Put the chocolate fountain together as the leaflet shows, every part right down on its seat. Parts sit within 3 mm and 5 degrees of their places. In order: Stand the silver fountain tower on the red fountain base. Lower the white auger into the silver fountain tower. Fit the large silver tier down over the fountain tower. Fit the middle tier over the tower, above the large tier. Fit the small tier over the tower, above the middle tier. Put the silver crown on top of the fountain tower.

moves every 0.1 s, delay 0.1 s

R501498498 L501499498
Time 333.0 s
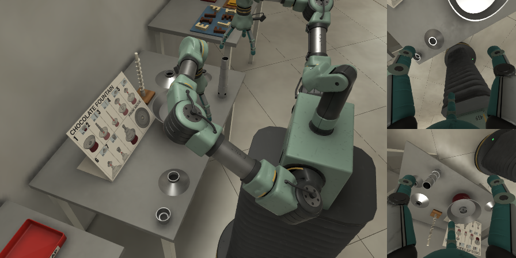C548 R550694549500600500465500406142t500418647i571541647m429541647e618642529 L498696453500600500534500594142t500582647i571459647m429459647e494643383

R501496498 L501497498
R501491498e497493500 L501492498e501494503
R501484498e497485501 L501484498e500486503
R501476498e497477501 L501476498e500478503
R501470498e497472500 L501470498e501473503
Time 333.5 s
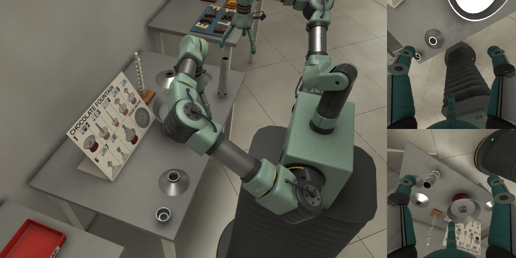C548 R550691549500600500465500406142t500418647i571541647m429541647e618640529 L498694453500600500534500594142t500582647i571459647m429459647e494641383

R501466498e496470499 L501467498e503471503
R501468499e496471499 L501469499e502473503
R501471499e496473500 L501472499e501475503
R501474499e497475501 L501474499e500477503
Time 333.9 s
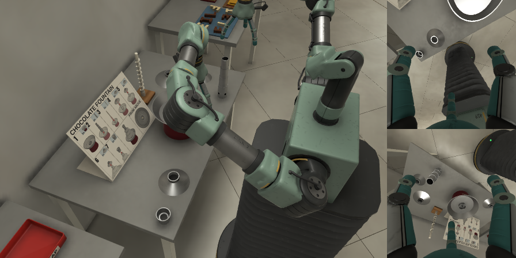C548 R550680548500600500465500406142t500418647i571541647m429541647e618629529 L498683453500600500534500594142t500582647i571459647m429459647e494631383

R501474499e497475501 L501474499e500476502
R501473498e497475501 L501474498e500475502
R501473498e497474501 L501473498e500475502
R501472498e497474501 L501473498e500475502
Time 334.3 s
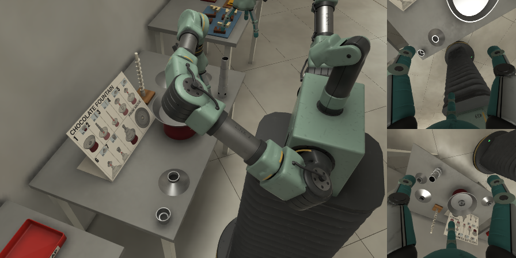C548 R550672549500600500465500406142t500418647i571541647m429541647e618620529 L498675453500600500534500594142t500582647i571459647m429459647e494621383

R501473498e497474501 L501473498e500475503
R501475498e497475501 L501475498e500476503
R501479498e497478502 L501479498e499480503
R501486498e497485502 L501486498e498487503
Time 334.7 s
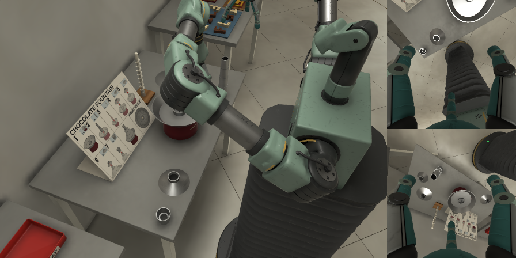C548 R550661549500600500465500406142t500418647i571541647m429541647e618610529 L498664453500600500534500594142t500582647i571459647m429459647e494612383

Le499494503
hold
hold
hold
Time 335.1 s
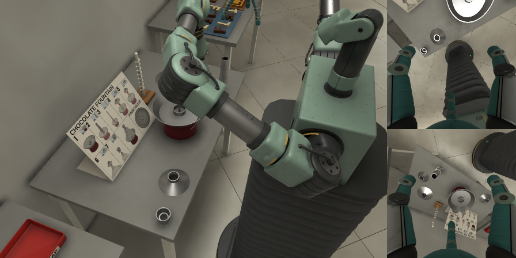C548 R550659549500600500465500406142t500418647i571541647m429541647e618607530 L498661453500600500534500594142t500582647i571459647m429459647e493608383

hold
L501498498
hold
R503498500500501500500
R506499504500502501500
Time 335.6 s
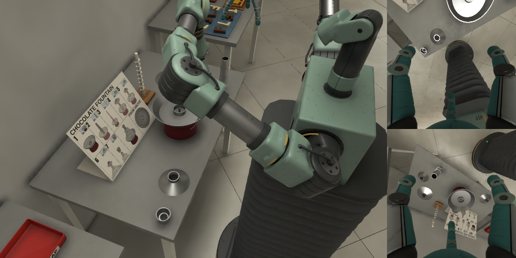C548 R550658548500600500465500406142t500418647i571541647m429541647e618607529 L498661453500600500534500594142t500582647i571459647m429459647e494608383

R510500509500504501500
R515502513501506502500
R519504517501509502500
R523506520500510503500
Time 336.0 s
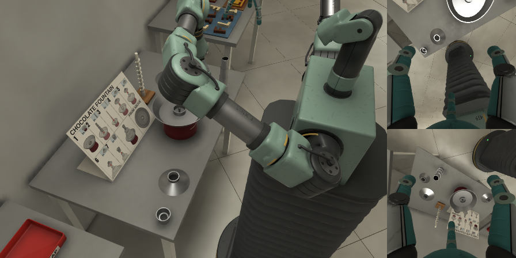C548 R552659552499600500461500408142t500418647i571541647m429541647e620608530 L498661453500600500534500594142t500582647i571459647m429459647e494608383

R526509523499512503500
R528513524499513503500
R528519524499514503500
R528524524498514502500
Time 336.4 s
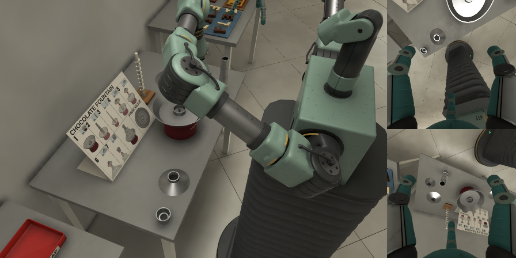C548 R561663560495600500449497414142t500418647i571541647m429541647e628615531 L499661453500600500534500594142t500582647i571459647m429459647e494608383

R526529522497514502500
R523533520496513502500e510535507
R518537517496512502500e506540508
R512540514496511501500e501541508
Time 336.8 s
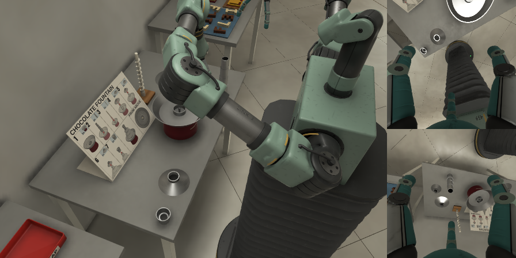C548 R570673569491600497435492425142t500418647i571541647m429541647e634627533 L498661453500600500534500594142t500582647i571459647m429459647e493608383

R505543510496510500500e494542509
R497543506496509499500e488541510
R489541503496507498500
R482537500497505498500
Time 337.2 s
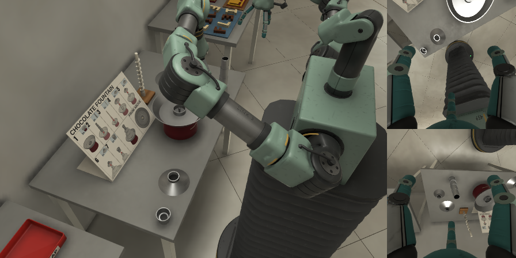C548 R572689574489599492425487435142t500418647i571541647m429541647e634641536 L499661453500600500534500594142t500582647i571459647m429459647e493608382

R477534498498503498500e472534508 Le501501503
R472529497499502497500e468528507
R468522496501501497500e465522506
R465516495502500497500e463518505
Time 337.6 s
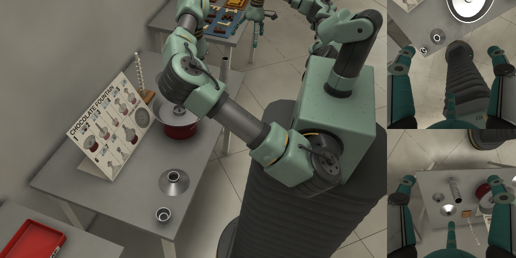C548 R564702575492599489422487439142t500418647i571541647m429541647e625653539 L498661453500600500534500594142t500582647i571459647m429459647e493608382

R466511495503499497500e463514504
R467506496504499497500e463510503
R468501496504499497500e466505501
R471498497504499498500e468501501
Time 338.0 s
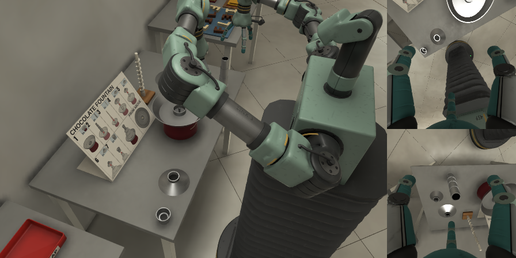C548 R552707574496600492422492438142t500418647i571541647m429541647e613658540 L498661453500600500534500594142t500582647i571459647m429459647e494608382

R475495497504499498500
R480494497505499498500
R484494497504499499500
R488494498503499499500
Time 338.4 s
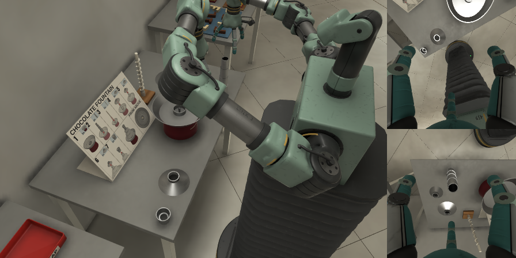C548 R543707574499600496422497437142t500418647i571541647m429541647e603658541 L498661453500600500534500594142t500582647i571459647m429459647e494608382

R492496498
R497497498
R500498498501500500500
hold
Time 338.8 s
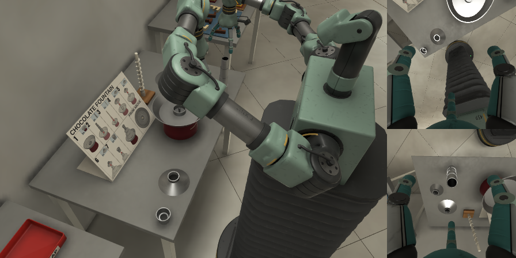C548 R538706573500600499423500436142t500418647i571541647m429541647e600658540 L498661453500600500534500594142t500582647i571459647m429459647e494608382

hold
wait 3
R501497497
hold
hold
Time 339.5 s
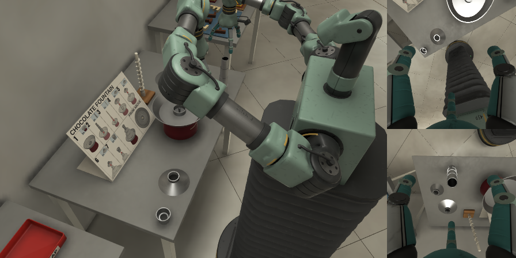C548 R538706574500600500423500436142t500418647i571541647m429541647e600658540 L498661453500600500534500594142t500582647i571459647m429459647e494608382

hold
R501508497t500503500i497498500m503498500
R501520497t500512500i490494500m510494500
R501533498i490494500m510494500
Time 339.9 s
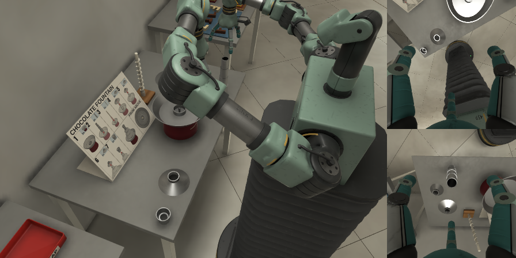C548 R538707573500600500423500436142t500420647i569540647m431540647e600658540 L498661453500600500534500594142t500582647i571459647m429459647e494608382

R501538499t500510499i491495499m509495499
R501535499t500507500i491495500m509495500
R501526498t500505500i490495500m510495500
R501513498t500505500i490494500m510494500
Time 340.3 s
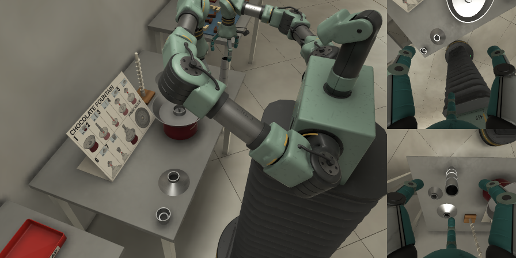C548 R538720573500600500423500436114t500434647i556532647m444532647e601664540 L498661453500600500534500594142t500582647i571459647m429459647e494608382

Rt500506500i490494500m510494500
Rt500508500i490494500m510494500
Rt500508500i490494500m510494500
Rt500509500i490494500m510494500
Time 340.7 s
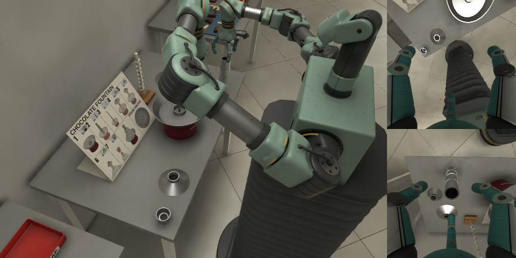C548 R538723573500600500423500436093t500440647i545526647m455526647e601665540 L498661453500600500534500594142t500582647i571459647m429459647e494608382

Rt500509500i490494500m510494500
Rt500509500i490494500m510494500
Rt500511500i495497500m505497500
Rt500512500i496498500m504498500
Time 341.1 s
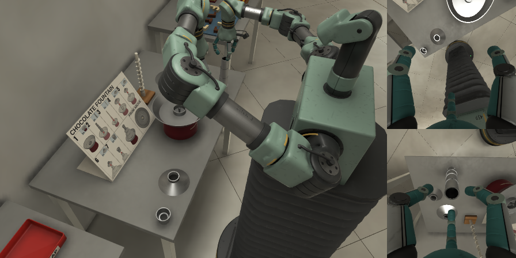C548 R538723573500600500423500436064t500453647i532518647m468518647e601665540 L498661453500600500534500594142t500582647i571459647m429459647e494608382

Rt500512500
Rt500506499i489494497m511494497
R501500498t500503500i499499500m501499500
R501508498t500501500
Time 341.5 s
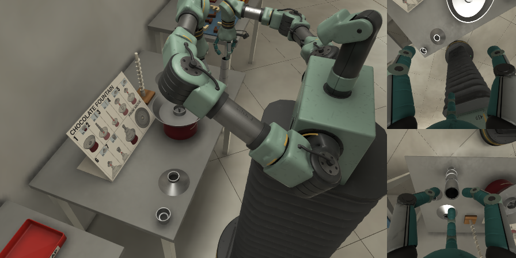C548 R538723573500600500423500436046t500465646i526515646m474515646e601665540 L498661453500600500534500594142t500582647i571459647m429459647e494608382

R501517498
R501524498
R501526499i501501500m499501500
R501524498
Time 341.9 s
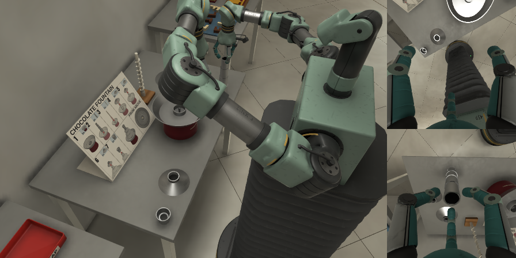C548 R538729573500600500423500436050t500466647i529516647m471516647e601668539 L498661453500600500534500594142t500582647i571459647m429459647e494608382

R501520498
R502511498
hold
R501499498
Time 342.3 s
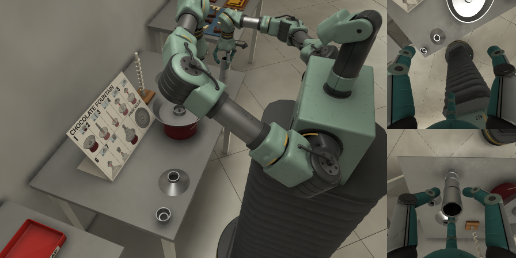C548 R538736573500600500423500436051t500466647i529517647m471517647e600671538 L498661453500600500534500594142t500582647i571459647m429459647e494608382

Rt500504500i496498500m504498500
Rt500505500i495497500m505497500
Rt500505500
Rt500505500i495497500m505497500
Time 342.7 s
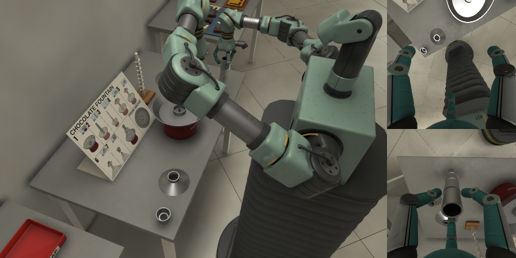C548 R538736573500600500423500436043t500470647i526515647m474515647e600671538 L498661453500600500534500594142t500582647i571459647m429459647e494608382

Rt500505500i495497500m505497500
Rt500505500i495497500m505497500
Rt500505500i499500500m502499500
Rt500501500i498499499m502499499
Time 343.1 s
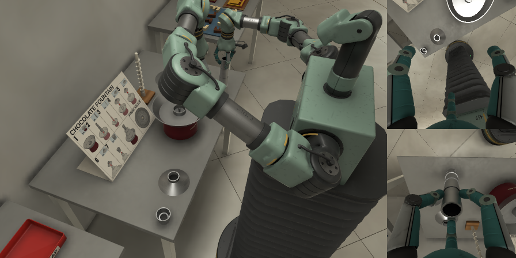C548 R538736573500600500423500436034t500476647i522513647m478513647e600671538 L498661453500600500534500594142t500582647i571459647m429459647e494608382

Rt500505498i491495496m509495496
Rt500509496i485491493m515492493
Rt500513494i482489491m518490491
Ri482490492
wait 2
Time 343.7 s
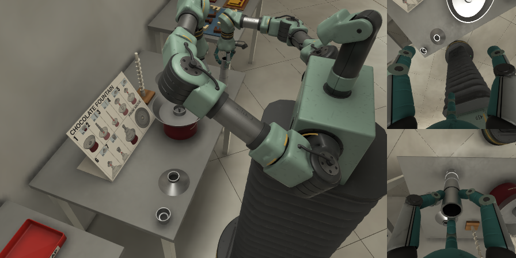C548 R538737573500600500423500436031t500477646i521512646m479512646e600671538 L498661453500600500534500594142t500582647i571459647m429459647e494608382

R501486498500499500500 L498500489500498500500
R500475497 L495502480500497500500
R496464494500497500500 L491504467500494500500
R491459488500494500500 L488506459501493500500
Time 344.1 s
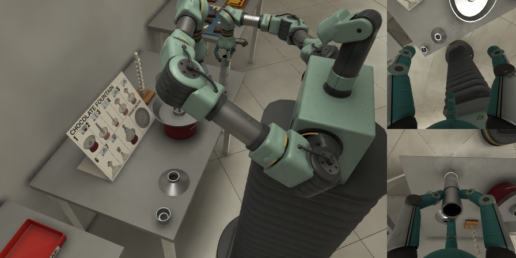C548 R538732573500600500423500436031t500477646i521512647m479512646e601670539 L497662450500600500532500595142t500582647i571459647m429459647e492608380

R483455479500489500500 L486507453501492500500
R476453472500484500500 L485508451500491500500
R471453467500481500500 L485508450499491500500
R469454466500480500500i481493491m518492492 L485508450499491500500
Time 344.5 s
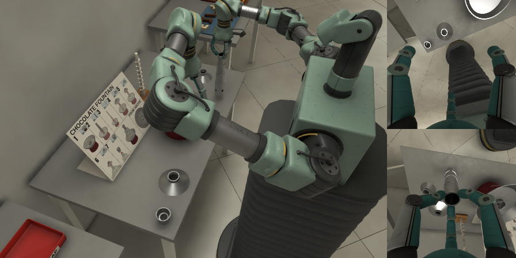C548 R531716566500600500434500425015t500484643i513507644m487507643e598664540 L492665433500600500522500598142t500582647i571459647m429459647e487610365

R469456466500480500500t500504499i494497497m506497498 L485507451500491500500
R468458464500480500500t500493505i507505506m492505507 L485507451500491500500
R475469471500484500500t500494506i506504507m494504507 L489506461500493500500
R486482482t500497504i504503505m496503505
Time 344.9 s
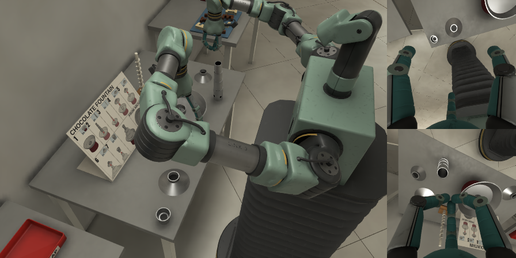C548 R520701554500600500454500411008t500486644i509505643m490505643e589657539 L486668416500600500511500599142t500582647i571459647m429459647e484613347

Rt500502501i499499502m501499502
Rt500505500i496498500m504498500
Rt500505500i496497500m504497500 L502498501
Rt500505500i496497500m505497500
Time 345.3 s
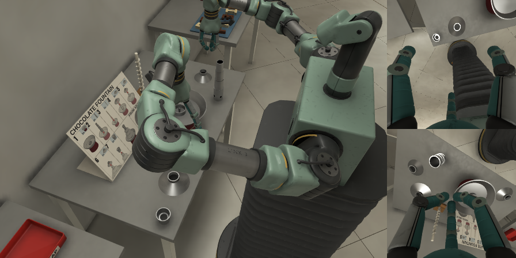C548 R518699551500600500459500409008t500487646i510506647m490506647e585655539 L485669413500600500509500600142t500582647i571459647m429459647e484614342

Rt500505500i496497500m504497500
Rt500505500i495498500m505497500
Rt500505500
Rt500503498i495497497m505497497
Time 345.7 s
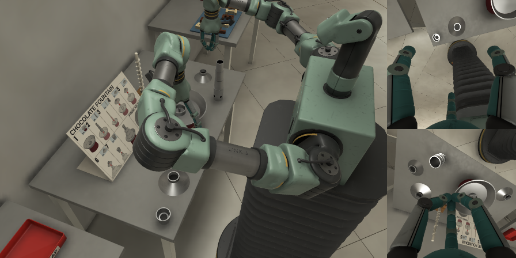C548 R518699551500600500459500409000t500492647i507504648m493504648e585655539 L485669413500600500509500600142t500582647i571459647m429459647e484614342

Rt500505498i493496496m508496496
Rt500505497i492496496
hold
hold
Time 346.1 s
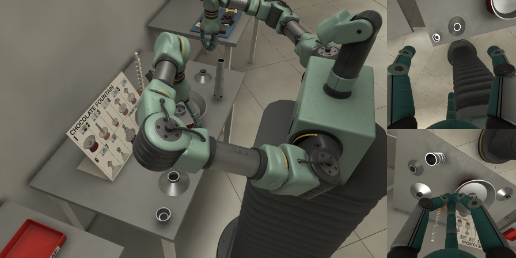C548 R518699551500600500459500409000t500492647i506503648m494503648e585655539 L485668413500600500509500600142t500582647i571459647m429459647e484614342

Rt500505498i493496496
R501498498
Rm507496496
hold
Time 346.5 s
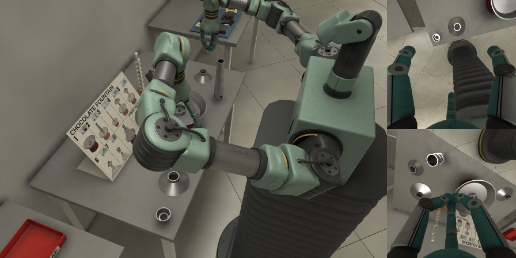C548 R518699551500600500459500409000t500492647i506503648m494503648e585655539 L485668413500600500509500600142t500582647i571459647m429459647e484614342

hold
R502500500i494496496
R506507505t500501498i497498497m503498497
R512517511t500489500i509505499m491505499
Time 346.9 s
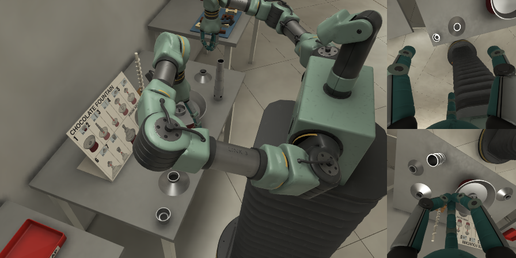C548 R518699552500600500459500409000t500492647i506503648m494503648e586655539 L485668413500600500509500600142t500582647i571459647m429459647e484614342

R520529519t500479500i520512500m480512500
R526538526t500477500i522513500m478513500
R528541529
R527540528
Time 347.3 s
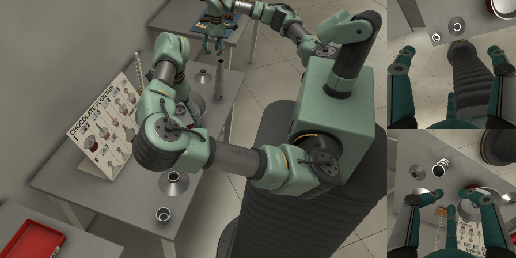C548 R523708558500600500459500409034t500474647i521512647m479512647e591659539 L485669413500600500509500600142t500582647i571459647m429459647e484614342

R521532521i503502500
R515523515
R508511507
R504503502
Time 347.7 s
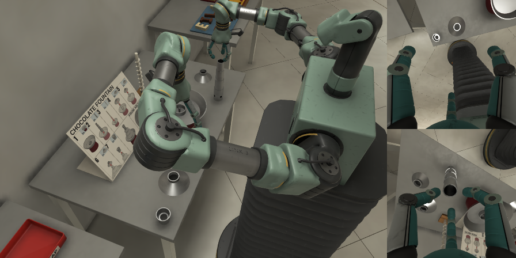C548 R532722567500600500459500409051t500467647i529516647m471517647e597664539 L485668413500600500509500600142t500582647i571459647m429459647e484614342

hold
hold
hold
hold
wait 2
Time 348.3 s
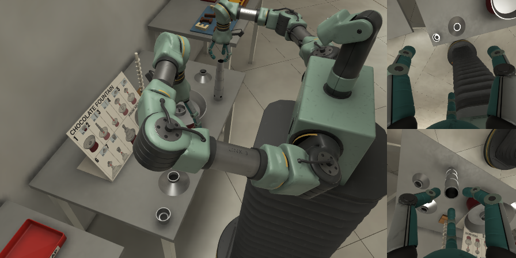C548 R532723568500600500459500409051t500467647i529516647m471517647e597664539 L485668413500600500509500600142t500582647i571459647m429459647e484614342

R501508498
R502517499
R502526499
R502526499
R501524498
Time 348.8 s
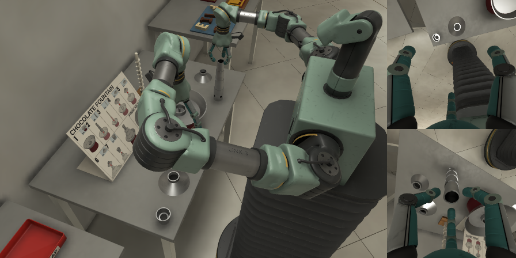C548 R532727568500600500459500409051t500467647i529516647m471517647e597667539 L485668413500600500509500600142t500582647i571459647m429459647e484614342

R500520498501500501500
R500512499
hold
hold
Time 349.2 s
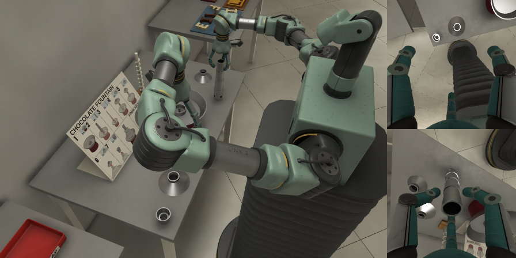C548 R532736568500600500459500409051t500467647i529516647m471517647e597671538 L485669413500600500509500600142t500582647i571459647m429459647e484614342

Rt500504500i496498500m505498500
Rt500505500i495497500m505497500
Rt500505500m505497500
Rt500505500i495497500m505497500
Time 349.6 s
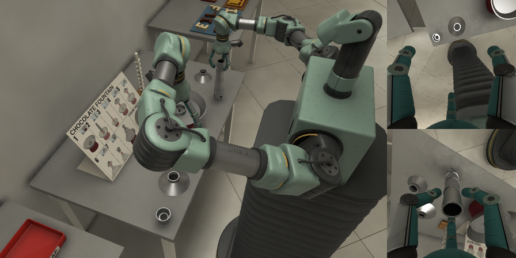C548 R532736568500600501458500409045t500470647i526515647m474515647e597671538 L485668413500600500509500600142t500582647i571459647m429459647e484614342

Rt500505500i495497500m505497500
Rt500505500i495497500m505497500
Rt500505500i499500500m501499500
Rt500503499i495498498m505497498
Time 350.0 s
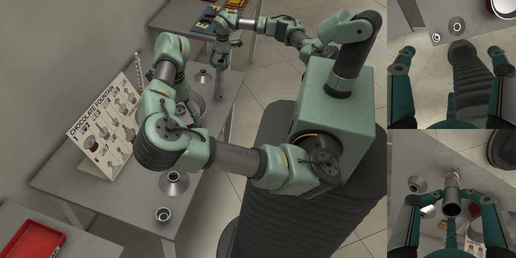C548 R532736568500600501458500409035t500475647i522513647m478512647e597671538 L485668413500600500509500600142t500582647i571459647m429459647e484614342

Rt500509496i486492494m514492494
Rt500515493i479487489m522488489
R501498498t500517492i477487487m524487487
Rm523488487
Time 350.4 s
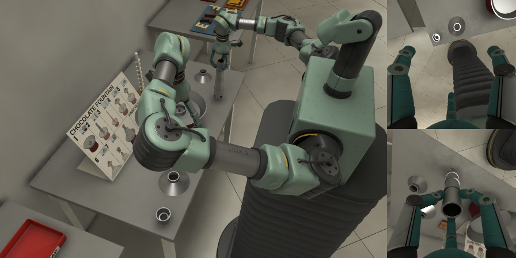C548 R532736568500600501458500409031t500478646i521511647m480511647e597671538 L485669413500600500509500600142t500582647i571459647m429459647e484614342

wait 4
R501497499
hold
hold
hold
R501486498 L500500494500499500500
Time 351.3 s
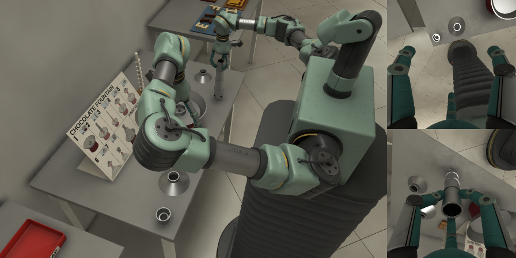C548 R532736568500600501458500409030t500478646i521511647m480511647e597671538 L485669413500600500509500600142t500582647i571459647m429459647e484614342

R500475497500499500500 L498501490500498500500
R498464495500497500500 L497501484500497500500
R494460490500495500500 L496502481500497500500
R486455483500490500500 L494502476500496500500
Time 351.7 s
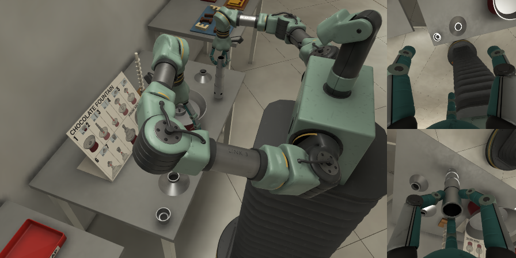C548 R532730568500600501460500408030t500478646i521511647m480511647e597668539 L484669411500600500507500600142t500582647i571459647m429459647e484614340

R480452476500485500500i476489488 L493504474500495500500
R475450472500481500500 L491504471500494500500
R474450469500480500500 L491504470500494500500
R473451468500479500500 L491504470500494500500
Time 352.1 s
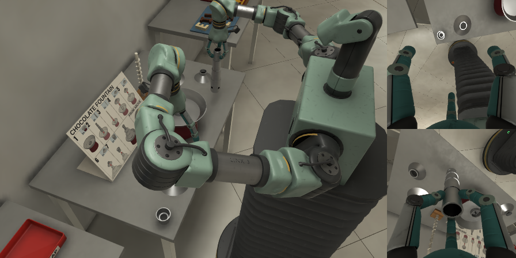C548 R526714561500600500475500403030t500478646i521512647m480511647e593661540 L481671402500600500501500600142t500582647i571459647m429459647e484616332

R472454467500479500500 L492504470500494500500
R470460464500478500500 L492504470500494500500
R467467462500478500500 L492504470500494500500
R464476458500478500500 L492504470500494500500
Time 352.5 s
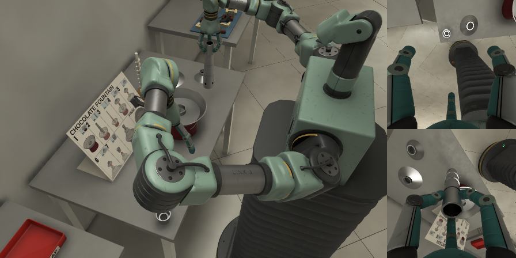C548 R515698550500600500501501400030t500478646i521512647m480511647e584653539 L478672392500600500494500600142t500582647i571459647m429459647e486618322

R461483456500479500500 L492504470500494501500
R459490454500479500500 L491504470500494501500
R459495454500479500500 L492504471500494500500
R459499454500479500500 L492504473500494500500
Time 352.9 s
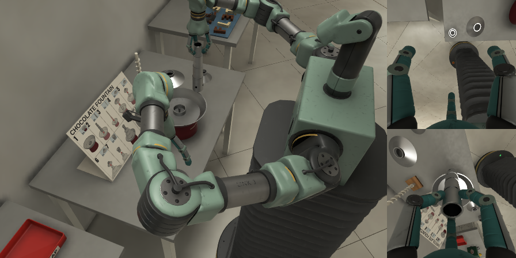C548 R501692535500600500528501404030t500478646i521512647m480511647e570649534 L475674382500600500486500599142t500582647i571459647m429459647e489620312

R461501455500479500500 L493503476500495500500
R465505459500480501500m523489487 L495502479500496500500
R471511466500481501500 L497501483500497500500
R481514477500485500500 L498501487500497500500
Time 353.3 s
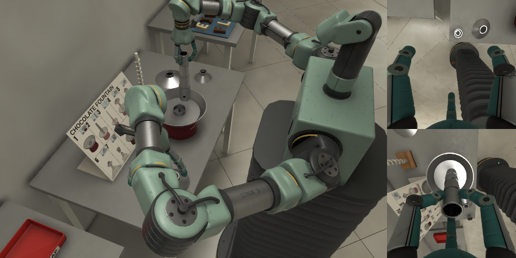C548 R486693519500600501552500415030t500478646i521512647m480511647e556648526 L471676373500600500480500598142t500582647i571459647m429459647e491622305

R490514488500489500500e484511488 L499500492
R498509496 L500500496
R501504499
hold
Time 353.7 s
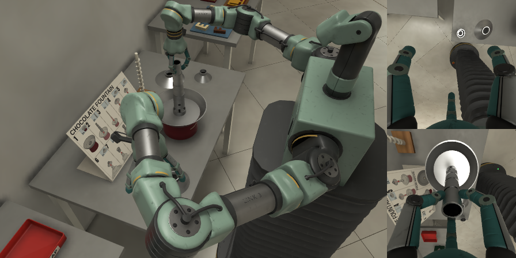C548 R481698513500600500565500424030t500478646i521512647m480511647e550651523 L470677369500600500477500597142t500582647i571459647m429459647e493623302

hold
hold
hold
hold
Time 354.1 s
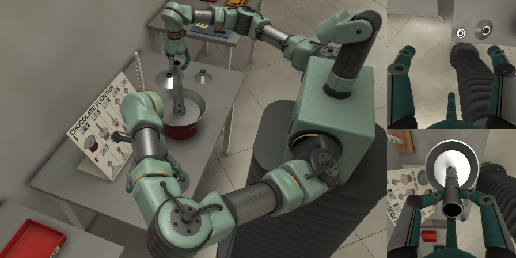C548 R481699513500600500565500424030t500478646i521512647m480511647e550652523 L470677369500600500477500597142t500582647i571459647m429459647e493623302

R502498500 L502498499
R502499501 L503497499
hold
hold
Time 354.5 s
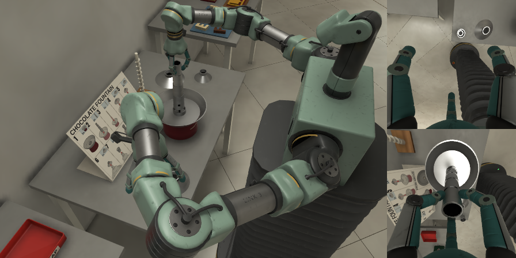C548 R481699513500600500565500424030t500478646i521512647m480511647e550652523 L470677369500600500477500597142t500582647i571459647m429459647e493623302

hold
hold
Rt500515493i476489487m524490487
hold
hold
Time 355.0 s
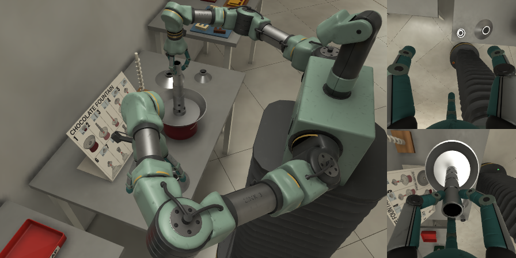C548 R481699513500600500565500424030t500478646i521512647m480512647e550652523 L471676369500600500477500597142t500582647i571459647m429459647e493623302

hold
R502502499
R502506499499500500500
R502509499
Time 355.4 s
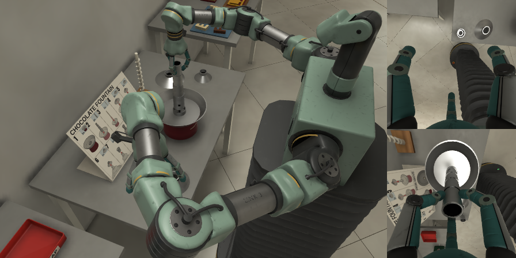C548 R481700513500600500565500424030t500478646i521512647m480512647e550652523 L471676369500600500477500597142t500582647i571459647m429459647e493623302

R501509499
R501508500
R501508500
R502508499
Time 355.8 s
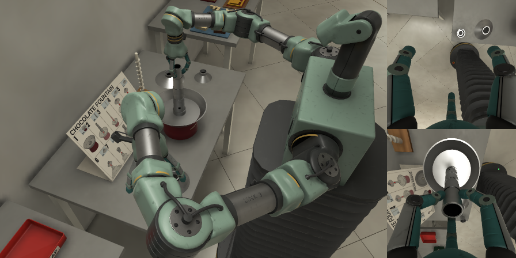C548 R481704513500600499565500424030t500478646i521512647m480512647e550655523 L471676369500600500477500597142t500582647i571459647m429459647e493623302

R502508499
R502507499
R501506500
hold
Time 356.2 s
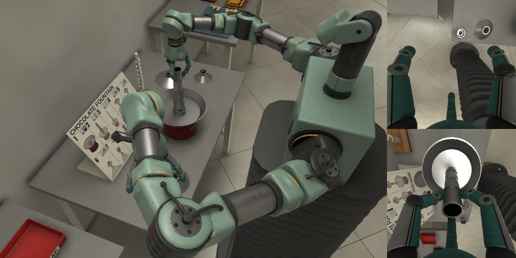C548 R481707513500600499565500424030t500478646i521512647m480512647e551657523 L471676369500600500477500597142t500582647i571459647m429459647e493623302

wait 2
R502499499t500511495i481492491m518491491
Rt500504499i493497498m506497498
Rt500499500i501500500m499500500
Rt500498500i502501500m499501500
Rt500497500i503502500m498502500
Rt500496500i503502500m497502500
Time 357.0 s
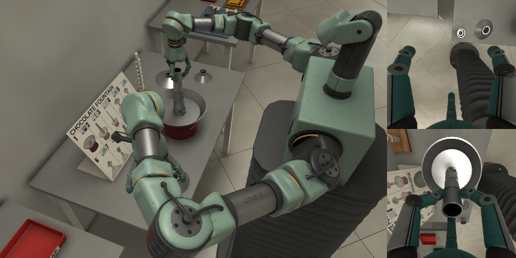C548 R481708513500600499565500424034t500476646i523513647m478513647e551657523 L471676369500600500477500597142t500582647i571459647m429459647e493623302

Rt500491500i506504500m493504500
hold
Rt500495500
Ri501501499
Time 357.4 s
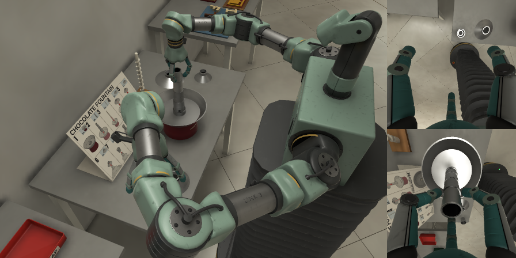C548 R481708513500600499565500424048t500468646i528516647m473516647e551658523 L471676369500600500477500597142t500582647i571459647m429459647e493623302

R501497500
R501487500
R501473500
R502457499
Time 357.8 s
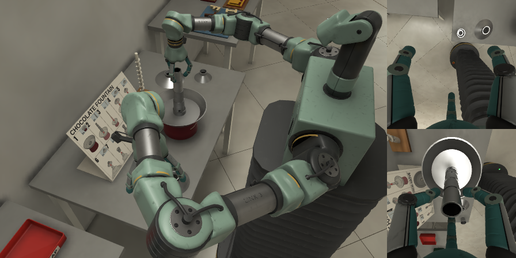C548 R481707513500600499565500424051t500467646i529517646m471517647e551657523 L471676369500600500477500597142t500582647i571459647m429459647e493623302

R502446499
R502441499
R501442499
R501453499
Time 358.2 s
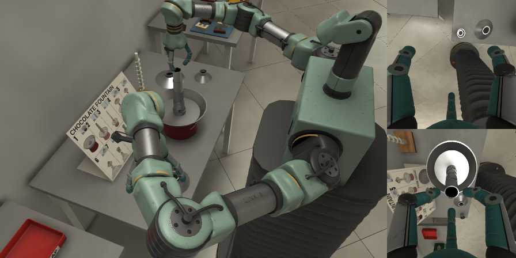C548 R481690513500600499565500424051t500467646i529517646m471517647e550646522 L471676369500600500477500597142t500582647i571459647m429459647e493623302

R502466500
R502482500
hold
hold
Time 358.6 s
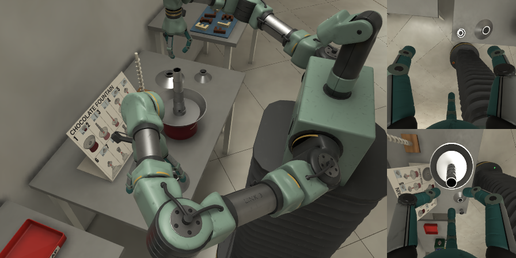C548 R481676513500600499565500424051t500467646i529517646m471517647e549636521 L471676369500600500477500597142t500582647i571459647m429459647e493623302

hold
hold
hold
B499496504
B498489510
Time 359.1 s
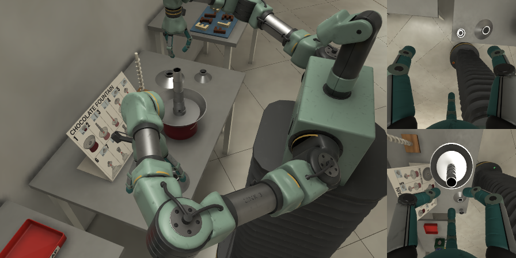C548 R481676513500600499565500424051t500467646i529517646m471517647e549636520 L471676369500600500477500597142t500582647i571459647m429459647e493623302

B497480519
B495471526
B494463534
B493456540
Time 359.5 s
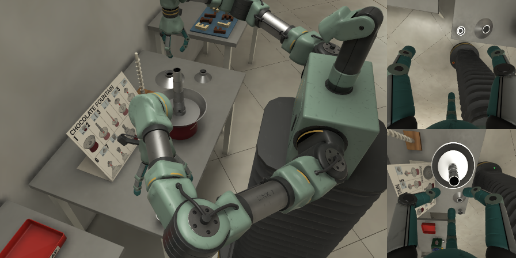C548 R478676513500600500569500428051t500467646i529517646m471517647e547636525 L476677369500600500471500596142t500582647i571459647m429459647e501623304

B493450546
B492445551
B492440556
B492436560
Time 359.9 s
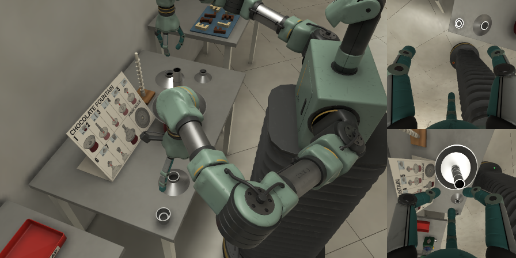C548 R473676516500600499578500438051t500467646i529517646m471517647e540636535 L492676373500600500459500591142t500582647i571459647m429459647e523623310

R501499501 B492432562
B491430564
B491430565
B491430565
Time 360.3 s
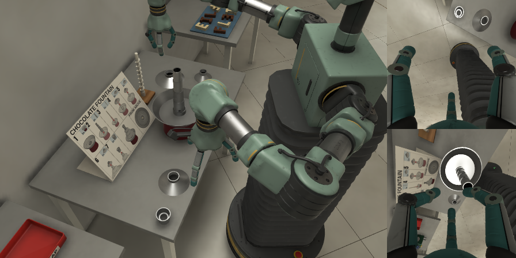C548 R466676517500600500588500453051t500467646i529517646m471517647e528636548 L509676380500600500443500582142t500582647i571459647m429459647e551623324

B491432563
B491434561
B492438558
B492442554
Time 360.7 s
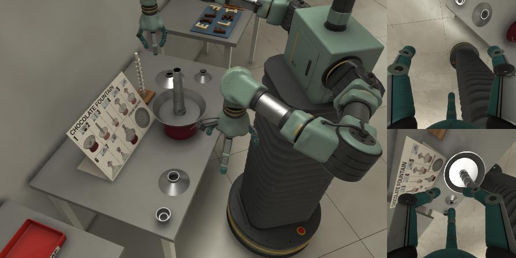C548 R458676518500600499595500470051t500467646i529517646m471517647e514636559 L526676390500600500429500570142t500582647i571459647m429459647e577623343

B492447549
B493453543
B494460537
B495468530
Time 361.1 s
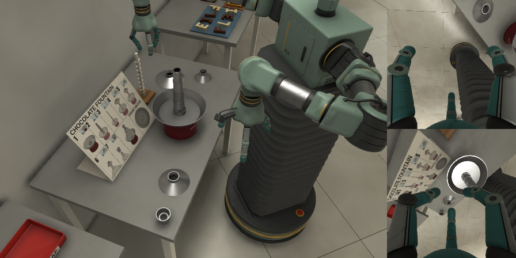C548 R453676517500600499598499482051t500467646i529517646m471517647e501636565 L536676399500600500421500561142t500582647i571459647m429459647e596623361

B496476523
B498484515
B499492507
hold
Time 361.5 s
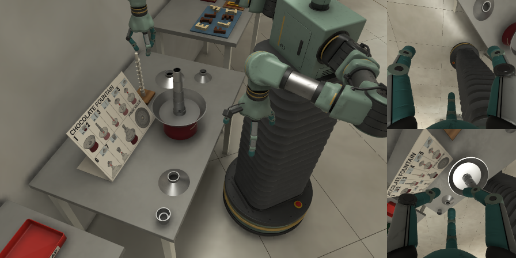C548 R449676516500600499599500489051t500467646i529517646m471517647e494636568 L541676405500600500417500555142t500582647i571459647m429459647e604623370

hold
hold
hold
hold
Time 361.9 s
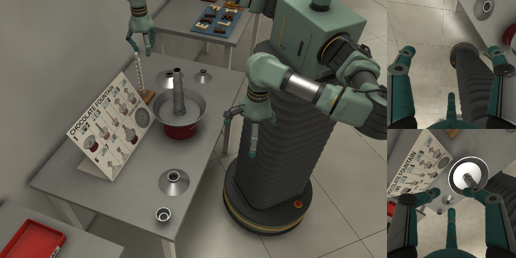C548 R450676515500600500599500489051t500467646i529517646m471517647e494636568 L541676404500600500416500555142t500582647i571459647m429459647e604623371

hold
hold
hold
hold
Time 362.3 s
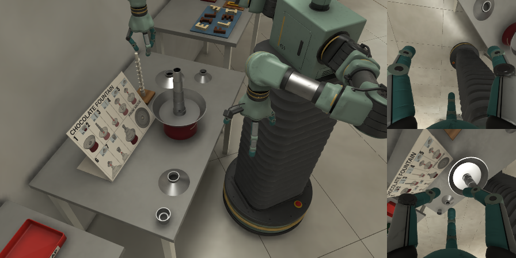C548 R450676516500600499599500489051t500467646i529517646m471517647e494636568 L541676404500600500417500555142t500582647i571459647m429459647e604623371

R498505510t500502500i499499500m503498499
R493512522t500510500i491495500m505497499
R487522537t500510500
R484527546t500505500i496498500m504497500
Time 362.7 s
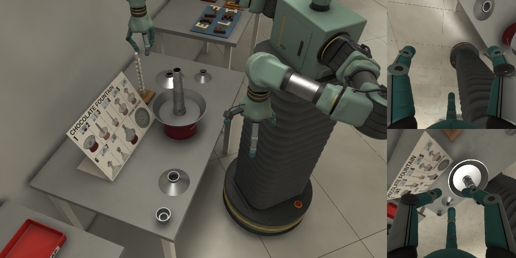C548 R448679520500600500599500489042t500472647i525514646m474515646e494637570 L541676404500600500417500555142t500582647i571459647m429459647e604623371

R481531551t500503500i497498500m504498500
R481532552m504498500
R481532551m502499500
R481532551t500507498i492495497m508495497
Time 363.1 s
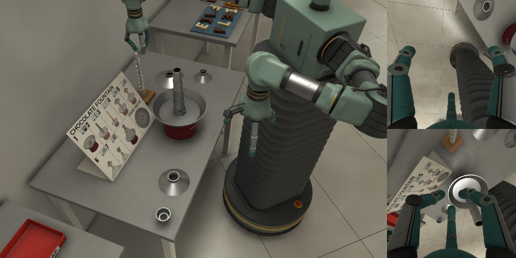C548 R442689536501600499599499489033t500477647i521512646m478513646e496643580 L541676404500600500417500555142t500582647i571459647m429459647e604623371

R481532551t500502499i498499499m502499499
R481531551t500498501i501501501m500500501
R482530549t500496501i503502502
R483529546501500501500
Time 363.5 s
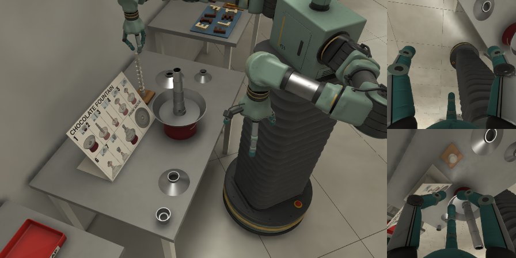C548 R433703556501600499599499489028t500478646i519511646m481511646e498649586 L541676404500600500417500555142t500582647i571459647m429459647e604623371

R487523537
R492516527
R496507514
R500502505500500501500
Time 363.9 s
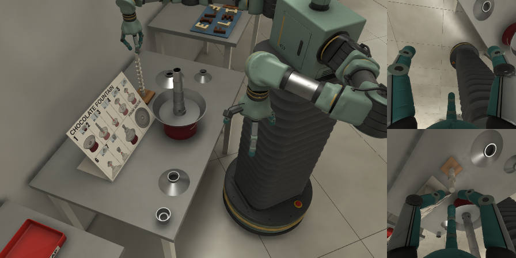C548 R428711569500600500599500489030t500477646i520511647m480512647e498652586 L541676404500600500417500555142t500582647i571459647m429459647e604623371

hold
hold
hold
hold
hold
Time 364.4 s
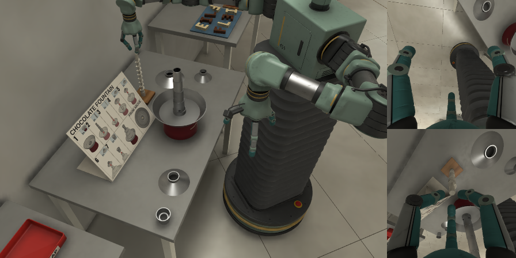C548 R428712570500600500599500489030t500477646i520511647m480512647e498653586 L541676404500600500417500555142t500582647i571459647m429459647e604623371

R502498500
R502500500
R502508501
R502517501
R502522501
R502521500
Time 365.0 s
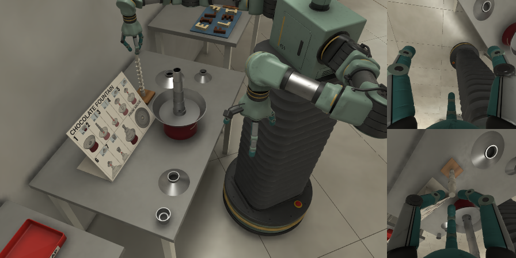C548 R428714570500600500599500489030t500477646i520511647m480512647e498655586 L541676404500600500417500555142t500582647i571459647m429459647e604623371

R502513500
hold
R502499500
Rt500504500i496498500m504497500
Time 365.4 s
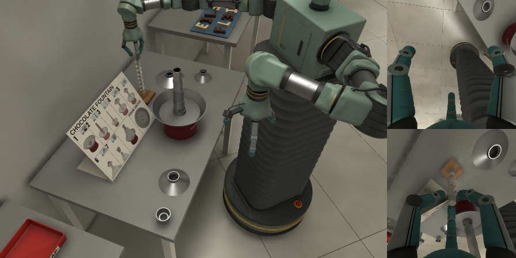C548 R428721570500600500599500489030t500477646i520511647m480512647e498658585 L541676404500600500417500555142t500582647i571459647m429459647e604623371

Ri495497500m505497500
Rt500505500m505497500
Rt500505500i495497500m505497500
Rt500505500i495497500m505497500
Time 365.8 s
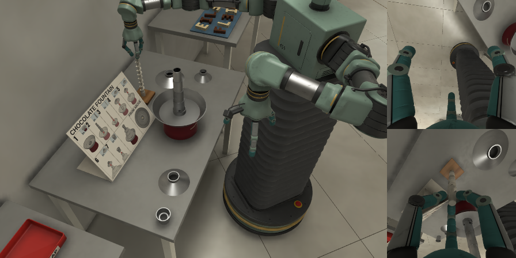C548 R428720571500600500599500489023t500480646i516509647m483510647e498658585 L541676404500600500417500555142t500582647i571459647m429459647e604623371

Rt500505500i495497500m505497500
Rt500505500i495497499m506497499
Rt500501499i496498498m504498498
Rt500505497i491495495m509495495
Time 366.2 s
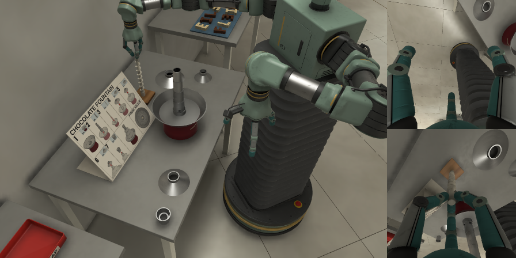C548 R428720570500600500599500489012t500486647i513507648m487507648e498658585 L541676404500600500417500555142t500582647i571459647m429459647e604623371

Rt500509495i486493492m514492492
Rt500511495i485492491m515492491
Rt500510495
hold
Ri486493492
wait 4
R503498499
hold
hold
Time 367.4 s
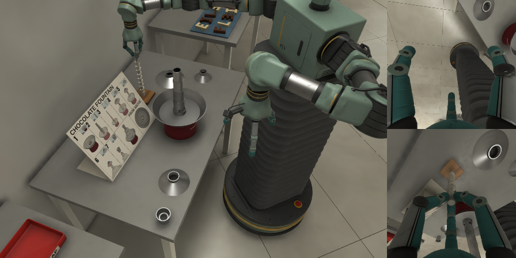C548 R428720570500600500599500489010t500487646i512506647m488506647e498658585 L541676404500600500417500555142t500582647i571459647m429459647e604623371

hold
R503488500
R503477500
R503466499500499500500
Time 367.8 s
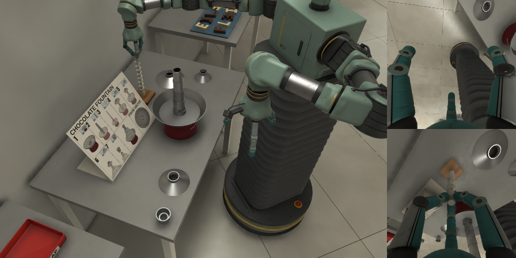C548 R428719570500600500599500489010t500487646i512506647m488506647e498658585 L541676404500600500417500555142t500582647i571459647m429459647e604623371

R505462498500498500500
R509458493500496500500
R513456488500493500500
R519453481501488500500e501480504
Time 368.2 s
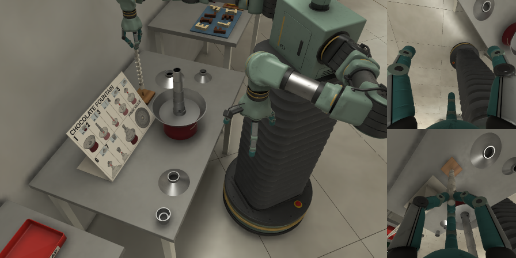C548 R429707570500600500600500491010t500487646i512506647m488506647e498651587 L541676404500600500417500555142t500582647i571459647m429459647e604623371

R524450476501485500500
R528448472500483500500
R528447471500482499500
R529448471500482499500
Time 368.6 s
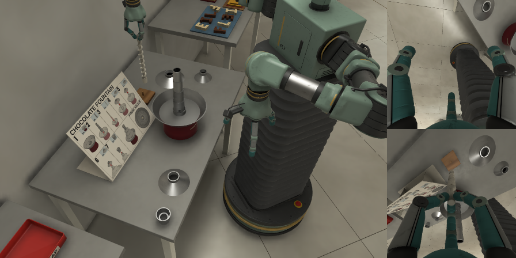C548 R437688560499600500599501511010t500487646i512506647m488506647e500643591 L541676404500600500417500555142t500582647i571459647m429459647e604623371

R528449471500482499500
R529450471500482500500
R529449470500482500500
R530450470500482500500
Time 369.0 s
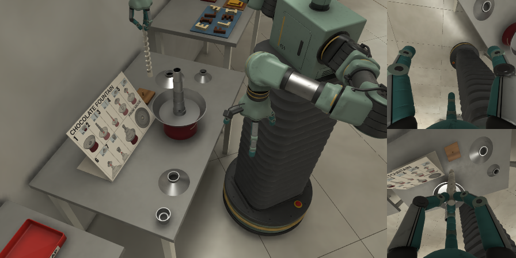C548 R447670550499600501594500533010t500487646i512506647m488506647e501632591 L541676404500600500417500555142t500582647i571459647m429459647e604623371

R530450470500483499500
R529451470500483499500
R529450470500482499500
R530451470500482500500
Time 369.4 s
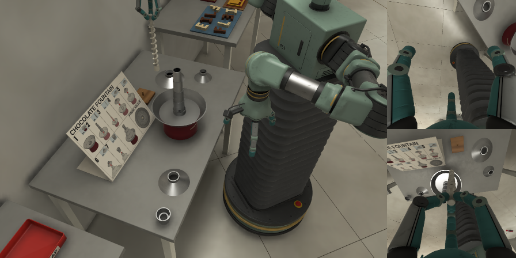C548 R457652539500600501585500553010t500487646i512506647m488506647e503620587 L541676404500600500417500555142t500582647i571459647m429459647e604623371

R531452469500482500500
R533456467500482500500
R535461464500481500500
R537472462500481500500
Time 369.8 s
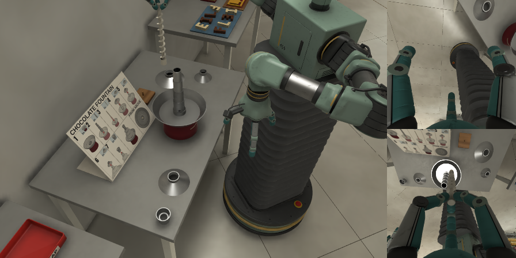C548 R468636527499600501571500571010t500487646i512506647m488506647e507607580 L541676404500600500417500555142t500582647i571459647m429459647e603623371

R537482462500482500500e506481477
R531492468500486500500e504488482
R523497477499490499500
R513500488499495499500
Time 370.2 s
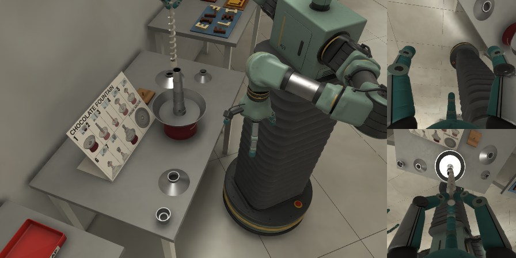C548 R480630514499600501554500584010t500487646i512506647m488506647e509599572 L541676404500600500417500555142t500582647i571459647m429459647e603623371

R506500497
hold
hold
hold
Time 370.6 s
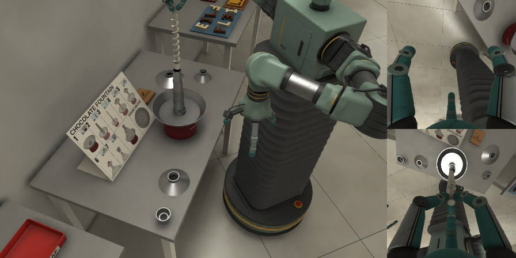C548 R482630512500600500552500586010t500487646i512506647m488506647e509599571 L541676404500600500417500555142t500582647i571459647m429459647e603623371

hold
hold
R501499501
R500500502
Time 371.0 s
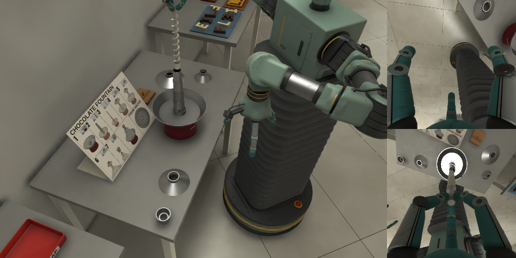C548 R482630512500600500552500586010t500487646i512506647m488506647e509599571 L541676404500600500417500555142t500582647i571459647m429459647e603623371

hold
hold
hold
hold
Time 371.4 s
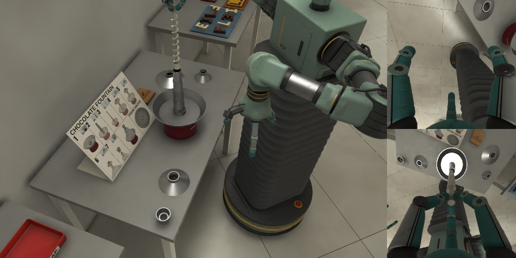C548 R481631512500600500552500585010t500487646i512506647m488506647e509599571 L541676404500600500417500555142t500582647i571459647m429459647e604623371

hold
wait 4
R500503503i485494492m515493491
R500507504
R500510505
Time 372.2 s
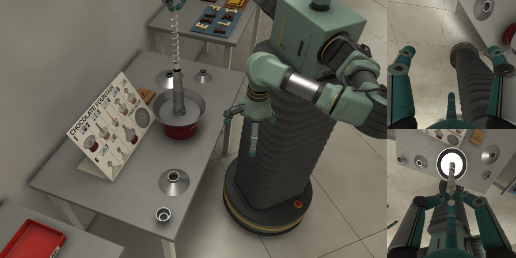C548 R481631512500600500552500586010t500487646i511506647m488506647e509599571 L541676404500600500417500555142t500582647i571459647m429459647e604623371

R500511503
R500514502
R501519501
R502528501
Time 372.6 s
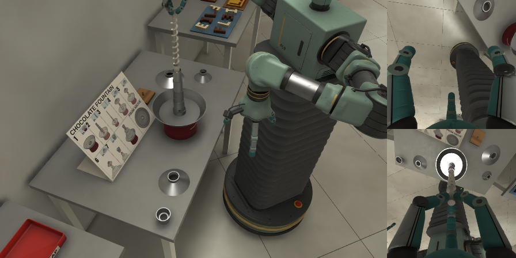C548 R481635513500600500552500585010t500487646i511506647m488506647e507602573 L541676404500600500417500555142t500582647i571459647m429459647e604623371

R501536501
R501543501
R501545501
R501546501
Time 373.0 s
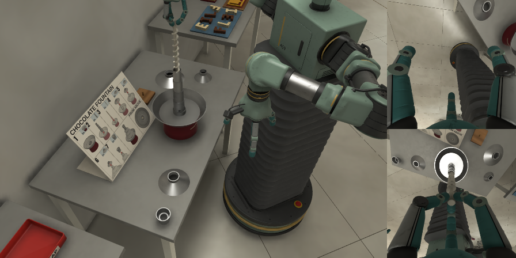C548 R481645513500600500552500586010t500487646i511506647m488506647e503611576 L541676404500600500417500555142t500582647i571459647m429459647e604623371

R501545501
R501545501
R501545501e490536503
R501546501e491536502
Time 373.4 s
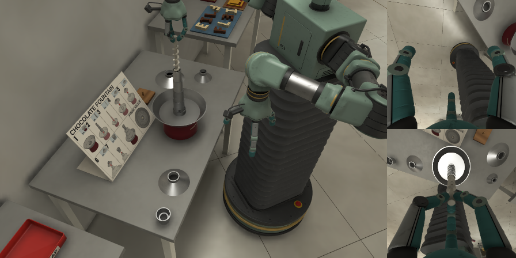C548 R481664513500600500552500585010t500487646i511506647m488506647e500623579 L541676404500600500417500555142t500582647i571459647m429459647e604623371

R501546501
R501543501
R502539501
R502531501
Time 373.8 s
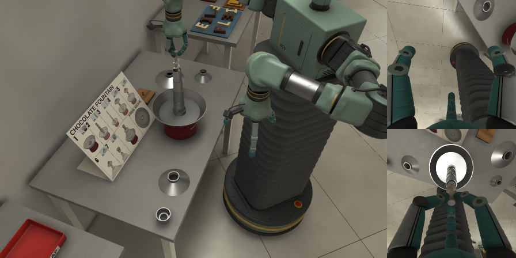C548 R480681513500600500552500585010t500487646i511506647m488506647e497635581 L541676404500600500417500555142t500582647i571459647m429459647e604623371

R501525501
R501520500499500500500
R501517500
R501513500
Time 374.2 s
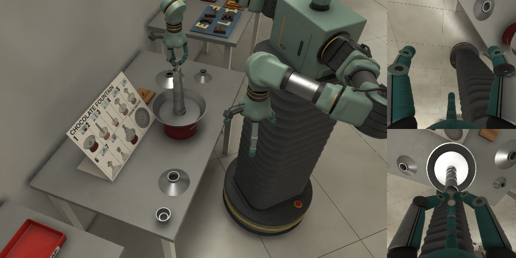C548 R481692513500600500552500585010t500487646i511506647m488506647e496641581 L541676404500600500417500555142t500582647i571459647m429459647e604623371

R501510501
hold
hold
hold
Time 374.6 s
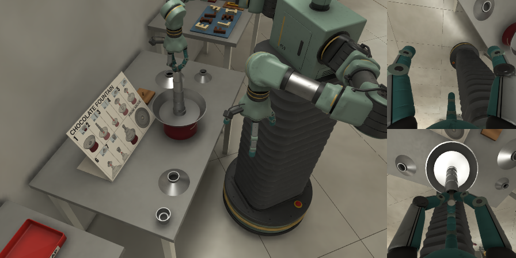C548 R480696513500600500552500585010t500487646i511506647m488506647e496644582 L541676404500600500417500555142t500582647i571459647m429459647e604623371

R501500501t500505498i493497496m508496496
Rt500501500i499500500m501500500
Rt500498500i501501500m499501500
Rt500497500i502501500m498501500
Rt500496500i503502500m497502500
Rt500492500i508504500m493504500
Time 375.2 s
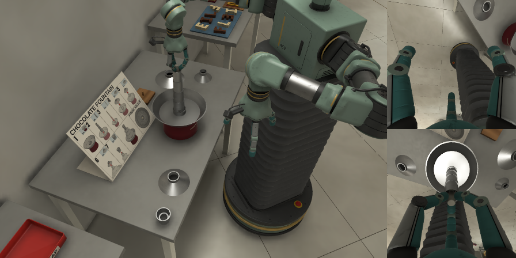C548 R481697513500600500552500586015t500484646i513508647m486508647e496644582 L541676404500600500417500555142t500582647i571459647m429459647e603623371

Rt500494500i506504500
hold
hold
hold
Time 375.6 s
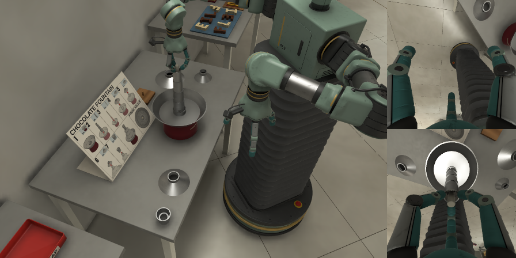C548 R480697513500600500552500586029t500478646i519511647m480511647e496644582 L541676404500600500417500555142t500582647i571459647m429459647e603623371

R501492500m500500499
R501481501
R500472507t500491501i507504500m493504500
R499471518t500483500i514508499m486508500
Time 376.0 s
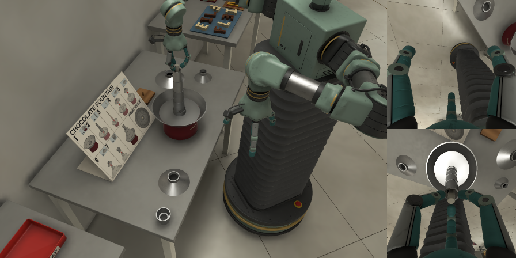C548 R480693513500600499552500586030t500477646i520512647m480511646e496643582 L541676404500600500417500555142t500582647i571459647m429459647e604623371

R497486530t500482500i516509500m485509500
R495510539
R493530544
R492541546
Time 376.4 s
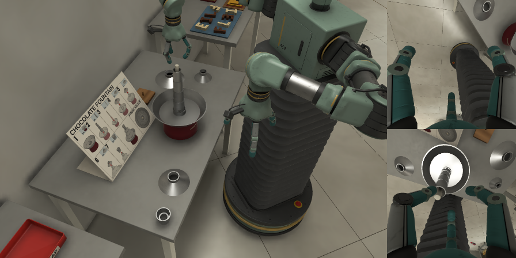C548 R479691524500600499552501585066t500458647i535521647m465520647e499640589 L541676404500600500417500555142t500582647i571459647m429459647e604623371

R492542546m499501500
R493542546
R494541545
R494541545
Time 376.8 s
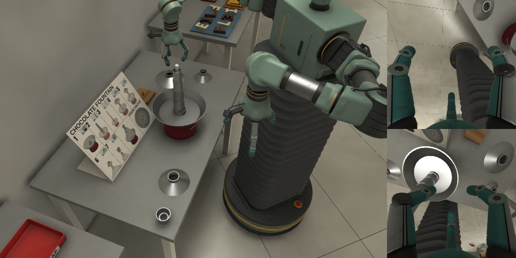C548 R476706540500600499552500586068t500458647i536521647m464521647e505648603 L541676404500600500417500555142t500582647i571459647m429459647e603623371

R493541544
R493541545
R493541545
R493541545
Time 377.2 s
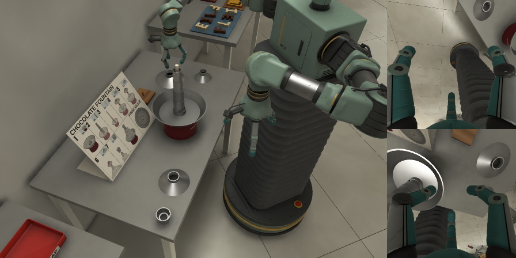C548 R473722556500600499552500586068t500458647i536521647m464521647e513654613 L541676404500600500417500555142t500582647i571459647m429459647e604623371

R493541544
R493541544
R493541544
R493541545
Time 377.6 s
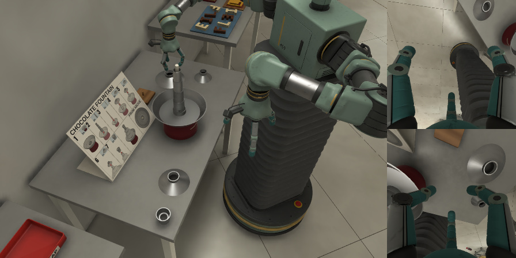C548 R470737572500600499552500586068t500458647i536521647m464521647e519659619 L541676404500600500417500555142t500582647i571459647m429459647e603623371

R493541544
R493541544
R493541544
R493541544
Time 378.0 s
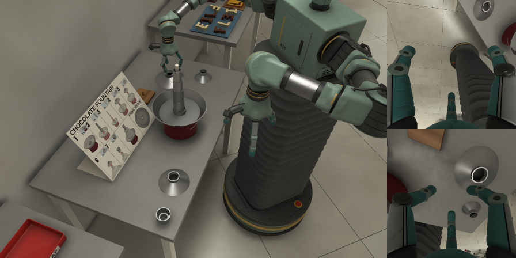C548 R467753589500600499552500586068t500458647i536521647m464521647e522663621 L541676404500600500417500555142t500582647i571459647m429459647e603623371

R493540543
R494538541
R495532535
R497524528501500501500
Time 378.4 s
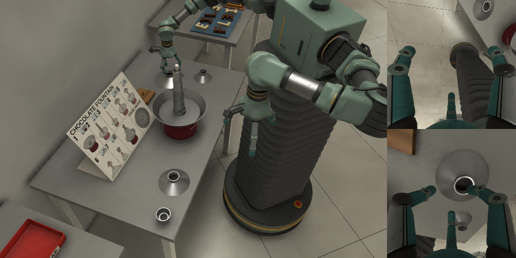C548 R464768604501600499552500585068t500458647i536521647m464521647e522669620 L541676405500600500417500555142t500582647i571459647m429459647e603623371

R498514517
R500506508
hold
hold
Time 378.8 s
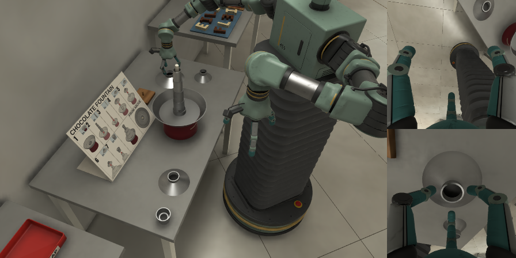C548 R463773610500600500552500586068t500458647i536521647m464521647e521674617 L541676405500600500417500555142t500582647i571459647m429459647e603623371

hold
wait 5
R501497498
hold
hold
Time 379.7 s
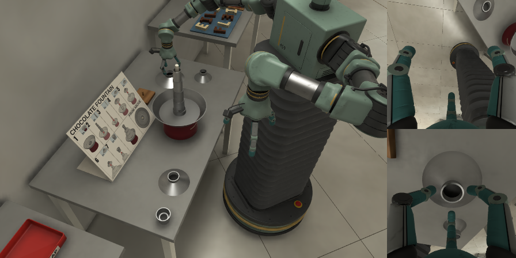C548 R463774610500600500552500586068t500458647i536521647m464521647e521674617 L541676405500600500417500555142t500582647i571459647m429459647e603623371

hold
R501507500
R501515500
R501520500
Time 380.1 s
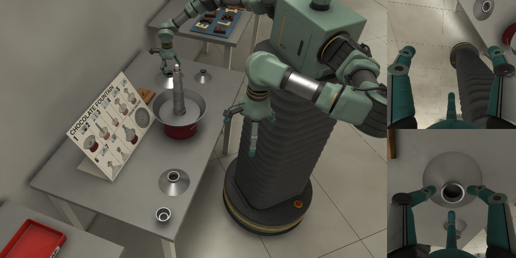C548 R463775610500600500552500586068t500458647i536521647m464521647e521674617 L541676405500600500417500555142t500582647i571459647m429459647e603623371

R501517500
R502510499
R502504499
hold
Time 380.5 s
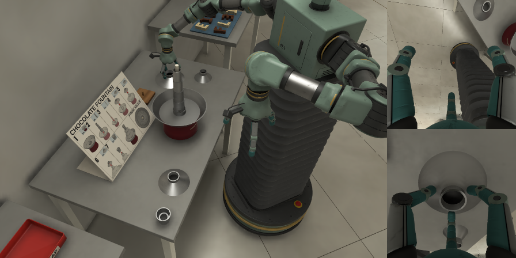C548 R463781610500600500552500586068t500458647i536521647m464521647e520679613 L541676405500600500417500555142t500582647i571459647m429459647e603623371

Rt500504500i496498500m504498500
Rt500505500i495497500m504497500
Rt500505500m504497500
Rt500505500i495497500m504497500
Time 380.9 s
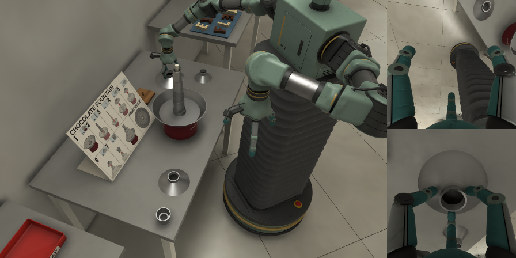C548 R463781610500600500552500586061t500461647i533519647m466519647e520679613 L541676405500600500417500555142t500582647i571459647m429459647e603623371

Rt500505500i495497500m504498500
Rt500505500i498499500m505498500
Rt500505500i500500499m501500500
Rt500505500
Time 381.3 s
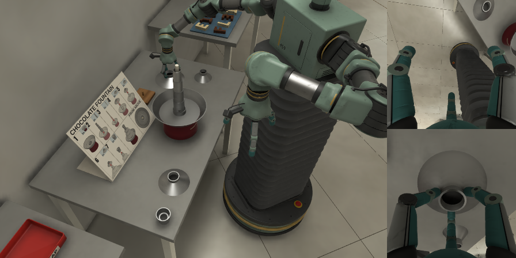C548 R463781610500600500552500586053t500468647i531518647m469517647e520679613 L541676405500600500417500555142t500582647i571459647m429459647e603623371

Rt500503499i494497498m505498498
Rt500508497i486492496m514492496
Rt500513495i478487492m521487492
Rt500516494i477487491m523487491
hold
Ri478489491m522489491
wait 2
R501486500
R502474500
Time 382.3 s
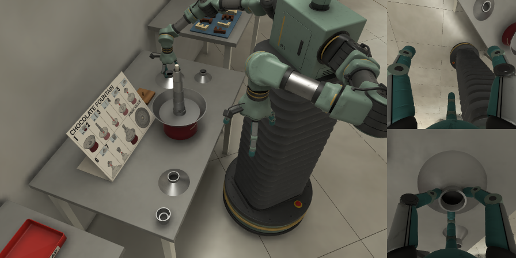C548 R463781610500600500552500586049t500470646i529516646m470516646e520679613 L541676405500600500417500555142t500582647i571459647m429459647e603623371

R501462500
R502456499
R502447499
R502439500
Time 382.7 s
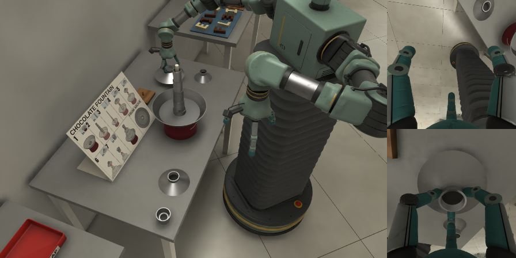C548 R463771610500600500552500586049t500470646i529517646m470516646e522672619 L541676405500600500417500555142t500582647i571459647m429459647e603623371

R502435499
R501434499
R501435499
R501438500
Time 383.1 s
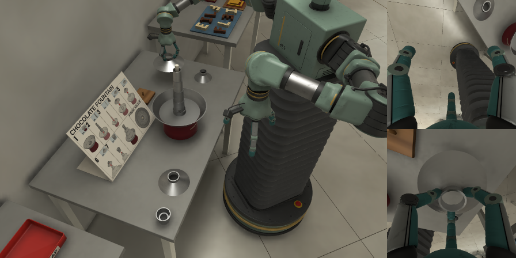C548 R463752610499600500552500586049t500470646i529517646m470516646e527661626 L541676405500600500417500555142t500582647i571459647m429459647e603623371

R502450500
R502464499
R502480499
Ri477490492m523489491
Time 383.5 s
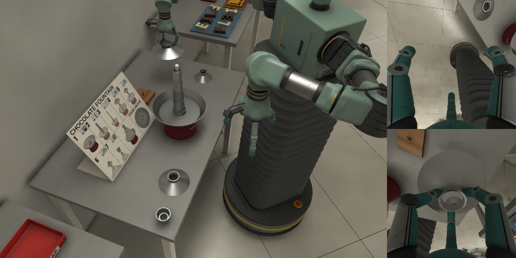C548 R463730610499600500552500586049t500470646i529517646m470516646e530655629 L541676405500600500417500555142t500582647i571459647m429459647e603623371

hold
hold
hold
B500500499
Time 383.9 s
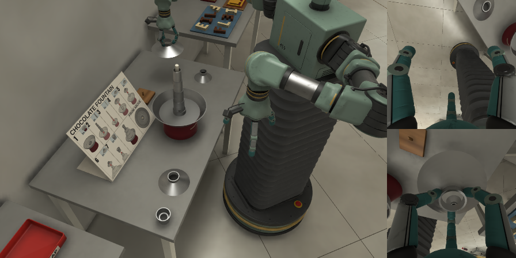C548 R463729610500600500552500586049t500470646i529517647m471517646e530655629 L541676405500600500417500555142t500582647i571459647m429459647e603623371

B500501492
B501504479
B503507464
B504510450
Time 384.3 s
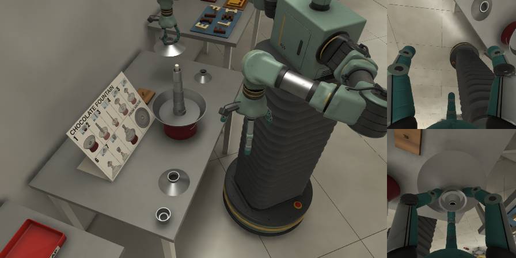C548 R466729613500600500554500584049t500470646i529517647m471517646e533655631 L539676406500600500418500557142t500582647i571459647m429459647e600623371

B504512439
B505513431
B506514426
B506514424
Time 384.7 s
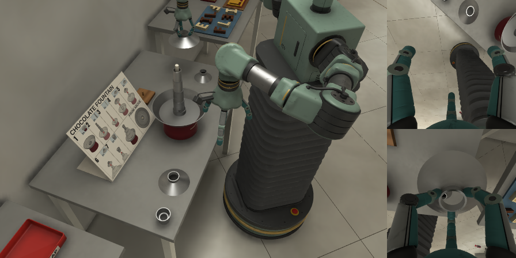C548 R488728634500600500569500572049t500470646i529517647m471517646e554655637 L520676416500600500430500572142t500582647i571459647m429459647e577623370

B505514425
B505513431
B504512439
B503509451
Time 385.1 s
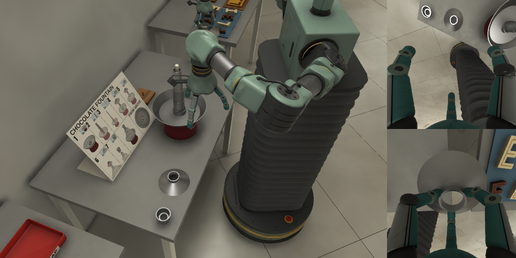C548 R517729652500600500583500556049t500470646i529517647m471517646e583655641 L503676432500600500447500585142t500582647i571459647m429459647e548623375

B502507464
B502504480
hold
Ri477490491m523490491
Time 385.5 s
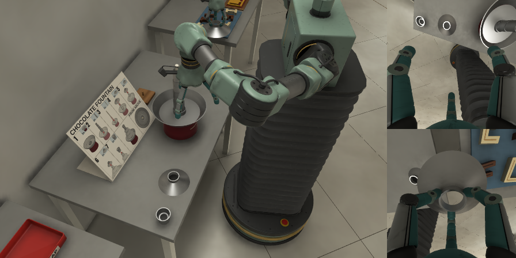C548 R531729657500600500587500549049t500470646i529517647m471517646e598655640 L497676440500600500455500589142t500582647i571459647m429459647e534623380

hold
hold
hold
hold
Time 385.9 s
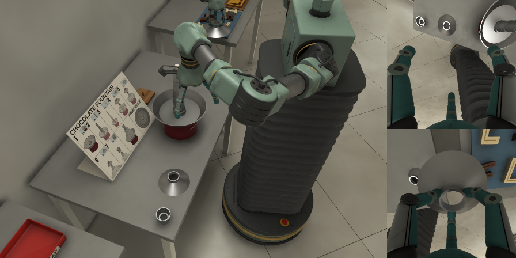C548 R530729657500600500587500549049t500470646i529517647m471517646e598655640 L496676440500600500455500589142t500582647i571459647m429459647e534623380

hold
hold
hold
R501502488500497500500
R500506476500493500500
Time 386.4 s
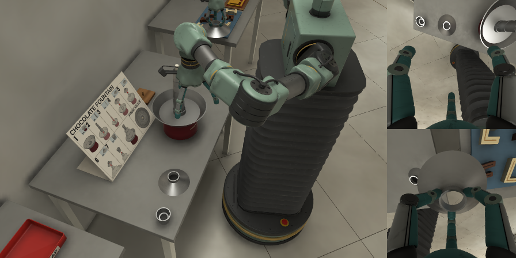C548 R530729657500600500587500549049t500470646i529517647m471517646e598655640 L496676440500600500455500589142t500582647i571459647m429459647e534623380

R499512461500488500500
R498516452500485500500
R498519445500483500500
R497520443500482500500
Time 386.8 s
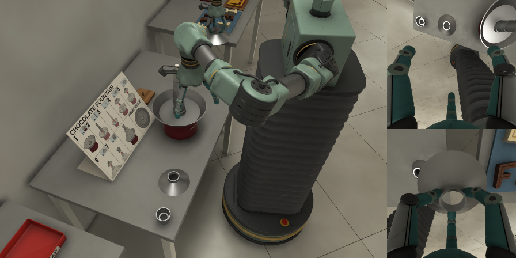C548 R529734643500600500579500561049t500470646i529517647m471517646e598656640 L497676440500600500455500589142t500582647i571459647m429459647e534623380

R497520443500482500500
R497520443500482500500i476491491
R498519443500482500500
R498519442500482500500
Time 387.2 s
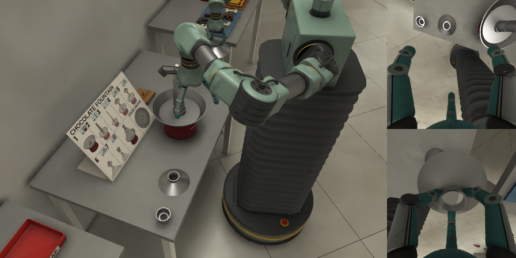C548 R528741626500600501565500576049t500470646i529517647m471517646e594659639 L496676440500600500455500589142t500582647i571459647m429459647e534623380

R497519442500482500500
R497520443499482500500
R497520443499482500500e466517487
R498520443500482500500
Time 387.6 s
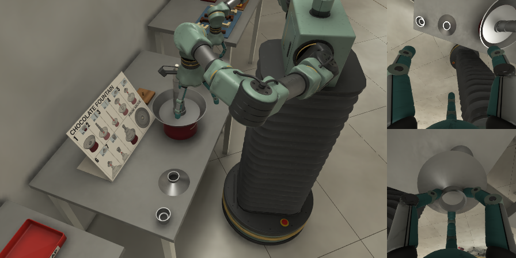C548 R526750603500600500544500590049t500471646i529518647m471517646e585665637 L497676439500600500455500589142t500582647i571459647m429459647e534623380

R498520443500482500500
R498520444500482500500
R498522445500481500500
R498524447500481501500
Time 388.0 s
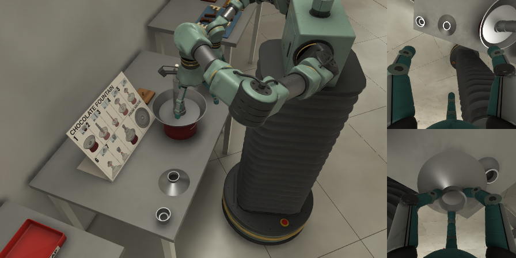C548 R525758582500600500523499597049t500471646i529518647m471517646e572672631 L496676439500600500455500589142t500582647i571459647m429459647e534623380

R498528453500481501500
R499531461500482500500
R499529475500486500500
R500523487500490500500
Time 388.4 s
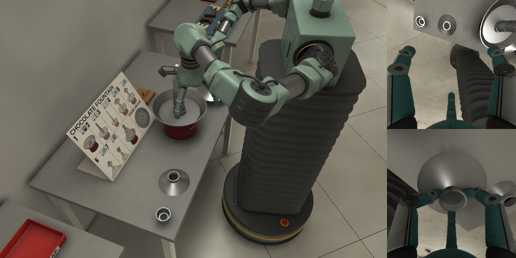C548 R524767567500600501502499600049t500471646i529518647m471517646e560681621 L496676439500600500455500589142t500582647i571459647m429459647e534623380

R501513496
hold
Rt500514495m524491491
hold
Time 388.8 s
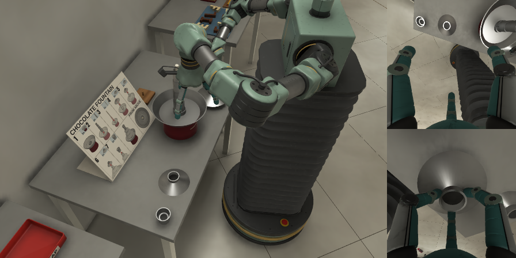C548 R524774564500600501493499600049t500471646i529518647m471517646e558685618 L496676439500600500455500589142t500582647i571459647m429459647e534623379

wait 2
R501499501
hold
R501499501
hold
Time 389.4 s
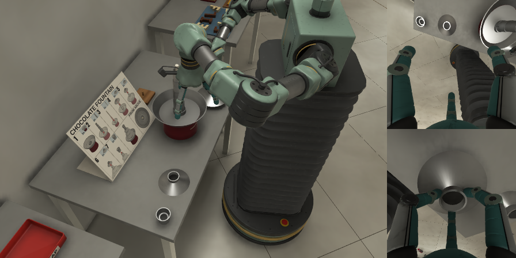C548 R524774564500600501493499600049t500471646i529518647m471518646e558685618 L496676439500600500455500589142t500582647i571459647m429459647e534623380

hold
R501504500
R501510500
R501514500500499500500
R500513500
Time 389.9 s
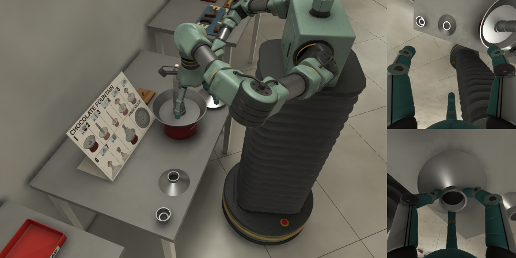C548 R524776564500600501493499600049t500471646i529518647m471518646e558686617 L496676439500600500455500589142t500582647i571459647m429459647e534623380

R501512500
R501510500
R501506500
hold
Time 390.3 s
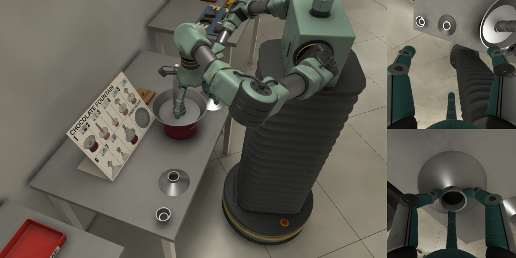C548 R524781564500600501492499600049t500471646i529518647m471518646e558689616 L496676439500600500455500589142t500582647i571459647m429459647e534623380

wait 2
Rt500510496i482493494m518492494
Rt500504499i494498499m506497499
Rt500499500i501500500m499500500
Rt500498500i502501500m498501500
Rt500497500i502501500m498502500
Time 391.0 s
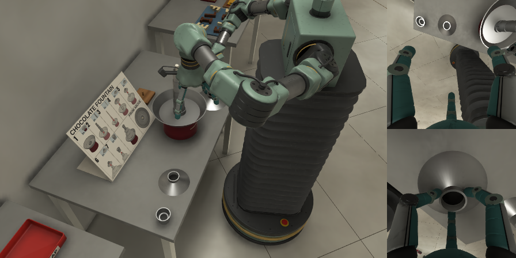C548 R524781564500600501492499600052t500469646i531519647m469518647e558689616 L496676439500600500455500589142t500582647i571459647m429459647e534623380

Rt500496500i503502500m497502500
Rt500490500i506503500m494504500
Ri504502500m496502500
Ri503501500
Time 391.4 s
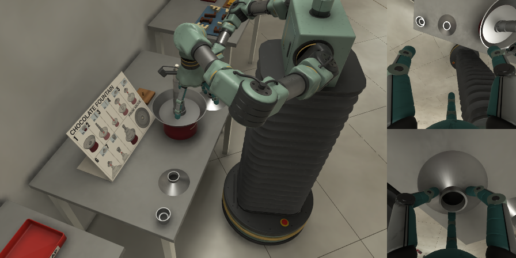C548 R524782564500600501492499600064t500462646i535521647m465521647e558689616 L496676439500600500455500589142t500582647i571459647m429459647e534623380

Rm499500500
R501498500 L502499501500499500500t500496500i496502500m504502500
R501494500 L503501509500496499500t500488500i489506500m511506500
R501488500 L506503519500492498500t500488500i490506500m510506500
R501481501500501500500t500499501 L509505532501487497500t500490500i491506500m509506500
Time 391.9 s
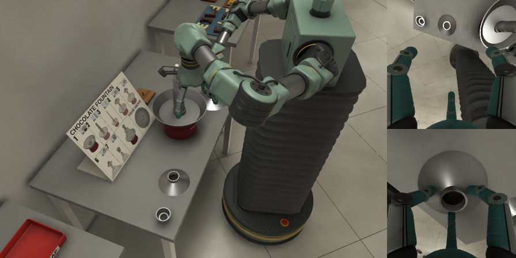C548 R524781564500600501492499600068t500458646i537521647m464521647e558689616 L497676440500600500453500588137t500577647i566462647m434462647e534623380

R501478502499503500500 L511506541501483496500t500494500i491506500m509506500
R501479503498506499500 L512508546501480496500t500495500i490506500m510506500
R501483503497509499500 L512509548501479496500t500495500i490505500m510505500
R501487504497511498500 L513509548501478496500t500494500i490505500m510505500
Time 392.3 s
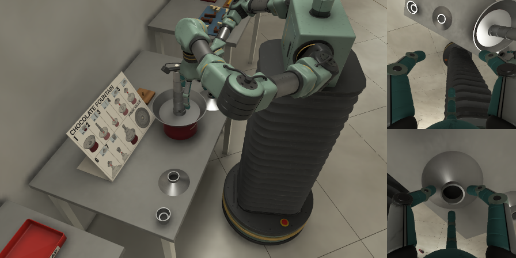C548 R524774565500600500496500600069t500457647i537521647m464521647e559685618 L500679453505600501437502578110t500565647i554469647m446469647e526624388

R501490504496511498500t500505500i496498500m504498500 L513509548501478495500t500493500i490505500m510505500
R502493504496511498500t500513500i490494500m510494500 L513509547501478495500t500492500i490506500m510506500
R502495505496511498500t500513500i489494500m510494500 L513509547501479495500t500491500i490506500m510506500
R502496504496511498500t500512500i489494500m511493500 L513508547501479495500t500491500i490506500m510506500
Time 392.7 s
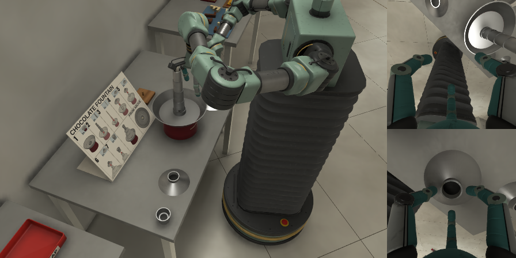C548 R524771566502600495509505599060t500463647i533519647m467519647e562684621 L504683471510599504419506558087t500557647i542476647m458476647e517628400

R502496504496512498500i495497500m505497500 L513508548501479495500t500491500i489506500m511506500
R501497504497512498500t500502500 L512509547501478496500t500490500i489506500m511506500
R501497504497512498500t500505498i494496498m506497498 L512509547502478496500t500488500i489506500m511506500
R501498504497511498500t500501500i498499500m502499500 L512510546502478496500t500488500i495503500m505503500
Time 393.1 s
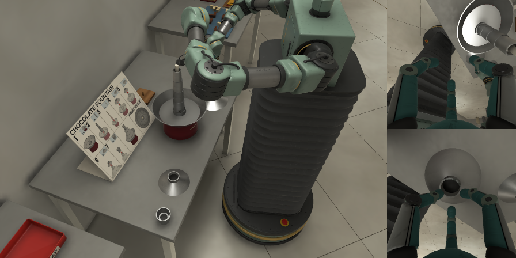C548 R525770568504599490522509597039t500474647i524514647m476514647e565684623 L508686486514599507408510538064t500547647i531482647m469482647e510633414

R502498504496511498500 L513510546502479495500t500487500i496503500m504503500
R501499504496511499500 L513512545501479495500t500493499i498501499m502501499
R501499504496512499500t500499500 L512513543501479495500t500493498i488507496m512507496
R502499503496512498500 L511518541501478496500t500496500i499501500m501501500
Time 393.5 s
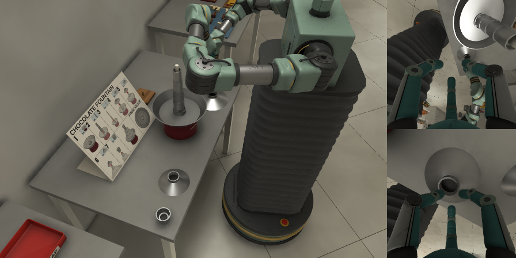C548 R525770569504599485537513592035t500475647i522513647m478513647e568684624 L513690506517598513402516509040t500531647i523487647m477487647e506640428

R502499503497511498500 L511522538501478496500t500494498i493504497m507504497
R501499503497511498500 L511528535501478496500t500485495i485508492m515508492
R501499503497511498500 L510533532501479495500t500499500i504498501m496498501
R502499503496512498500 L509536530502479495500
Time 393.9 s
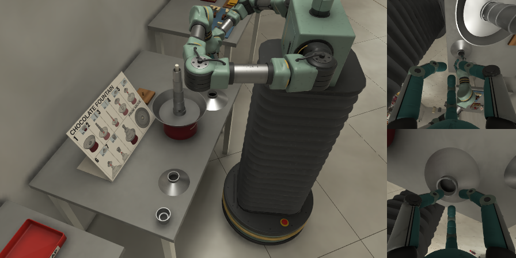C548 R525770571504598480551516585035t500474647i522513647m478513647e571684626 L516698521518597519404521483020t500522644i514492643m486492643e504649439

R501499504496511498500 L508538529502479495500t500507503
R502500504496511498500 L509537529501478496500
R501500504496511499500 L509538529501478496500t500501501
R502500503497512498500 L509538529501478496500
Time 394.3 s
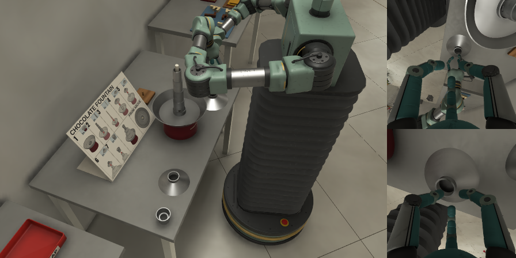C548 R525770572503597474563518576035t500474647i522513647m478513647e574685627 L519712532518595525413527459034t500525646i521488646m479488646e505662447

R502500504497512498500 L509539527501479496500
R501500504497512498500 L508540526501479496500
R502501504496511498500 L507541524501479496500
R502500503496511499500 L507543521501479496500
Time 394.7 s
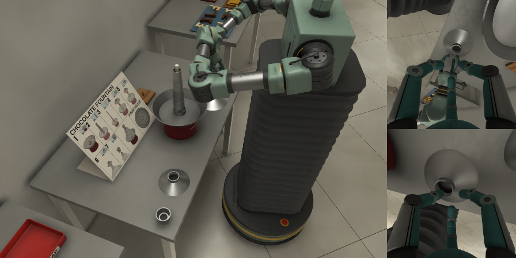C548 R525771574502595470574519565035t500474647i522513647m478513647e577685628 L522726543516594530429532437035t500526647i522488646m478488646e509675455

R502500503496511498500 L507544518501479496500
R501500503497512498500 L505545513501478496500
R501500503497512498500 L504546509502478496500
R502501503497511499500 L503547505502478496500
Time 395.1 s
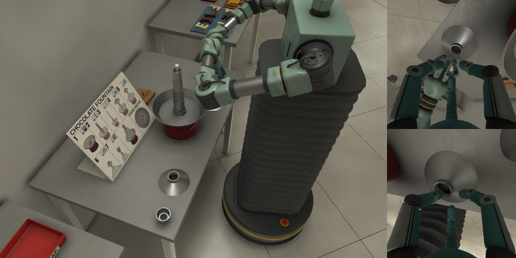C548 R525771575499594465582520553035t500474647i522513647m478513647e580685629 L524743550512593534450536421035t500526647i522488646m478488646e515689459

R502500503497510499500 L503548502501479495500
R501500502497508499500 L502547500501480496500
R501499502498507499500 L502543499501481496500
R501499501498505499500 L501534499501485497500
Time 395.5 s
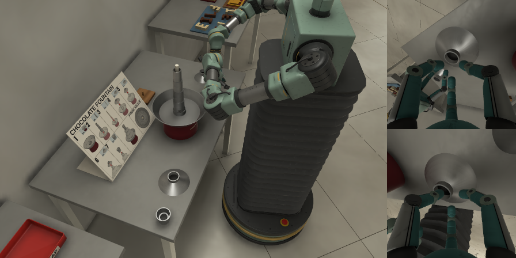C548 R526772577496592462589521541035t500474647i522513647m478513647e583686630 L524760552508592539474539412035t500526647i522488646m478488646e524704459

R501499501499504499500 L501524499501489498500
L501512499500494499500
L501504499
hold
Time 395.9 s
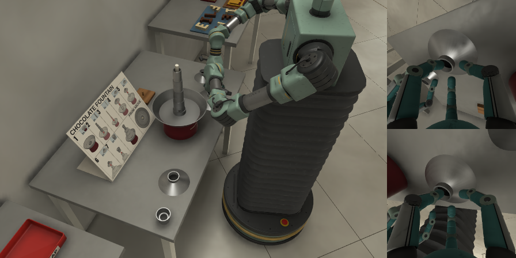C548 R525772577495592460591520536035t500474647i522513647m478513647e584686630 L524771552505591540490541409035t500526647i522488646m478488646e530711459

hold
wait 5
R502498498
L501498498
hold
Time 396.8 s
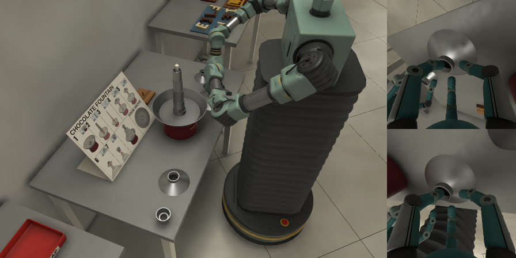C548 R526772577495592460591520536035t500474647i522513647m478513647e584686630 L524771552505591540490540409035t500526647i522488646m478488646e530711459

R501499498
hold
hold
R500506499 L497506501
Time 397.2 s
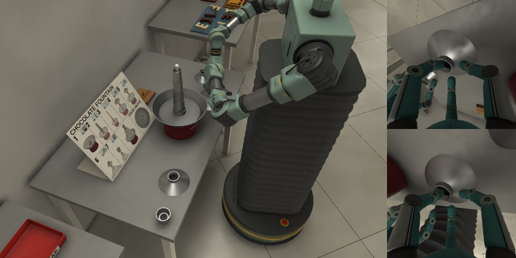C548 R526772577495592460591520536035t500474647i522513647m478513647e584686630 L524771552505591540490540409035t500526647i522488646m478488646e530711459

R499514499499499500500 L494514502500500501500
R499520498 L494520502
R499520498 L497521502
R500517497 L499519501
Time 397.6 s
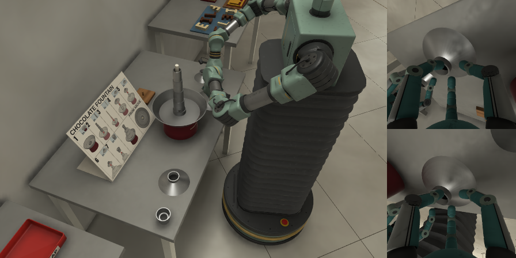C548 R525777577496591459591520536035t500474647i522513647m478513647e583688629 L522776553504592540490540409035t500526647i522488646m478488646e532712460

R501513496 L501516501
R501507493 L501509504
R500502492 L502504506
R500500491 L502500508
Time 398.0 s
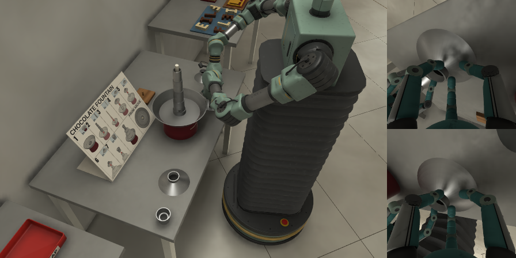C548 R525782576496591459591520536035t500474647i522513647m478513647e582692626 L522782554504592540490540409035t500526647i522488646m478488646e535714462

R500499491 L502499506
L502498505
Rm499498500 Li499496501m501498501
Lm501497501
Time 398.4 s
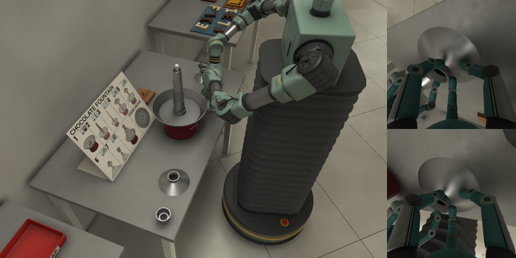C548 R525782575495592460591520536034t500476646i522513647m479515647e581693626 L522782556504592539490540409036t500527647i524491646m477490646e535714465

Rm498496500 Li498495501m501496501
Rt500498501 Li497495500m501495500
R501497494 L501497503t500498499i497494500m501494500
R501487494m498495500 L501487503i496494500
R501476494t500498501m497495500 L501475503i496493501m502493501
R501464494m497494500 L501463503i495493500
R502457494t500498501 L502455502t500501501i495492500m502492501
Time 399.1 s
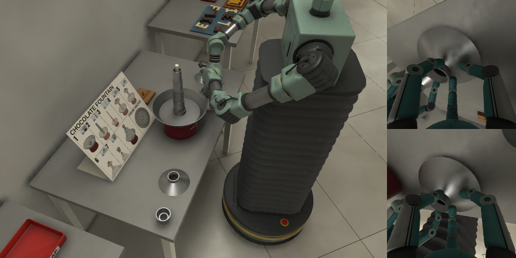C548 R525779575495592460591520536035t500475647i522513647m479515647e582691627 L522780556504592539490539409035t500525646i524490647m477490646e534713464

R502448494t500498500m496494499 L502446502m502491501
R501440494t500498500 L501438502i494491500
R500435493m496494499 L500433502i494490500m503490501e474467500
R499433491 L499432501i493490499
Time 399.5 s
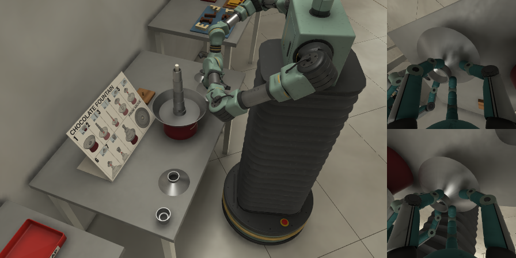C548 R525762575495592461591520536035t500474646i522513647m479514646e584682632 L522763556504592539490540409036t500526647i524490647m477490647e527707462

R498433488i501500500m496493501 L497432498m503490500
R496433485e491474505 L495432494i493490499m503489500
R492434481499499500500e484478501 L492433490i493489499m504489500
R489436477m495493500 L489434487i492489499
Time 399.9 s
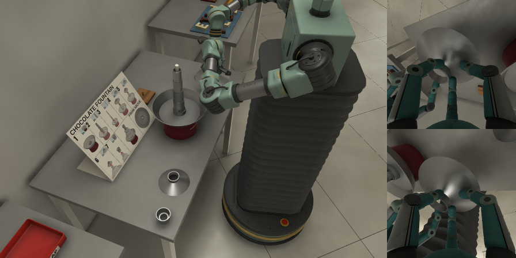C548 R523739573495592461591520535035t500474646i522513646m479514646e584672635 L521740554504592539490539409036t500526647i524489647m477489646e518694461

R487437474 L486435484i492489499m505489500
R486438473 L485436482
R485439472t500500501 L484437481i491489499
R484440471m495492500 L483438481i491488499m505488500
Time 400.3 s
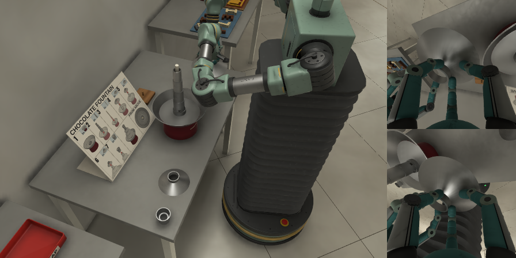C548 R518717567495592461591520535035t500474646i522513646m479514646e576666634 L516718548504592539490539409037t500526647i524489647m476488647e511680456

R484440470m494492500 L483438480m506488500
R483440469 L482438479i490488499
R482442467 L481440477i490488498
R479446464 L478444474
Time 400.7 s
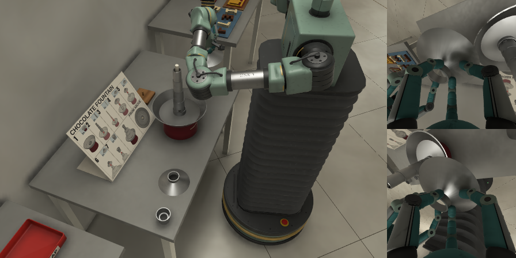C548 R512696559495592461591521535035t500474647i522513647m478514646e564659629 L509697540505592539490539409037t500526647i524488647m476488647e506666450

R473459457 L472457467i489487498m507488500
R467473451m494491500 L466471460
R463487445 L462486455m507487499
R461495443 L461494453i488487498m508487499
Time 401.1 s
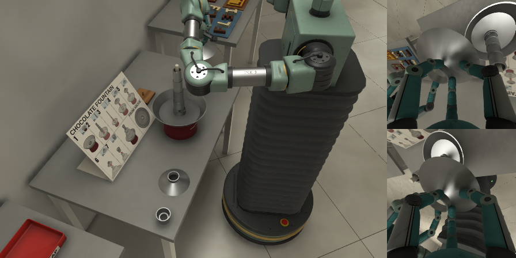C548 R502681547495592460591520535036t500474647i522513647m478514646e548651619 L499682528504592539490539409037t500526647i524488647m476488647e504655440

R462500444 L462499454
R465501447 L465500457
R473501457t500500499m494490500 L472500467i487487498
R482500467 L481499477
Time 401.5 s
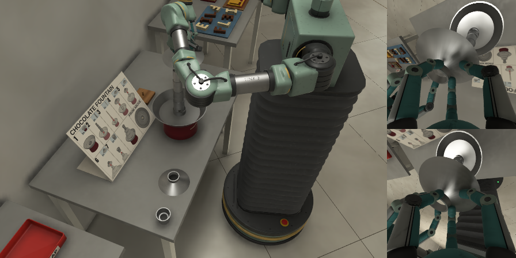C548 R487681529495592461591520535036t500474647i522513646m478514647e534649603 L485681510505592539491540409037t500526647i524488647m476487647e506653426

R491500479i500501500 L491498490m509488498
R498499488 Li487487497
Ri499500500m498493499 Li487487497m510489498
Rt500503499i495497498m505494497 Lm511489498
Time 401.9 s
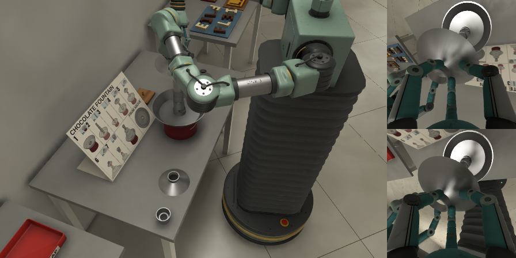C548 R481681522495592461591520535036t500474646i522513646m478513647e529648596 L479682502505592540491540409037t500526647i523488647m476486647e507652421

Rt500507498i490494496m510493495 Li487487497m511490498
Rt500509497i488492495m514490494 Li486487497m511490498
Rt500509497i491494496
Rt500506498i497498499m504491498 Li483490495
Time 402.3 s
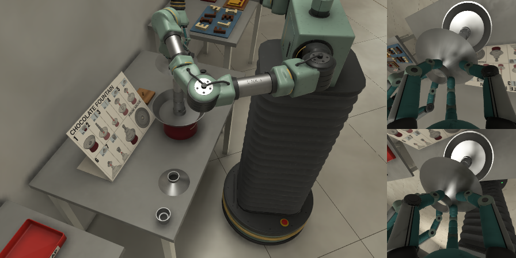C548 R481681522495592460591521535024t500477645i514508643m486515644e529648596 L479682503505592539490540409038t500526647i526485648m478486647e507652421

Rt500503500i503502502m495496502 Li482491495m509492498
Rt500500501i506504503m491499503 Li481491494m508493498
Rt500498502i507504503m489499504 Li480492494
R504501494t500497501i506503502m488500504 L500498504m508494498
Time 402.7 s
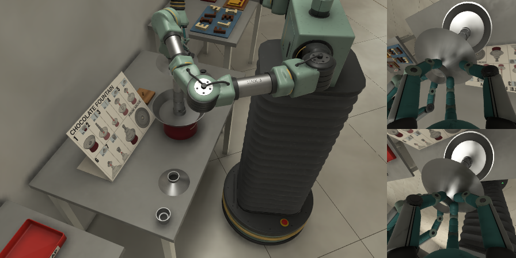C548 R481681522494592460591521535016t500480644i513507643m493511642e529648596 L479682503505592539490540409039t500526647i526485648m479484647e507652421

R504509494t500496502i505503502 L500505504i480492494
R503518494499498498500 L500514504501499500500i480491494m509496498
R502526494i503502501m490500503 L500521503501500499500i480491495
R501529494499499498500 L499524503501500499500i479490495m510497498
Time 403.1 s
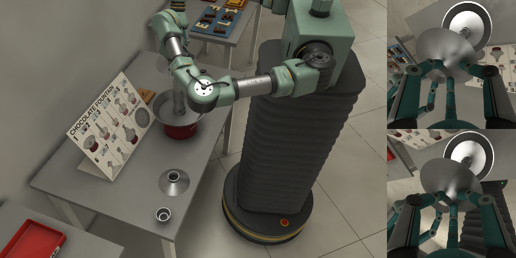C548 R481683522495592460591520535024t500478645i518511645m489512643e529650596 L479684503505592539490540409038t500526647i524487647m477484647e507654421

R502529494 L499524504501500499500
R503527495500499499500t500498501i501501501 L500524504m511498497
R504526495m492499503 L501524504
R504527494 L502525504i481489494
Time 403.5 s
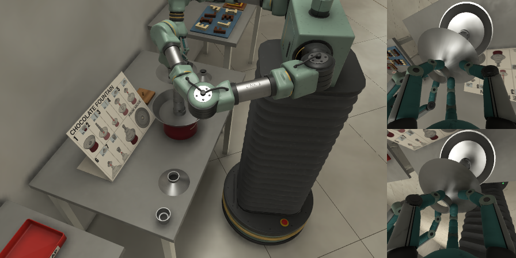C548 R480694522496592460592519535028t500477646i520512646m487514644e529656596 L479694503507592539491540409037t500526647i522488647m476485648e507660421

R504531494i501500500 L501528503i481488494m512499496
R504535494 L501533504m513499496
R504539494 L501537504
R504539494t500499500 L501537504m513498496
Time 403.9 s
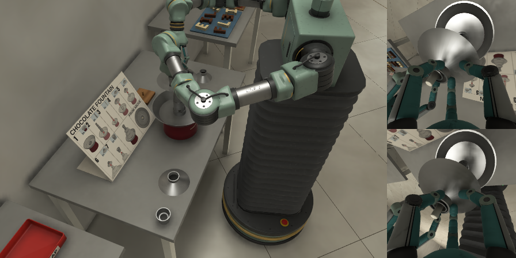C548 R480705522497592460592518535030t500476646i521512647m486514644e530663596 L479704503507592539491540409036t500526647i522489646m476486647e508666420

R504533495 L501531504i482487494
R504525494 L501523504
R504514494 L501512504m513498497
Li482487495
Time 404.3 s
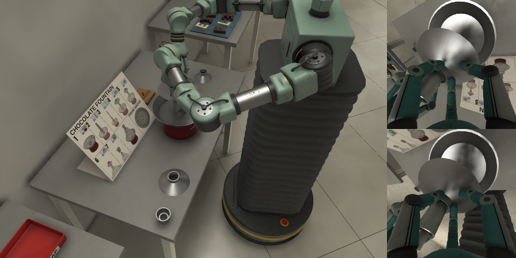C548 R480717522497592460592518535030t500476646i521512646m486514644e532670596 L479717503507592539491540409035t500526647i522488646m477487646e510674420

Rm493498502
Li482486495
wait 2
Lm511497497
hold
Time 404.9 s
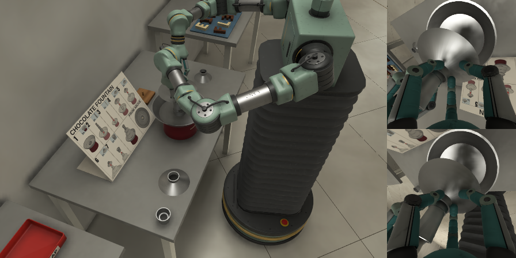C548 R480719522497592460592518535030t500475646i521512646m486514644e532671596 L479719503507592539491540409034t500526647i522488647m479488646e511675420

hold
R504503494499498501500 L503502504501499502500
R505508494499498502500 L504507504501499503500m510496498
R506512494499499503500 L504512504501500504500
R506512494500499503500 L504512504502500503500
R505511494 L503510504
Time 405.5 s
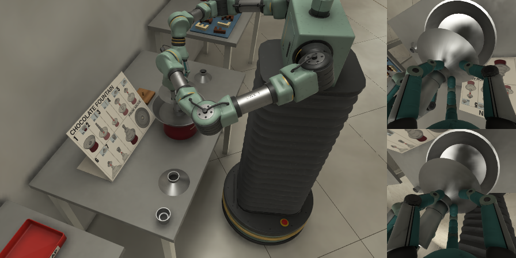C548 R481722522495592460591520535030t500475646i521512646m486514644e533673596 L479721503505592539490540409035t500526647i522487647m479488647e511677419

R505511494 L502509504i483487495
R504511494 L501509504m509496498
R503512494 L501511505
R503515494 L501513505
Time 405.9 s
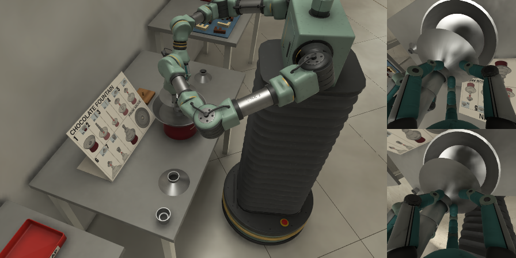C548 R481726522494592461591521535030t500475646i521512646m486514644e534675597 L480726503503592540489540409035t500526647i522487647m479488647e513680418

R504517494 L501516505
R504519494 L501518504i484487495m509495498
R504520494 L501518504
R504520494 L502517504i484488495m508495498
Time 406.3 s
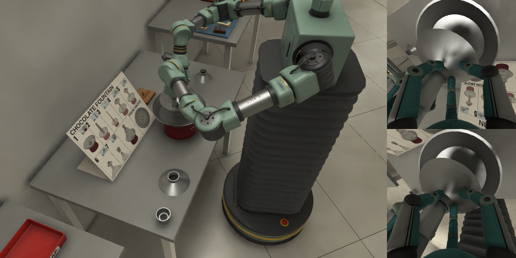C548 R481732523494592461591521535031t500475646i521512646m486514644e535679596 L480732503503592540489540409035t500526647i522487647m479488647e514684419

R503517494 L501515505
R503513494 L501511505
R503510494 L501508505
Lm508495498
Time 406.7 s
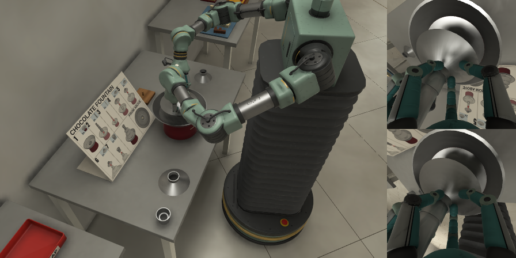C548 R481739523494592461591521535031t500475646i521512646m486514644e536682595 L480739503504592540489540409035t500526647i521486646m479487646e515687419

Lm507495498
Li485489496
hold
Li485490496
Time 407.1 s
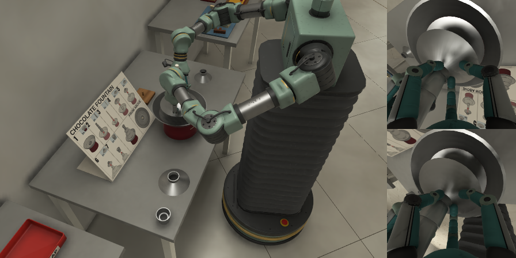C548 R481740523494592461591522535031t500475646i522512646m486514644e536683595 L480740503503592540489540409035t500526647i521486646m478487646e516688420

Rm494500502 L501497504t500504500i489488496m503493499
R504499497t500499500i501501500m493501502 L501497501i490488496
R505499501t500497500i503502500m491502502 L500496497i491487496m502493499
R505498505t500496500i504502500m490502502 L500495493m501493500
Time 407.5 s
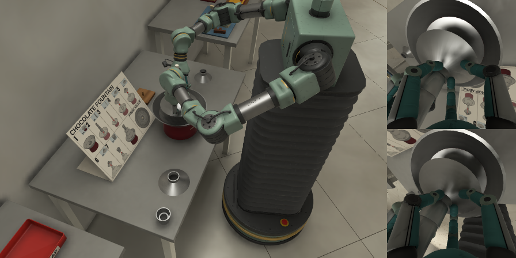C548 R481740523494592461591522536033t500475646i522513646m484515645e536683595 L480741503503592540489540409039t500529647i521484646m478485646e516688419

R505497508t500496500m493500501 L499494490i492490498
R504491513i502501500m496499500 L499489485i493493498m501496500
R504485519m498499500 L498483479i497496500m497503501
R503476529e509489519 L497475468i502502501m495505501
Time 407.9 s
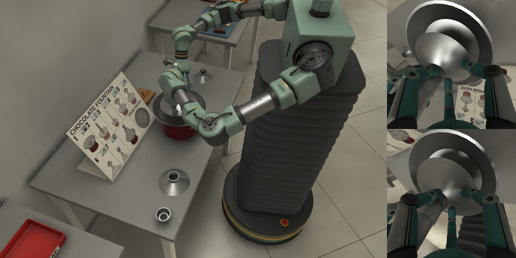C548 R482739526494592460591522536043t500470646i525514646m475515646e537682597 L479738499503591541489541409044t500530647i514473643m479479645e516687416

R505471536 L497470460t500504500i511507503m492504501
R507466541 L497472451499499500500t500512500i519503503m487497501
R510464541500501500500 L498481448499498500500t500514500i520499502m487494501
R514461537500503500500 L499499447499496500500i515500501m490495500
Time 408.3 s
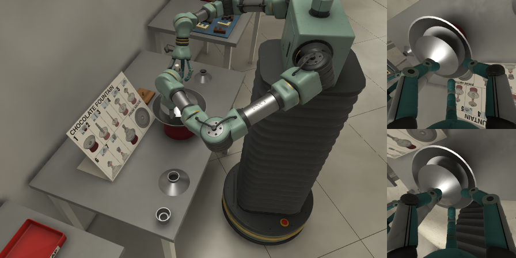C548 R484729539494592460591522536043t500470646i526515646m475515646e542677606 L477729484502591540490540409057t500537647i527478647m469482647e518681405

R518459532500505500500 L500517448500494499500
R522457528500507500500 L501530450500493499500
R524456526500508500500 L502534451499492499500
R525455526500508500500 L502536453499493500500
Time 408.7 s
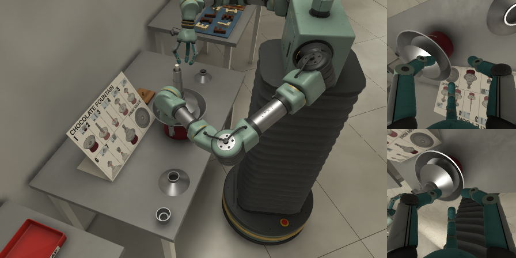C548 R490714551491591461593522530043t500470646i526515646m475515646e549669617 L477735465500592540497540409072t500544647i538478647m462478647e525681393

R525456526500508499500 L502537454499493500500
R525456525500508499500 L502538455499493500500
R525456525500508499500 L502539456499492500500
R525456525500508500500 L502541457499492499500
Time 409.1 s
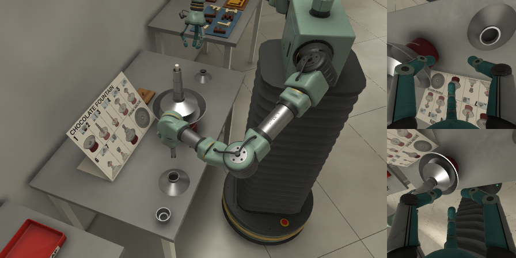C548 R499699560487592462595522520043t500470646i526515646m475515646e558661626 L477749449497592539505539408073t500544647i538478647m461478647e534686384

R525456525500508500500 L502541458499492499500
R523458523500507500500 L502540461499493500500
R521462521500506500500 L502537464499494500500
R517470517500505500500 L501530472499495500500
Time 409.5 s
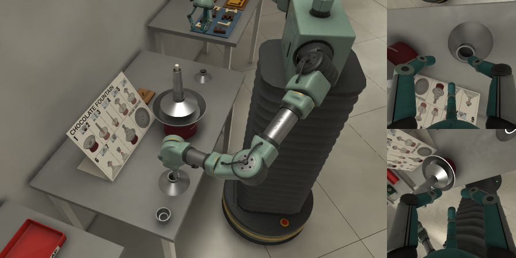C548 R507683569483591463597522511043t500470646i526515646m475515646e568653632 L477764434495592538514538409073t500544647i538478647m461478647e541690381

R513479512 L501520480499496500500
R507488506500502499500 L501510489
L501503495500499500500
hold
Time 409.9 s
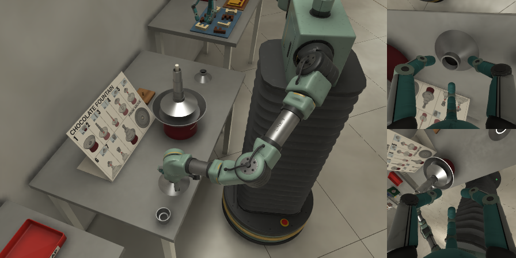C548 R511676573482592464597522507043t500470646i526515646m475515646e573649634 L477772427493593537518538409073t500544647i538478647m461478647e543693381

hold
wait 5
R501499501 L501499501
hold
hold
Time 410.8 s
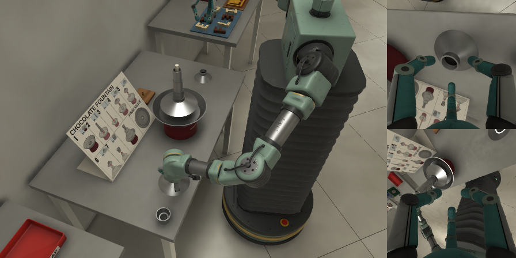C548 R511676573482592464597522506043t500470646i526515646m475515646e573649634 L477772427493593537518538409073t500544647i538478647m461478647e544693381

R502499500
hold
hold
L501506501
L500513502500500501500
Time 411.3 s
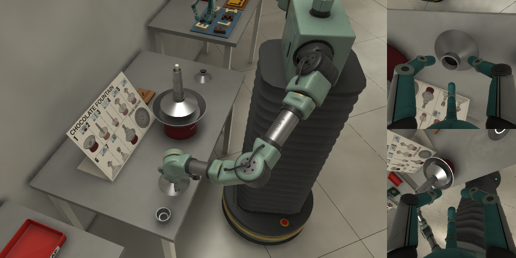C548 R511677574482592464597522506043t500470646i526515646m475515646e573649634 L477772427493593537518538409073t500544647i538478647m461478647e543693381

L500520502
L500520501
L501518500
L501514500
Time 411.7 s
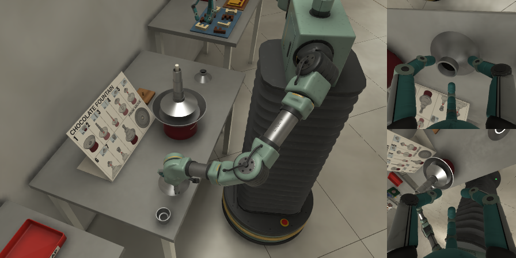C548 R511677574482592464597522506043t500470646i526515646m475515646e573649634 L477778428493592537518538409073t500544647i538478647m461478647e543697384

L501509499
hold
hold
Lt500495500i496502500m504502500
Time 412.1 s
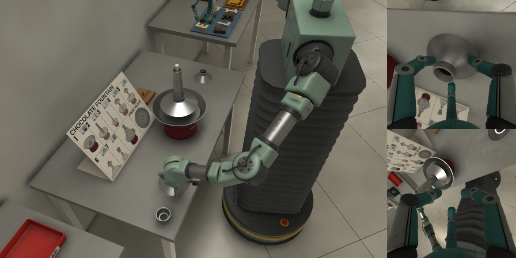C548 R511677574482592464597522506043t500470646i526515646m475515646e573649634 L477782428493592537518538409073t500544647i538478647m461478647e543699386

Lt500488500i489506500m511506500
Lt500491500i493504500m507504500
Lt500495499i494503499m506503499
Lt500494498i491505497m509505497
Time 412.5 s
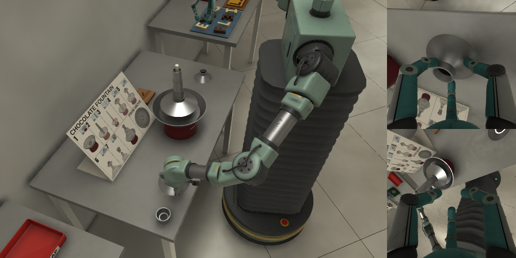C548 R511677574482592464597522506043t500470646i526515646m475515646e573649634 L477782428493593537518538409056t500535647i532482647m468482647e543699386

Lt500491497i486507495m513507496
hold
Li488505496
hold
Lt500499500
hold
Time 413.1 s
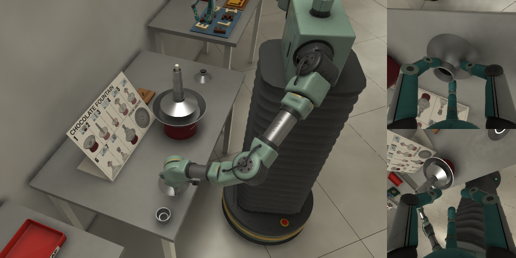C548 R511677574482592464597522506043t500470646i526515646m475515646e573649634 L477782428492593537518538409047t500527644i530486646m469485646e543699386

hold
L501488500500500500500
L501476501
L501464504
L501458508500502500500
L501451515500504500500
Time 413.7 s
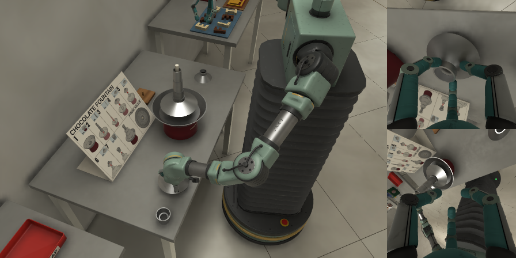C548 R511677574482592464597522506043t500470646i526515646m475515646e573649634 L477776428493593537518537409046t500527644i530487645m469486646e543696383

L501446521500506500500
L501442527500507500500
L501441529500508500500
L502441529501508500500
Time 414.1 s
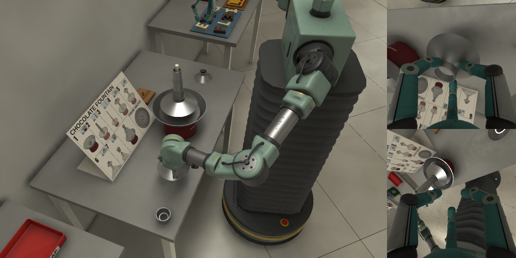C548 R511677573482592464597522506043t500470646i526515646m475515646e573649634 L477758435494593537512537408046t500527644i530487645m469487646e541688379

L502441529501508500500
L502441529501508500500
L501441529500508500500
L501442529500508500500
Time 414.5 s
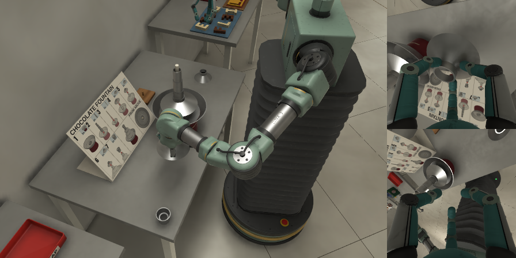C548 R511677574482592464597522506043t500470646i526515646m475515646e573649634 L477737445498593537503537407046t500527644i530487645m469487646e535679380

L501442529500507500500
L502442529500507499500
L502441529501508500500
L501441529501508500500
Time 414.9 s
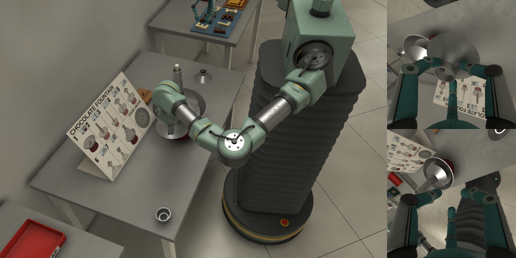C548 R511677574482592464597522506043t500470646i526515646m475515646e573649634 L477716456501593537495537407046t500527644i530487645m469487646e527670385

L501442529501508500500
L502442530500508500500
L502444532500508500500
L503450539500508500500
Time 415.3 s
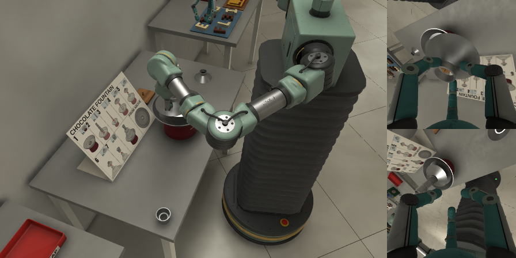C548 R511677574482592464597522506043t500470646i526515646m475515646e573649634 L477696467505593537486538408046t500527644i530487645m469487646e519659393

L503460546500507500500
L503474554500508500500
L504487559500508500500
L504497560501508500500
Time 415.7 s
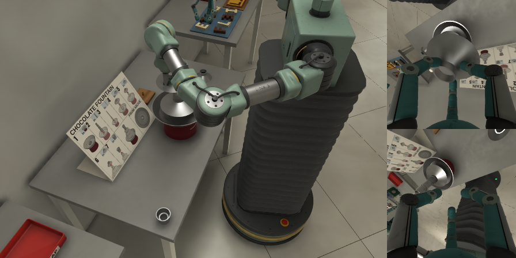C548 R511677574482592464597522506043t500470646i526515646m475515646e573649634 L478681482509593536477537410046t500527644i530487645m469487646e511649407

L504501557501507500500
L503501545501505500500
L503500532
L503499516500502501500
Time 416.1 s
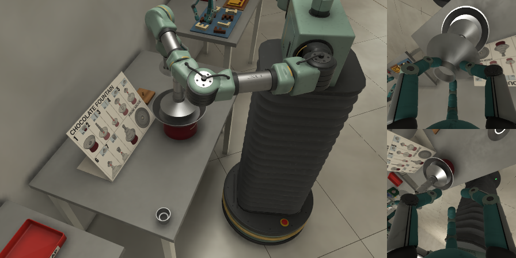C548 R511677574482592464597522506043t500470646i526515646m475515646e573649634 L479681504513593535469537413046t500527644i530487645m469487646e506648425

hold
hold
L501499498501500500500
hold
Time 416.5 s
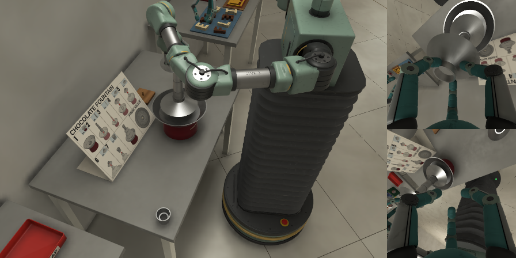C548 R511677574482592464597522506043t500470646i526515646m475515646e573649634 L480681508513593535467537413046t500527644i530487645m469487646e505647429

hold
hold
hold
hold
hold
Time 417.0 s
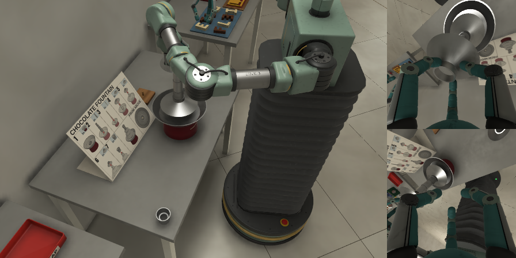C548 R511677574482592464597522506043t500470646i526515646m475515646e573649634 L479681508513593535467538413046t500527644i530487645m469487646e505648428

hold
hold
L502499497
hold
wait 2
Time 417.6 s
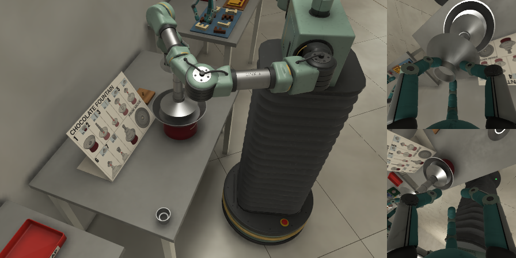C548 R511677574482592464597522506043t500470646i526515646m475515646e573649634 L480681508513593535467538413046t500527644i530487645m469487646e505648428

L501507499
L501516500499500501500
L502525501
L502527501
L502527500
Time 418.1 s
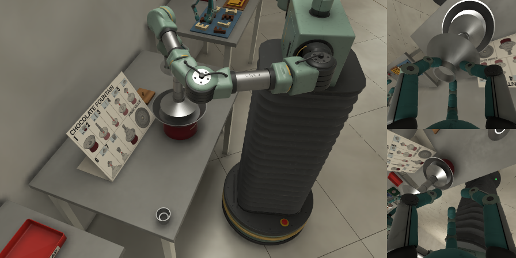C548 R511677574482592464597522506043t500470646i526515646m475515646e573649634 L479686508512593534467536413046t500527644i530487645m469487646e505651428

L501527499
L501527499500500501500
L502528499
L502530499
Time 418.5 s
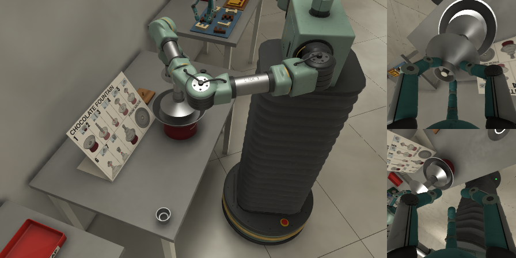C548 R511677574482592464597522506043t500470646i526515646m475515646e573649634 L479697508512593534467536413046t500527644i530487645m469487646e506658428

L502530498
L501526498
L501519499
L501513499
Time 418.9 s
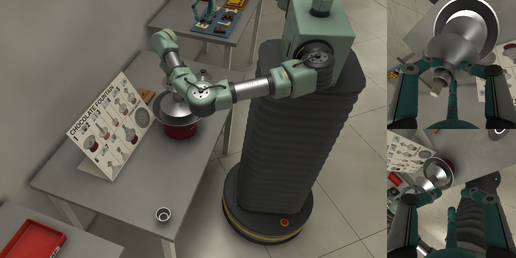C548 R511677574482592464597522506043t500470646i526515646m475515646e573649634 L480708508512593534467536413046t500527644i530487645m469487646e507665427

L502511499
L502513499
L501516499
L501518498e503516504
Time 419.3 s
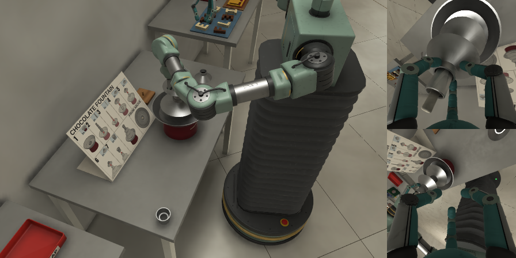C548 R511677574482592464597522506043t500470646i526515646m475515646e573649634 L480713509512593534467536413046t500527644i530487645m469487646e507668427

L502520498
L502519499
L502517499
L501513499
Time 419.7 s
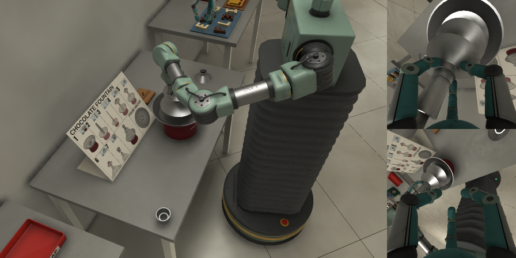C548 R511677574482592464597522506043t500470646i526515646m475515646e573649634 L480720508512593534467536413046t500527644i530487645m469487646e509673427

L502510498
hold
hold
L501499499
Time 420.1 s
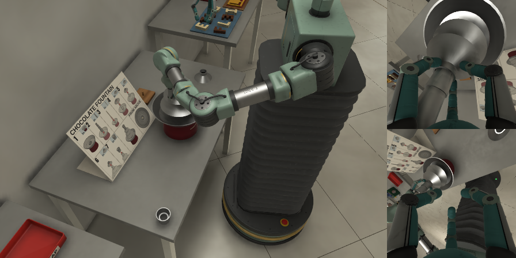C548 R511677574482592464597522506043t500470646i526515646m475515646e573649634 L480725508512593534467536413046t500526644i530487645m469487646e509676428

hold
hold
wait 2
Lt500504501i494500499m507500498
Lt500512502i503495501m498495500
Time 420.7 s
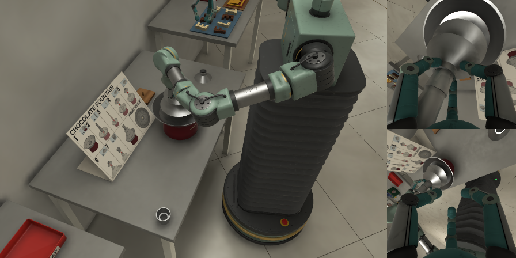C548 R511677574482592464597522506043t500470646i526515646m475515646e573649634 L480725509512593534467536413046t500526644i530487645m469487646e509676428

Lt500517502i508491501m493492500
Lt500514502i509491501m492492501
Lt500508501m493493501
Li503497500m497497500
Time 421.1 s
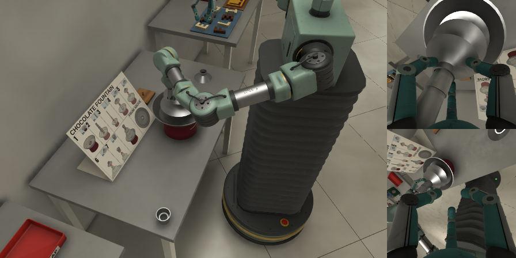C548 R511677574482592464597522506043t500470646i526515646m475515646e573649634 L480725508512593534467536413067t500542646i536480646m464480646e509676428

Li501499500
R501500499t500495500i505503500m495502500 L501498497m501501500
R501509502501500500500t500493500i507504500m493504500 L499494492
R501520507502500499500 L496487485
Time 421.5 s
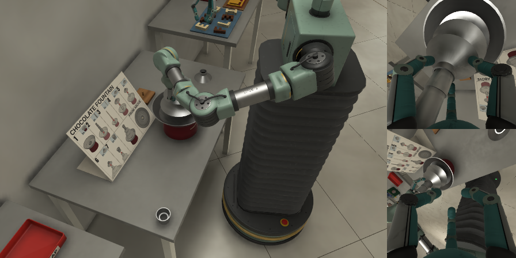C548 R511677574482592464597522506045t500469646i527515646m474515646e573649634 L480725508512593534467536413074t500545647i539477647m461477647e509676428

R502534513504501498500 L492479476
R502544517505501498500 L490473468
R502550519506501497500 L489470462500499500500
R501552520506500497500 L490469459
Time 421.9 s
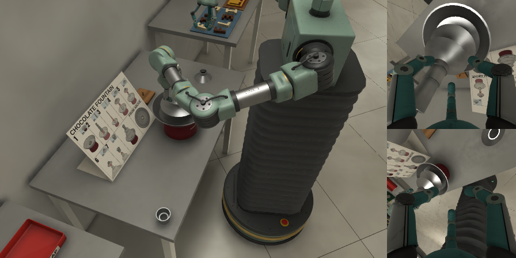C548 R511690579484593468598519507058t500463646i532519647m468519646e576653635 L476718500511593534467536413074t500545647i539477647m462478647e509672422

R501553520506501497500 L496469458500497500500
R501554520507501497500 L504470458500496500500
R501553521507501497500 L512471458500493500500
R502553521507501497500 L518471459500492500500
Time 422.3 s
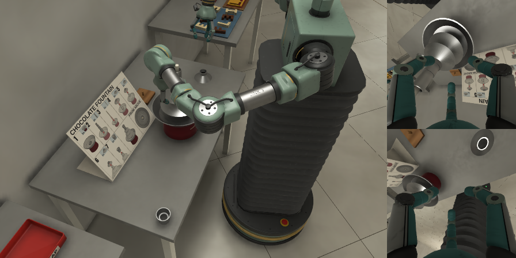C548 R511710587488596476599514507059t500463646i533519647m468519646e579658636 L475707485510593535470536412074t500545647i539477647m462478647e511665411

R502553521506501498500 L520471459500491499500
R502553520506500498500 L521472459500492499500
R501553521506500497500 L520472459500492499500
R500553520507501497500 L520472459500492500500
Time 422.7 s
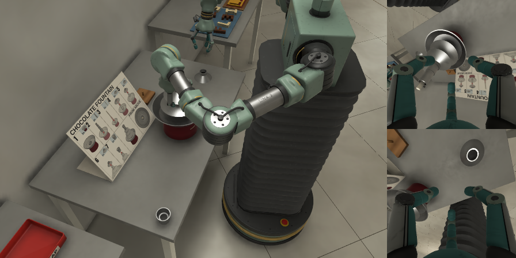C548 R511730595491598483599510508059t500463646i533519647m468519646e580664636 L482697470506593536480536409074t500545647i539477647m462478647e517661396

R500553520507501497500 L520472459500491500500
R501553521507501498500 L521472459500491500500
R502553521507501497500 L521472459500491499500
R502553521506501497500 L520472460500492499500
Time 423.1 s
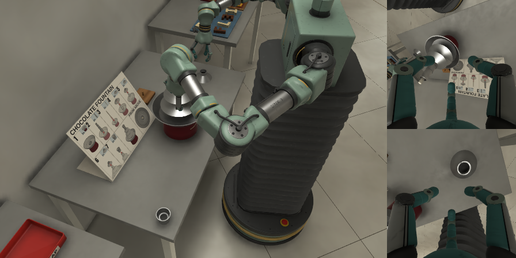C548 R511750603495599491600505507059t500463646i533519647m468519646e578671633 L488687456502593536490536407074t500545647i539477647m462478647e526656383

R501551520506500497500 L519474463500492499500
R501547519506500498500 L517477467500493500500
R501537515505500499500 L513482475500494500500
R501526510504501499500 L510488482
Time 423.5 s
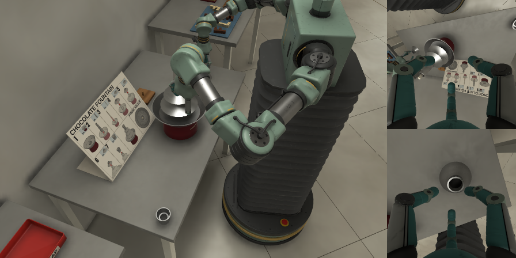C548 R512768611499600498600501507059t500463646i533519647m468519646e575679630 L494679443499593536500536407074t500545647i539477647m462478647e536652372

R501513505 L506492490500498500500
hold
hold
hold
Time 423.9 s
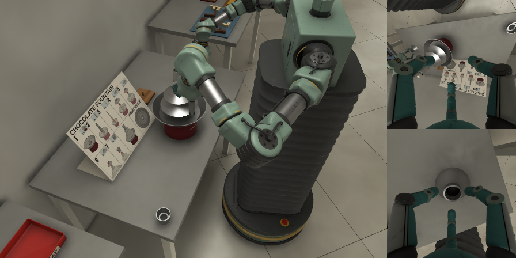C548 R512773613500600501600500506059t500463646i533519647m468519646e573682627 L496676439498593536502536407074t500545647i539477647m462478647e540650369

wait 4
L501499500
L501499501
hold
hold
hold
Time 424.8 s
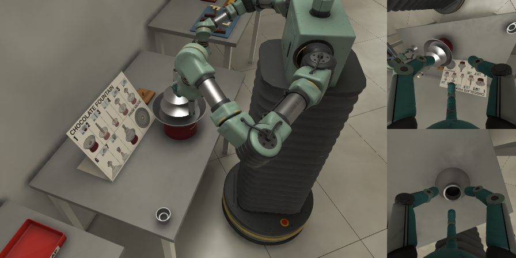C548 R512773613500600501600500506059t500463646i533519647m468519646e573682628 L496676440498593536502536407074t500545647i539477647m462478647e540650369

R502508500500499500500
R503516501499499500500
R503522501
R502519500
R501512500 L501499500
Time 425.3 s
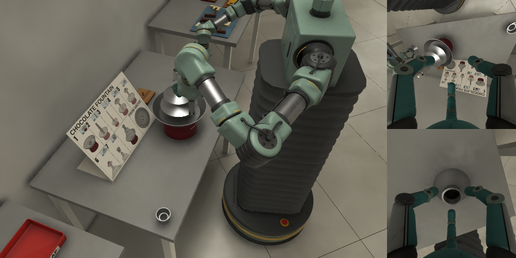C548 R512778613500600500600500507059t500463646i533519647m468519646e573685626 L496676440498593536502536407074t500545647i539477647m462478647e540650369

hold
hold
Rt500503500i496498500m503498500
Rt500504500
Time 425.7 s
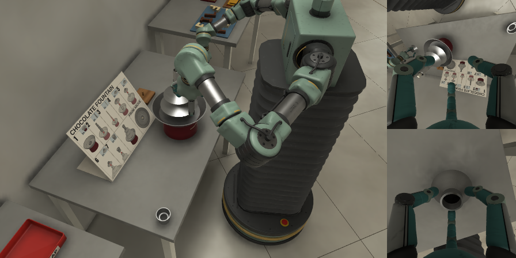C548 R512782613500600500600500507059t500463646i533519647m468519646e572687625 L496676440498593536502536407074t500545647i539477647m462478647e540650370

Ri496498500m504498500
Rt500504500i496498500m504498500
Rt500504500i496498500m504498500
Ri496498500m503498500
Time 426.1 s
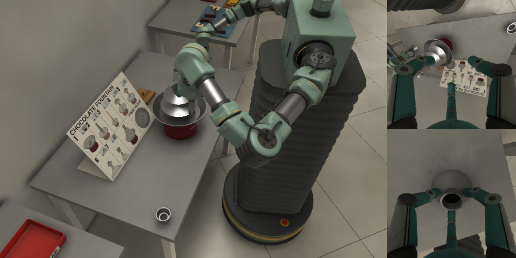C548 R512782613500600500600500507051t500467646i529517646m471517646e572687625 L496676440498593536502536407074t500545647i539477647m462478647e540650370

Rt500504500i496498500m503498500
Rt500504500i500499500m499500500
Rt500501501i501500500
Rt500503499i493496498m506496498
Rt500508497i486492495m513492496
Rt500512495i482490492m518490493
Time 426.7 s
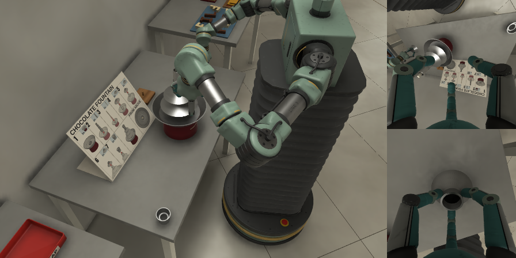C548 R512781613500600500600500507043t500472647i526515647m473515646e572687625 L496676440498593536502536407074t500545647i539477647m462478647e540650370

hold
hold
R501487499 L502499497
R500476498500499500500i484491493 L503499494500499500500
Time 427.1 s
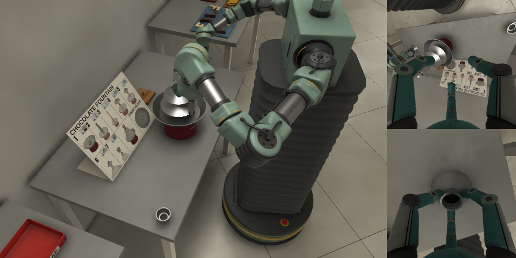C548 R512782613500600500600500507040t500473646i524513646m475514646e572687625 L496676440498593536502536407074t500545647i539477647m462478647e540650370

R499465494500498500500 L504499491500498500500
R498461488500496500500 L505499489500497500500
R494455477500492500500 L505499486500497500500
R491452469500489500500 L505499484500497500500
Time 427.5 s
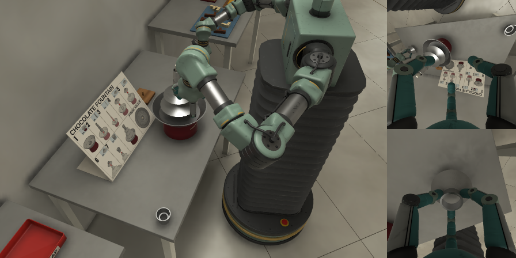C548 R511770610500600500599500510040t500473646i524513646m475514646e573682628 L497676437497593536505536407074t500545647i539477647m462478647e542650368

R489450462500487500500 L505499482500497500500
R489450460500486500500 L505499480500496500500
R489450459500486500500 L506499479500496500500
R489450459500486500500 L506499479500495500500
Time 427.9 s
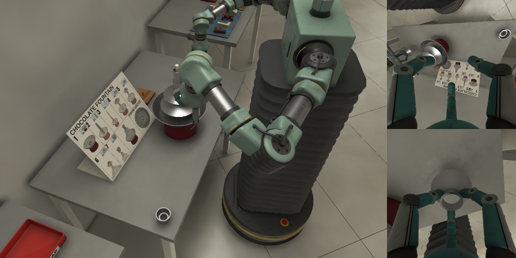C548 R507752597499600500596501526040t500473646i524513646m475514646e569675628 L498676430496593536509536407074t500545647i539477647m462478647e547650365

R488450459500486500500 L507499479499495500500
R488451460500486499500 L507499479499495500500
R489451460500486499500 L507499479500496500500
R489451460500486500500 L506499479500496500500
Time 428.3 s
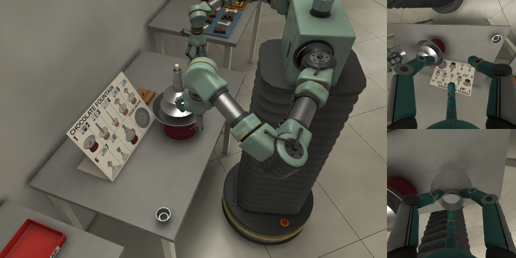C548 R502735583500600500590500543040t500473646i524513646m475514646e560668625 L500676422493593535514536408074t500545647i539477647m462478647e553649361

R489450460500485500500 L506499479500496500500
R489450460500485500500 L506498479500496500500
R489450460500486500500 L507498480500495500500
R489451460500486500500 L507498480500495500500
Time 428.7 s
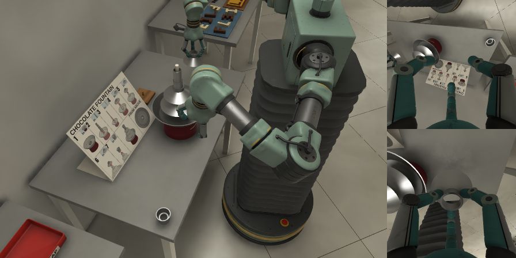C548 R498717568500600500581500559040t500473646i524513646m475514646e549659619 L502676415492593535519536409074t500545647i539477647m462478647e560649358

R488451460500486500500 L507499479500495500500
R489451461500486500500 L506499479500496500500
R489450461500486500500 L506499480500496500500
R489451460499486500500 L506499481499496500500
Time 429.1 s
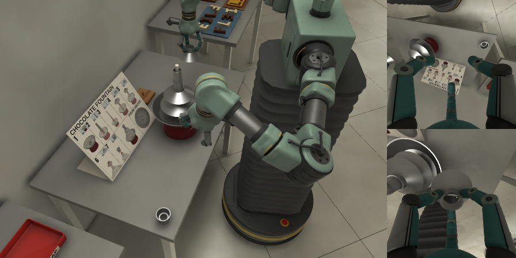C548 R493700553500600501569500572040t500473646i524513646m475514646e539648609 L503677407490593535524536410074t500545647i539477647m462478647e566648355

R489452459499486500500 L506499482499496500500
R488455458500486500500 L506498484500496500500
R486466453500485500500 L506498486500496500500
R484479447500485500500 L505498488
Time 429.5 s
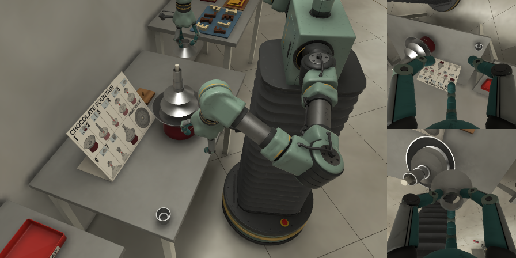C548 R489683538500600500556500583040t500473646i524513646m475514646e531635597 L505677400488593534529536411074t500545647i539477647m462478647e571648354

R484492444500486500500 L504499490500498500500
R484498446500487500500 L503499492500498500500
R487501457500490500500 L503499495
R492501470499493501500 L503498497
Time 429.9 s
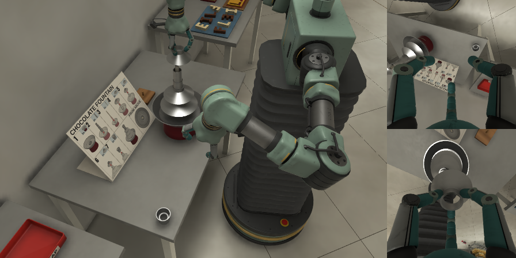C548 R482680518501600501540499592040t500473646i524513646m475514646e523630578 L506677396487593534532536412074t500545647i539477647m462478647e575647353

R497500485499496501500 L503498499
hold
Ri485491493m517492493
L501498502
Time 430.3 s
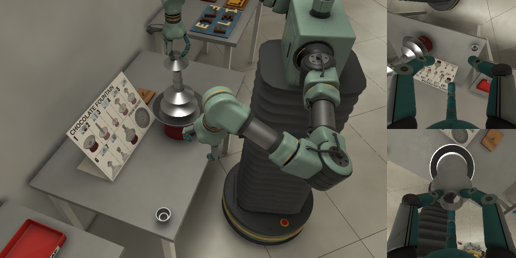C548 R480681512500600500535500594040t500473646i524513646m475514646e521630570 L506677395487593534532536412074t500545647i539477647m462478647e576647352

hold
hold
hold
hold
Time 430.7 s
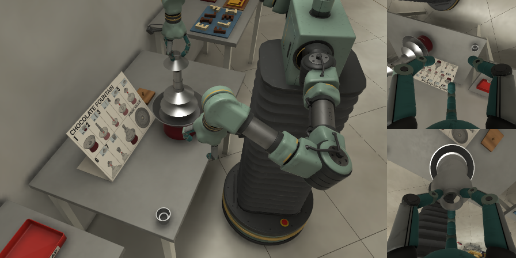C548 R480681512500600500535500594040t500473646i525513646m475514646e521630570 L506677395487593534532536412074t500545647i539477647m462478647e576647353

R502499502 L502498502
hold
hold
hold
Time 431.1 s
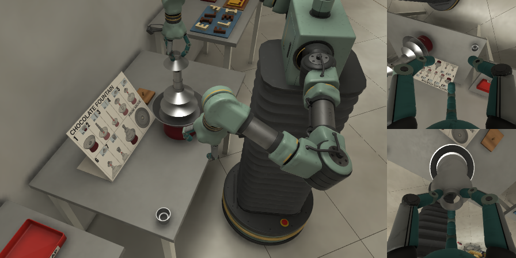C548 R480681512500600500535500593040t500473646i525513646m475514646e521630570 L506677395487593534532536412074t500545647i539477647m462478647e576647353

hold
R502498501
Ri484492494m516492494
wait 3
R502508502
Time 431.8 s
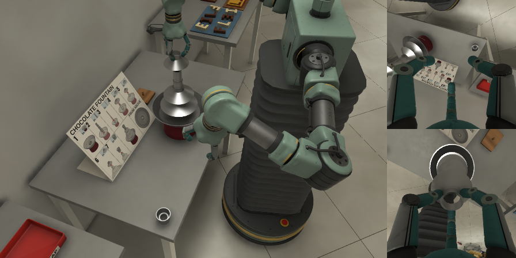C548 R480681512500600500535500593040t500473646i525513646m475514646e521630570 L506677395487593534532536412074t500545647i539477647m462478647e576647353

R502518503
R503528504
R503529504500500499500
R503527503
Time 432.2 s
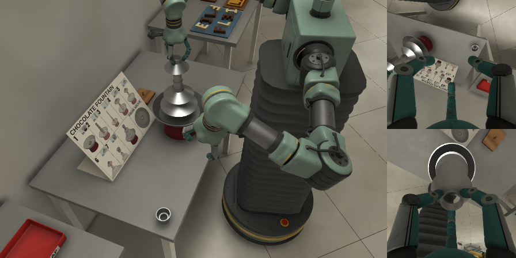C548 R481688513500600500536500593040t500473646i525513646m475514646e520633571 L506677395487593534532536412074t500545647i539477647m462478647e576647353

R502523502
R502518501
R502514501e499515500
R502513501
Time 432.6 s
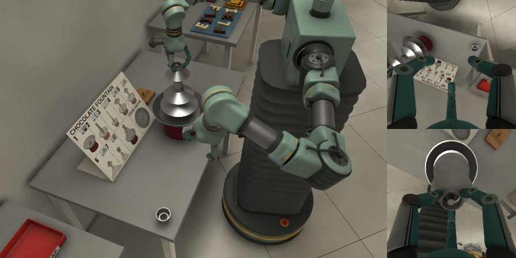C548 R481697513501600500536499593040t500473646i525513646m475514646e520639572 L506677395487593534532536412074t500545647i539477647m462478647e576647353

R501514501t500512495i484492493m515491493
R501517501
R501519501
R502520502
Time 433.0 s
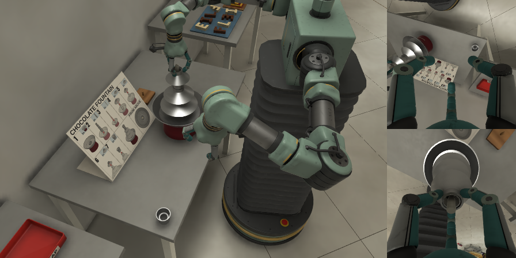C548 R481702513501600500536499593040t500473646i524513646m475514646e519644572 L506677395487593534532536412074t500545647i539477647m462478647e576647353

R501518502
R502515502
R501511501
hold
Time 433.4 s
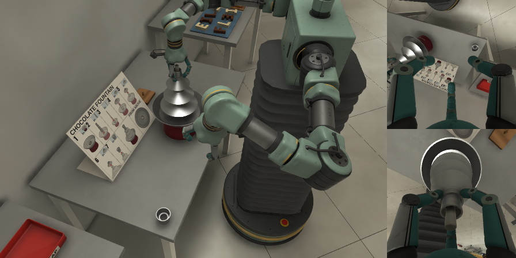C548 R481709513501600500536499593040t500473646i524513646m475514646e519649572 L506677395487593534532536412074t500545647i539477647m462478647e575647353

hold
R502499501
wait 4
Rt500506498i492496497m508496497
Rt500501500i499500500m501500500
Rt500499500i501501500m499501500
Rt500497500i502501500m498501500
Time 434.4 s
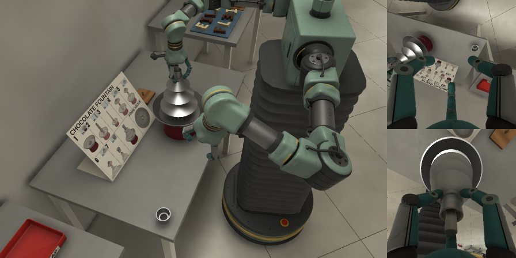C548 R481710513501600500535499593043t500472646i525514647m473515646e519650572 L506677395487593534532536412074t500545647i539477647m462478647e575647353

Rt500496500i503502500m497502500
Rt500493500i507504500m494504500
Rt500494500m496503500
Rt500495500
hold
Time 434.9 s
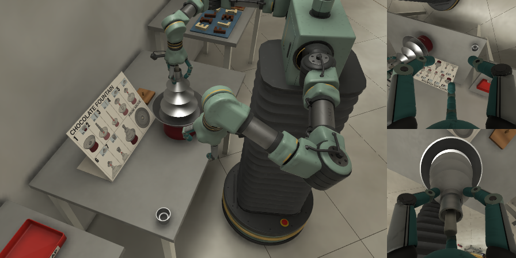C548 R481710513501600500536499593055t500465646i531517647m468518646e519650572 L506677395487593534532536412074t500545647i539477647m462478647e575647353

hold
R501494501 L499504501499499500500t500497500i497502500m503502500
R501485501 L495514500498497499500t500494499i493504499m508504499
R501472501 L490527500497495498500t500497499i497502499m503502499
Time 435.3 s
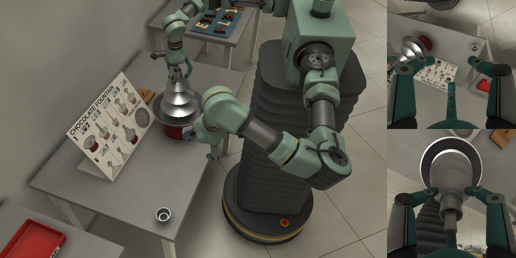C548 R481710513501600500536499593059t500463646i533519647m468518646e519650572 L506677395487593534532536412073t500544647i538478647m462478647e575647353

R502460500 L485539499496494498500t500501500i501500500m499499500
R502451501 L482548498496493497500t500502500
R503447502 L481553497496492497500
R506450509500501500500 L480554497495491497500
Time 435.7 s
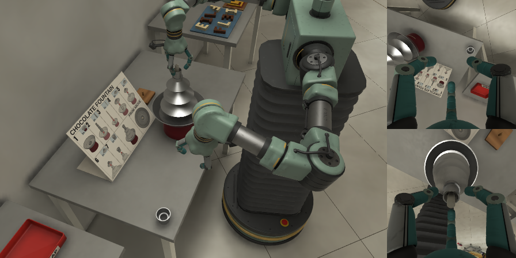C548 R481696513501600500535499593059t500463646i533519647m468518646e520641572 L500692394488595528540530414068t500542646i536479646m464479647e573649353

R511456519500504500500e508476514 L480553497495491497500
R517467532500506500500 L480553498495491497500
R522479542500507500500 L480553498495492497500
R525490548500508500500 L480553499494492497500
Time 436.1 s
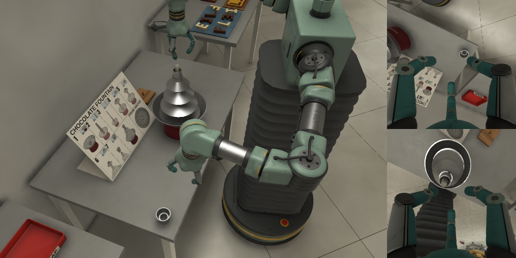C548 R485681520501600500540500592059t500463646i533519647m468518646e523631577 L492712392490597522551524417069t500542646i537479646m464479647e566654355

R526494549500508500500 L480553498494492497500
R526496549500509500500 L480553497495491497500e469523517
R526496548500509500500 L479553496495491497500e470523519
R526496548500509499500 L479553497495491497500
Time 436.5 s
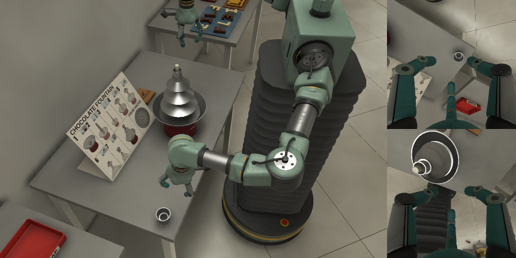C548 R493679538500600500549500587059t500463646i533519647m468518646e530630594 L484733391493599514560516422069t500542646i537479646m464479647e557662360

R525495548500508499500 L480553497495492497500
R525495548500508499500 L480554497495492497500
R525496548500508500500 L480554497494492497500
R525496547500508500500 L480552498494491497500
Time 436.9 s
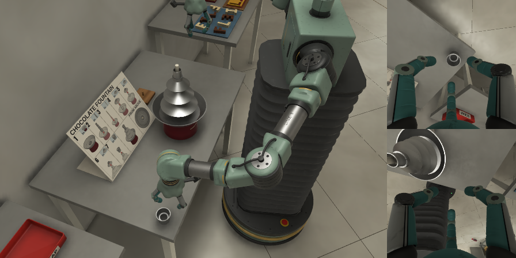C548 R502678555500600500558500581059t500463646i533519647m468518646e541631610 L476753389496600508568509428069t500542646i537479646m464479647e547672368

R523496544500508500500 L481549498495492497500
R520496537500507500500 L484541498496493497500
R515497527500505500500 L488531498497495498500
R510498517 L493519499497497499500
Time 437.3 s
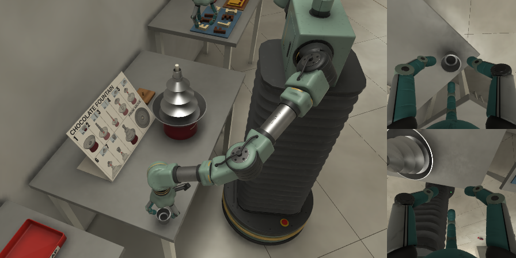C548 R510677570500600499566501575059t500463646i533519647m468518646e554631621 L469770388500600502575501434069t500542646i537479646m464479647e536683381

hold
hold
hold
hold
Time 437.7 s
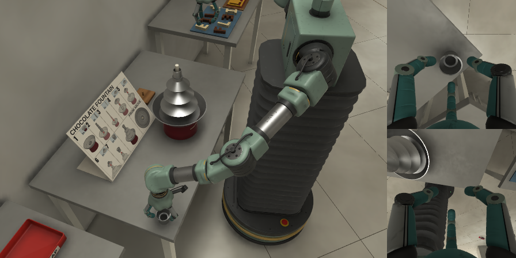C548 R511677573500600499567500575059t500463646i533519647m468518646e558631624 L468774388501600500576500435069t500542646i537479646m464479647e533686387

hold
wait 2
L500505501500499501500
L500512501
L500518502
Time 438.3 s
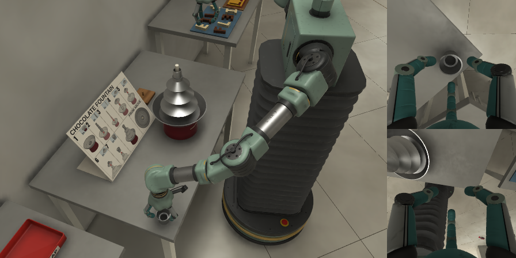C548 R511677573500600500567500575059t500463646i533519647m468518646e558631624 L468774388501600500576500435069t500542646i537479646m464479647e533686387

L500519501
L501517501
L502513501
L502507501
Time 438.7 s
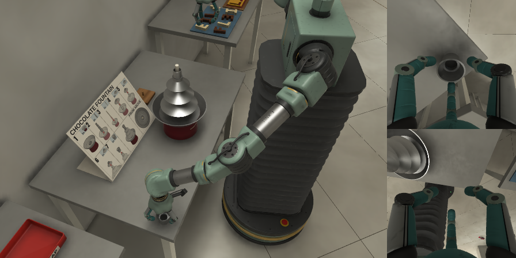C548 R511677573500600500567500575059t500463646i533519647m468518646e558631624 L467781388500600500577500436069t500542646i537479646m464479647e531690392

hold
hold
Lt500496500i496502500m504502500
Lm504503500
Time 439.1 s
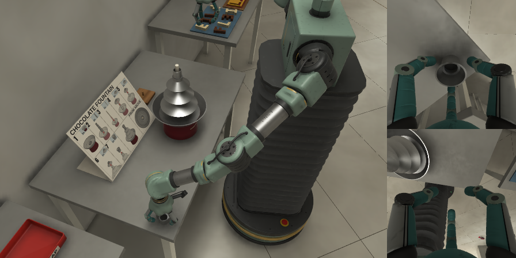C548 R511677573500600500567500575059t500463646i533519647m468518646e558631624 L467784388500600500577500436069t500542646i537479646m464479647e530692394

Lt500495500i496502500m504503500
Lt500495500i496502500m504503500
Li496502500m505503500
Lt500496500i496502500
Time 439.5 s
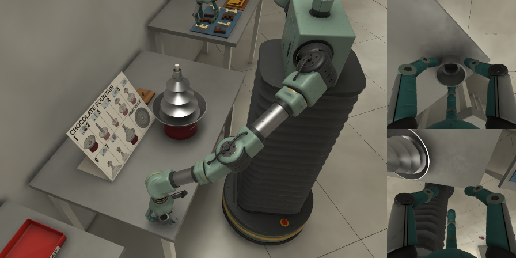C548 R511677573500600500567500575059t500463646i533519647m468518646e558631624 L467784388500600500577500436057t500536646i532482646m469482647e530692394

Lt500496500i496502500m505502500
Lt500496500i496502500m505502500
Lt500496500i496502500m504503500
Lt500501500i499500500m501501500
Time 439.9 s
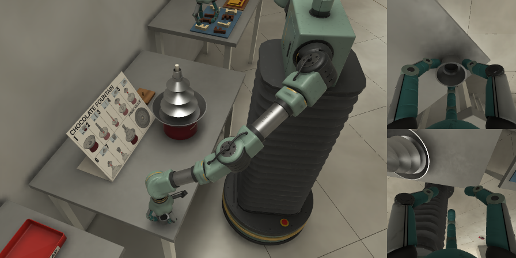C548 R511677573500600500567500575059t500463646i533519647m468518646e558631624 L467784388500600500577500436048t500532646i528484647m473484647e530692394

Lt500496499i494504498m507504498
Lt500490497i487508495m513507495
Lt500486495i483510493m517510492
Lm516509493
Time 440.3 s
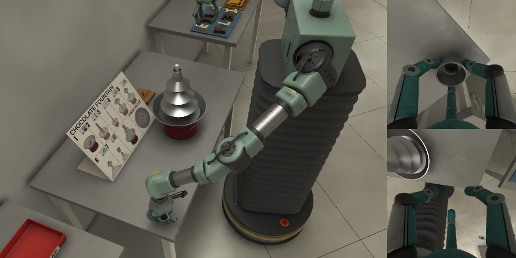C548 R511677573500600500567500575059t500463646i533519647m468518646e558631624 L467784388500600500577500436045t500531646i527485646m475486647e530692394

hold
Lt500488496
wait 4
L502497500
hold
hold
hold
L502486502
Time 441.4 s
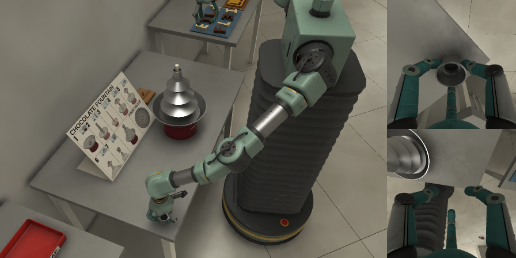C548 R511677573500600500567500575059t500463646i533519647m468518646e558631624 L467784388500600500577500436044t500530646i527485646m475486646e530692394

L502475503500501500500
L502464507500502501500
L504460514500504500500
L505457527500507500500
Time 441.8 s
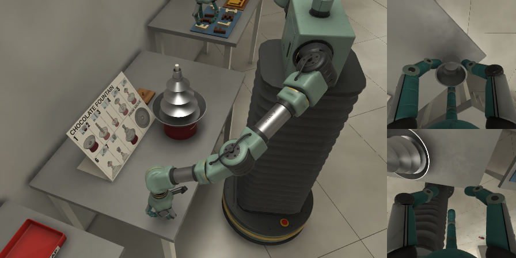C548 R511677573500600500567500575059t500463646i533519647m468518646e558631624 L467775390499600500576501435044t500530646i527485646m475486646e532688388

L505455538500510500500
L506454545500513500500
L506454547500513500500
L507454547501513499500
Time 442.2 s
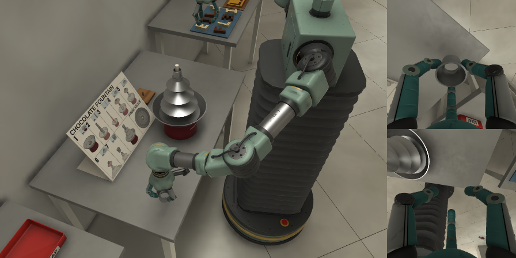C548 R511677573500600500567500575059t500463646i533519647m468518646e558631624 L469760403499600500567501426044t500530646i527485646m475486646e534679382

L507454547501513499500
L506454547500513500500
L506454547500513500500
L506454547500513500500
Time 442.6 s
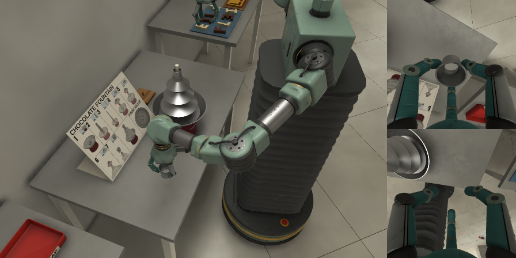C548 R511677573500600500567500575059t500463646i533519647m468518646e558631624 L471744420499600500554501416044t500530646i527485646m475486646e531672381

L507454547500513499500
L507455547501514500500
L506455547501514500500
L506455547500513500500
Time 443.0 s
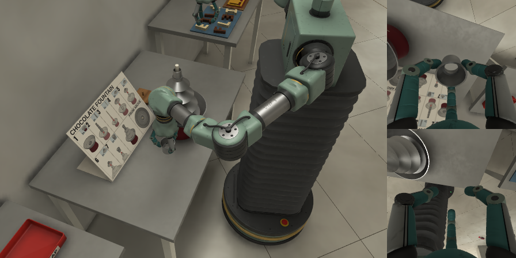C548 R511677573500600500567500575059t500463646i533519647m468518646e558631624 L473728437499600500539501408044t500530646i527485646m475486646e525665386

L506454547500513499500
L506454547500513500500
L506454546500513500500
L507454547500513500500
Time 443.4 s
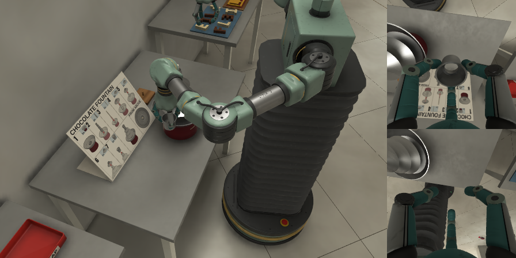C548 R511677573500600500567500575059t500463646i533519647m468518646e558631624 L475711454499600500523501403044t500530646i527485646m475486646e517656395

L507455546500513500500
L507455547501513500500
L507456547501513500500
L506457549501513500500
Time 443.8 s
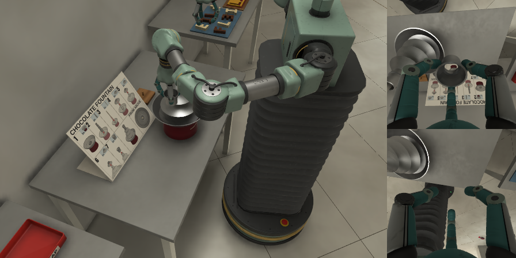C548 R511677573500600500567500575059t500463646i533519647m468518646e558631624 L477696471499600501507501400044t500530646i527485646m475486646e511646407

L507461551500513500500
L507470555500513500500
L508480558500513500500
L508491559500513500500
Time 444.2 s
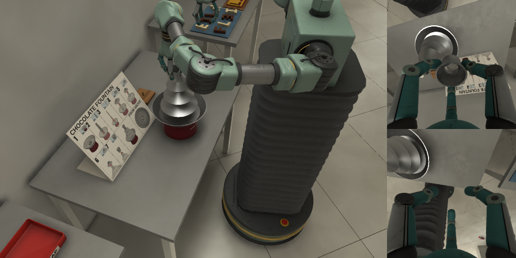C548 R511677573500600500567500575059t500463646i533519647m468518646e558631624 L479683490500600501491501400044t500530646i527485646m475486646e507636423

L508497556500512500500
L507501545501510500500
L505501532501507501500
L503501516501504501500
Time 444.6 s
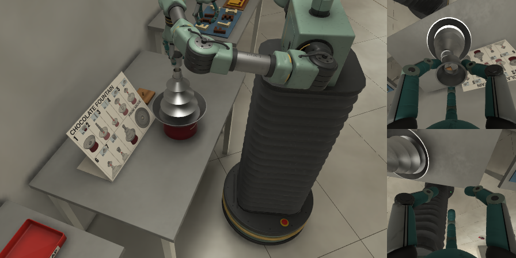C548 R511677573500600499567500575059t500463646i533519647m468518646e558631624 L481682508500600500478500402044t500530646i527485646m475486646e506633442

hold
hold
hold
hold
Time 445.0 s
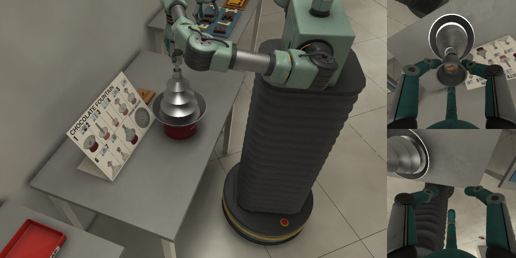C548 R511677573500600500566500575059t500463646i533519647m468518646e558631624 L481682513500600501474501403044t500530646i527485646m475486646e506633446

Li485510494m515508494
hold
L502499498
L502499497
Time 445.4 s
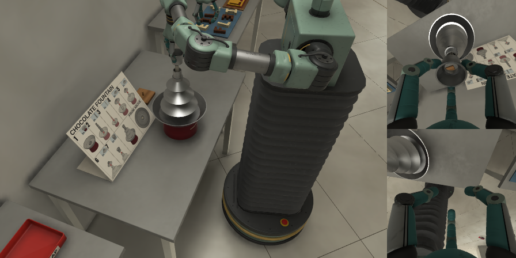C548 R511677573500600499567500575059t500463646i533519647m468518646e558631624 L481682513500600501474501403044t500530646i527485646m475485646e506633446

hold
hold
L501499498
hold
hold
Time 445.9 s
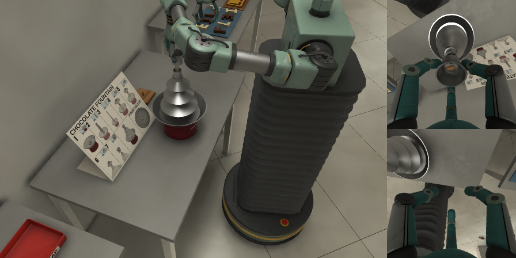C548 R511677573500600499567500575059t500463646i533519647m468518646e558631624 L481683512500600501474501403044t500530646i527485646m475485646e506634446

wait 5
L501508501499500499500
L500517502498500499500
L500523502
L500521501
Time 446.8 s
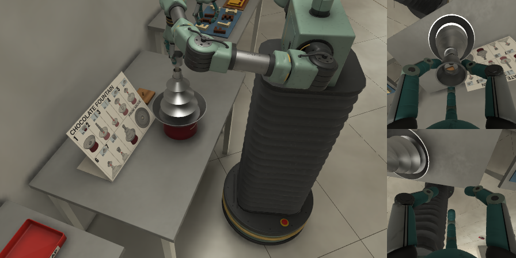C548 R511677573500600499567500575059t500463646i533519647m468518646e558631624 L481684513500600500475500403044t500530646i527485646m475485646e505635447

L501517500
L502513499
L502510498
L502510498
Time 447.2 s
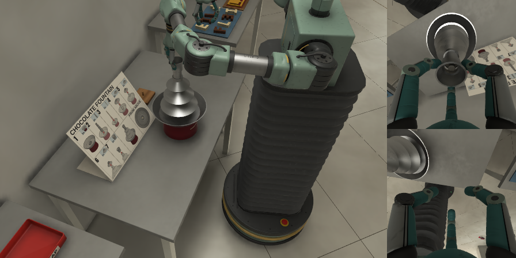C548 R511677573500600499567500575059t500463646i533519647m468518646e558631624 L481693513501600499474499403044t500530646i527485646m475485646e505640448

L501509498
R501498499 L501508499
hold
hold
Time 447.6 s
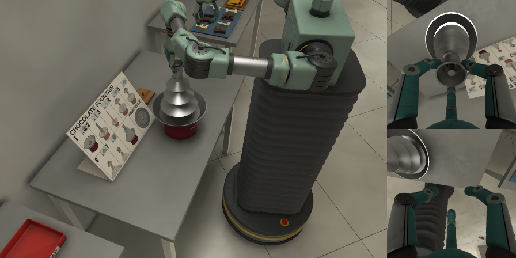C548 R511677573500600499566500575059t500463646i533519647m468518646e558631624 L481696513501600499474499403044t500530646i527485646m475485646e505642447

hold
Lt500491497i488507496m511507496
Lt500497499i496502499m504502499
Lt500501500i501500500m499500500
Lt500502500i502499500m498499500
Lt500503500i503499500m497498500
Lt500504500i503498500m497498500
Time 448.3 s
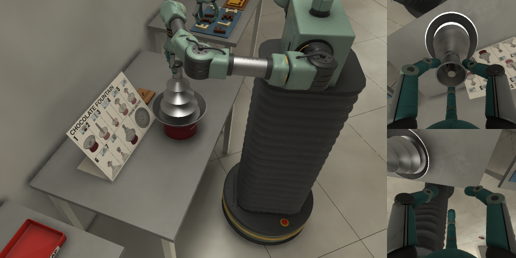C548 R511677573500600499567500575059t500463646i533519647m468518646e558631624 L481697513501600499474499403048t500533646i529484646m474485646e505643447

Lt500509500i507495500m491495500
Lm491495500
hold
hold
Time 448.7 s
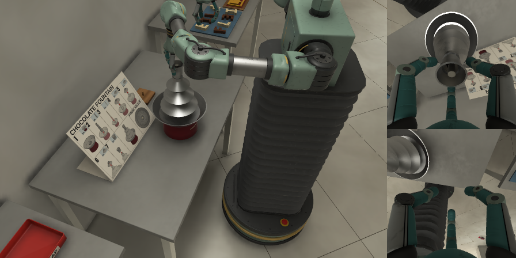C548 R511677573500600499567500575059t500463646i533519647m468518646e558631624 L481697513501600499474499403065t500541646i535480646m465480646e505643447

L501497498
L501488498
L501476497
L501461494
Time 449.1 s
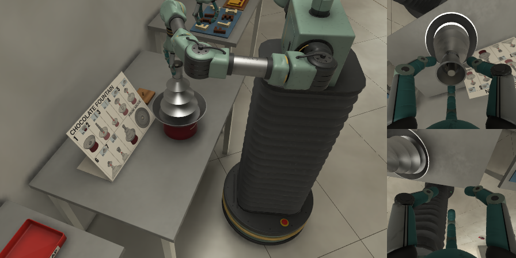C548 R511677573500600499567500575059t500463646i533519647m468518646e558631624 L481695513501600499474499403068t500542646i536479646m463479646e505642447

L501452488t500505500i504498500m496498500
L501455474t500511500i510495500m491495500
L500464459i509495500
L500476447
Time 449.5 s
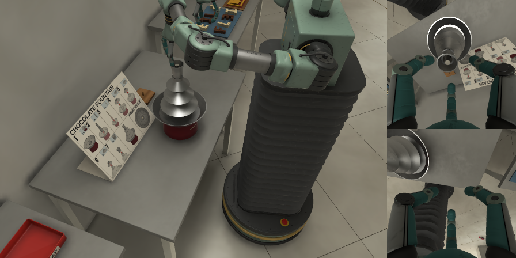C548 R511677573500600499567500575059t500463646i533519647m468518646e558631624 L481680508500600499474499403081t500549646i542476646m458476647e506632444

L498482442
L499487442
L499488447
L500490459
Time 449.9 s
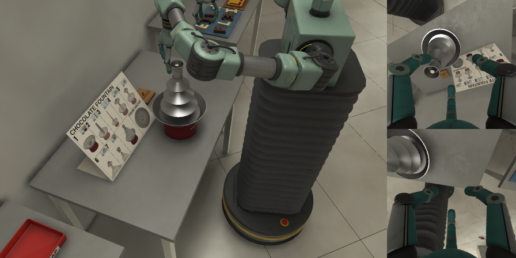C548 R511677573500600499566500575059t500463646i533519647m468518646e558631624 L480674490500600499474500403089t500553646i546474646m455474646e508627427

R502499500 L501492471
L501495484
hold
hold
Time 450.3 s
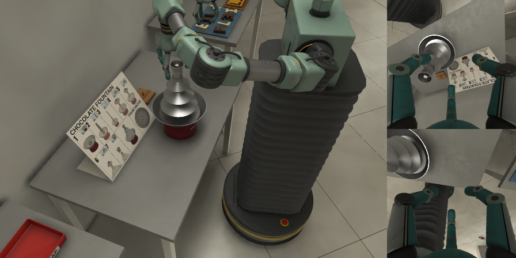C548 R511677573500600499567500575059t500463646i533519647m468518646e558631624 L479671478500600499474500403089t500553646i546474646m455474646e511625417

hold
hold
L502499499
hold
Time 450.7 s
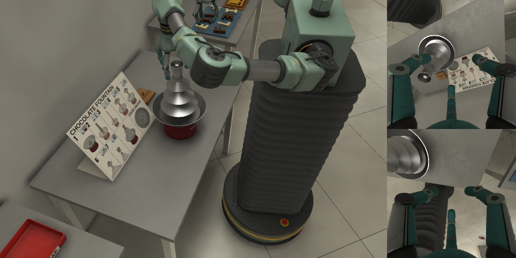C548 R511677573500600499567500575059t500463646i533519647m468518646e558631624 L479672478501600499474499403089t500553646i546474646m455474646e511625417

hold
hold
hold
hold
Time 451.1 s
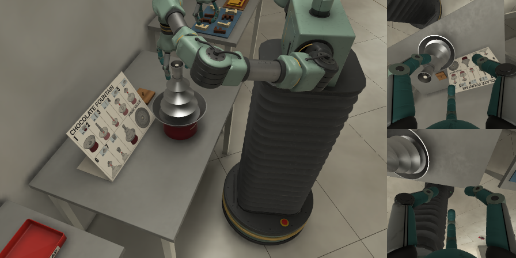C548 R511677573500600499567500575059t500463646i533519647m468518646e558631624 L479671478501600499474499403089t500553646i546474646m455474646e511625417

hold
hold
hold
hold
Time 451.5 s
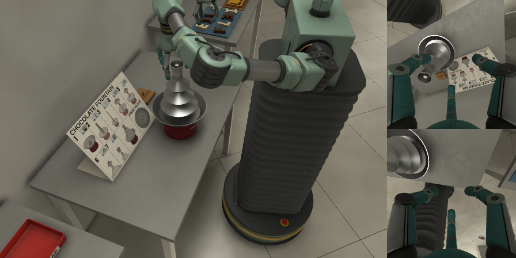C548 R511677573500600499567500575059t500463646i533519647m468518646e558631624 L479672478501600499474499403089t500553646i546474646m455474646e511625417

done
